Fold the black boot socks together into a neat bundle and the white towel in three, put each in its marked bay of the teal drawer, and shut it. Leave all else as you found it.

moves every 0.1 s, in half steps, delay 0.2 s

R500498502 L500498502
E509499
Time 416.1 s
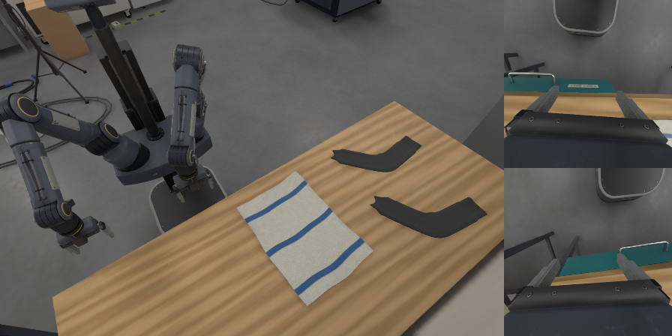C553 R343726340500600500588500548110e320621399 L431722386500600500588500548110e439621452

E531495
E553492
E562490
L501500503 E548492
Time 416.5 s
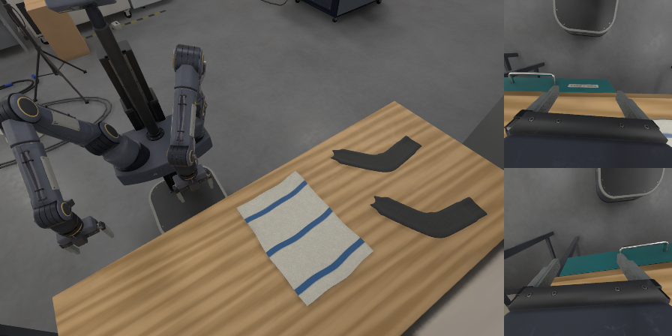C553 R343726340500600500588500548110e320621399 L431722386500600500588500548110e439621452

hold
hold
hold
hold
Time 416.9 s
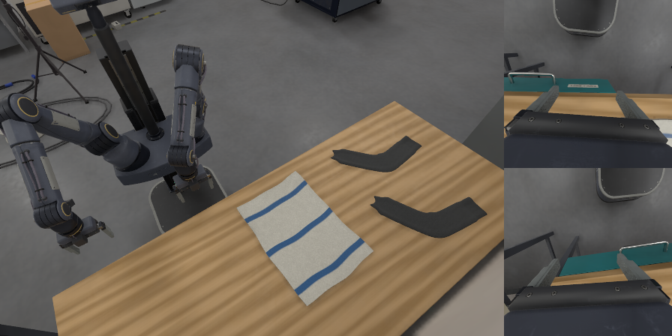C553 R343726340500600500588500548110e320621399 L431722386500600500588500548110e439621452

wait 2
R501498503
R501492503 L499492502
R501480503e501482498 L501480503e500482500
R501464503e502466496 L501464503e501464498
R501452503e501456498 L501452503e501454498
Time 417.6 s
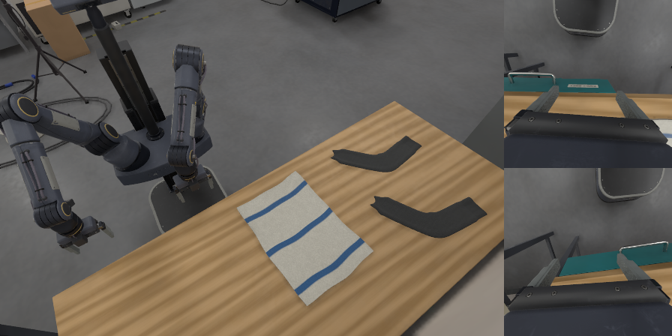C553 R343725340500600500588500548110e319621399 L431722386500600500588500548110e439621452

R499444502e499454502 L499446502e501454503
R500446500e499454502 L499446502e501454503
R501452503e501456498 L499452502e500456500
R501456503e501458498 L501456503e500458500
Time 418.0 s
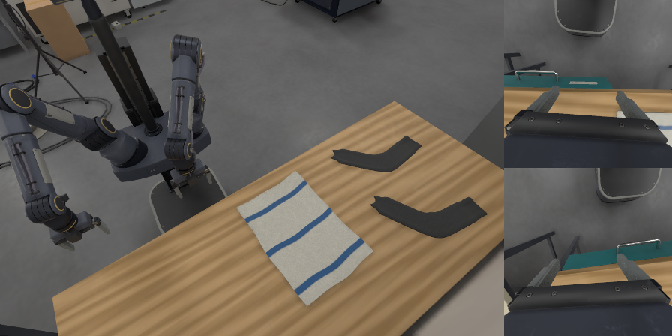C553 R343716340500600500588500548110e319613400 L431713386500600500588500548110e439612453

R501458503e501460498 L501458503e499460497
R501460503e501460498 L501460503e499460497
R499460502e501460498 L501460503e501460498
R499458502e501460498 L501460503e501460498
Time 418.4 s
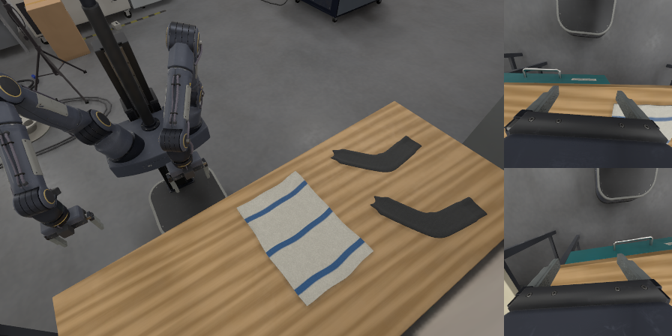C553 R343706340500600500588500548110e319603400 L431703386500600500588500548110e439603453

R501464503e503462495 L499464502e500462496
R501474503e504466493 L499474502e500468491
hold
hold
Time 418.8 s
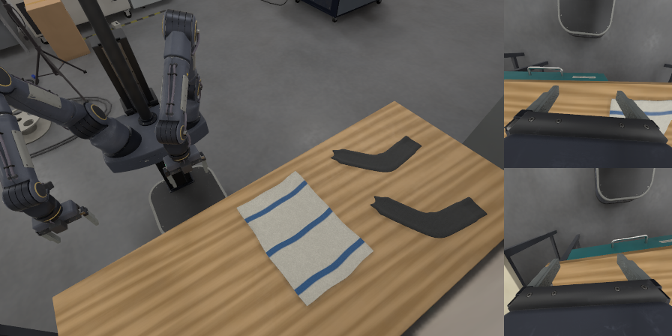C553 R343698340500600500588500548110e319595399 L431695386500600500588500548110e439594453

hold
hold
hold
R515490510 L525494516
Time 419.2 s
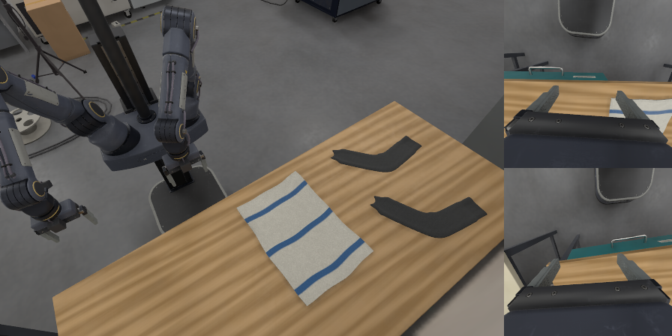C553 R343697340500600500588500548110e320593399 L431694386500600500588500548110e439592452

R531482519 L554488531
R545476527 L577482546
R552474530 L587480554
R554472531 L591480554
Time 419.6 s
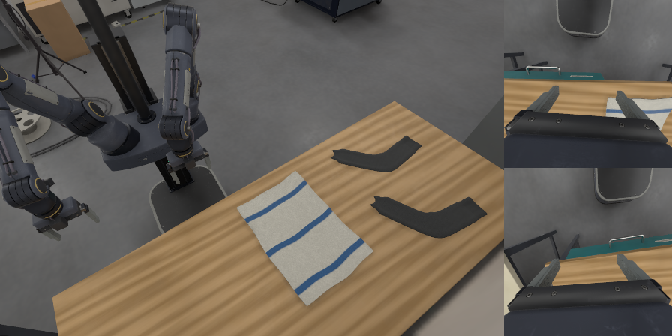C553 R345696340500600500588500548110e320592400 L435693388500600500588500548110e442591455

R553470529 L591480554
R555470530 L591480554
R550474529 L586480551
R543478526 L575482545
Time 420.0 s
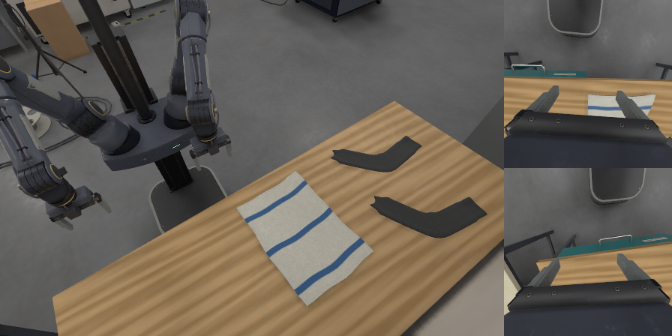C553 R357690347500600500588500548110e321590403 L456688400500600500588500548110e448589467

R534482521 L560486537
R518488512 L532492522
L511496508
hold
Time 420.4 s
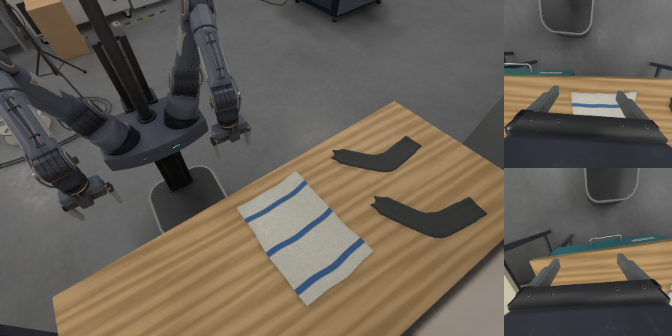C553 R366686352500600500588500548110e323589405 L470685409500600500588500548110e451589475

hold
hold
hold
L498498504
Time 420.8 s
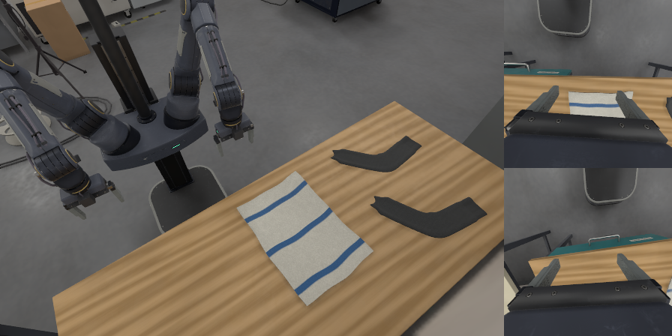C553 R368685353500600500588500548110e323589405 L473685410500600500588500548110e451589476

R498498504
hold
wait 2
B501501500
B502505500
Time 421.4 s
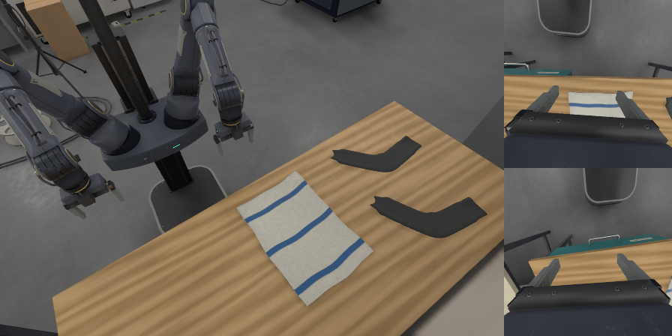C553 R368685353500600500588500548110e323589406 L473685411500600500588500548110e451589476

B504512501
B507519501
B510525502
B512530502
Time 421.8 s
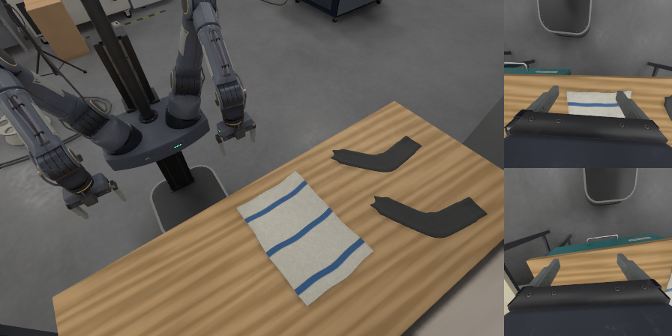C553 R371685353500600500588500548110e325589406 L476684411500600500588500548110e453589476

R501498503 B514536502
B516540502
B518545503
B520551503
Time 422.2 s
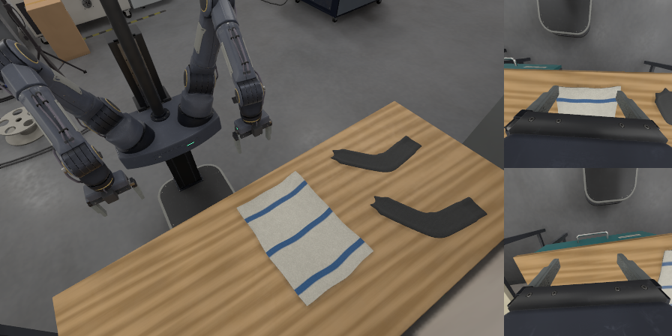C553 R386685355500600500587500549110e339589407 L491685414500600500587500549110e467589478

B521555503
B523559504
B525562504
B526565504
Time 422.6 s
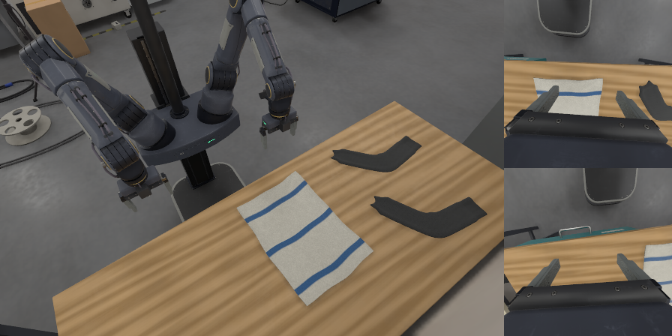C553 R411685358500600500587500549110e362589410 L515685418500600500587500550110e489589482

B526567504
B526568504
B527570504
B527569505
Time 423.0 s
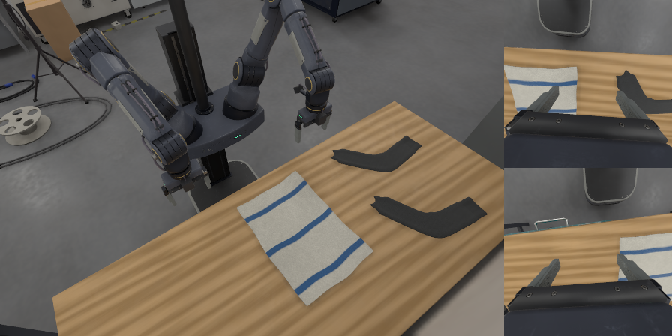C553 R442685363500600500586500551110e392589414 L546685423500600500586500551110e518589487

B528570505
B527568504
B526567504
B526567504
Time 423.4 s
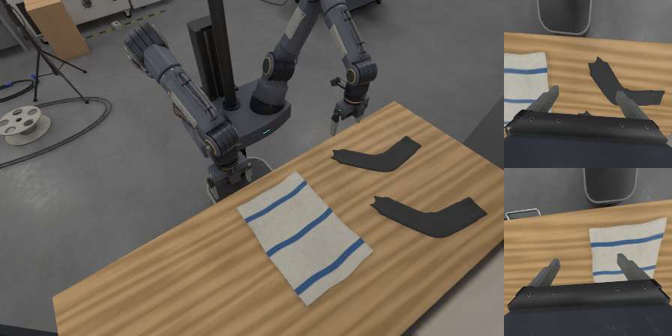C553 R476685368500600500586500552110e425589418 L578685430500600500586500552110e549589494

B525562504
B523559504
B522557504
B521553503
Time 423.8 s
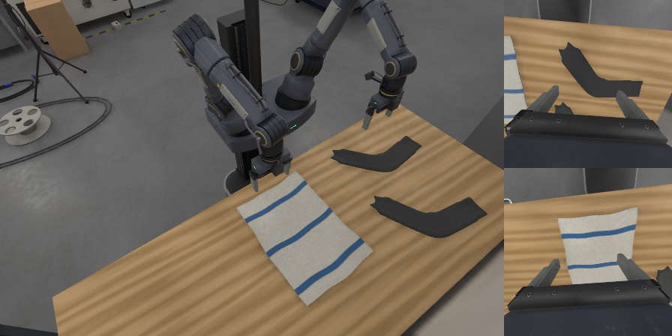C553 R503684373500600500585500553110e455589423 L605685436500600500585500553110e579589500

B519548503
B517542502
B515538502
B512532502
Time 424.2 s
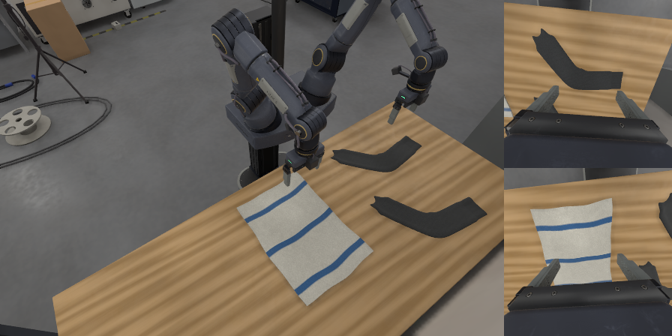C553 R531685378500600500584500554110e480589427 L632685442500600500584500554110e603589505

B510526502
B508520501
B506514501
B503508501
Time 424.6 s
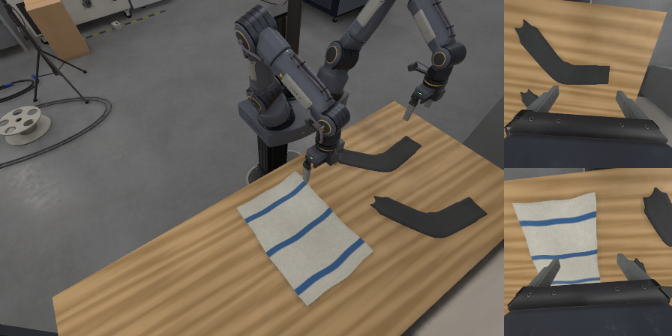C553 R544684380500600500584500554110e495589430 L645685445500600500584500554110e618589509

hold
hold
hold
hold
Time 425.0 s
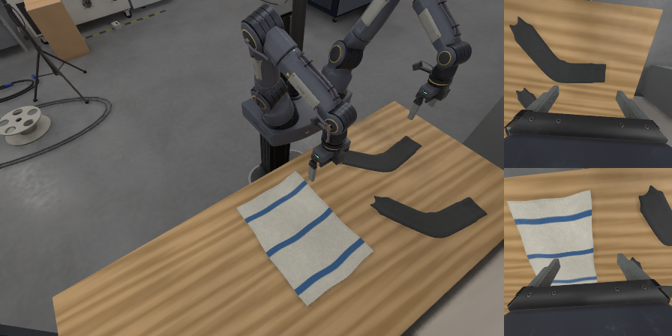C553 R548684381500600500584500554110e499589430 L649685446500600500584500554110e622589510

hold
hold
hold
R520512498500496500494 L513512475495502497494
R543528496500492500486 L529526447490504494485
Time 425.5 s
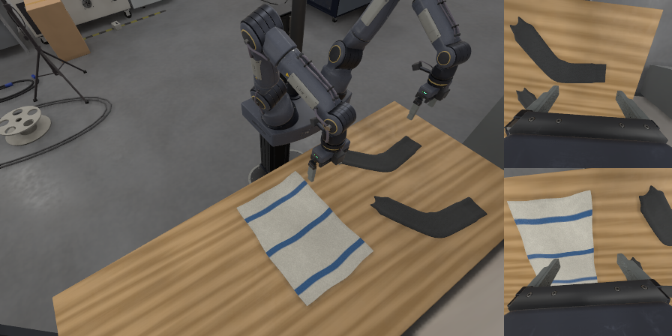C553 R548685381500600500584500554110e499589430 L649685446500600500584500554110e622589509

R561540494500488500500 L542540427487504494500
R565542494500486500477 L546542420485504493476
R569542496498486499500 L549542415484506492500
R569542496498486499482 L548542414482506491486
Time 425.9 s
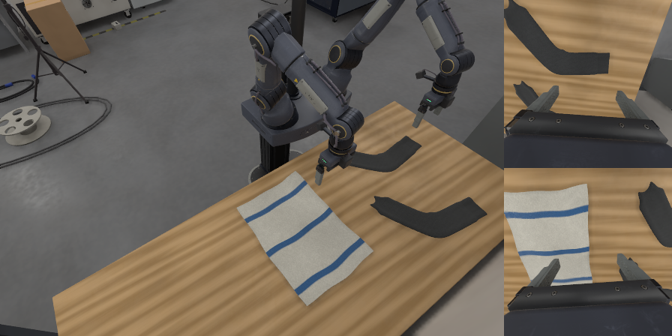C553 R553689380500600500582500557110e506591425 L653688438503600496585500553110e625591502

R570544495500486500500 L548542414482506491500
R570544495500486500491 L548542414482504491491
R568544494498486499500 L548542414482504491500
R565542494498486499492 L546540416484506492491
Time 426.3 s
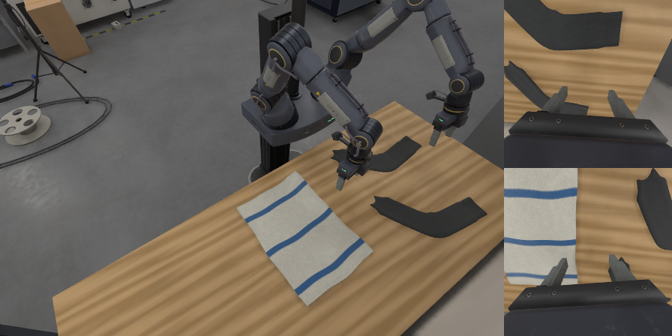C553 R570699378499600500575500566079e519597418 L664699418508598483587501549077e631600488

R567544495501486498500 L546540416485506490500
R568544494501488498492 L546540416483506489491
R568544494498488499500 L548542414482506491500
R570542495498486499491 L548542414482504491492
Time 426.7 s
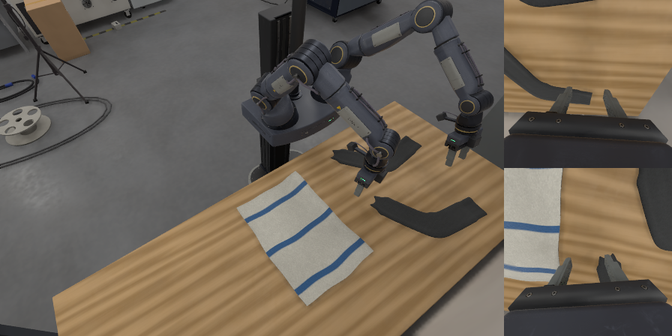C553 R585709377500600500567500574062e531605412 L675708400513595472589501545059e637612476

R568542494498486499500 L546540416482504491500
R564542493498486499495 L544536416482506491494
R557538496498488499500 L540532426485504493500
R547530497500490500500 L530526441487504494500
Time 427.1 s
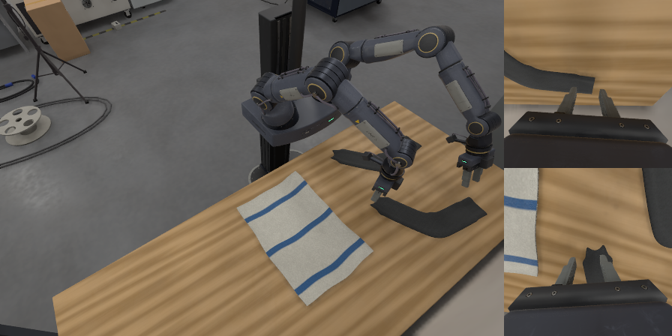C553 R599717375500600500561500579045e544617409 L684717384517591462591501542042e642628466

R525516497 L518514469492502495500
R507504500 L505502489
hold
L497496501
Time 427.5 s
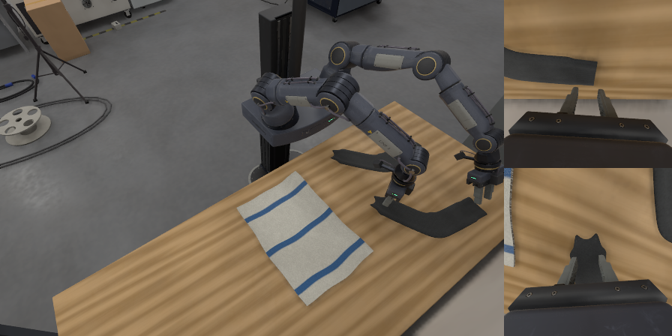C553 R610725374499600500554500584040e552626408 L693724369520586453592500539036e645643460

hold
hold
hold
R497498501
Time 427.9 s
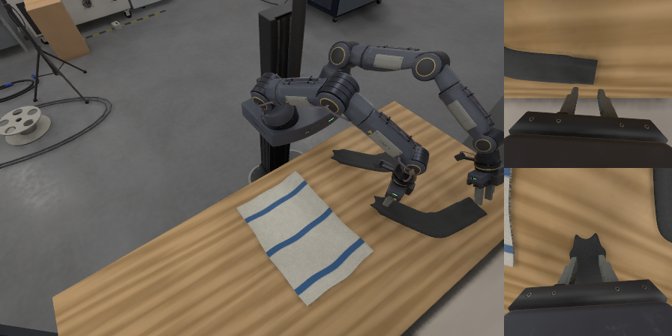C553 R610725374500600500554500584040e552626408 L693724369520586453592500539036e644644460

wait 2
R497518501500498500500 L497516501502498501500
R497536501500496500500 L497536501502498504500
R497546501 L499546502
R499540502 L499540502500498500500
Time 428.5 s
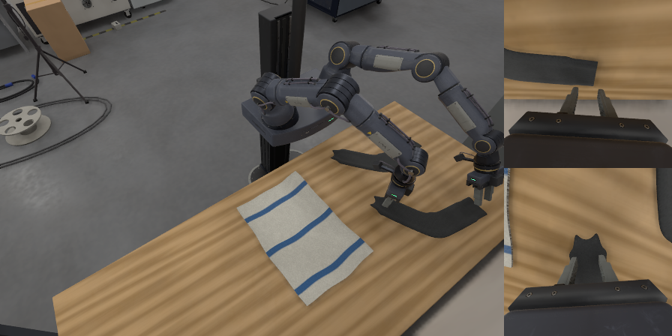C553 R610728374499600500553500585040e552627407 L692727368520586453592500540036e644645459

R499534502 L498534503
R499526502499500497490 L496524502500500500491
R497514501 L498512503
R497510501500502500490 L498510503501502498482
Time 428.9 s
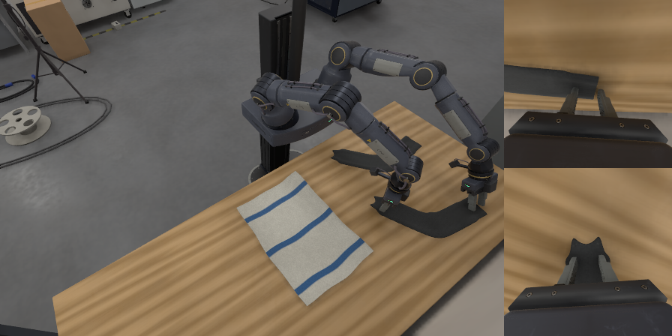C553 R611736374500600500553500585040e554632406 L693735368520586454591501541036e645651458

hold
R496510502502502501490 L498510503503502499480
R496510502502504501490 L500510504504504498500
R495510504500504500490 L500510504504504498495
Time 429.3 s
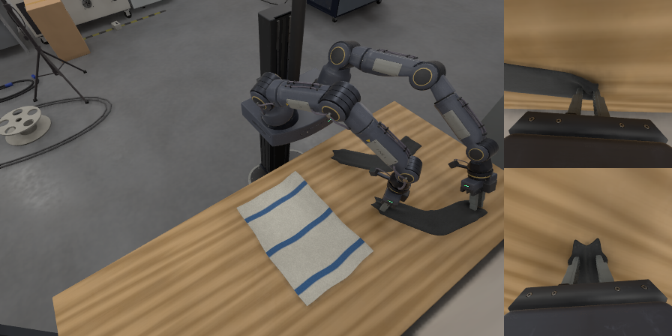C553 R611736374501600500553500585030e554632406 L692735368520586453592501540019e645652458

R497510505500502500490 L500510504503502499495
R495510504501502503494 L500510504503502499500
R495510504501502503494
hold
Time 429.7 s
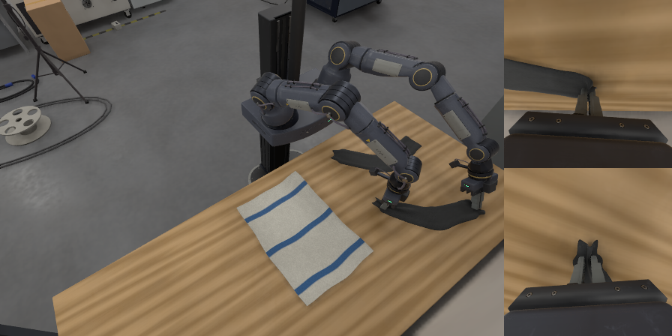C553 R611736374501600499555500583005e554632406 L693735368519586453592500538003e645653458

hold
hold
R500486504 L495484508
R503460507502498501500 L491458511502498501500
R504434512 L489432514
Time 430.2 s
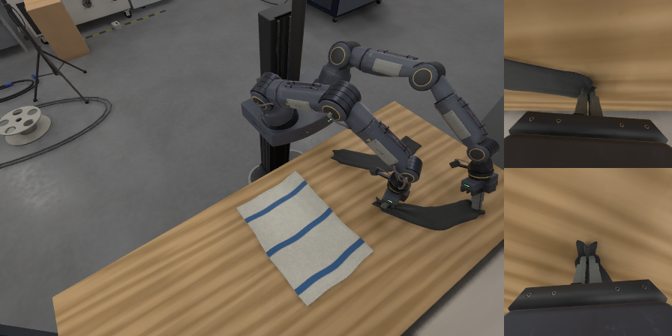C553 R611736374500600499556500583004e554632406 L693735368519586453593500538003e645653458

R498426522500496500500 L481428526501496503500
R486436536500492500500 L473436549505496510500
R473454549500490500500 L463454573510494521500
R464468560500490500500 L458470589512494526500
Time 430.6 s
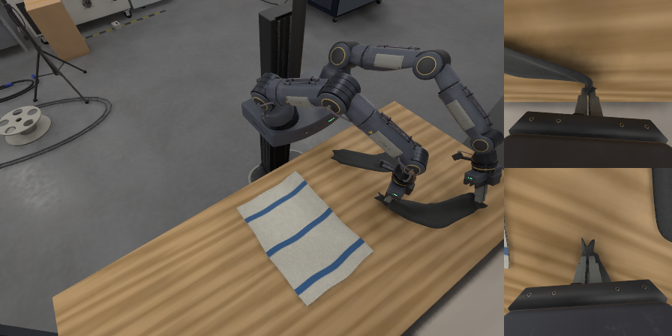C553 R611725376500600500554500584004e552625409 L691724371519587454592500539003e644640461

R458474566500488500500 L453476596512494529500
R457476567500488500500 L453480600514492530500
R454478568500488500500 L453480603514492530500
R454478568500488500500 L453480600514494530500
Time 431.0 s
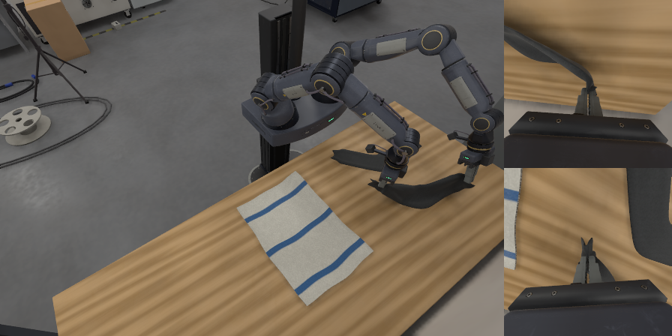C553 R605717388500600500548500588004e546613414 L682716388506592461589513544003e646625473

R454478568502488501500 L453478600514494530500
R457478568502488501500 L454478599512494529500
R457480568500488500500 L454478599512494529500
R460482560500490500500 L459480587512494526500
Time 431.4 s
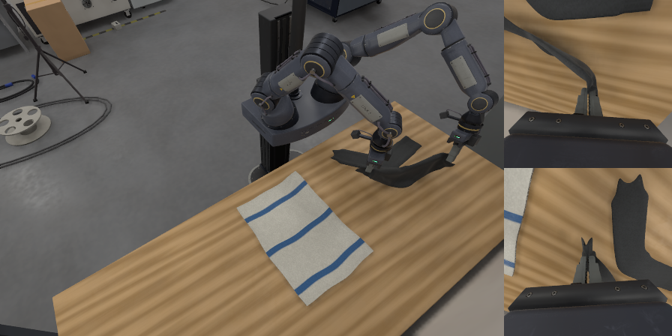C553 R595713402500600500540500592004e538603420 L673712409488595470582526550002e647615486

R469486544502492501500 L468484565510496521500
R482492524 L481492538506498513500
R492496509
R496498502500500500500
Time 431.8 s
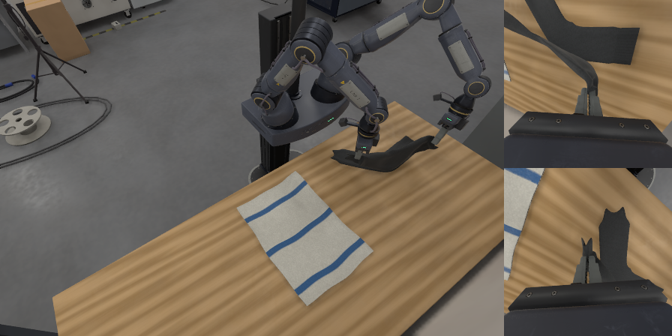C553 R588709414500600500533500595004e531596425 L665708427472593476574536556002e647609497

hold
hold
hold
hold
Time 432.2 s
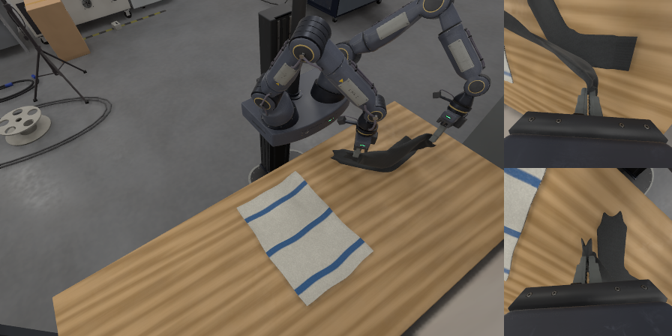C553 R587708415500600500532500595004e531596426 L664708429470593477573538556002e647609498

hold
hold
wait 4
R496520510 L495518511
R495540523 L493540522
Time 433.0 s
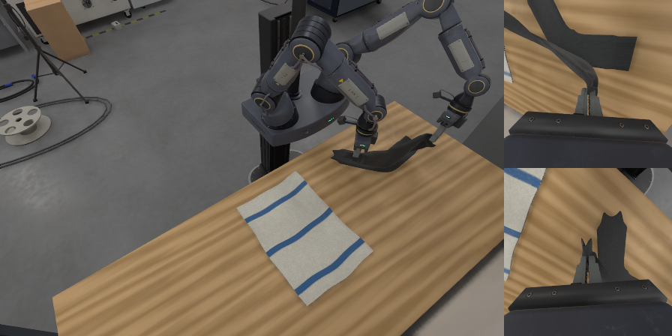C553 R587708415500600500532500595004e531596426 L664708429470593477573538556002e647609498

R494550532 L494552532
R492548538 L494552536
R490544546 L490550541
R489538550 L489546543
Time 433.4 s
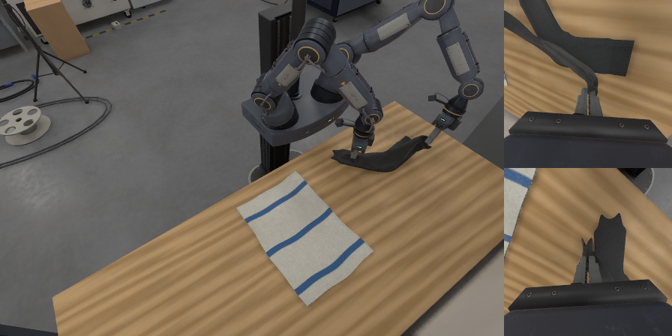C553 R587714418500600500532500595004e535598426 L663714432470593477573538556002e649611498

R489534547 L490544546
R490528541 L491538544
R494526536 L490534541
R493526529 L492528535
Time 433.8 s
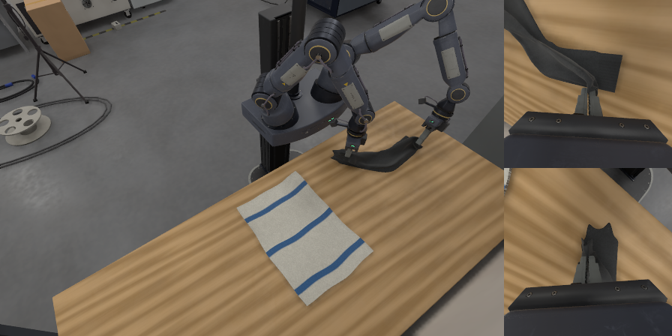C553 R585724429500600500532500595004e543599429 L662726441470593477573538556002e652613501

R494526517 L495520523
R495530508 L497510508
R496532502 L497506501
R498528499 L497504501
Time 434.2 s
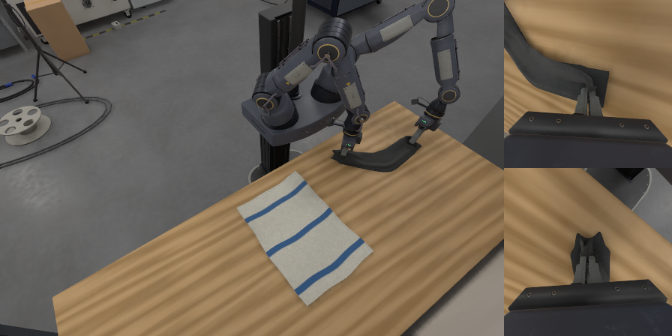C553 R584730435500600500532500595004e548602432 L661732448470593477573538556002e655615503

R498518499 L497502501
hold
R497504501
hold
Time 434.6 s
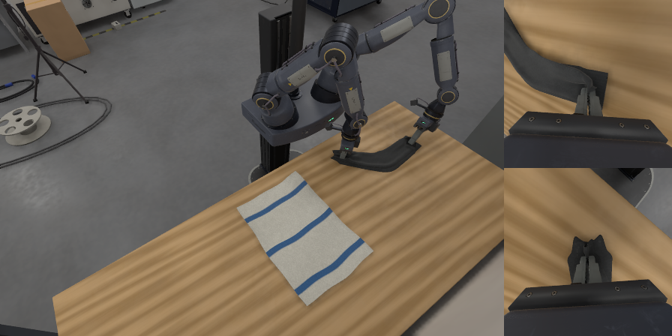C553 R584736435500600500532500595004e553605432 L660733449470593477573538556002e655616503

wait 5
R497504501500500500507 L497498501500500500522
R497504501500502500518 L497498501500502500500
L497498501498502499500
R497504501500502500524 L498498499499502497500
R497504501500504500500 L497498501499502497500
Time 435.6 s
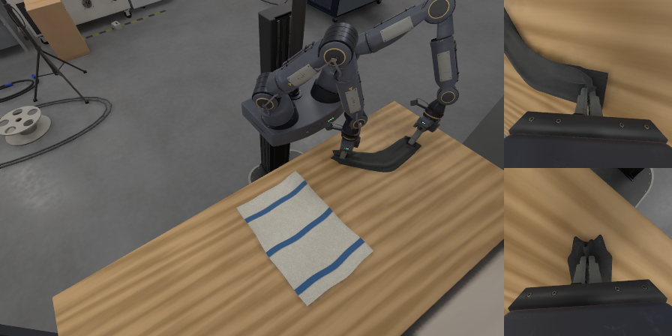C553 R584735435500600500533500595009e553605432 L660733449470593477574538556002e655616503

R497504501500504500512 L499496502
L513490513
R497504501500502500503 L528482523502498501500
R496504502500504500500 L533472526
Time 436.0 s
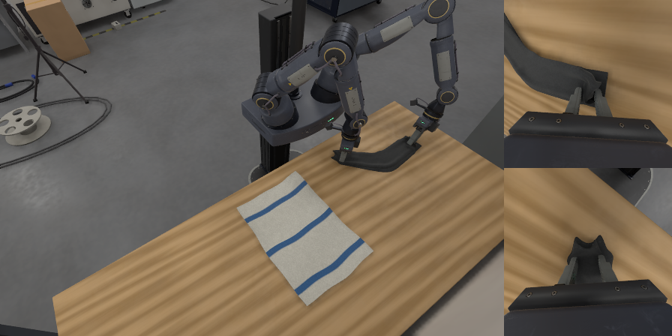C553 R584735435500600500535500594043e553605433 L660733449471593477575537555024e655616503

R496500502 L530462524502498501500
R496478502500498500500 L520448520
R499456502500496500500 L509440515501502498503
R506446499 L500446512500514493500
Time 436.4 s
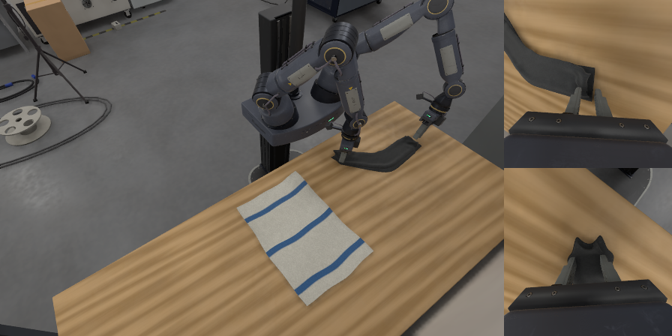C553 R584735435500600500537500593046e553605433 L667728454470593477574537556024e654613507

R515450495500502500503 L495460508503526488505
R526468493500516500500 L493470507504532486500
R535484489500528500506 L493472507502534485500
R540494490500534500500 L490470508502534485500
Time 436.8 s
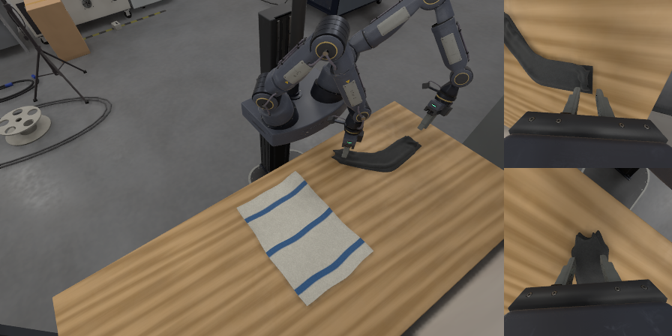C553 R585726435500600500535500594046e546599433 L668717456473594481581533549029e649607511

R542498489500536500503 L488470507504532486505
R544500487500536500500 L488468507504532486500
R546502487500536500503 L490470508502534485500
R544502487500536500500e526520500 L489470510502534485500
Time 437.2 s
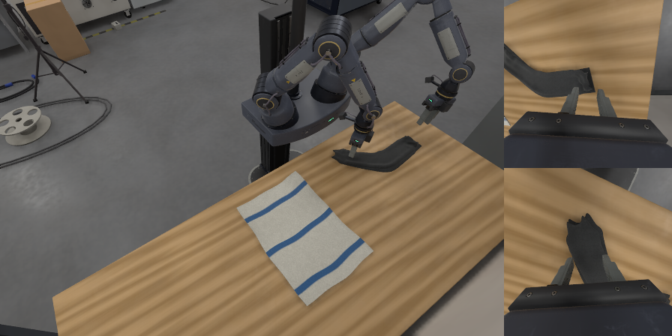C553 R594724433500600500556500583055e549601435 L667712458479597489593523529034e644602511

R542500489499534497503 L490470508505532484505
R545500488499536497500 L490468508505532484500
R544500487500534500503 L491470506502532485500
R544500487500534500500 L491470506502532485500
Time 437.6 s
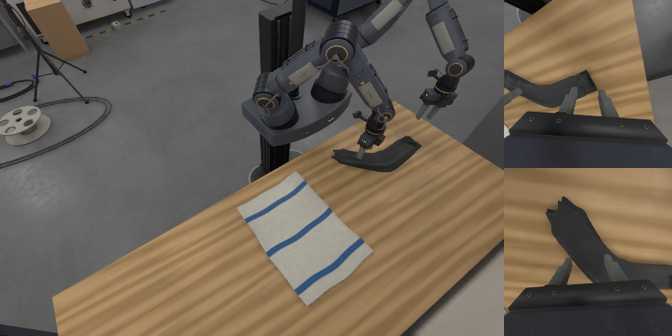C553 R604724430500600500576500565061e555605435 L665705459489599496599512505039e639598513

R544500487498536499503 L491472506504530486500
R544500487498536499500 L492480505503520492500
R545500488500536500500 L496492502501508498503
R542500489501534498500 L497498501500500500500
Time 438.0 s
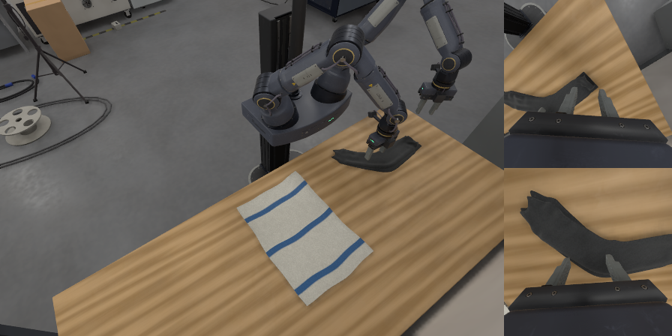C553 R613724427499600500589500546067e561609438 L664700460498600499599502485039e633594516

R540502490499532497500
R523500493498518499500 L497498501
R507498497500506500503
hold
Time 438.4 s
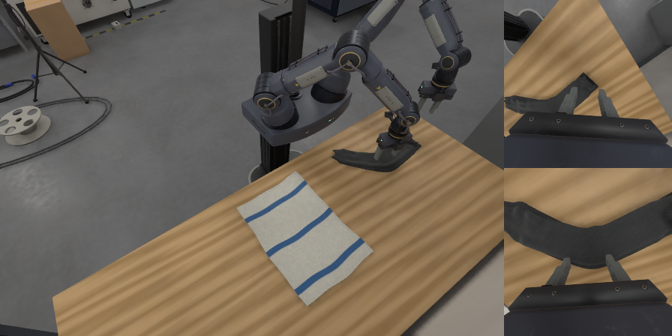C553 R624725424500600500598500519067e566614440 L664698461500600500598500479039e633594516

R497498501
hold
hold
hold
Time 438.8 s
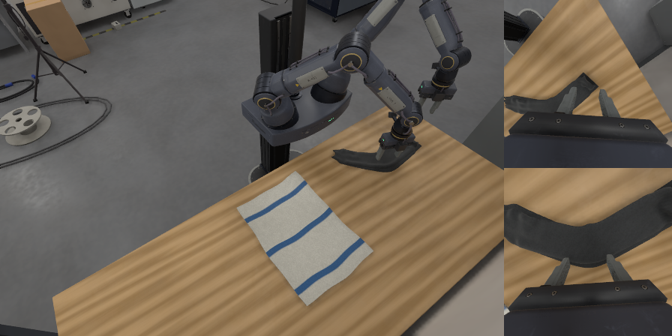C553 R625725424500600500599500516070e567615440 L664699461500600500598500479042e633594516

R496518502500498500500
R496536502500494500500
R496544502
R496538502
R497530501
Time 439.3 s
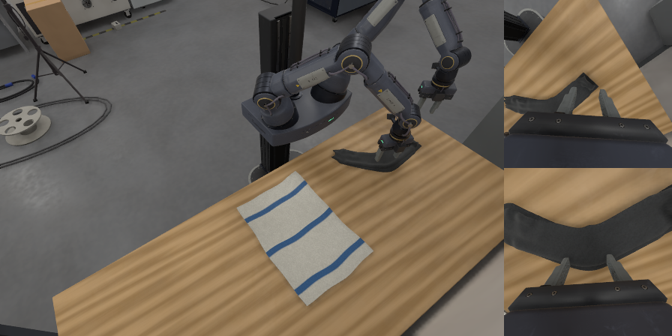C553 R625729424500600500598500518070e568617439 L664699461500600500598500479042e633594516

R497524501500500500486
R497512501
R497506501498502499490
R497508501500504500490
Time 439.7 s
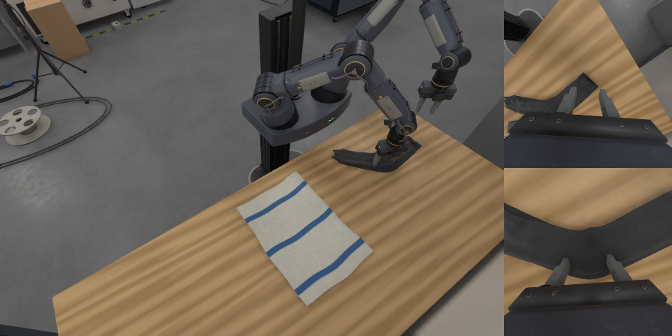C553 R625735425500600500598500519070e571621439 L664698461500600500598500479042e633594516

R494508501500504500490
R494506501500502500490
R494508501499502502490
R494508501501504503490
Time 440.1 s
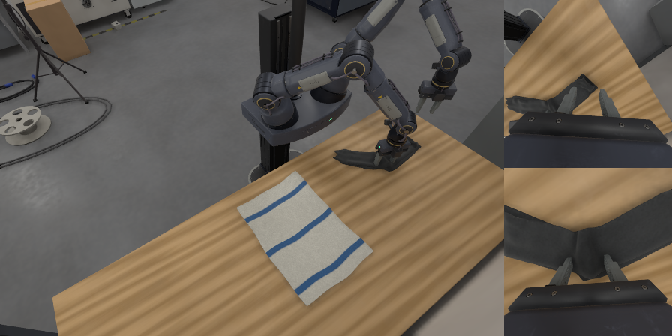C553 R625735425500600500598500517060e571621439 L664699461500600500598500479042e633594516

R494506501502504501490
R493508500500504500490
R494508501500502500490
R494506501500502500490
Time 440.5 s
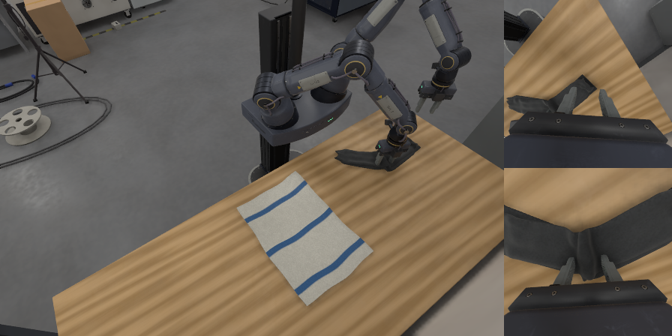C553 R625735425500600500599500515050e571621439 L664699461500600500598500479042e633594516

hold
R494508501500500500490
R494508501501500503490
R494508501501500503490
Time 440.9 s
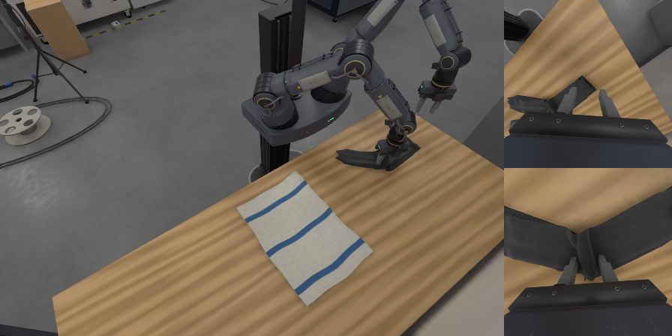C553 R625735425501600500599499514040e571621439 L664699461500600500598500479042e633594516

R496508500500500500490
R493506500500500500490
R493508500500500500490
R494508501500500500490
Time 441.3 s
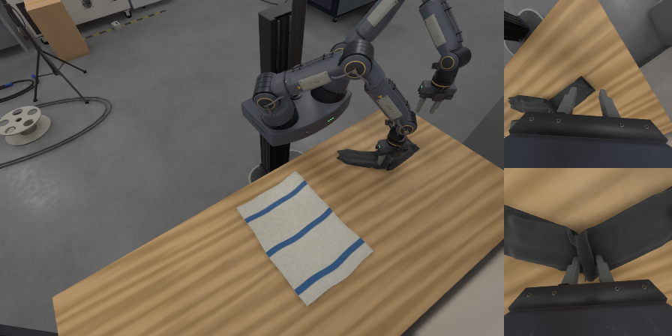C553 R625735425500600500599500514030e571621439 L664699461500600500598500479042e633594516

hold
hold
R494508501501502503490
R494508501501502503490
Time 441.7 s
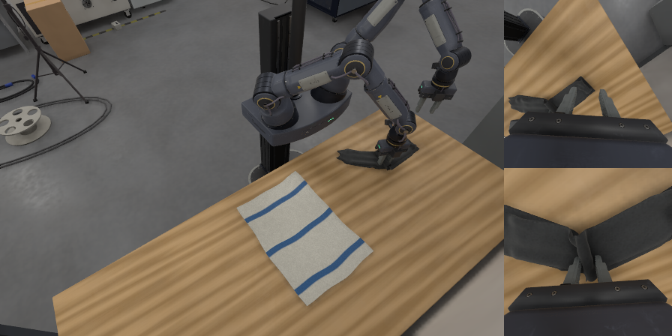C553 R625735425501600500599499514026e571621439 L664699461500600500598500479042e633594516

R496508500500500500492
R494508501500500500494
R493508500500500500495
hold
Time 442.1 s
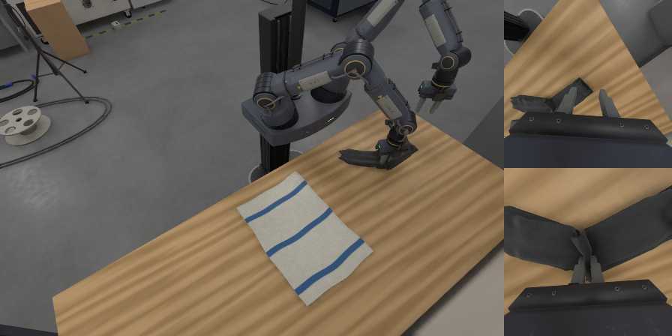C553 R625735425500600500599500514007e571621439 L664699461500600500598500479042e633594516

hold
R494482506
R494456510501498503500
R494436513499496502500
R495428516496496500500
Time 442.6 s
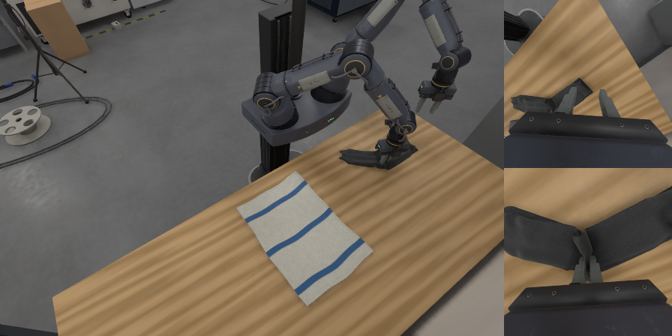C553 R625734425500600500599500514007e571620440 L664699461500600500598500479042e633594516

R496416514483498496500
R496408514473498494500
R496402517467498493500
R494404513465500495500
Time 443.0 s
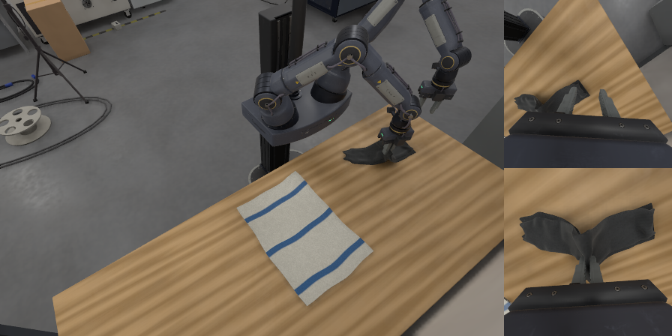C553 R624720427501600495599500516007e565611446 L664698461500600500598500479042e633594516

R491404506464500496500
R485410498467500496500
R475420477476500497500
R461436454
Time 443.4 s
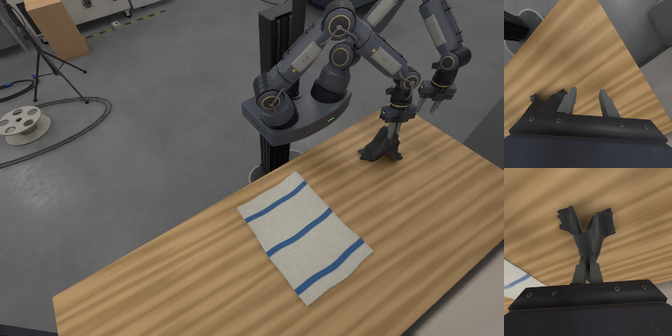C553 R623699430505595470599500517007e557600463 L664698461500600500598500479042e633594516

R452450434496500500500
R450462430
R456468439
R463474450
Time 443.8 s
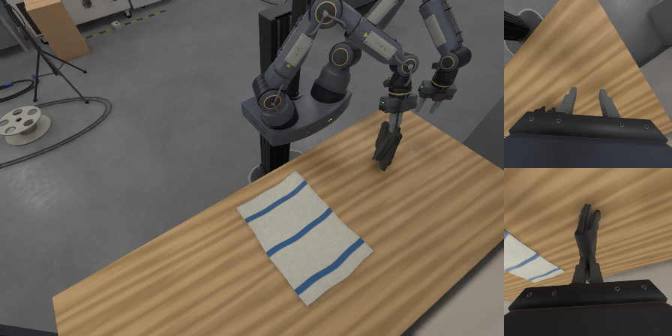C553 R617686423507592460599500516007e547593465 L664698461500600500598500479042e633594516

R478486472
R490494489
hold
hold
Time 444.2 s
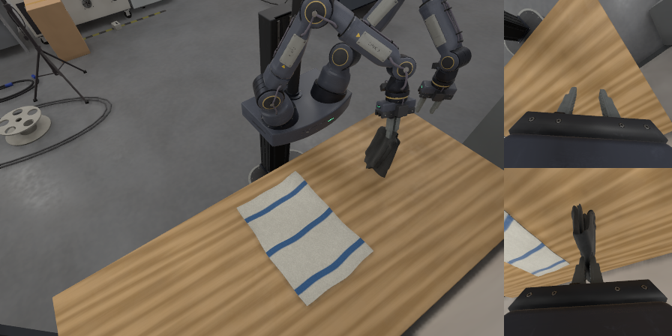C553 R609680411507591460599500517007e540590459 L664698461500600500598500479042e633594516

hold
hold
hold
hold
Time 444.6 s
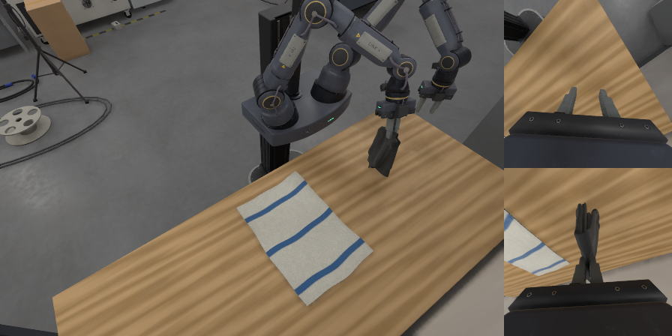C553 R609680411507591460599500517007e540590459 L664699461500600500598500479042e633594516

hold
hold
hold
hold
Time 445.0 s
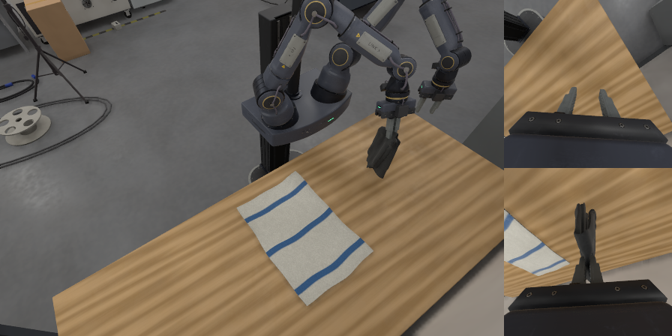C553 R609680411507591460599500517007e540590459 L664699461500600500598500479042e633594516

hold
hold
hold
hold
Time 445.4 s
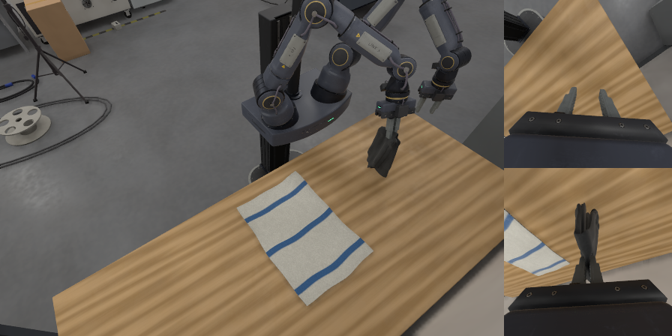C553 R609680411507591460599500517007e541590459 L664699461500600500598500479042e633594516

hold
hold
hold
hold
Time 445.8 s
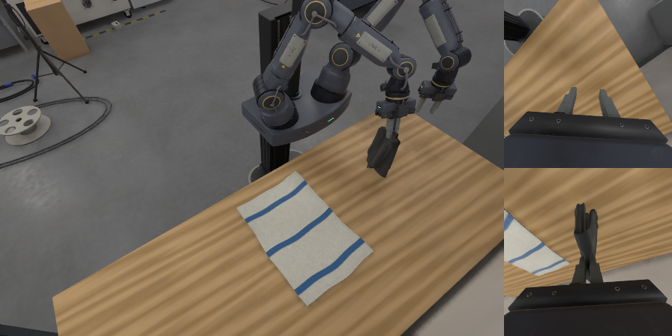C553 R609680411507591460599500517007e540590459 L664699461500600500598500479042e633594516

hold
hold
hold
hold
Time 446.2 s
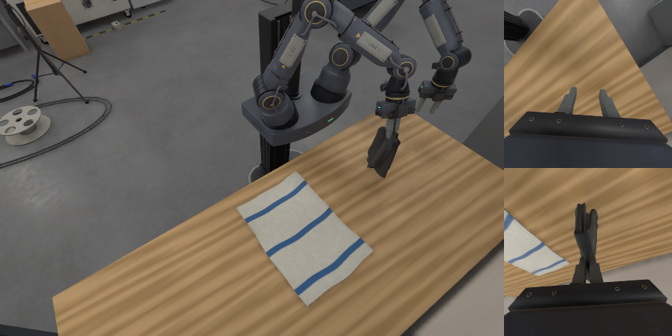C553 R609680411507591460599500517007e540590459 L664699461500600500598500479042e633594516

hold
B500494500
B499482499
B499469499
B499459499
B498448499
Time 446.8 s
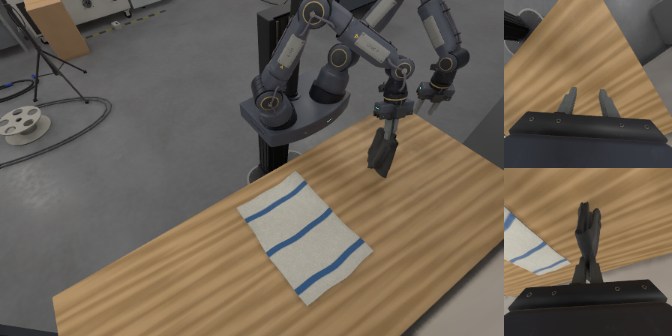C553 R605680408506591460599501516007e538590458 L660699458499600500598501479042e630594515

B497441498
B497436497
B498433497
B498434498
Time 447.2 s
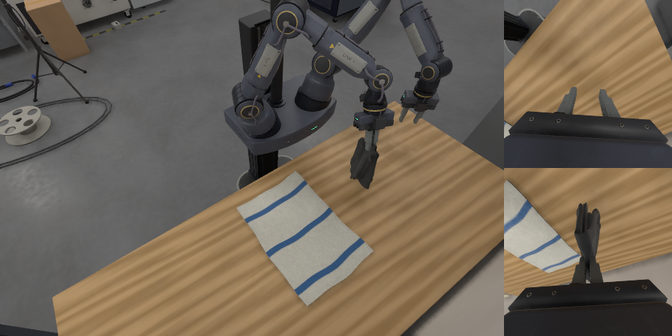C553 R585680396506591460599500516007e520590447 L640698446500600500598500478042e613594504

B498440498
B497445498
B498451498
B498463499
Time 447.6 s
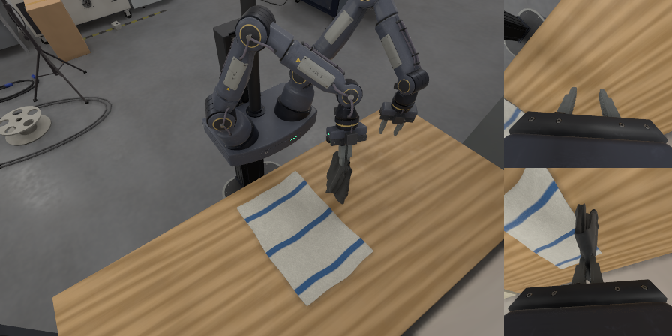C553 R561680382506591460599500515007e496590433 L617699432500600500597500478042e589594489

B499474499
B500487500
hold
hold
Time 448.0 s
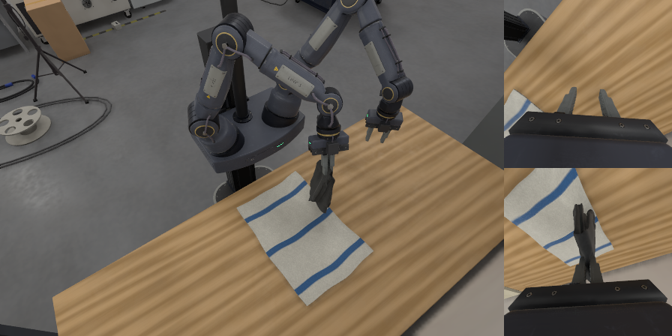C553 R548680375506591460599500515007e481590425 L603698424500600500597500477042e574594481

hold
hold
hold
hold
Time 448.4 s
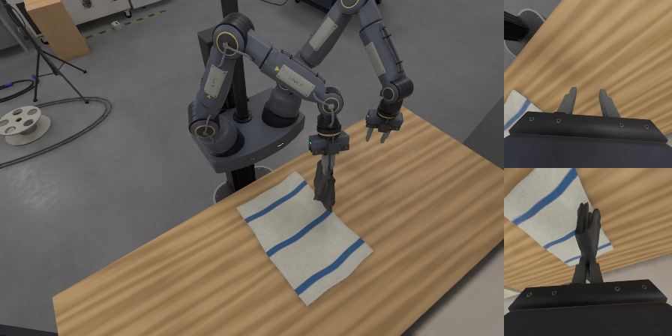C553 R549680375506591460599500515007e481590425 L604699424500600500597500477042e574594480

hold
hold
hold
hold
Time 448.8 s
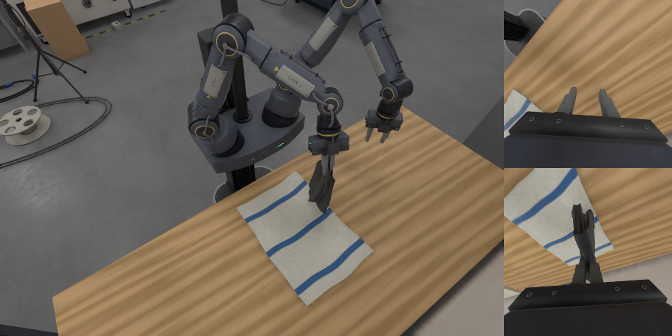C553 R548680375506591460599500515007e480590425 L604699424500600500597500477042e574594480

hold
hold
hold
hold
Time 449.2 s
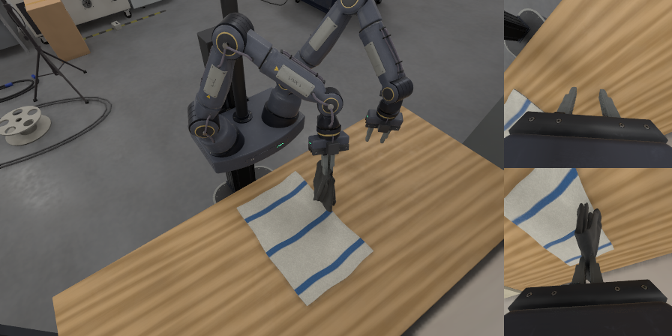C553 R548680375506591460599500515007e480590425 L604699424500600500597500477042e574594480

hold
hold
hold
hold
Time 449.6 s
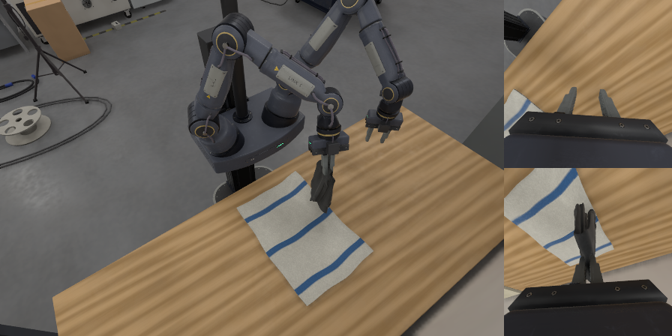C553 R548680375506591460599500515007e480590425 L604699424500600500597500477042e574594480

hold
hold
hold
hold
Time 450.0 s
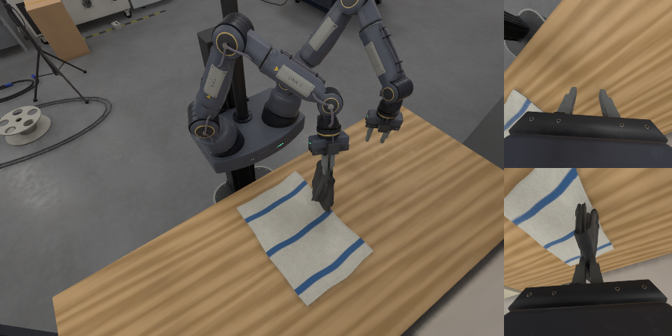C553 R548680375506591460599500515007e481590425 L604699424500600500597500477042e574594480

hold
hold
hold
hold
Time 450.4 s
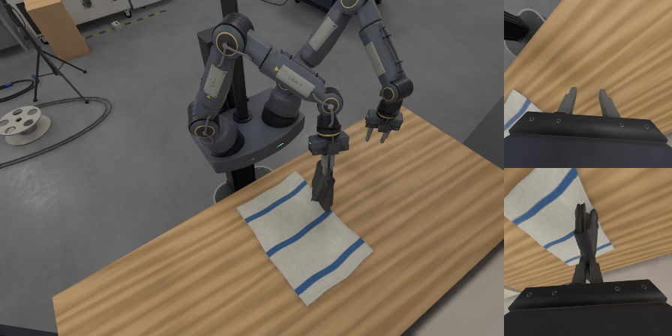C553 R548680375506591460599500515007e481590425 L604699424500600500597500477042e574594480

hold
hold
hold
hold
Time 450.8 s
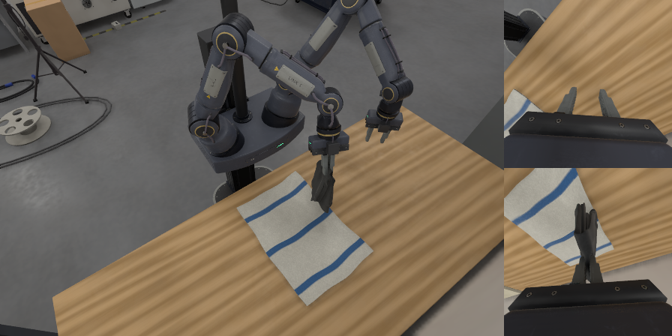C553 R548680375506591460599500515007e481590425 L604699424500600500597500477042e574594480

hold
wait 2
R468498480500510500500
R436498459500518500500
R415500443500526500500
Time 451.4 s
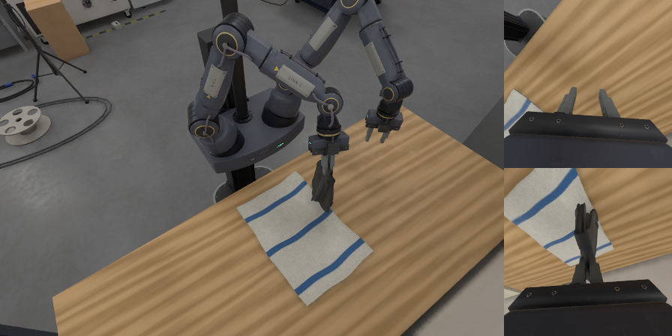C553 R548680375506591460599500515007e480590425 L604699424500600500597500477042e574594480

R407500438500528500500
R403498436500530500500
R402498435500530500500
R405500437500530500500
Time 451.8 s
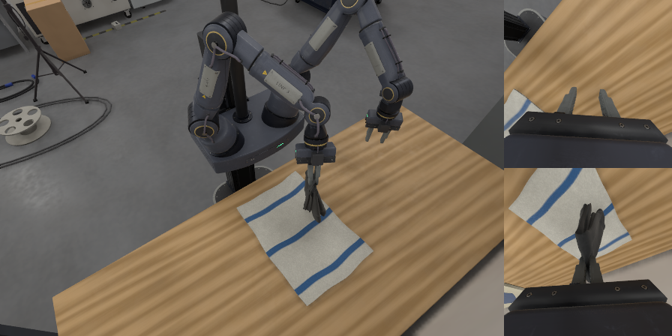C553 R536680366500591459600500501007e474587422 L604698424500600500597500477042e574594480

R403500436500530500500
R405498437500530500500
R403498436500530500500
R405500437500530500500
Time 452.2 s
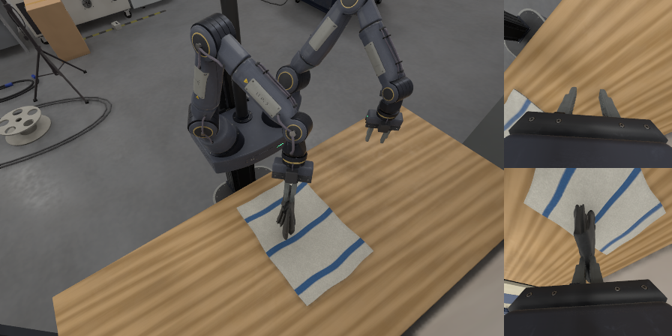C553 R513680350491592461597500477007e468586417 L604699424500600500597500477042e574594480

R406500440499530502500
R404498439497530501500
R403498436498530499500
R405500437500530500500
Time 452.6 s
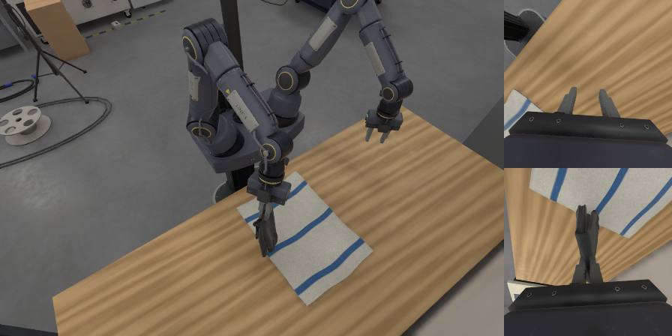C553 R496680338483592464591500459006e464586411 L604698424500600500597500477042e574594480

R405500441500530500500
R400500448500532500500
R396500455500530500500
R400502464499524502500
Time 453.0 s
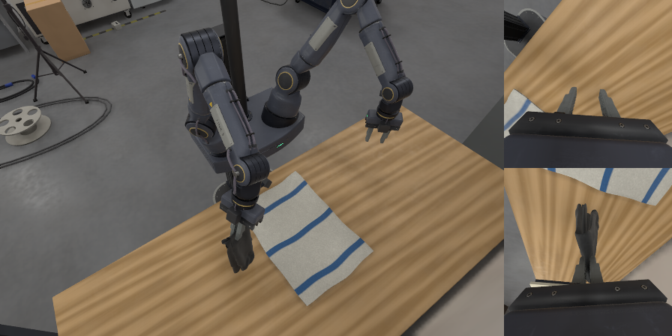C553 R473681323475592469578500438006e462588404 L604698424500600500597500477042e574594480

R399502473497518501500
R398502482498514499500
R399502489500514500500
R399504492500514500500
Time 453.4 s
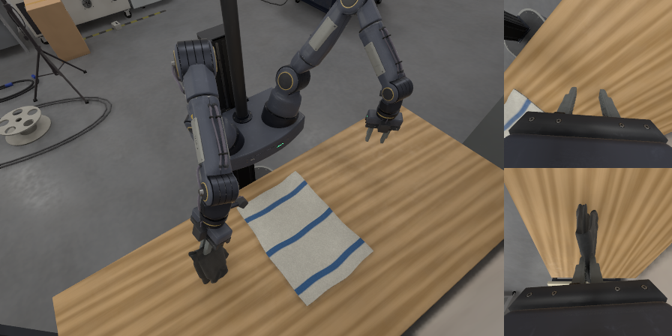C553 R452681314469591474565500424006e458589397 L604698424500600500597500477042e574594480

R401506498499512502500
R407512506499512502500
R416520514500510500500
R435534526
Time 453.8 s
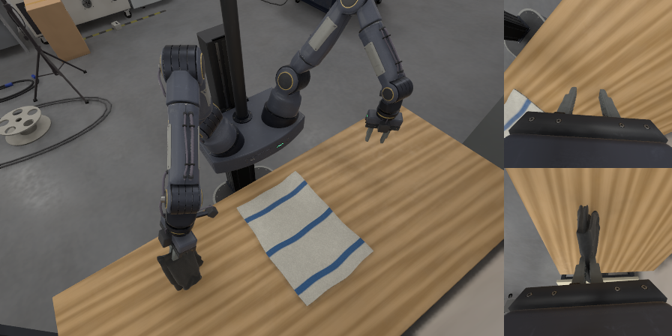C553 R433682312467592476559500419006e451590394 L604698424500600500597500477042e574594480

R455544536
R467550546500502500500
R471550548
R468552553
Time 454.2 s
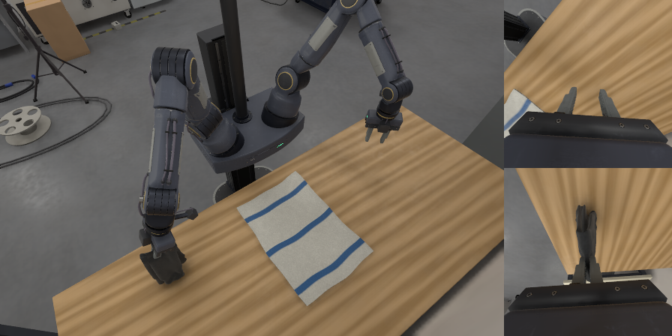C553 R416690317466592478555500416006e447590393 L604698424500600500597500477042e574594480

R466552555
R464556558
R464556558
R463554557
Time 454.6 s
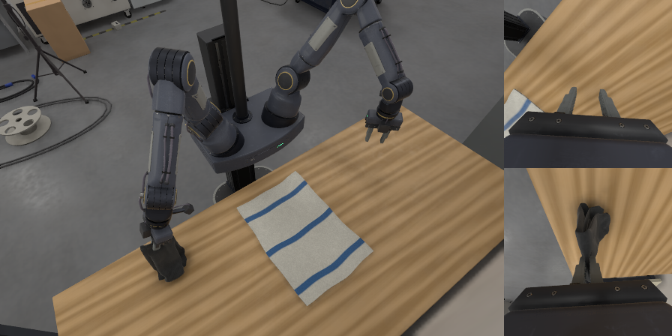C553 R410701327466592478554500416006e446591392 L604698424500600500597500477042e574594480

R469548551500500500500
R483536527508496498500
R501522498518490497500
R517508473526486495500
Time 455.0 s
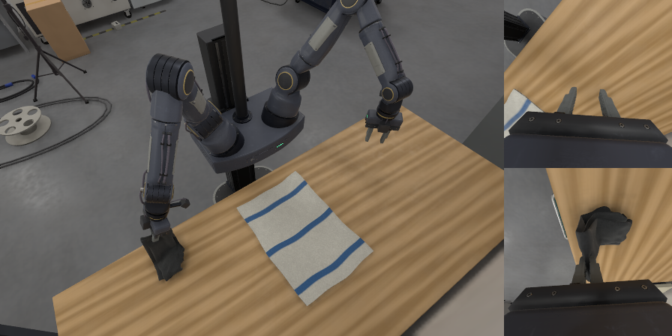C553 R402712338466592478554500416006e445593388 L604698424500600500597500477042e574594480

R527502460531484496500
R529504457531482496500
R530512459534482495500
R526522465533484497500
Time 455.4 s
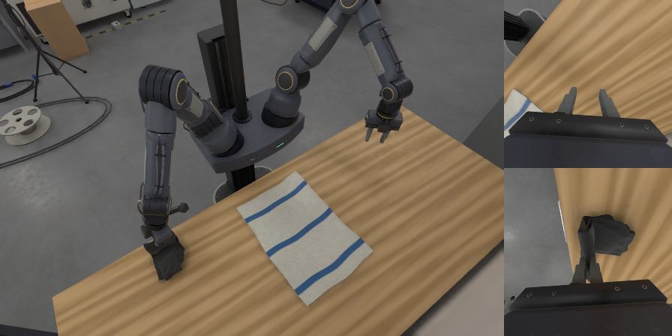C553 R404716336469595489561511421006e440597382 L604698424500600500597500477042e574594480

R525530466533482497500
R523534470528484496500
R520534475523488497500
R513538482514492499500
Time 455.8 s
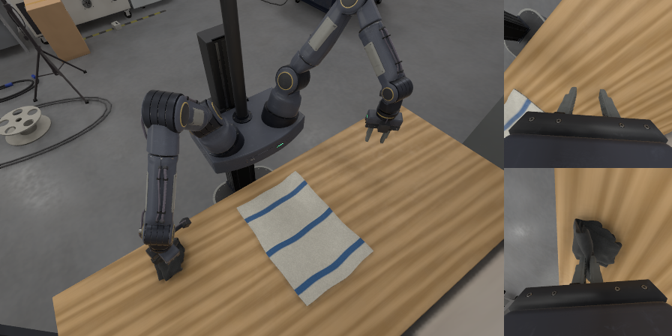C553 R411720326472595511572528437006e441606371 L604698424500600500597500477042e574594480

R506536490
R503522495
hold
R501500503
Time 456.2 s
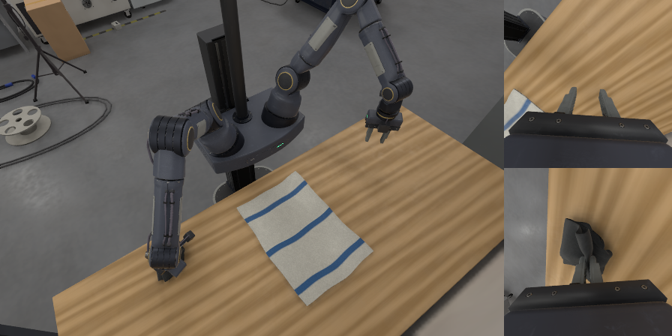C553 R414728321472594521576535445006e443616362 L604698424500600500597500477042e574594480

hold
hold
hold
R499498502500500500521
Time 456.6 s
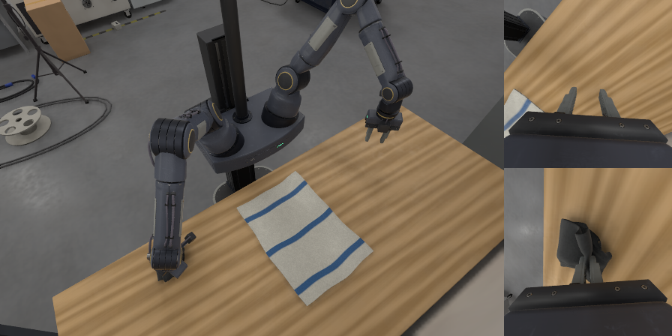C553 R414729321472594520576534445006e443617362 L604698424500600500597500477042e574594480

R499498502500502500500
hold
R499498502499502502500
R499500502499502502500
R500496500
R505474496
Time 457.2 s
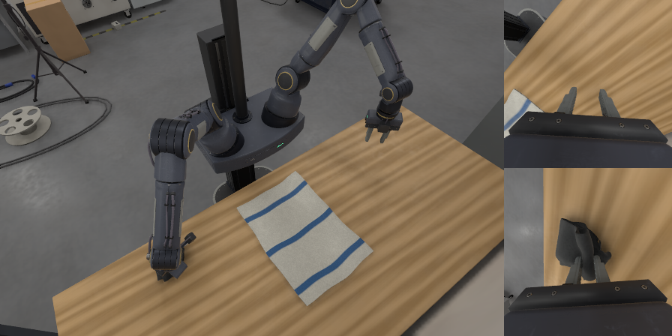C553 R414729321472594520575534444027e443617362 L604698424500600500597500477042e574594480

R510452495498498499500
R506450501496498495500
R498458515492502490503
R483480532484508483500
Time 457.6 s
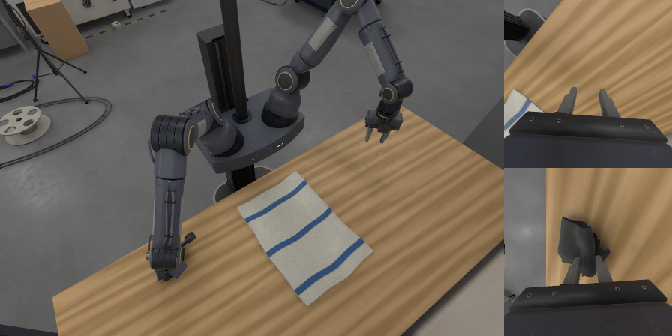C553 R415724320472594520575534443027e444614364 L604698424500600500597500477042e574594480

R469498547478512479504
R460506553476512478500
R462508554477512476500
R461510556475512475500
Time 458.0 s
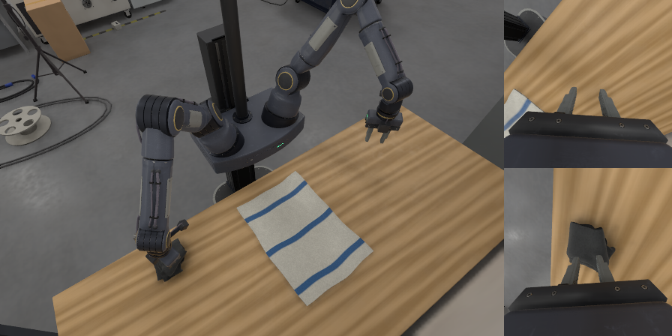C553 R413719325481597513576523438031e436605372 L604698424500600500597500477042e574594480

R462510554475512475503
R461508556475514475500
R461506556474514477500
R461506556474514477500
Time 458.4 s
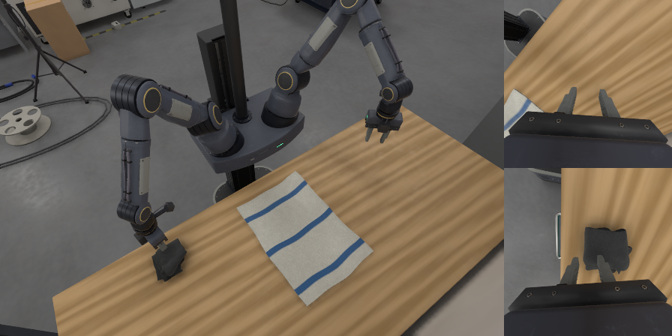C553 R404722337501600493571495429034e421600383 L604698424500600500597500477042e574594480

R459506555476512478504
R461510551476512478500
R462514550475512475500
R466522545475512475500
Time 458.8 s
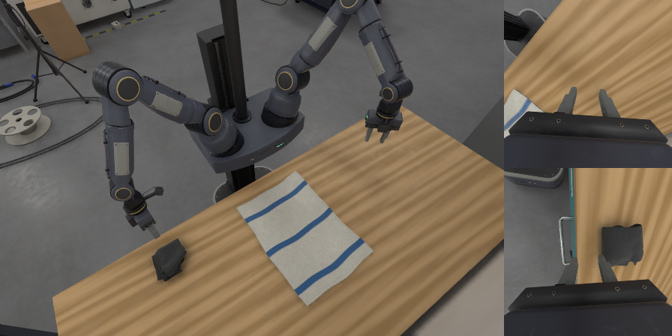C553 R396724348516595475560470426038e407599395 L604698424500600500597500477042e574594480

R469530539474510477500
R473548537472506480500
R476564535471504482500
R480580528471502482500
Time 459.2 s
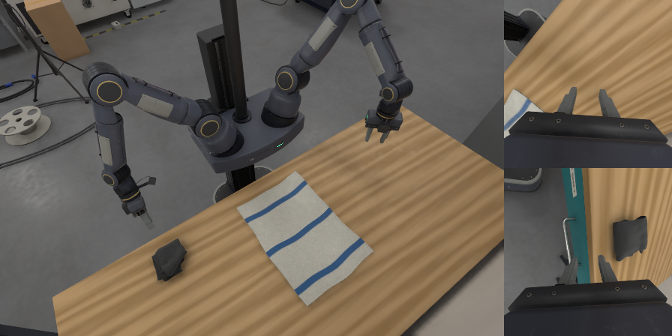C553 R390727357527587459549451428038e393605402 L604698424500600500597500477042e574594480

R487588520471500482500
R492580516474500484500
R494558513481500488500
R498530508490500494500
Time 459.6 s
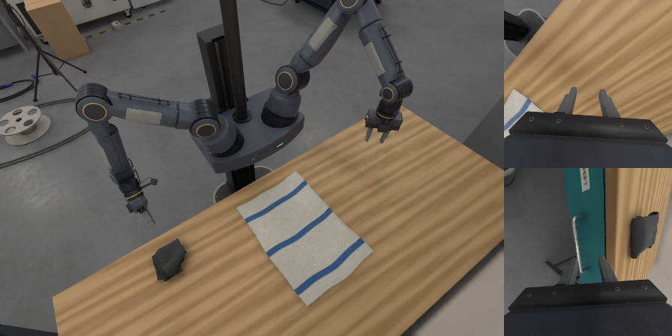C553 R385745363539570440537428441038e373627408 L604698424500600500597500477042e574594480

R500510504
hold
hold
hold
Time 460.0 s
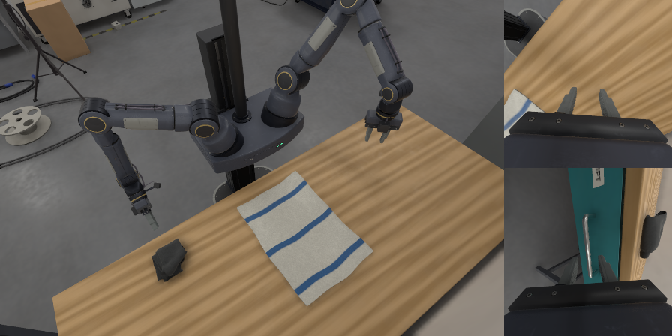C553 R384753365543561433533421448038e366640412 L603698424500600500597500477042e574594480

hold
R502500501
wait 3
R511512486
R521528470
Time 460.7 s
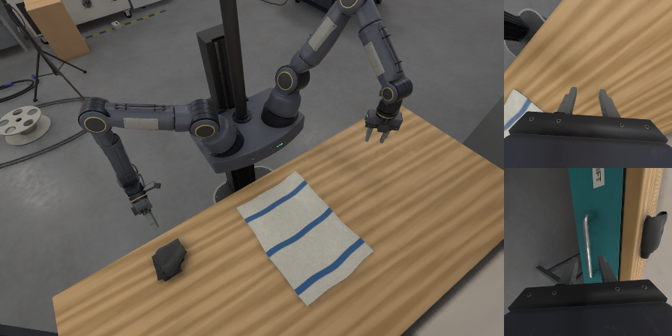C553 R384753365542562434533421448038e366639412 L603698424500600500597500477042e574594480

R526538462
R526538462
R524534465
R518526471
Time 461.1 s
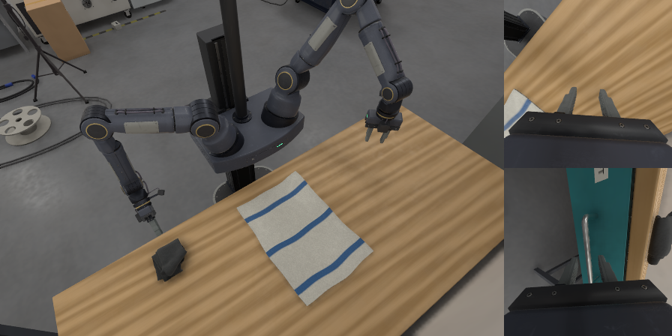C553 R387758360543561434533421448038e365645409 L604698424500600500597500477042e574594480

R512514484
hold
hold
R499498502
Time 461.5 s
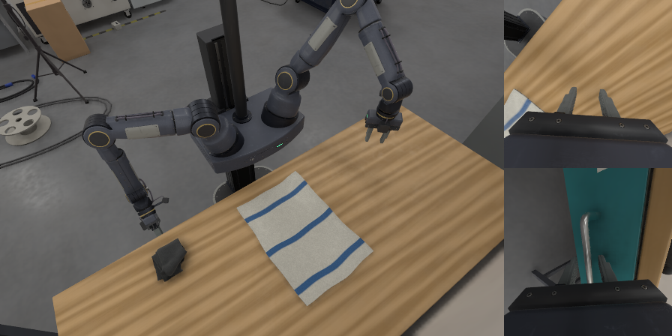C553 R391764353543562434533421448038e365651406 L603698424500600500597500477042e574594480

R499498502500500500462
hold
hold
hold
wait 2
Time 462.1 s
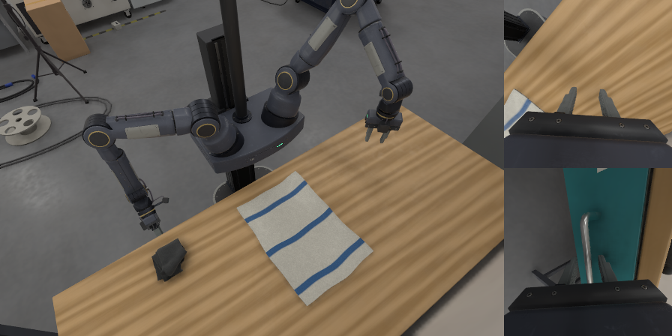C553 R391764353543562434533421448031e365651406 L604698424500600500597500477042e574594480

hold
hold
R491502515502500501500
R477502537
R461502563505500503500
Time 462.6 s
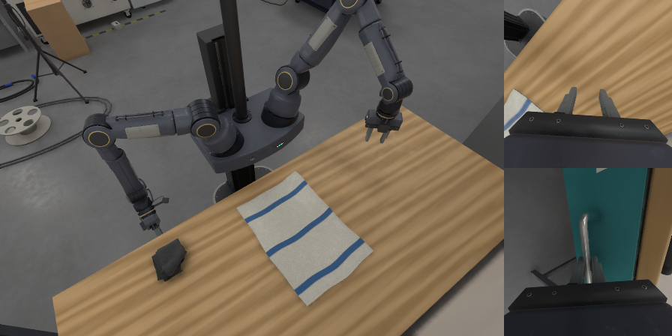C553 R392764353543561434533421448012e365651406 L604698424500600500597500477042e574594480

R452502578507502504500
R447502587509502505500
R444502590509502505500
R442502591509500505500
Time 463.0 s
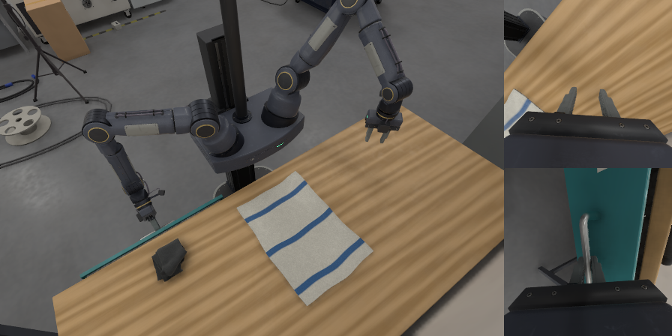C553 R384764365542564435535423447012e364649410 L604698424500600500597500477042e574594480

R442502591509500505500
R443502589507502504500
R444502588507502504500e497504512
R442502591509502505500
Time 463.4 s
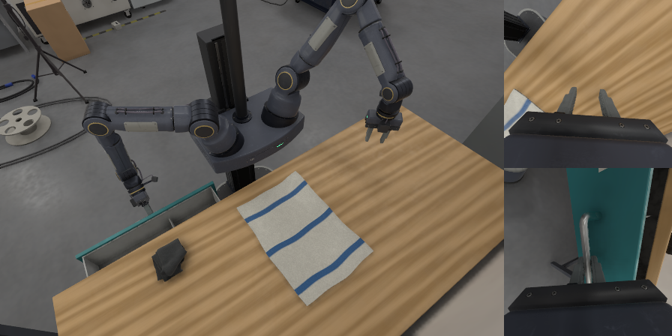C553 R374764381540567438537426444012e363647416 L604698424500600500597500477042e574594480

R444504588509500505500e498508508
R443504589509500505500e496516507
R443504589509500505500e494522513
R443504589509502505500e495524511
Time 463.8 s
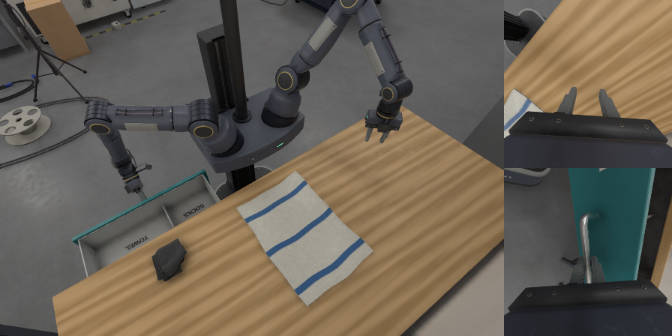C553 R363764398538570440538429441012e362649420 L604698424500600500597500477042e574594480

R446504584509502505500e495524516
R451504576509500505500e495520523
R459504564507500504500e495522523
R471502548e498518511
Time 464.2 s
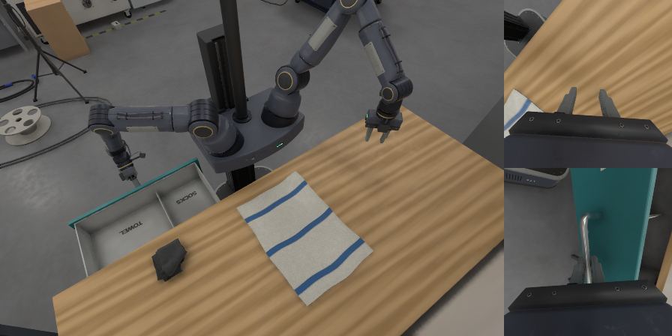C553 R350764418536574444541433438012e361654423 L604698424500600500597500477042e574594480

R485502524503502502500
hold
hold
hold
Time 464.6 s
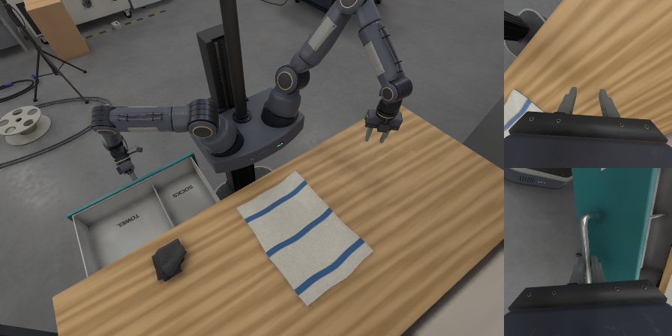C553 R345764425535576445541435436012e360658426 L603698424500600500597500477042e574594480

R499502502503502499521
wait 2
R499502502504504498500
hold
R499496502501502498505
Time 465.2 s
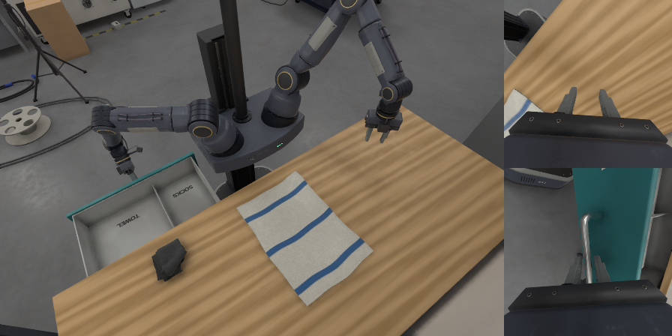C553 R345764426535576446541435435030e360658426 L603698424500600500597500477042e574594480

R492476514501502498500
R484452526500502500504e502482492
R484428526503500502500e507458481
R492416514509498505500e514432473
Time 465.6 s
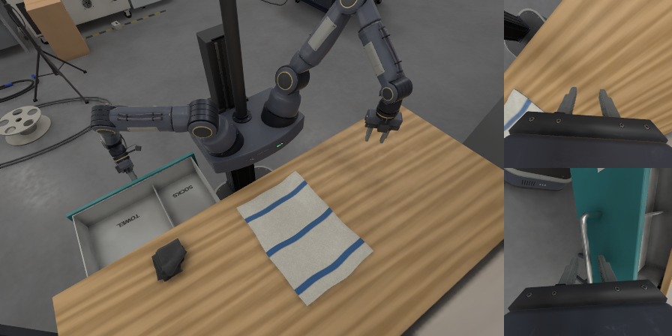C553 R344761428535577446539436434042e360657426 L603698424500600500597500477042e574594480

R506406494514498511500e528400454
R521408473519496514500
R533418450521496515500
R544432436519498514500
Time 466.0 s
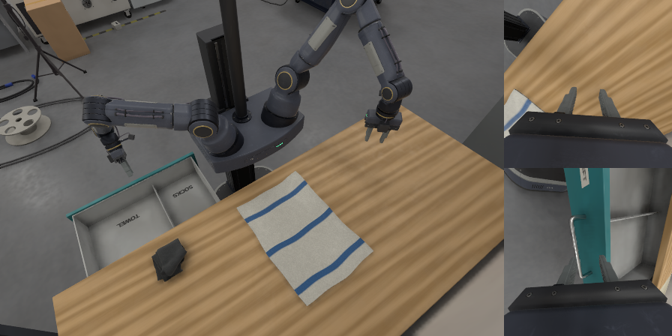C553 R343743429530583452543444429042e364643420 L603698424500600500597500477042e574594480

R553452425517498510500
R560468417512498507500
R562480411510500506500
R561482413510500506500
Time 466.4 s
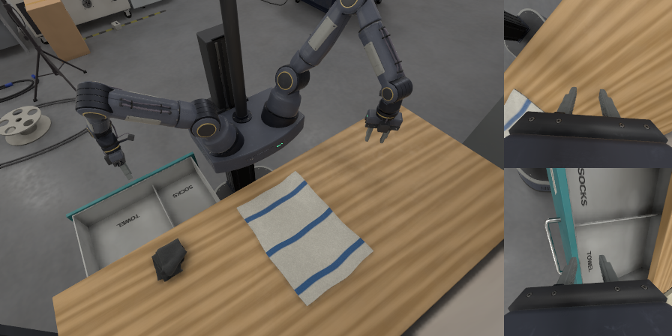C553 R353731414522591465549458424042e378620405 L604698424500600500597500477042e574594480

R561482413511500505500
R562480414510500506500
R562482414510498506500
R562480411510498506500
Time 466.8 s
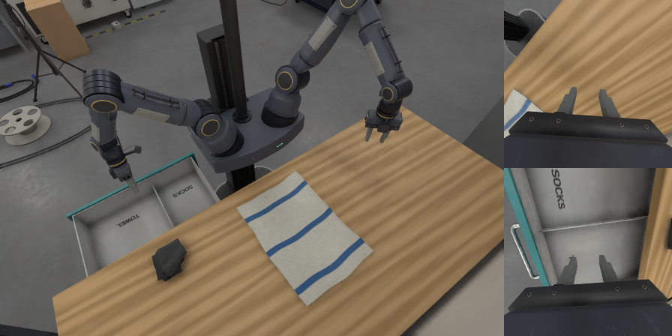C553 R366727395518594472550467420042e393607398 L604698424500600500597500477042e574594480

R561482413510500506500
R560480415510500506500
R562480414510500506500
R561482416510500506500
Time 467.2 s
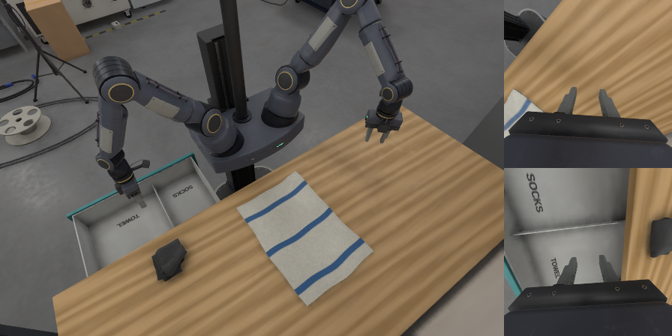C553 R378724379513597479552475419042e407598396 L604698424500600500597500477042e574594480

R566482416510500506500
R571484422512502507500 L494500501500502500500
R582486435512502507500 L472508497500508500500
R592488449512500507500 L442518490500516500500
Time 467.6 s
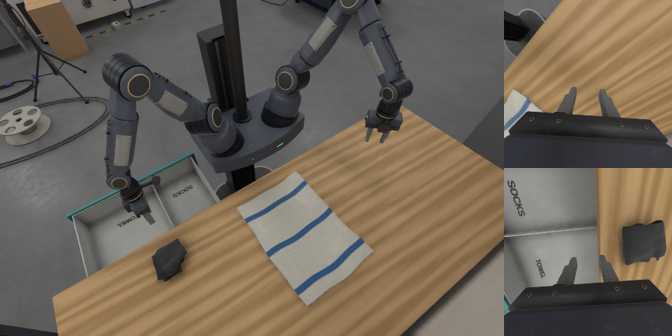C553 R393720358508599488554485417042e417595394 L604698424500600500597500477042e574594480

R603490467509500505500 L418526487500522500500
R610494481505500503500 L405532486500526500500
R608498500503500502500 L403532485500528500500
R608502515 L402532484500528500500
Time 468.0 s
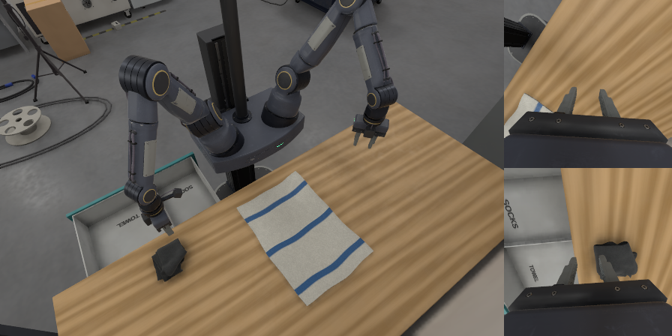C553 R414717349503600495554495416042e429593390 L590703421500600500594500465042e573593479

R610504528502500501500 L400532483499528502500
R606506534503500502500 L402532484499528502500
R608506538 L400532483500528500500
R604506538503500502500 L404532484500528500500
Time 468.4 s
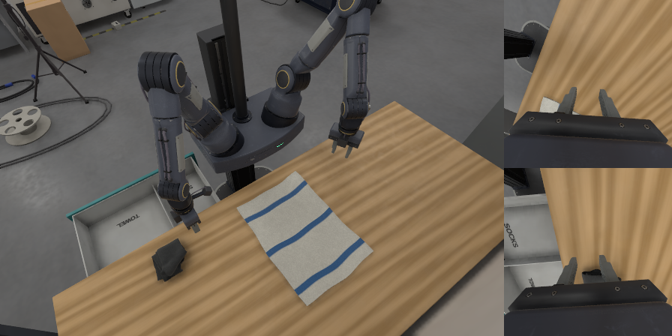C553 R434718351502600497554497416042e440591391 L573709418500600500586500449042e572594472

R603510547 L400532483499528502500
R596512554 L402532484499528502500
R590516564501498498500 L400532483500528500500
R577518569 L406530485500526500500
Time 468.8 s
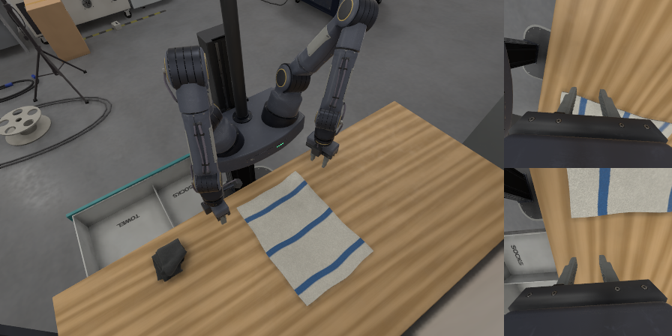C553 R456720359499600499554500416042e454590393 L552716414500600500573500432042e570596458

R563518562 L415526485499524502500
R547514550 L432522489499518502500
R527506528 L461512495500510500500
R508500510 L487504499
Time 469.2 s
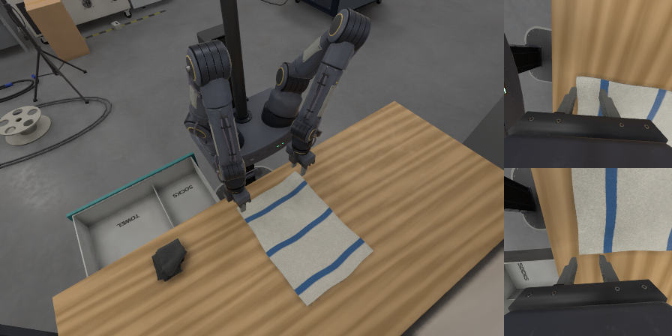C553 R473724372500600500555500417042e467591398 L532723410500600500559500419042e561599442

hold
hold
hold
hold
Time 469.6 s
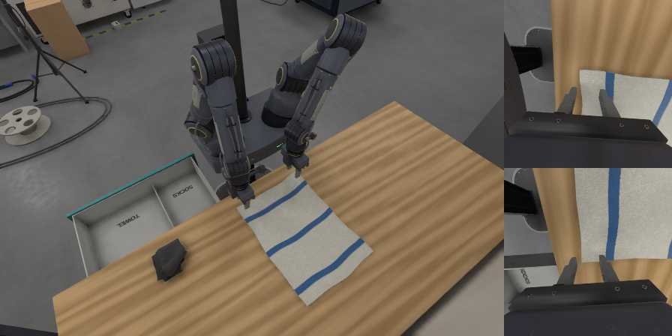C553 R476725376500600500555500417042e469591399 L527725409500600501555500417042e558601438

L501498503
L502498504
hold
hold
hold
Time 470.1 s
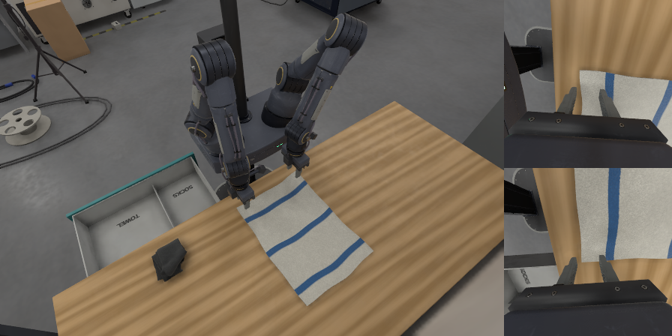C553 R476725376500600500555500417042e469591399 L527725409500600501555500417042e558601438

R502518504 L499518506
R506538506500498500500 L500536512
R504546505 L500544512500498500500
R501538503 L499540506
R498532503 L500534504
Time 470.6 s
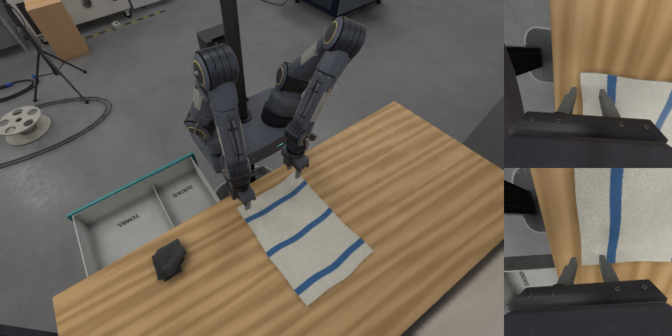C553 R477729376500600500556500417042e472594395 L527729410500600501555500417042e557602435

R498526503500500500490 L499526502498502499489
R499512502 L499514502
R499506502500502500480 L499508502500502500479e508510495
Le514512497
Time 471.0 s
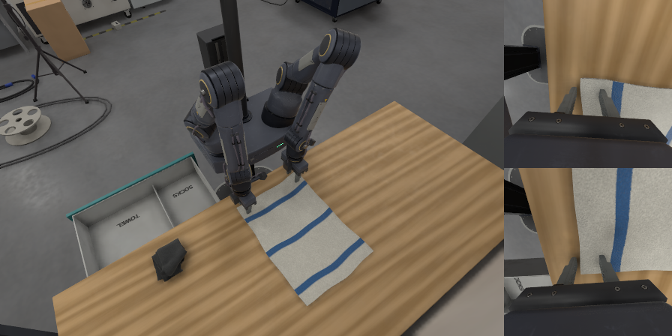C553 R477736377500600500556500417041e474600387 L527736411500600500556500417042e553606429

R499506502502504501469 L500506504502502501490
L499508506503504502490
R499506502502504501460 L499508506503504502491
R498506503502504501461 L498506508502502501494
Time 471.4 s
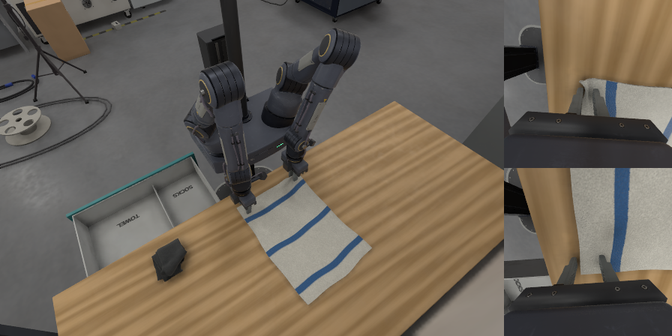C553 R477736377500600499555499416041e474600388 L527736410501600499555499416018e553606429

L498508508502502501495
hold
hold
hold
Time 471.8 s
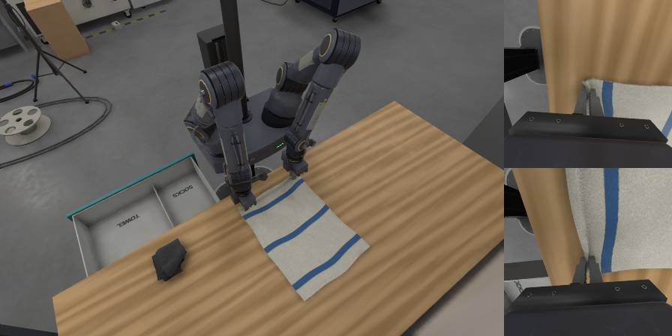C553 R478736376501600499553498415004e474600388 L527736410501600499553499415004e554606429

hold
R497482505505500503500 L499482506503500502500
R496456507507500504500 L499456506507498504500
R498436503505498503500 L499438506507498504500
R498428503506498506500 L500430504507498504500
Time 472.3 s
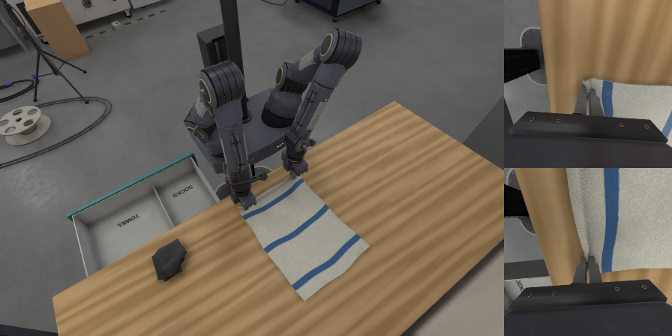C553 R477735376500600500553500415004e474599389 L527735411500600500553500415004e555606431

R498424503509498508500 L498424503510498506500
R497424505514498511500 L498424503514498508500
R498428503515500509500 L498428503515500509500
R498440503514500508500 L497440505514500508500
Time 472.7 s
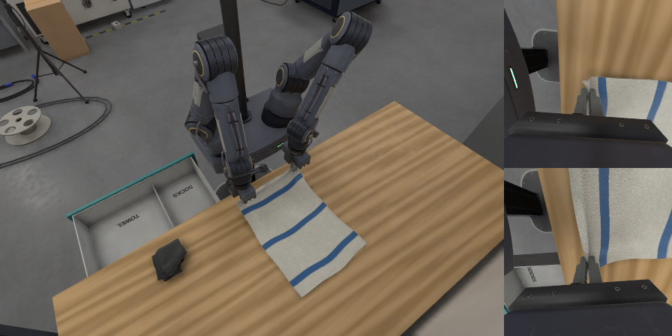C553 R477720377497600505554506416004e470590404 L527720411496600505554506416004e564601443

R496464502509500508500 L498466503509500505500
hold
L499500502
hold
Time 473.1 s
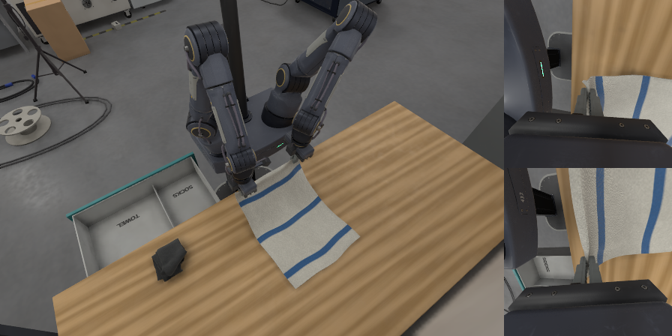C553 R477708377491599514553517417004e465586411 L527708412491599514553516417004e568598450

hold
hold
R498500503
hold
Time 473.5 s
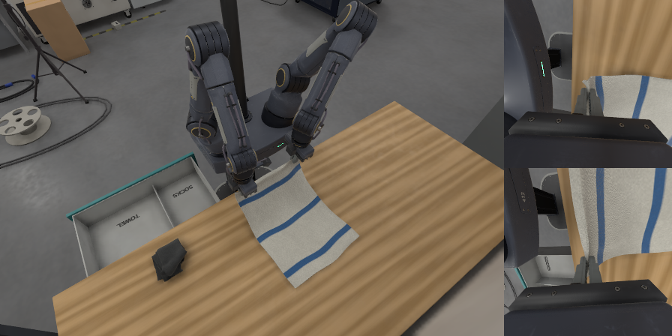C553 R477708377490598514553517417004e466587411 L527708412491599514553517417004e568599450

hold
hold
R512504481505500503500 L513502482507500504500
R524508461512500507500 L527506460514500508500
R536510442517500510500 L537512443517500510500
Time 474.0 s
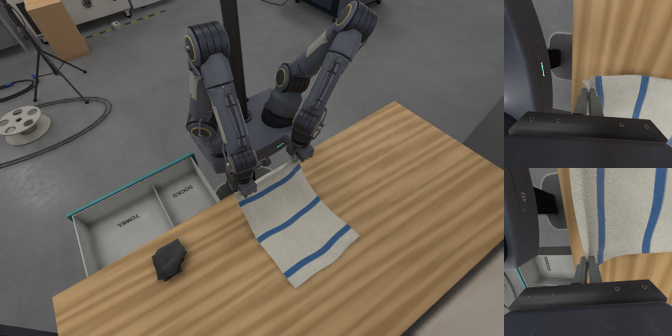C553 R477708378490598514553517417004e465586411 L527708412491599514553517417004e568599450

R538512439519500512500 L539514440517500510500
R537516440517500510500 L538516441517500510500
R537522443517500510500 L537522443517500510490
R534530448515500509500 L534530448515500509500
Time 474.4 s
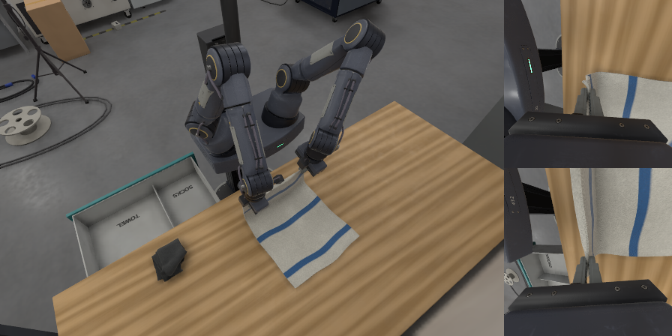C553 R484711365483595527551532420004e478594401 L535711399483595526551531420004e573607442

R533536450512500507500 L533536450512500507500
R529542452510500506500 L529542452510500506500
R527544456510500506500 L527544456510500506500
R523544463510500506500 L523544463510500506500
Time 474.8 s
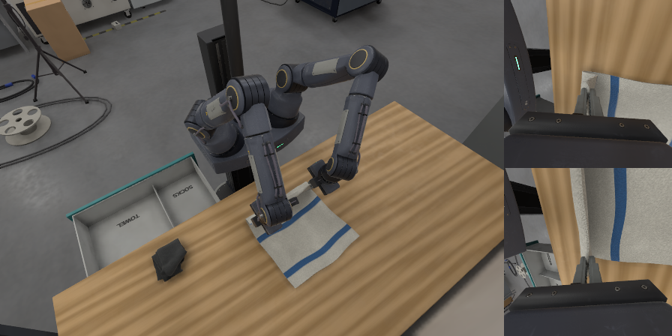C553 R491716355477591535549542424004e489608388 L541716389477591535549542424004e577620431

R518538471507500504500 L520538472507500504500
R512538481503500502500 L513538482
R507534488 L507534488
R503520495 L503522495
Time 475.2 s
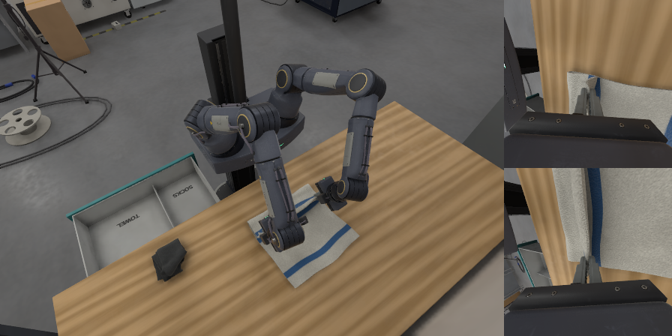C553 R497727346473587542547550427004e495623379 L547727380473587542547550427004e577633422

R500506500
hold
L498498503502500501500
hold
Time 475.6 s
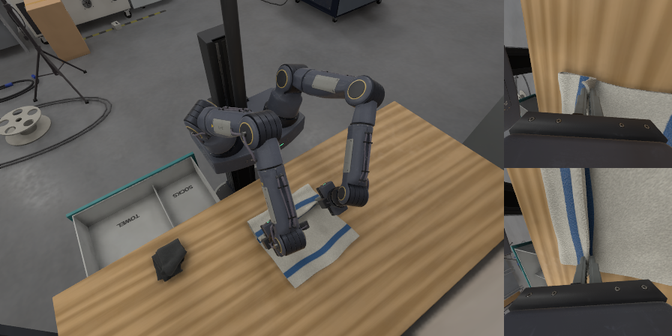C553 R498731345473587542547550427004e496627376 L548731379473587541547549427004e577638420

L499498502
R499498502500500500518 L499498502500500500518
hold
R499498502501502503500 L501498503500502500500
hold
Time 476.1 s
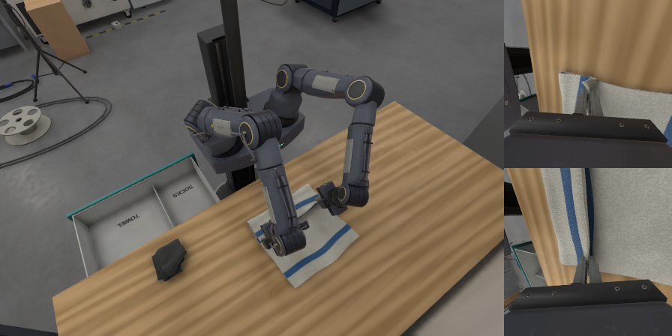C553 R498730345473587542547550427004e496627376 L548731379473587542547550427004e577638420

R499500502499502502500 L499498502499504502500
hold
R500496500498502499500 L500496500497502501500
R507480488488502493500 L507480488488500493500
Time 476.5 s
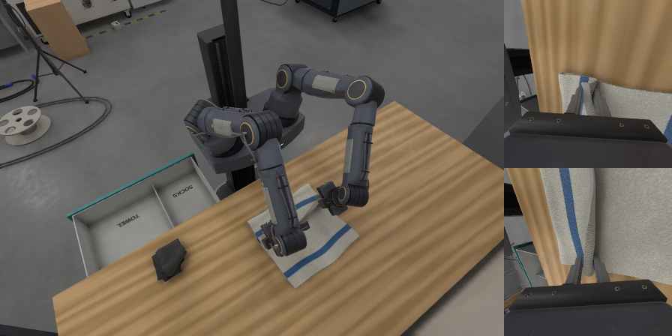C553 R498730345472586542546550426022e496627376 L548730379473587542545550426022e577638420

R516462474479498485500 L516462474479496485500
R525456464472496480500e489454526 L523456463472496480500
R530462455470496479500 L530464455470496479500
R536476445469498481500 L536476445470498479500
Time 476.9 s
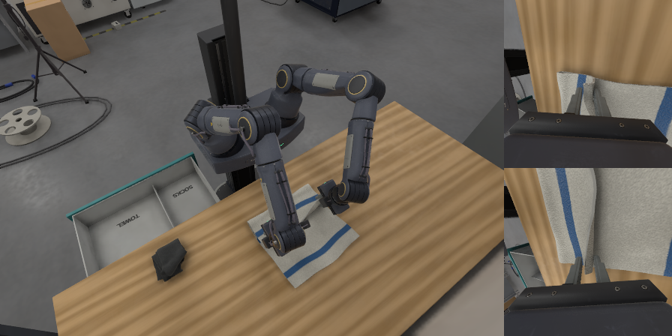C553 R499727342477591535548542423022e494622379 L550727376477591535548542423022e576633422

R539488437469500481504 L539488437470500479504
R544498433473500483500 L544496433473500483500
R545502431478500486514 L546502429478500486514
R547508428485500491500 L550510423485500491500
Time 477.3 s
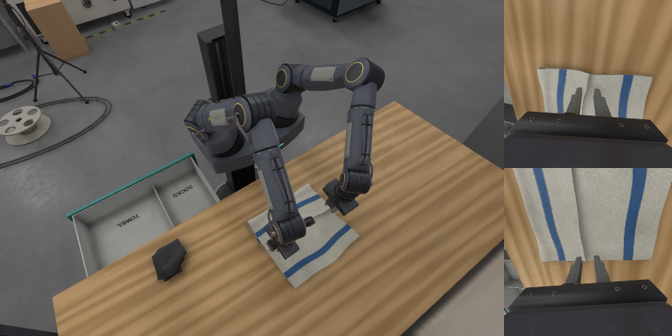C553 R506722332489598517553520418022e492617382 L556721366489598517553520418022e574626424

R546514425491500492506 L549514420490500494506
R543514435494500494500 L546514429493500496500
R532510452495500497500 L535510447493500496500
R517504475 L520504472
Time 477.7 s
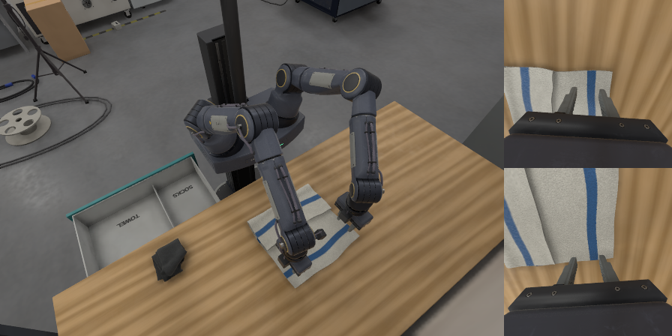C553 R515723317497600503554504416042e494624376 L566723350498600503554504416041e572633419

R503500495497500498500
hold
hold
hold
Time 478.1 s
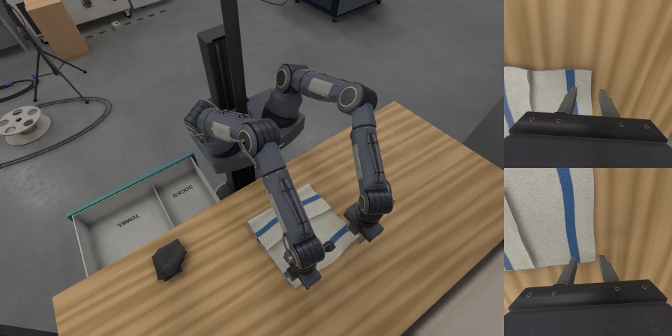C553 R521725308500600500554501416042e495631373 L573725340500600500554500416041e570639415

hold
R500498500
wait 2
R499498502
hold
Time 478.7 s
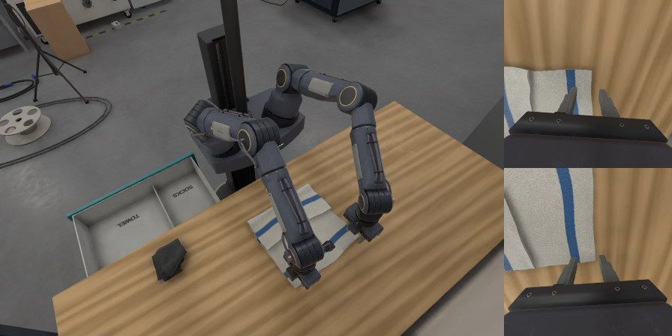C553 R521725308500600500554500416042e494630373 L573725341500600500554500416041e570639415

hold
R502516504500494500500 L499516509500494500500
R506536506500488500500 L498534515500488500500
R504544505 L499544513
R502540504500496500500 L499542509e509528494
R501532503 L500534504
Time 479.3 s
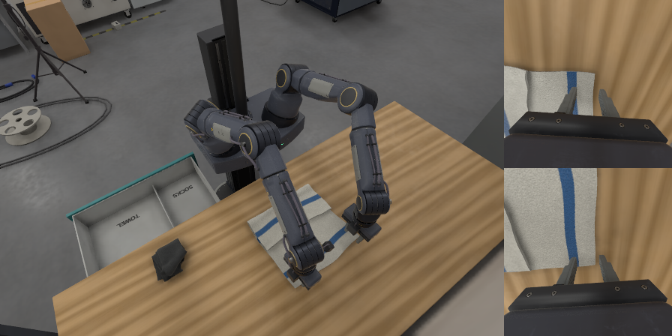C553 R522730308500600500558500419042e495633372 L572730342500600500558500419041e571640415

R499524502500500500489 L499524502500500500490
R499512502 L499512502
R499506502500502500479 L499506502500502500479
R499506502500504500500
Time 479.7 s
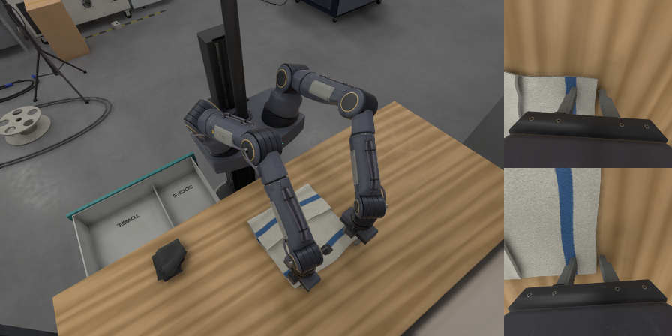C553 R522736308500600500559500419042e496637371 L572736343500600500558500419040e572644414

R499506502498504499468 L502506501498502499490
L502506501498504499500
R498506499498502499493 L502506501500504500494
R498506499500504500495 L502506501500502500494
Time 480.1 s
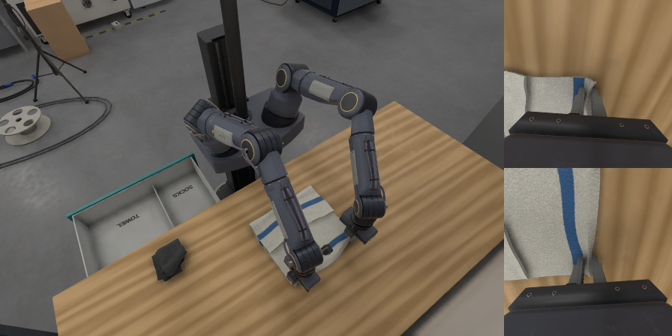C553 R522736308500600500557500418011e496637371 L572736343500600500557500418012e572644414

L501506503498502499500
hold
hold
R499506502500502500490 L501506503501500498490
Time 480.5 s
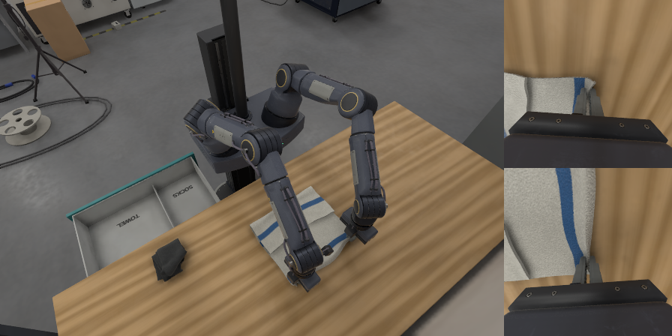C553 R523736308500600500556500417005e496638370 L572736343500600500556500417005e572644414

hold
hold
R495484509498500499500 L498486508500500500500
R490462513498498499500 L492462514
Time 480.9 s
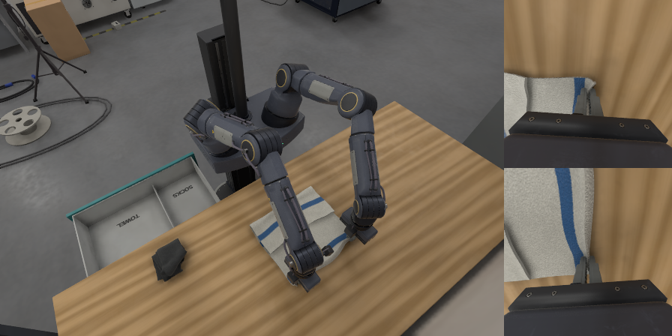C553 R523736308500600501555501417004e496638370 L572736343500600500556500417004e572644414

R487444518 L488442519
R486436519 L486436519500498500500
R484436523500498500500 L484438523
R482442529 L480442528500498500500
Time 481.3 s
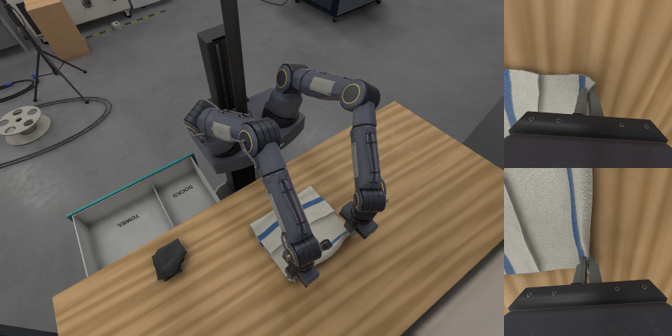C553 R521728310500600500556500417004e495631373 L571728345500600500556500417004e572638416

R477448537498498499500e491446537 L477446537497498498500
R470450545495500497500e484438544 L470450545495500497500
R463458552493500496500 L465458553493500496500
R458464557493500496500 L461464556493500496500
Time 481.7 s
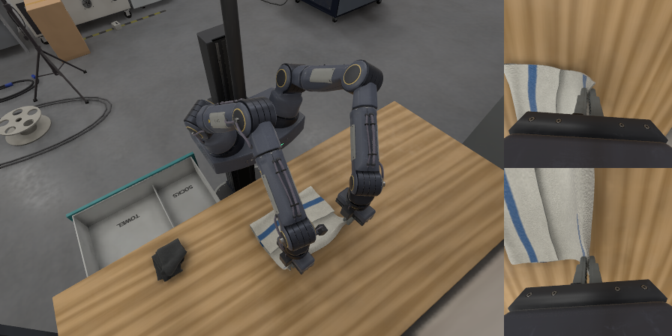C553 R516716317501600499557498418004e492619380 L566716351501600498557498418004e572626423

R464472551493500496500 L466472552493500496500
R472478542495500497500 L472478542495500497500
R483488525 L484488526497500498500
hold
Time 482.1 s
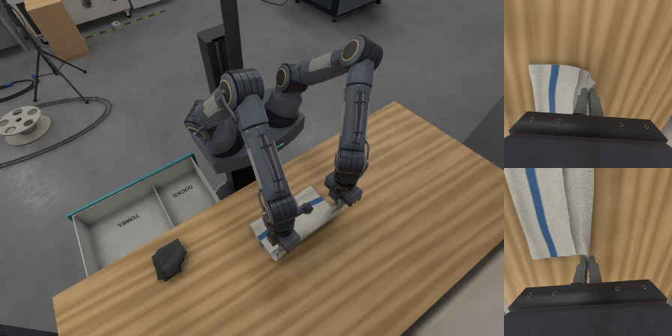C553 R510710326504600494557493418004e486605390 L560710361504600494557493418004e571613432

L499500502
R499498502498500499500
hold
hold
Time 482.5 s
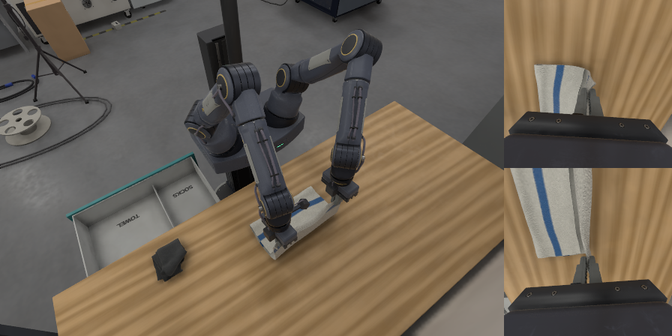C553 R508708329505600494557492418004e484602392 L558708364504600493557492418004e570610435

hold
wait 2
R487504520497500498500 L486504519498500496500
R474512538495500497500 L473512540496500495500
R463516552493500496500 L464516555493500496500
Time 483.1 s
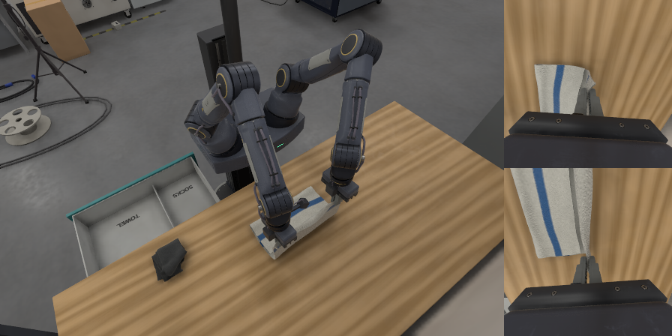C553 R507708329505600493557491418004e483602392 L558708364504600493557492418004e570610435

R460520558493500496500 L462520559493500496500
R460528558493500496500 L461526556493500496500e484480511
R463534552493500496500 L464534551493500496500e483488501
R469542547495500497500 L469544547495500497500
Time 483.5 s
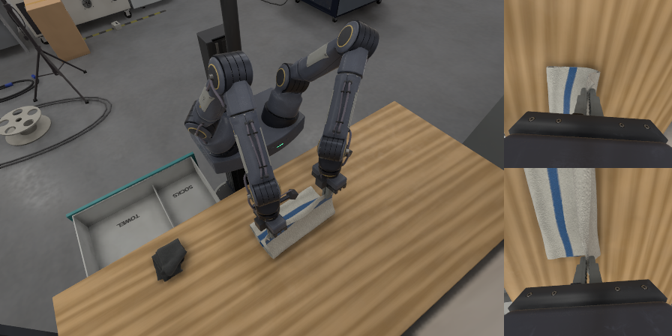C553 R501712339508599489557486419004e478597397 L551712374508599489557487419004e567605439

R473546540497500498500 L472548542496500495500
R478544531497500498500 L477544533
R483540525 L483540525498500499500
R488538519 L490538517
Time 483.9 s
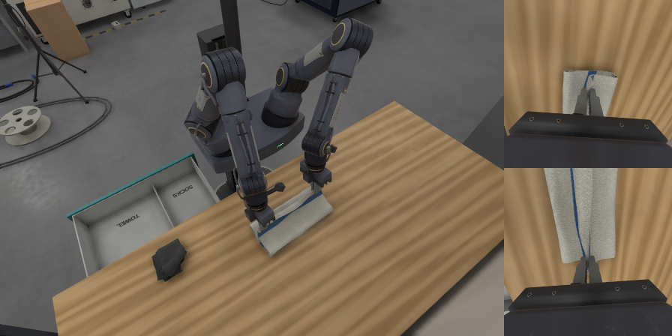C553 R494721349510598485556482419004e475595395 L544721384511598485556482419004e562603437

R493532512 L493532512
R496518507 L496518507498500499500
R498506503
hold
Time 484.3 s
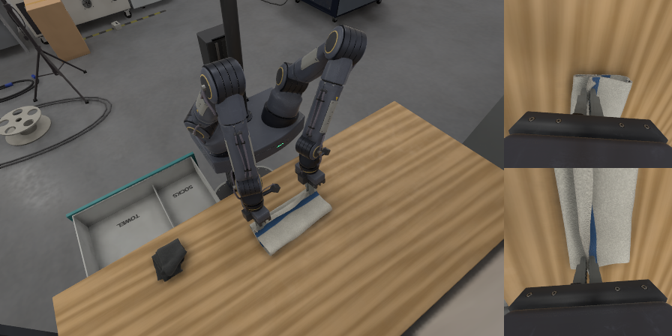C553 R491729353510598484556481419004e475599389 L541729387511598485556481419004e557605432

hold
hold
R500498500500502500518 L502500501500502500518
hold
R499498502498502499500 L499500502500502500500
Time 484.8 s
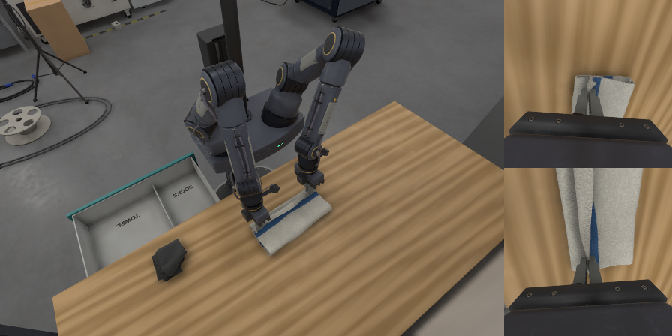C553 R491730353510598485556481419004e475599388 L541730388511598484556481420004e557605431

R499498502498502499500 L499498502
R499498502501504498500 L499498502500504500500
R501496503501502498506 L499496502500504500506
R495484509503500502500 L495484509503500502500
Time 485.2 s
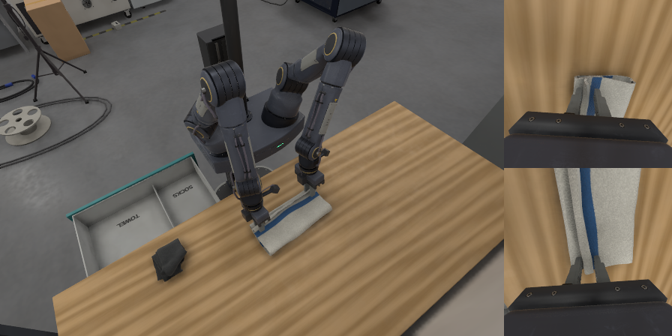C553 R491730353511598484555481419022e475599389 L541730388511598485555481419022e557606431

R490470517506498506511 L489470514507496504511
R495464520511496509500 L484466514510496506500
R504468521514496511513 L481470507513496510513
R515478518516498512500 L480478495516498512500
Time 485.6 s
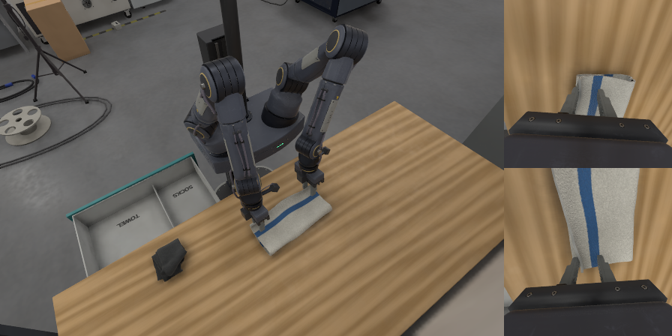C553 R491728354510599486554483418035e475597392 L541728388509599486555483418035e559605434

R521488515516500512500 L478486486518500513500
R515494509511500509500 L484494488512500507500
R504498505
L496498502500500500500
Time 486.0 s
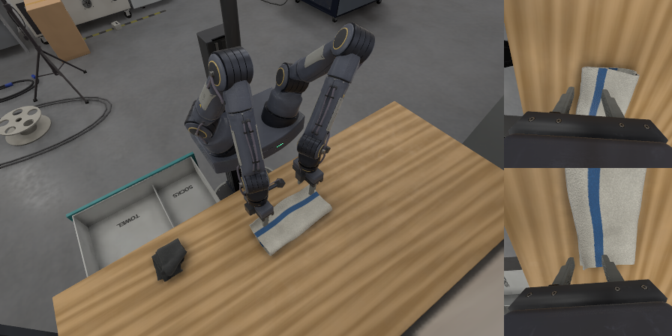C553 R492722358502600497557496418052e480597399 L537722389502600496557496418052e565607435

hold
R501502503 L500502500
R498520503 L501522498
R494540506501502498500 L499542497500502500500
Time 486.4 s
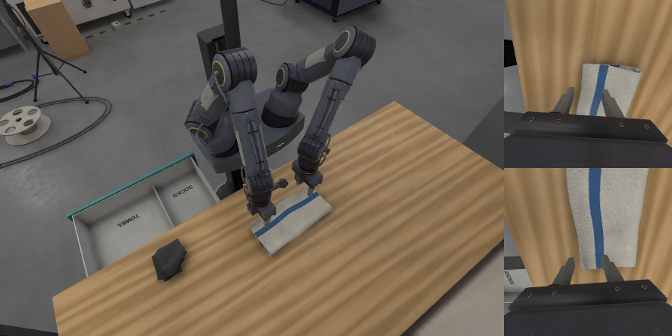C553 R493722358499600500557500418052e482597399 L535722388500600500557500418052e565608434

R493550503 L499550497
R496548502 L498546499
R498540503 L499538502
R498528503500500500490 L499528502500500500489
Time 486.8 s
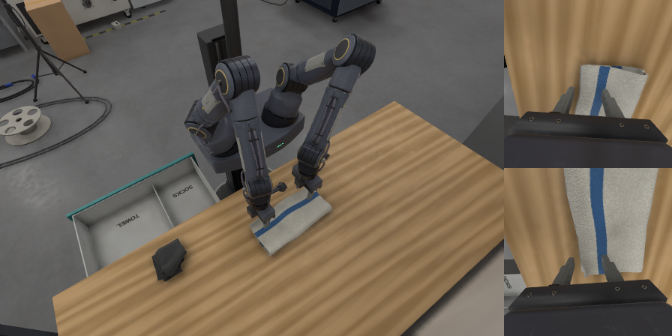C553 R493728359500600500556500417052e484601394 L535728387500600500556500417052e564612429

R499514502 L499514502500502500500
R499508502500502500479 L499508502500502500479
L500510504502502501500
R496508507503502502479 L499508506502502501490
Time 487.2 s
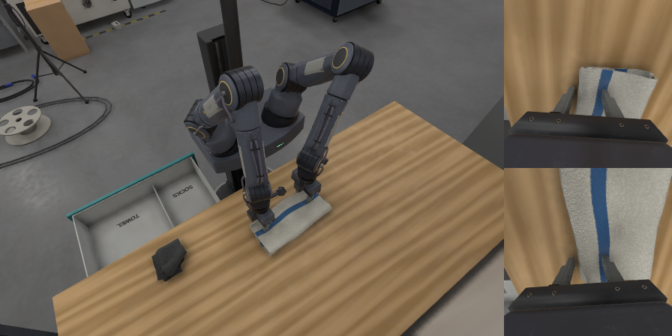C553 R493735359500600500556499417052e485604390 L535734386501600499556499417045e563614426

R495508509503504502500 L499508506502504501500
R495508509503504502490 L498508508503504502490
R493508507503502502490 L498508508503502502490
R494508506502502504493 L498510508504502500492
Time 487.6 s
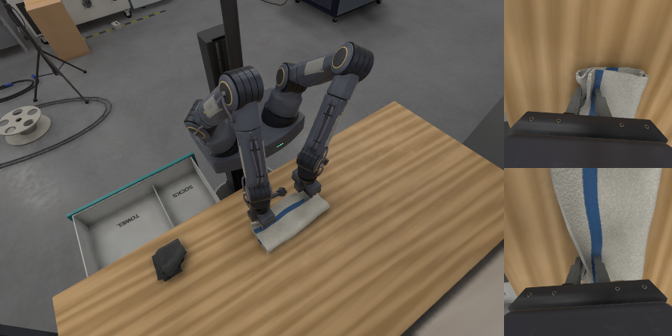C553 R493735358501600499555498416022e485604390 L536735386501600499555498416023e563614426

R494508506502504504493 L498510508503504499492
R494510506503504502494 L500510507502504501495
R494508506503502502494 L500510507502502501495
hold
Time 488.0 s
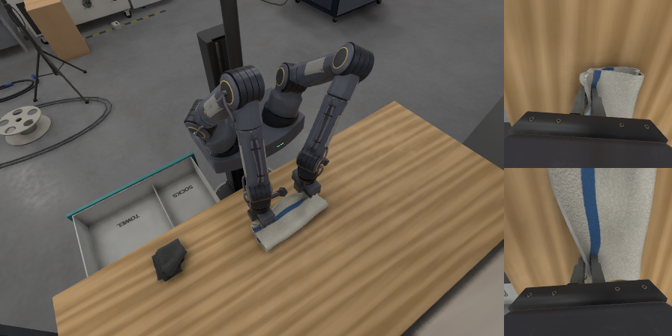C553 R493734358501600499553499415011e486604390 L535735386501600499553499415010e564615426

hold
hold
hold
R497486498502498501500 L504484500
R502460492 L509458494503498499500
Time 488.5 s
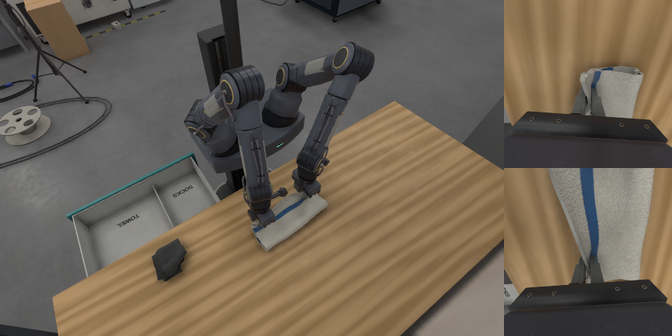C553 R493734359501600499552499414008e486604391 L535735386500600499552499415009e564615426

R507442485499498502500 L513440487
R510432483499498502500 L514432485500498500500
R518428485 L519430488500498500500
R524430491500498500500 L528432493500496500500
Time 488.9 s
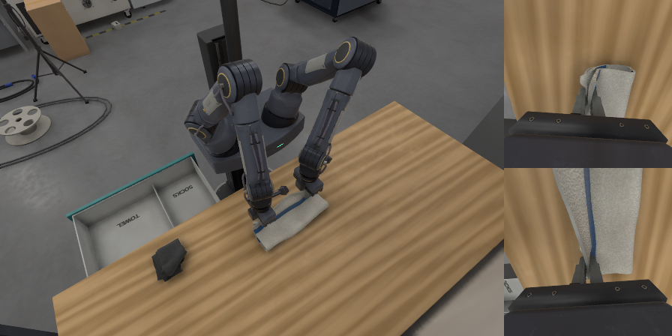C553 R494729357500600500553500415007e484601395 L536729384500600500552500415008e566612430

R536432499 L539432501
R549434509 L551432508
R557440518 L559440518
R563444524 L565446524
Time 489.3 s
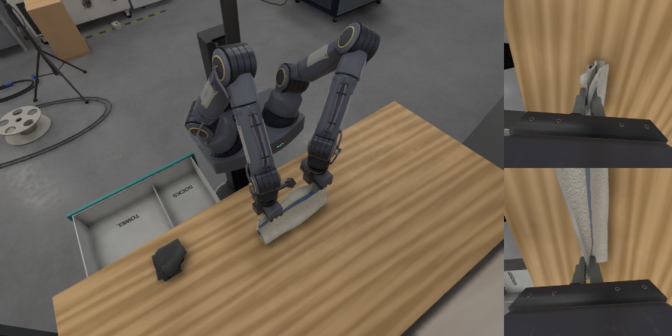C553 R500713355501600500554500416006e481595403 L543713382500600500554500416008e569606439

R559452522 L560452525501500498500
R547464519 L548462520
R526480511 L528478512
R507492504
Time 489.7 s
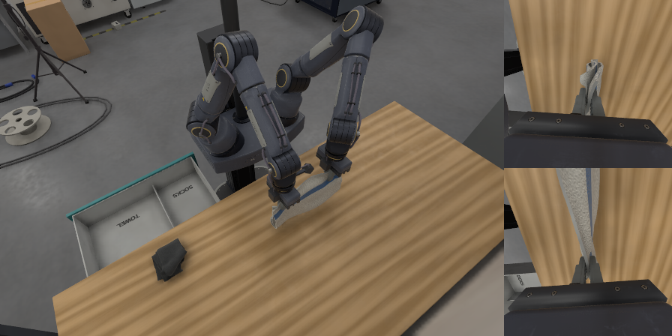C553 R513701359500600500554500416006e483593412 L555701386499600500554500416008e573601451

hold
hold
hold
hold
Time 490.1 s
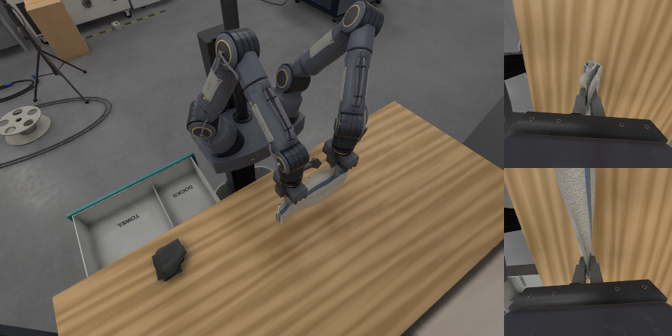C553 R516698360500600500554500416006e483593414 L559698388500600500554500416008e573600454

hold
hold
hold
hold
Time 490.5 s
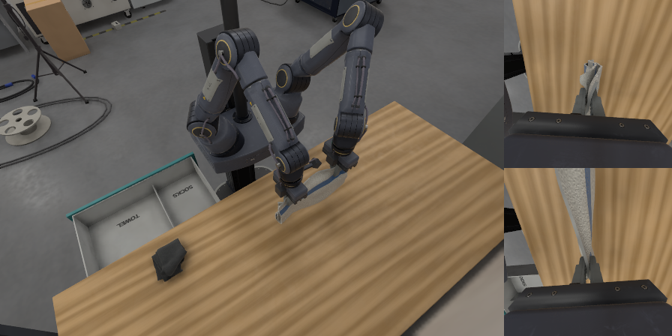C553 R516698360500600500554500416006e483593414 L559698388500600500554500416008e573600454

hold
hold
hold
hold
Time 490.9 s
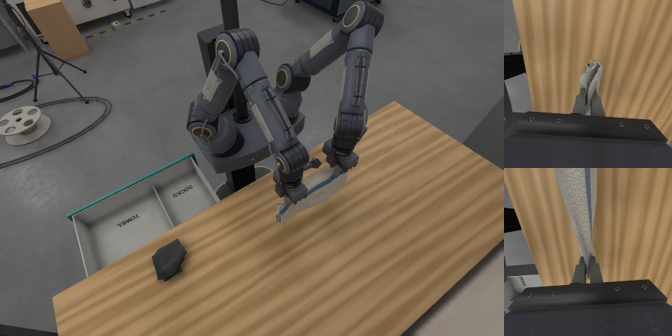C553 R516698360500600500554500416006e483593414 L559698388500600500554500416008e573600454

hold
hold
hold
hold
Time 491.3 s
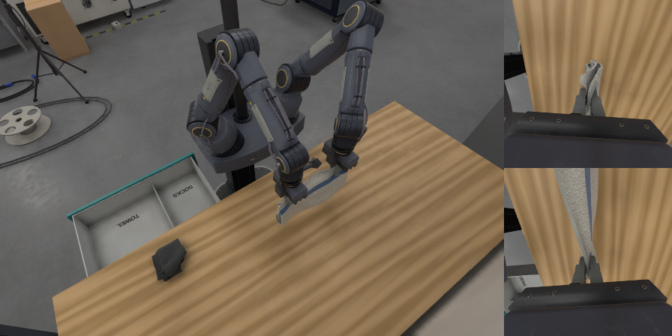C553 R516698360500600500554500416006e483593414 L559698388500600500554500416008e573600454

hold
hold
hold
hold
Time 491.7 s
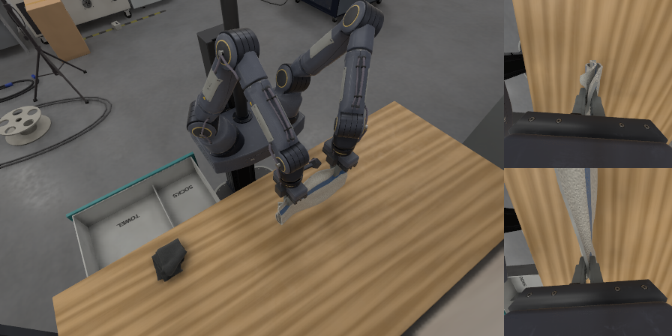C553 R516698360500600500554500416006e483593414 L559698388500600500554500416008e573600454

hold
hold
B500499500
B498496500
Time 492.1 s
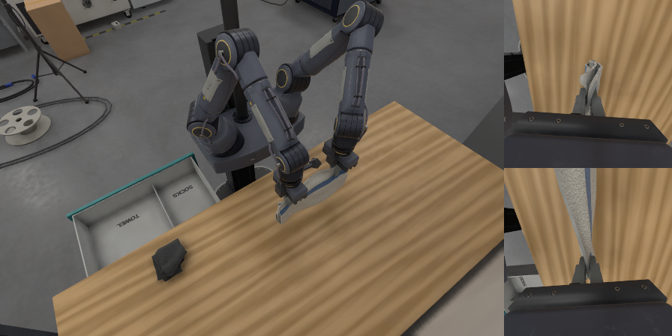C553 R516698360500600500554500416006e483593414 L559698388500600500554500416008e573600454

B495491500
B491485500
B489479500
B486473501
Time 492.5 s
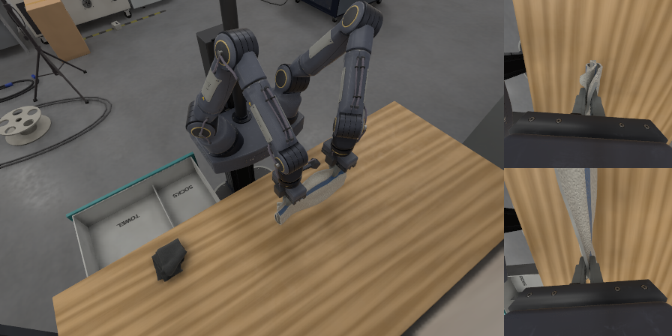C553 R515698360500600500554500416006e481593414 L557698387500600500554500416008e571600454

B483468501
B480464501
B478459500
B476454501
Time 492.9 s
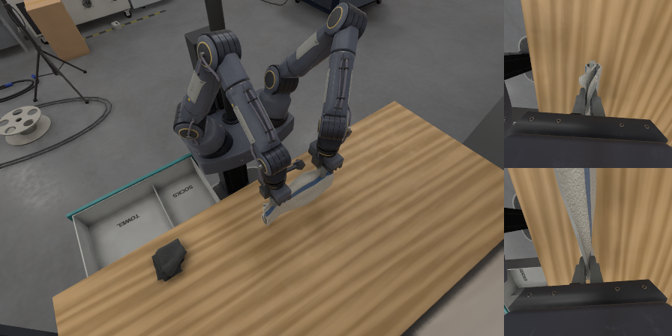C553 R505698359500600500554500416006e469593413 L547698387500600500554500416008e559600453

B474450501
B471447501
B470444500
B468440501
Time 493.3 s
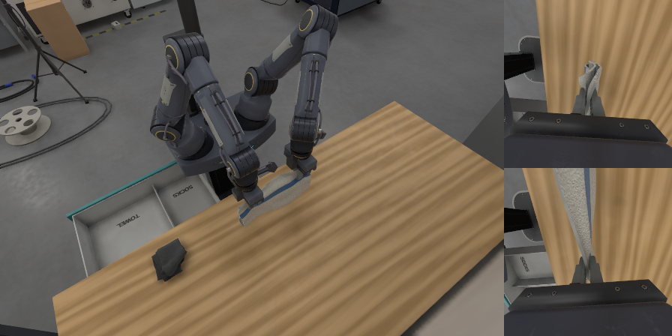C553 R481698358500600500554500416006e447593412 L524698386500600500555500416008e538600452

B467438501
B466436501
B465435501
B465434501
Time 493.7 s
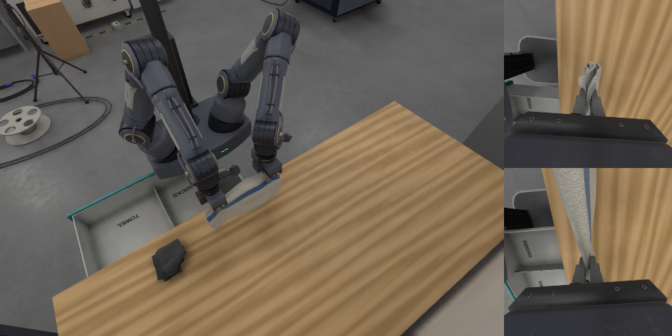C553 R457698356500600500554500416006e420593410 L500698384500600500555500416008e510600450

B464434501
B464433501
B465434501
B466435501
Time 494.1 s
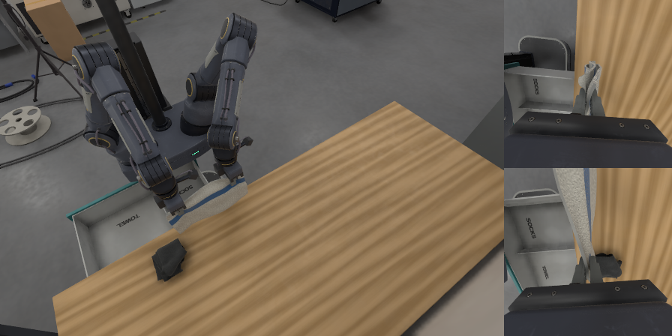C553 R422698354500600500555500416006e388593408 L465698382500600500555500416008e478600448

B467438501
B468440501
B469442501
B470445501
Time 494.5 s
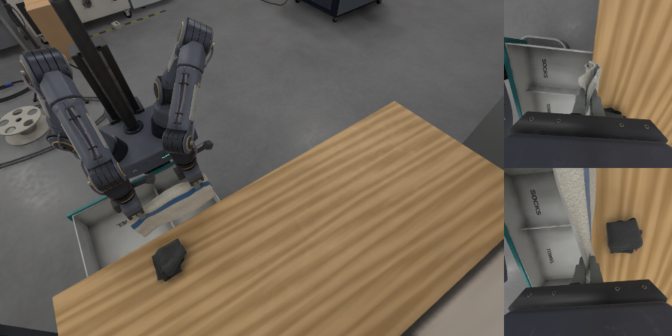C553 R391698351500600500555500416006e357593405 L433698379500600500555500417008e447600446

B472448501
B475453501
B477457501
B479461500
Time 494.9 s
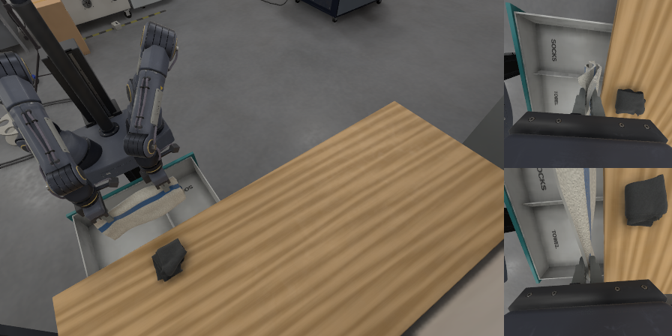C553 R364698350500600500555500416006e331593403 L407698378500600500555500417008e420600444

B482466500
B485471500
B487476501
B490482501
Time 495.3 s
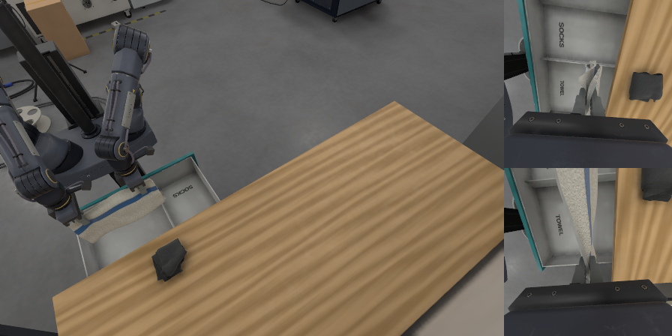C553 R347698348500600500555500417006e312593401 L390698376500600500555500417008e401600443

B494488500
B497493500
hold
hold
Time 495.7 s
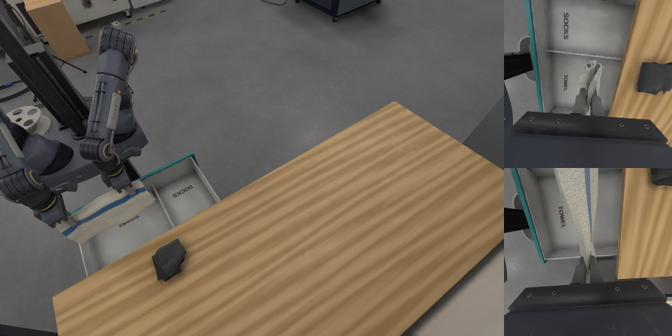C553 R336698347500600500555500417006e303593401 L379698376500600500556500417008e392600442

hold
R499498502 L499498502500500500500
hold
R497500501500500500500
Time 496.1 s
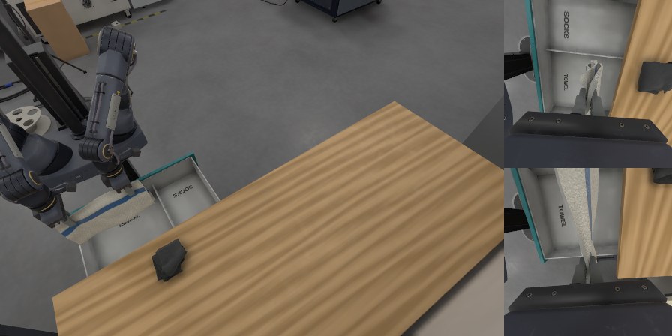C553 R336698347500600500555500417006e302593400 L378698375500600500556500417008e391600442

hold
hold
hold
hold
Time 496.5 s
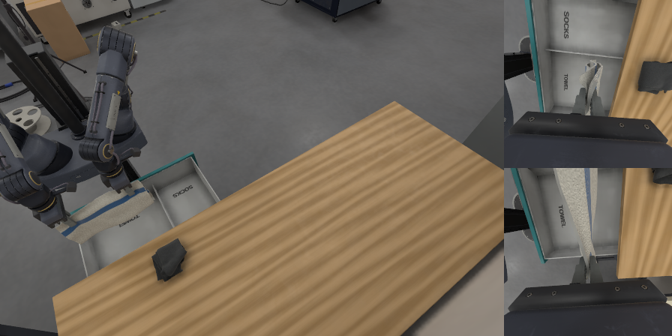C553 R336698347500600500555500417006e302593400 L378698375499600500555501417008e392600442

hold
hold
hold
Le486492496
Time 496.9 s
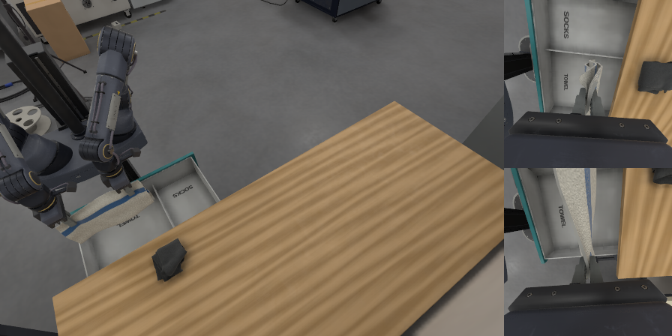C553 R336698347500600500555500417006e302593400 L378698375499600500555501417008e392600442

Le477488495
R497504501 L497504501
R499526494 L502528494e493506477
R501554487 L504554486
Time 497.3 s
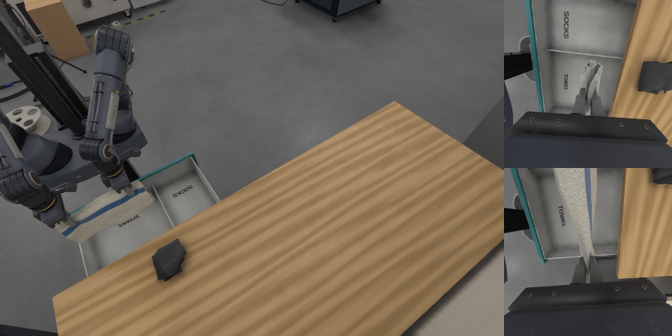C553 R336698347500600500555500417006e302593400 L378698375499600500556501417008e389599441

R503582481500502500500 L504580479498502499500
R501594479 L505592477498504499500
R500598486498502499500 L505598482
R499596490 L502596489
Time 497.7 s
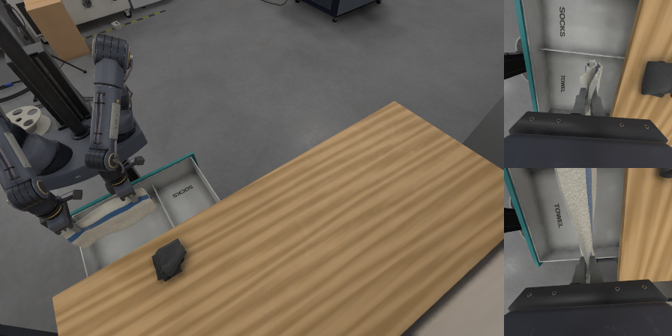C553 R337709345500600501555501416006e308597395 L379709372500600500555500416008e389603434

R498596496 L499596497
R498594499 L498594499
R496594502 L498592503
R493594507 L495592508498500499500
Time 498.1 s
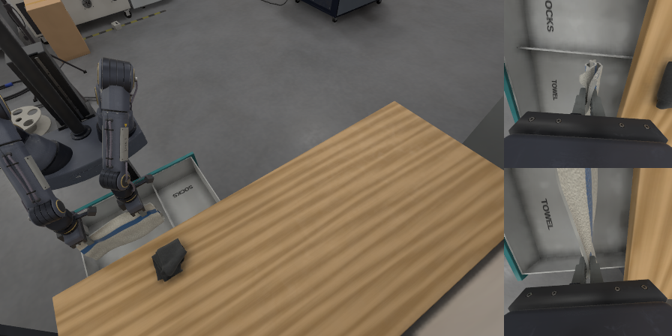C553 R337727342500600500554500416006e317608385 L380727369500600500554500416008e391613421

R485578519495500497500 L487578520493500496500
R478564534490500494500 L478564534490500494500
R471554545487500491500 L471552545487500491500
R466548549485500490500 L468548551485500490500
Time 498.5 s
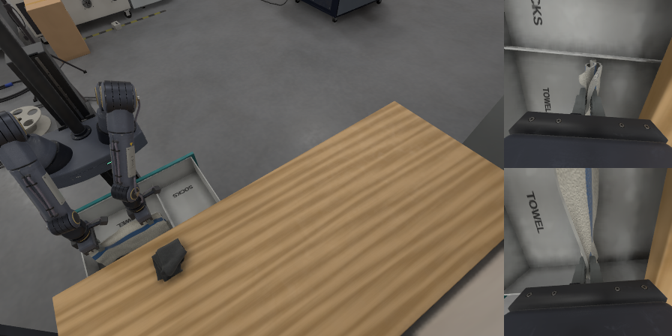C553 R336749344501600499554499416006e322620377 L379749371501600499554498416008e390623412

R465544547485500490500 L465544551487500491500
R467542548487500491500 L468542551489500491500
R471540545488500492500 L474538545489500491500
R474536540490500494500 L479532536488500492500
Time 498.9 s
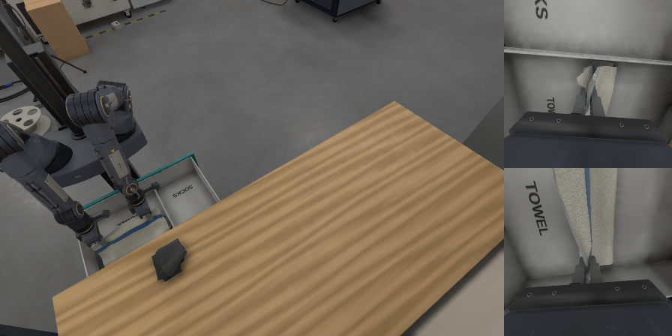C553 R330759353507599489554487417006e319624370 L372760381506599489553488416008e366624400

R480534535 L484532532492500495500
R486528526 L488526526
R491514513498500499500 L493514515
hold
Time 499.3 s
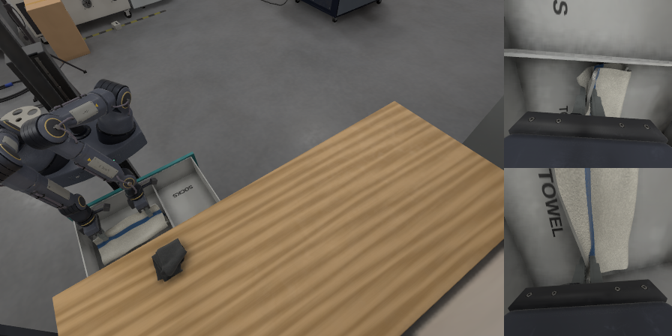C553 R324768362511598483553480418006e317633361 L367768389511598483553480418008e332638393

hold
L501500503
hold
R500500500500500500527 L501500503500500500525
R500500500500502500500
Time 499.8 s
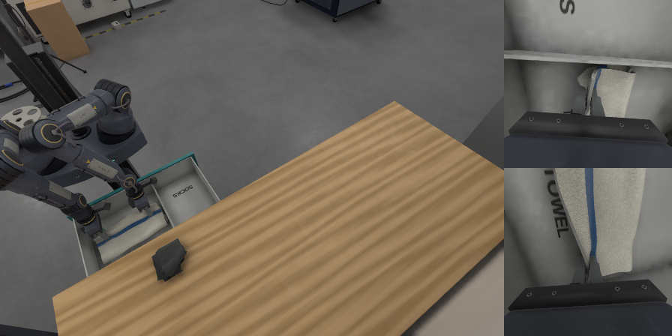C553 R323770364512598483553479418006e317636359 L366770391511598482553479418008e330641393

L502498501499502497500
R499498502500502500500
R499498502498504499500 L499498502500502500500
L497500501500504500500
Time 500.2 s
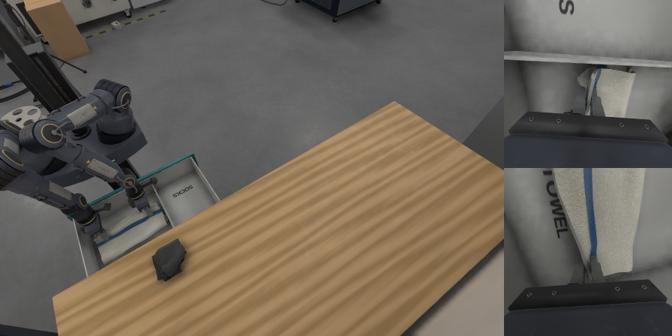C553 R323770364511598483552480417017e317636359 L366770391511598482552479417012e329641392

R498494503500502500500 L499494502
R496472507 L497472505
R495448508 L495450508
R497434508 L495436508
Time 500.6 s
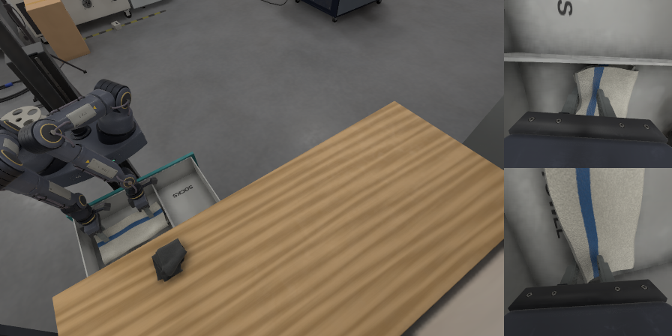C553 R323769364511598483550479416033e317635359 L366769391511598482550479416033e329641393

R500428504503500502500 L498430503502500501500
R503416495509498508500 L503422495507498504500
R508408488516496512500 L509416487512498508500
R509400482520496513500 L518406476512498508500e726400600
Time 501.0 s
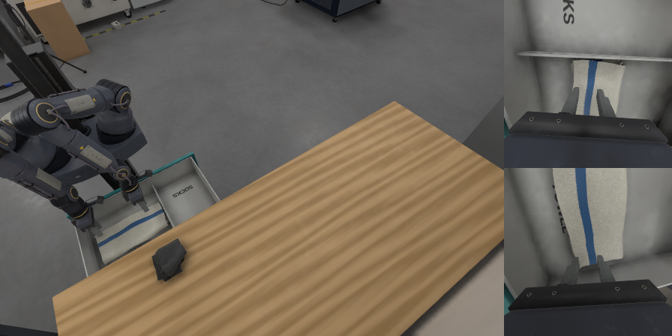C553 R322755365510598485551481416033e314621365 L365755392511598483550480416033e333626398

R503400476519498512515e494440598 L524402470510498506500
R489404462513498509500 L526406467512498508500
R473410449507500507533 L528412461513498509503
R461420442 L532424449512498510500
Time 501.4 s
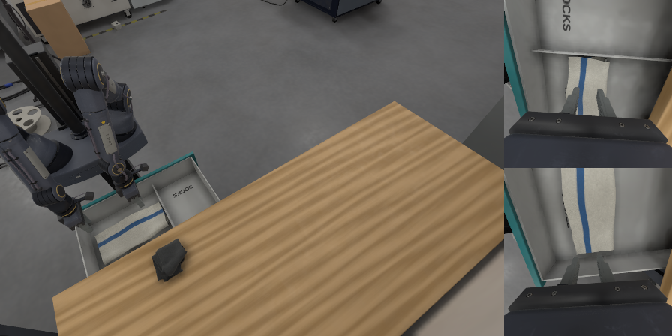C553 R324734360502600498554497416033e313604388 L369735387506599492553490416033e372606417

R454428438501500503540 L542436439509496508509
R456442443500500500529 L551458428
R465458458 L555478421502496501505
R479476477 L562494418502496501500
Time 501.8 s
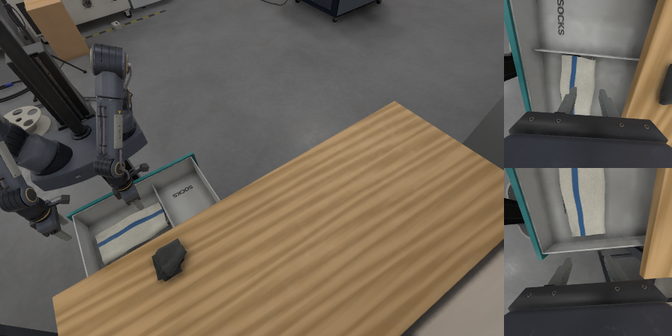C553 R316717348500600500554500416069e304596392 L378720375500600499555499416042e388605429

L564502418500496500505
L563506419498496499500
L563506417498496499505
L563506417498496499500
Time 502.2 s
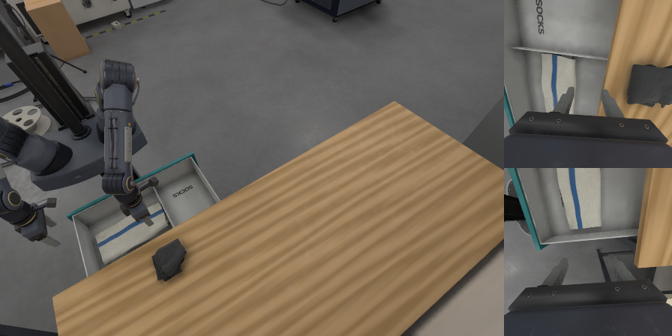C553 R312713344501600500554500416077e299594391 L391719358500600500557500418052e392613423

L560506422498496499503
L553504432
L541504448498498499500
L523502472
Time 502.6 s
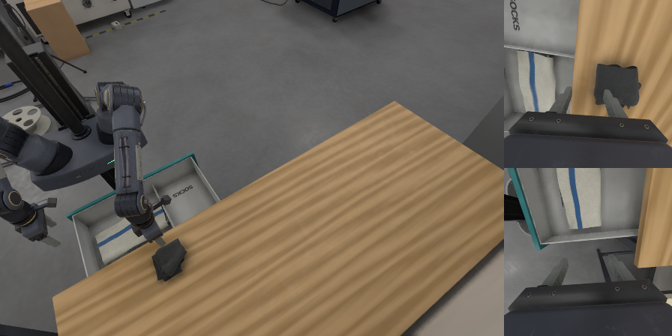C553 R312713344500600500554500416077e299594391 L404720341499600500559501419060e394627413

L505500492
L500496500
hold
hold
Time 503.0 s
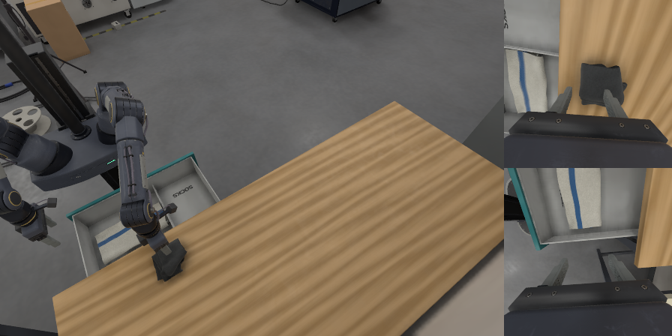C553 R312713344500600500554500416077e299594391 L409721335500600500560500420060e394635408

hold
hold
L497498501
hold
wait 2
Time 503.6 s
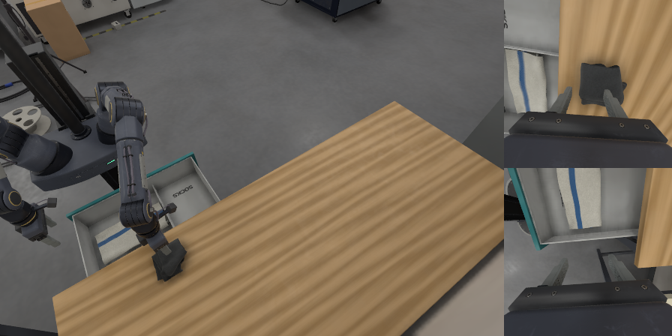C553 R312713344500600500554500416077e299594391 L408721335500600500560500420060e393635408

L497520498500498500500
L494542494500496500500
L494554494500496500500
L498546496
L497538501
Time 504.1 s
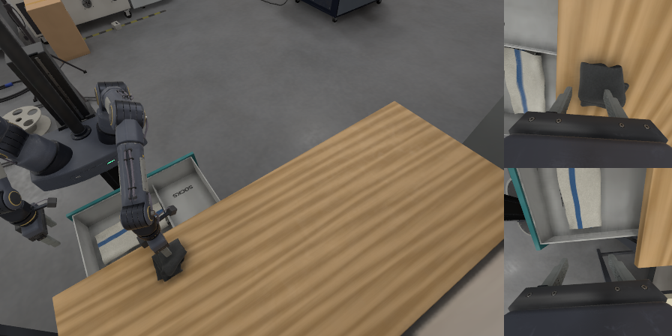C553 R312713344500600500554500416077e299594391 L408724334500600500560500420060e393638406

L499528502500500500488
L498518503
L498514503502502501476
hold
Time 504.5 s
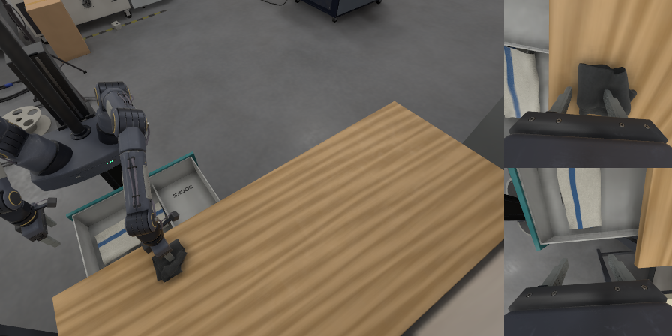C553 R312713344500600500554500416077e299594391 L408733333500600499562499421060e393643404

L495514508503504502490
L494514510503504502490
L494514510503504502490
L494514510505504503490
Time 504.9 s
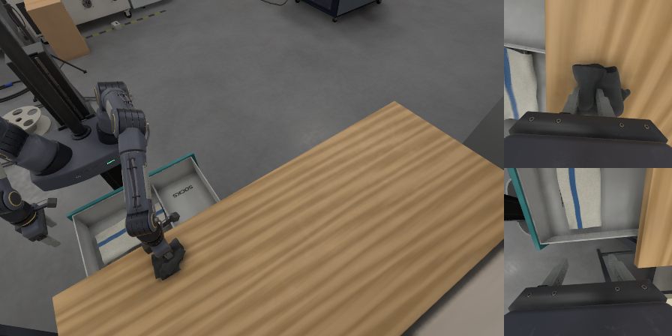C553 R312713343500600500554500416077e299594391 L408733332501600498561498421031e393643404

L495514508505502503490
L495514508503502502490
L495514508503504502492
L496514507503502502493
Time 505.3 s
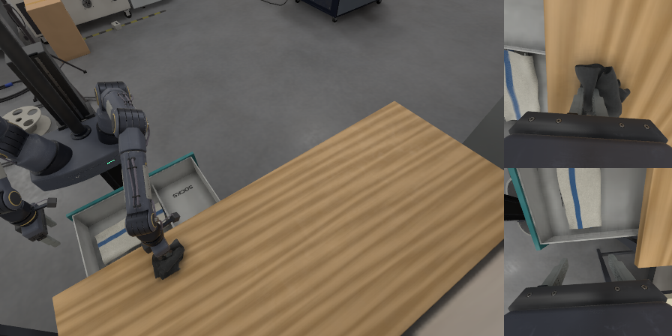C553 R312713344500600500554500416077e299594391 L408733333501600498559498419015e393643404

L496514507503502502494
L496514507503502502494
L496514507502500501494
hold
hold
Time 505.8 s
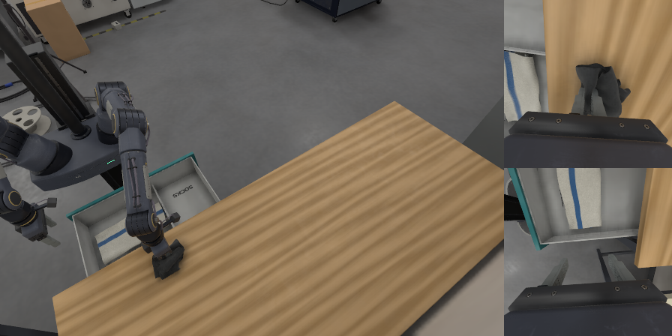C553 R312713344500600500554500416077e299594391 L408733333500600499558499418011e393643404

L498488503
L501462498503500502500
L504442493
L507430493500498500500
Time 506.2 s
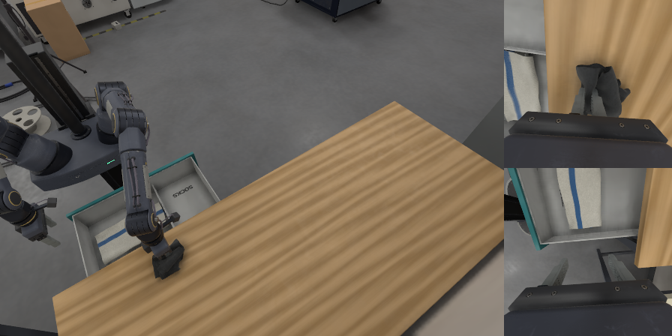C553 R312713344500600500554500416077e299594391 L408733333501600498558498419011e393642404

L511426502
L514430516500498500500
L521444542
L528456568500502500500
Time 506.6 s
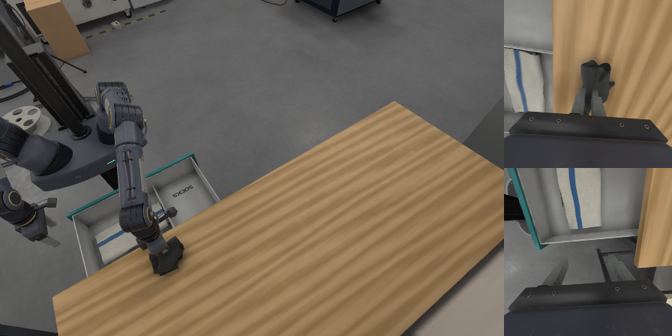C553 R312713344500600500554500416077e299594391 L410719332500600500559500419010e392638405

L529472588500504500500
L526484593500504500500
L528488594500504500500
L528488594502504501500
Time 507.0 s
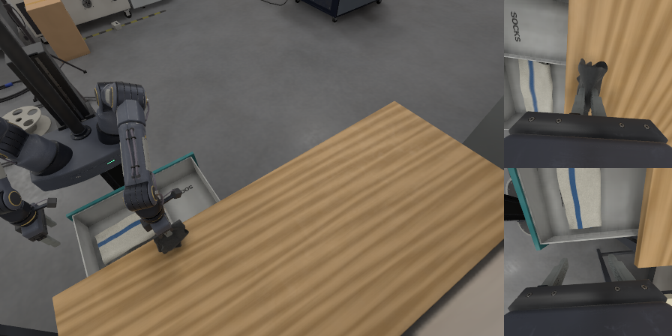C553 R312713344500600500554500416077e299594391 L415709344500600499558499419010e397625417

L528488594502504501500
L524490592500504500500
L524490584500504500500
L518490568
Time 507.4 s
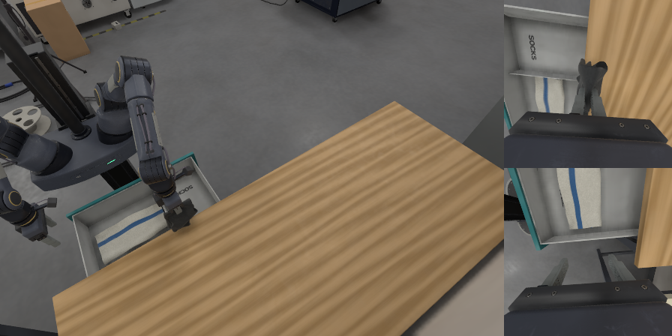C553 R312713344500600500554500416077e299594391 L420708361500600500556500417010e402614432

L510494540
hold
L499500502501502498500
hold
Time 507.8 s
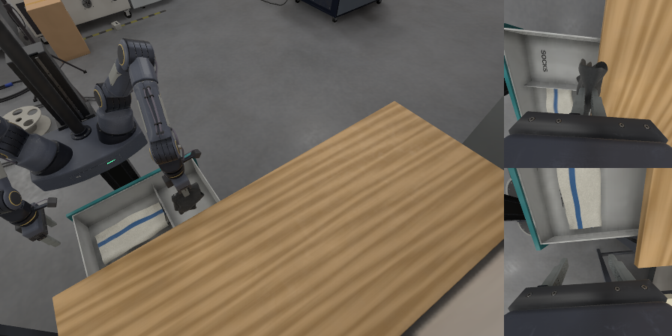C553 R312713344500600500554500416077e299594391 L425706378500600499554500416010e403609443

hold
hold
hold
hold
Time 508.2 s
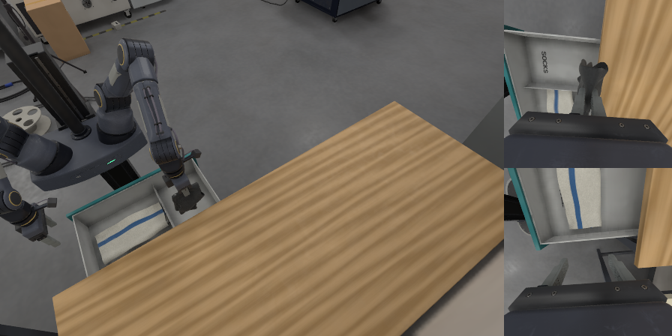C553 R312713344500600500554500416077e299594391 L425706378500600500554500416010e403609443

hold
hold
hold
hold
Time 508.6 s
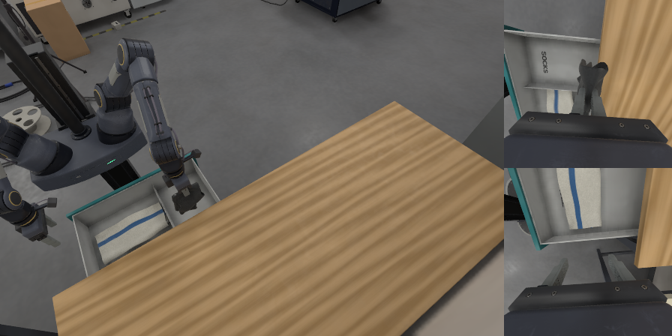C553 R312713344500600500554500416077e299594391 L425706378500600500554500416010e403609443

hold
hold
hold
hold
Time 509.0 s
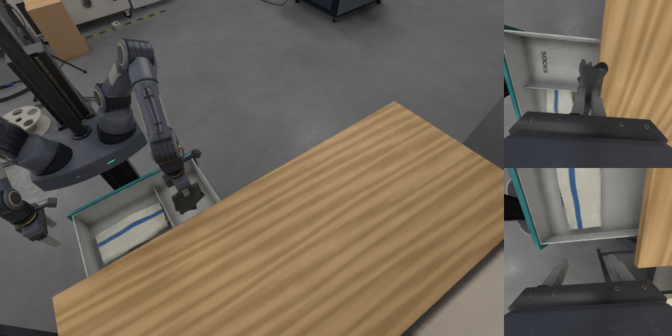C553 R312713344500600500554500416077e299594391 L425706378500600500554500416010e403609443

L485512519498500499500
L475530539495500497500
L467544552493500496500
L464554556493500496500
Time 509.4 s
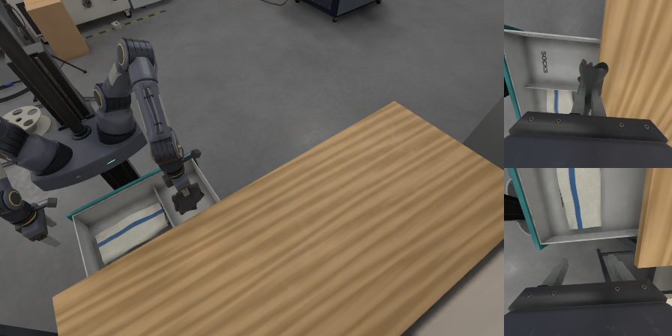C553 R313713344500600500554500416077e299594391 L425707379500600500554499416010e402608443

L469566549493500496500
L474578538492500495500
L483584523492500495500
L491588511493502496500
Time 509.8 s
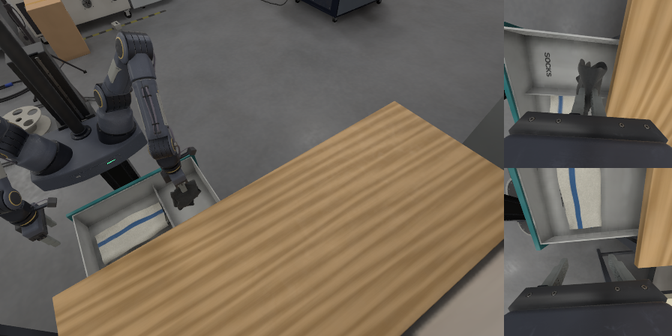C553 R312713344500600500554500416077e299594391 L418719390504600495554494416010e402606447

L497588505493502496500
L497592505492500495500
L494586510492500495500
L489578514492500495500
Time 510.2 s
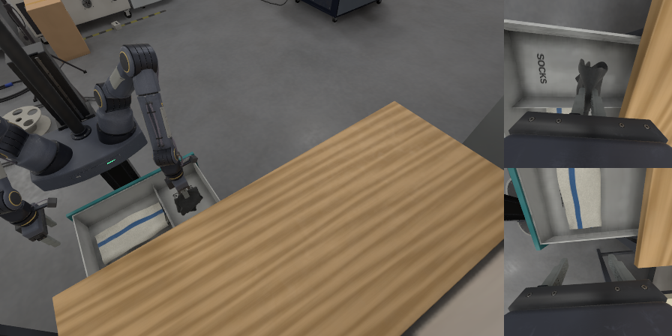C553 R312713344500600500554500416077e299594391 L416738393507599490553488416010e405613439

L481566526488500492500
L476550534485500490500
L472538539483500489500
L475532539484500488500
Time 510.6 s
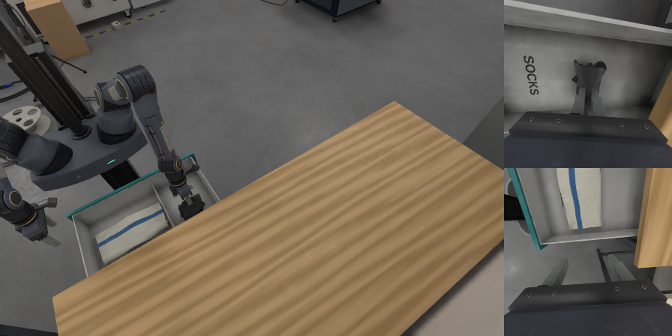C553 R313713344500600500554500416077e299594391 L414756396510598483553481418010e400622422

L480528539488500490500
L482528536490500494500
L481526533
L483522530
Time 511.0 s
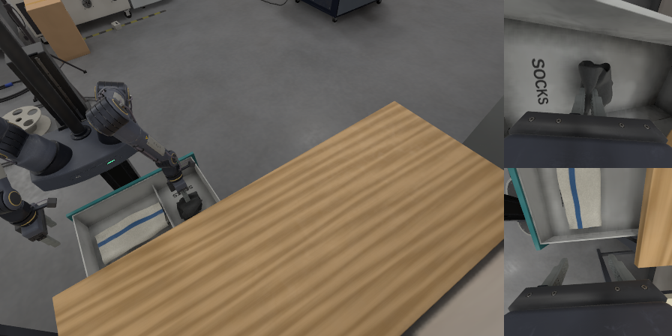C553 R312713344500600500554500416077e299594391 L408763404517595473551468420010e381633401

L489514517
hold
L497500501
hold
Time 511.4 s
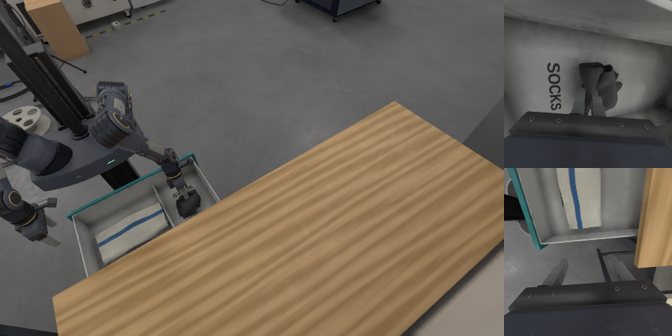C553 R312713344500600500554500416077e299594391 L405768410518594471551466421010e380642397

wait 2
L499498502499502497529
hold
L497500501501502498500
L500500500500504500500
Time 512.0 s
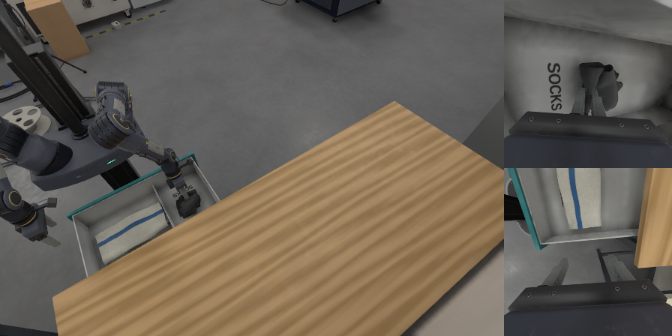C553 R312713344500600500554500416077e299594391 L405768410518594471550466421010e380642397

hold
L499494502
L497474505501502498500
L495452508
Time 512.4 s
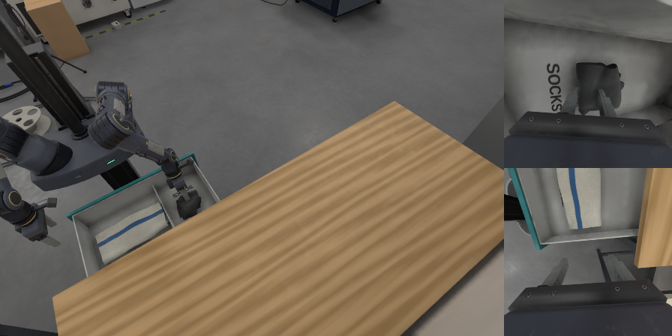C553 R312713344500600500554500416077e299594391 L405768410518594471549466420039e380642397

L494438510
L494432510
L496426514507498507500
L494424517516496512500
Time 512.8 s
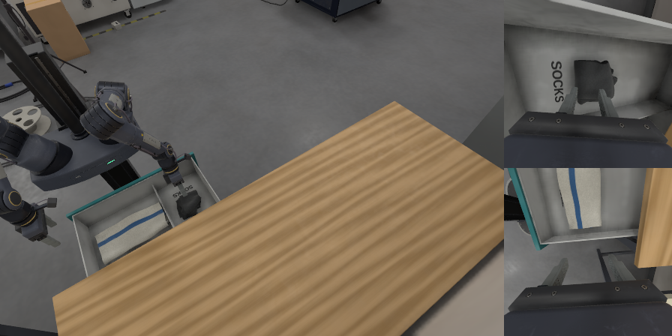C553 R312713344500600500554500416077e299594391 L404758411518594471548466419039e378633399

L496436521519498512500
L494456520517498511500
L496466517513498509500
L496466514512498508500
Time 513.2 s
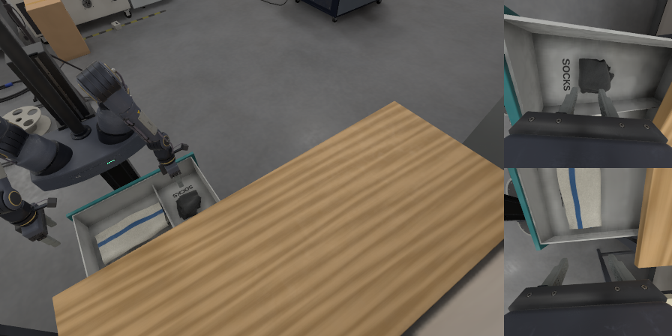C553 R312713344500600500554500416077e299594391 L403744415512598481551478417039e381612416

L495462526512498508494
R499498502 L491458551512500508500
L479468577512500508487
L468484591508500505500
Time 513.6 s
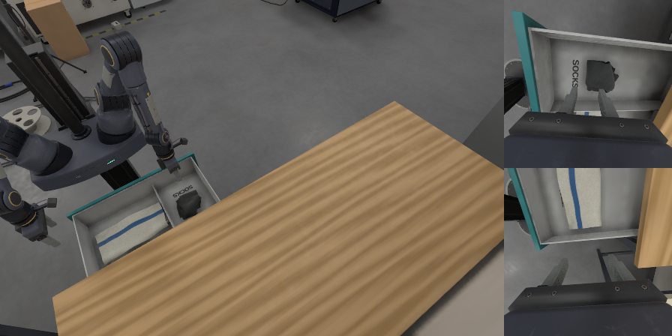C553 R312713343500600500554500416077e299594391 L402737418507599489553487416039e395603441

L464496601507500504492
L464500605507500504500
L466504590506500506492
L474510567e471506422
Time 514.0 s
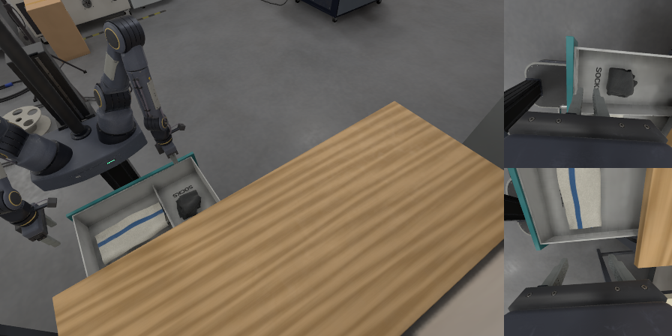C553 R312713344500600500554500416077e299594391 L396733439502600496554496416018e395598455

L482514550503500502500e470520388
L489512540e485530405
L489526536503498499500
L494548525503498499496
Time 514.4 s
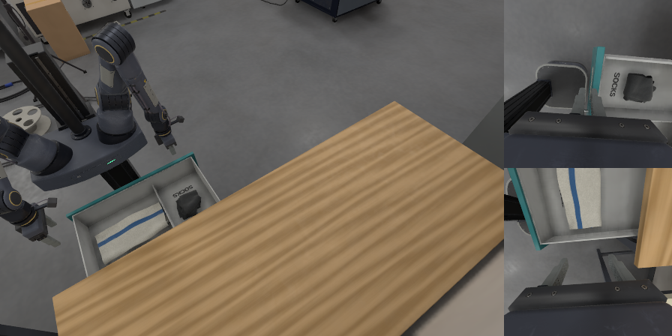C553 R312713343500600500554500416077e299594391 L392735452500600499554499416010e390599443

L498562511
L501566503500500500495
L500564500
L500558500
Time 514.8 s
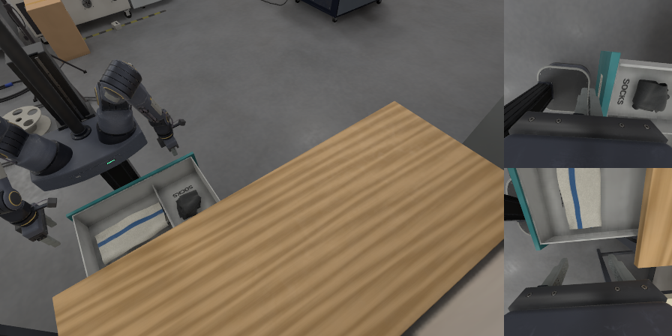C553 R313713343500600500554500416077e299594391 L391746456500600500554500416000e394615422

L498542499
hold
L498502499
hold
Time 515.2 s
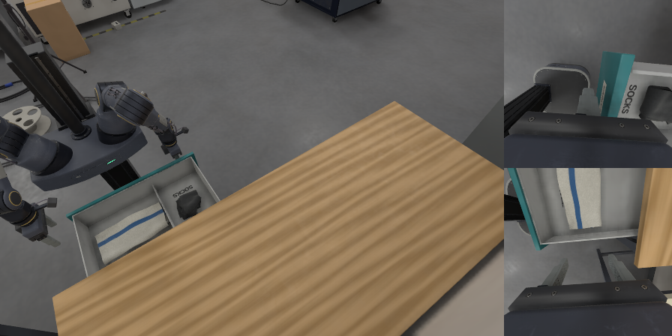C553 R313713344500600500554500416077e299594391 L391757456499600500554500416000e398633412

hold
L506498490
L516498475
L526500460497502498500
L531500451493502496500
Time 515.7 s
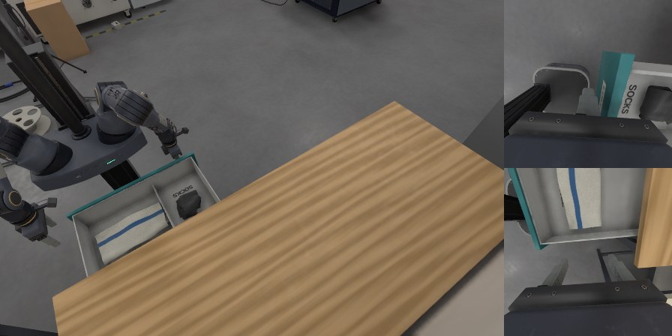C553 R312713344500600500554500416077e299594391 L391757456500600500554500416000e398633412

L541500432487500491500
L551500416481500488500
L558500406476500485500e482492491
L561500401475500484500
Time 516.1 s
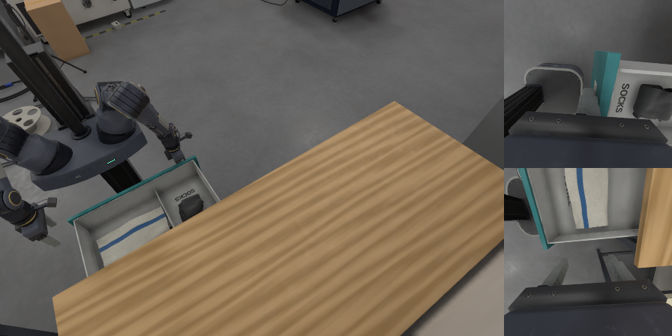C553 R312713344500600500554500416077e299594391 L398757445503600495554495416000e397628414

L560498403475500484500
L561498401473500483500
L560498403473500483500
L559496405475500484500
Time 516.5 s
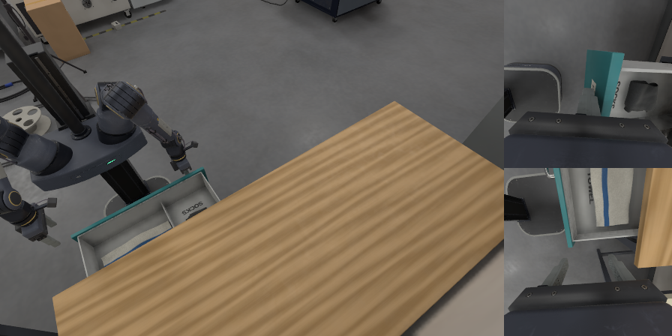C553 R312713344500600500554500416077e299594391 L409757428512598481553478418000e394627413

L558494406475500484500
L560494406473500483500
L555494414476500485500
L550496423481500488500
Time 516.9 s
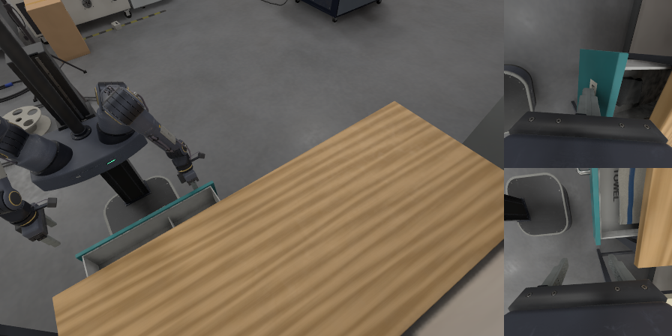C553 R313713344500600500554500416077e299594391 L422757408523591464549458424000e393631409

L542496434487500491500
L536496444
L529496455497500498500e500510496
L522496466
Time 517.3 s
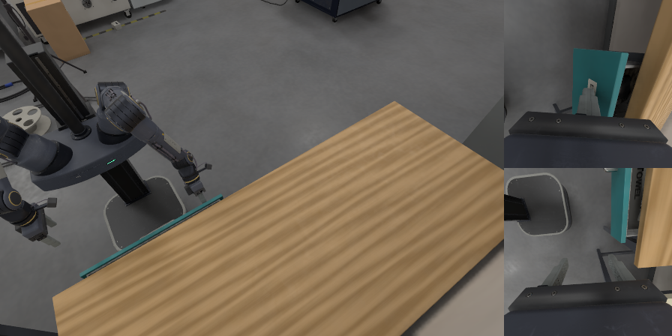C553 R312713344500600500554500416077e299594391 L433757391531582451544442431000e393635407

L516498475
L514498478498500499500
L510496485
hold
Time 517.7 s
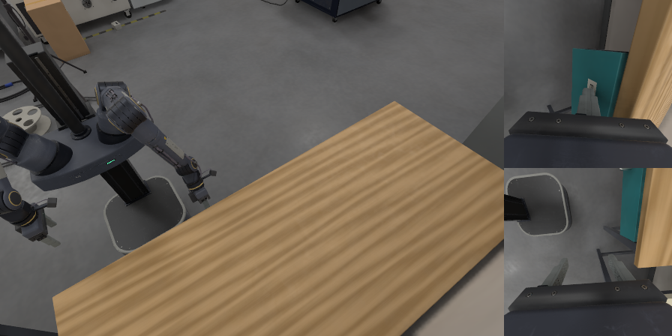C553 R312713344500600500554500416077e299594391 L439757381532580450543440432000e393636407

hold
hold
hold
hold
hold
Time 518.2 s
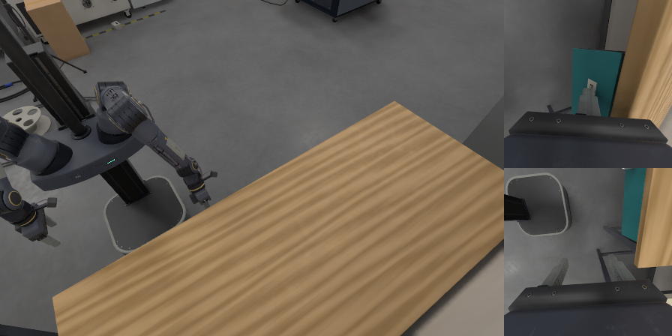C553 R312713344500600500554500416077e299594391 L440757380532581450543441432000e394636407

hold
L492490512497500498510
L481484530497500498515
L466478554500500500500
L461470561503500502538
L461460561508500505500
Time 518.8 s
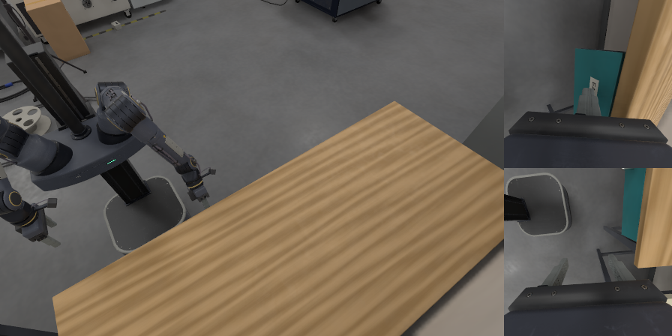C553 R313713343500600500554500416077e299594391 L438755382532580449543440433000e393635407

L463456557513500509534
L463452555517500511500
L466450554517500511525
L470454547515500510500
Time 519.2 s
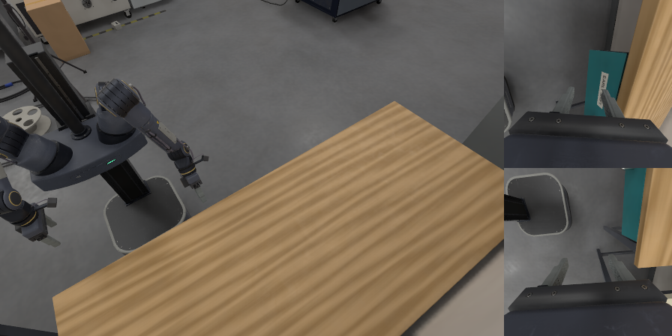C553 R312713344500600500554500416077e299594391 L430746396529585455546447429059e391624412

L476466537512500508500
L484480521507500504500
hold
L499498502
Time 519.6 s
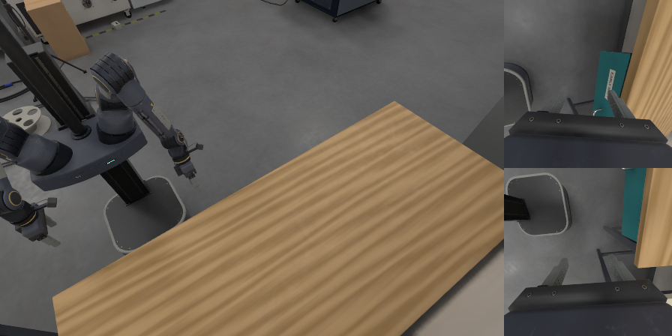C553 R312713344500600500554500416077e299594391 L424738405523590463549457424077e389610423

hold
hold
hold
hold
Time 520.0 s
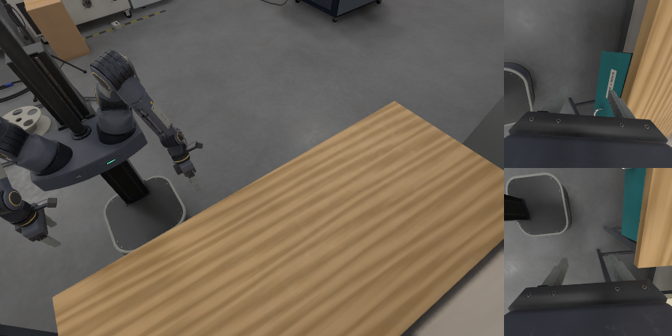C553 R313713344500600500554500416077e299594391 L424737405523590464549457424077e389609425

hold
hold
hold
hold
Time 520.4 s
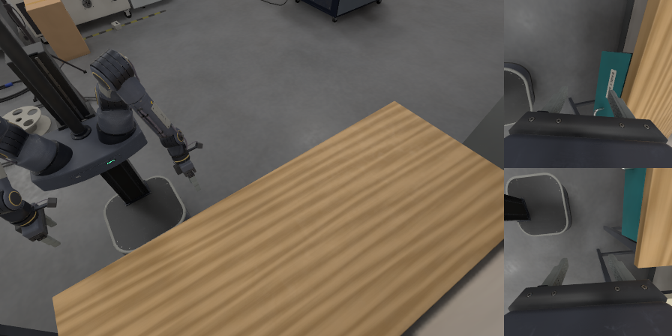C553 R312713344500600500554500416077e299594391 L424737405523590464549457424077e390609425

hold
hold
hold
hold
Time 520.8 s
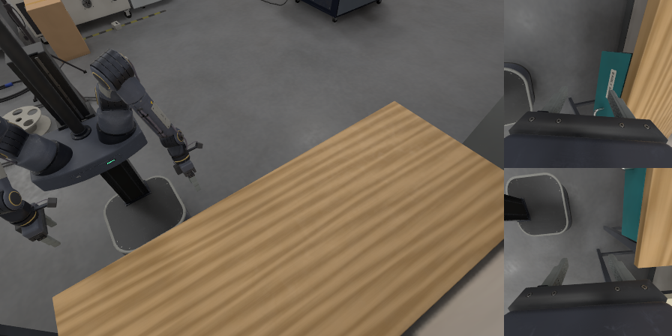C553 R312713344500600500554500416077e299594391 L424737405523590464549457424077e390609425

done
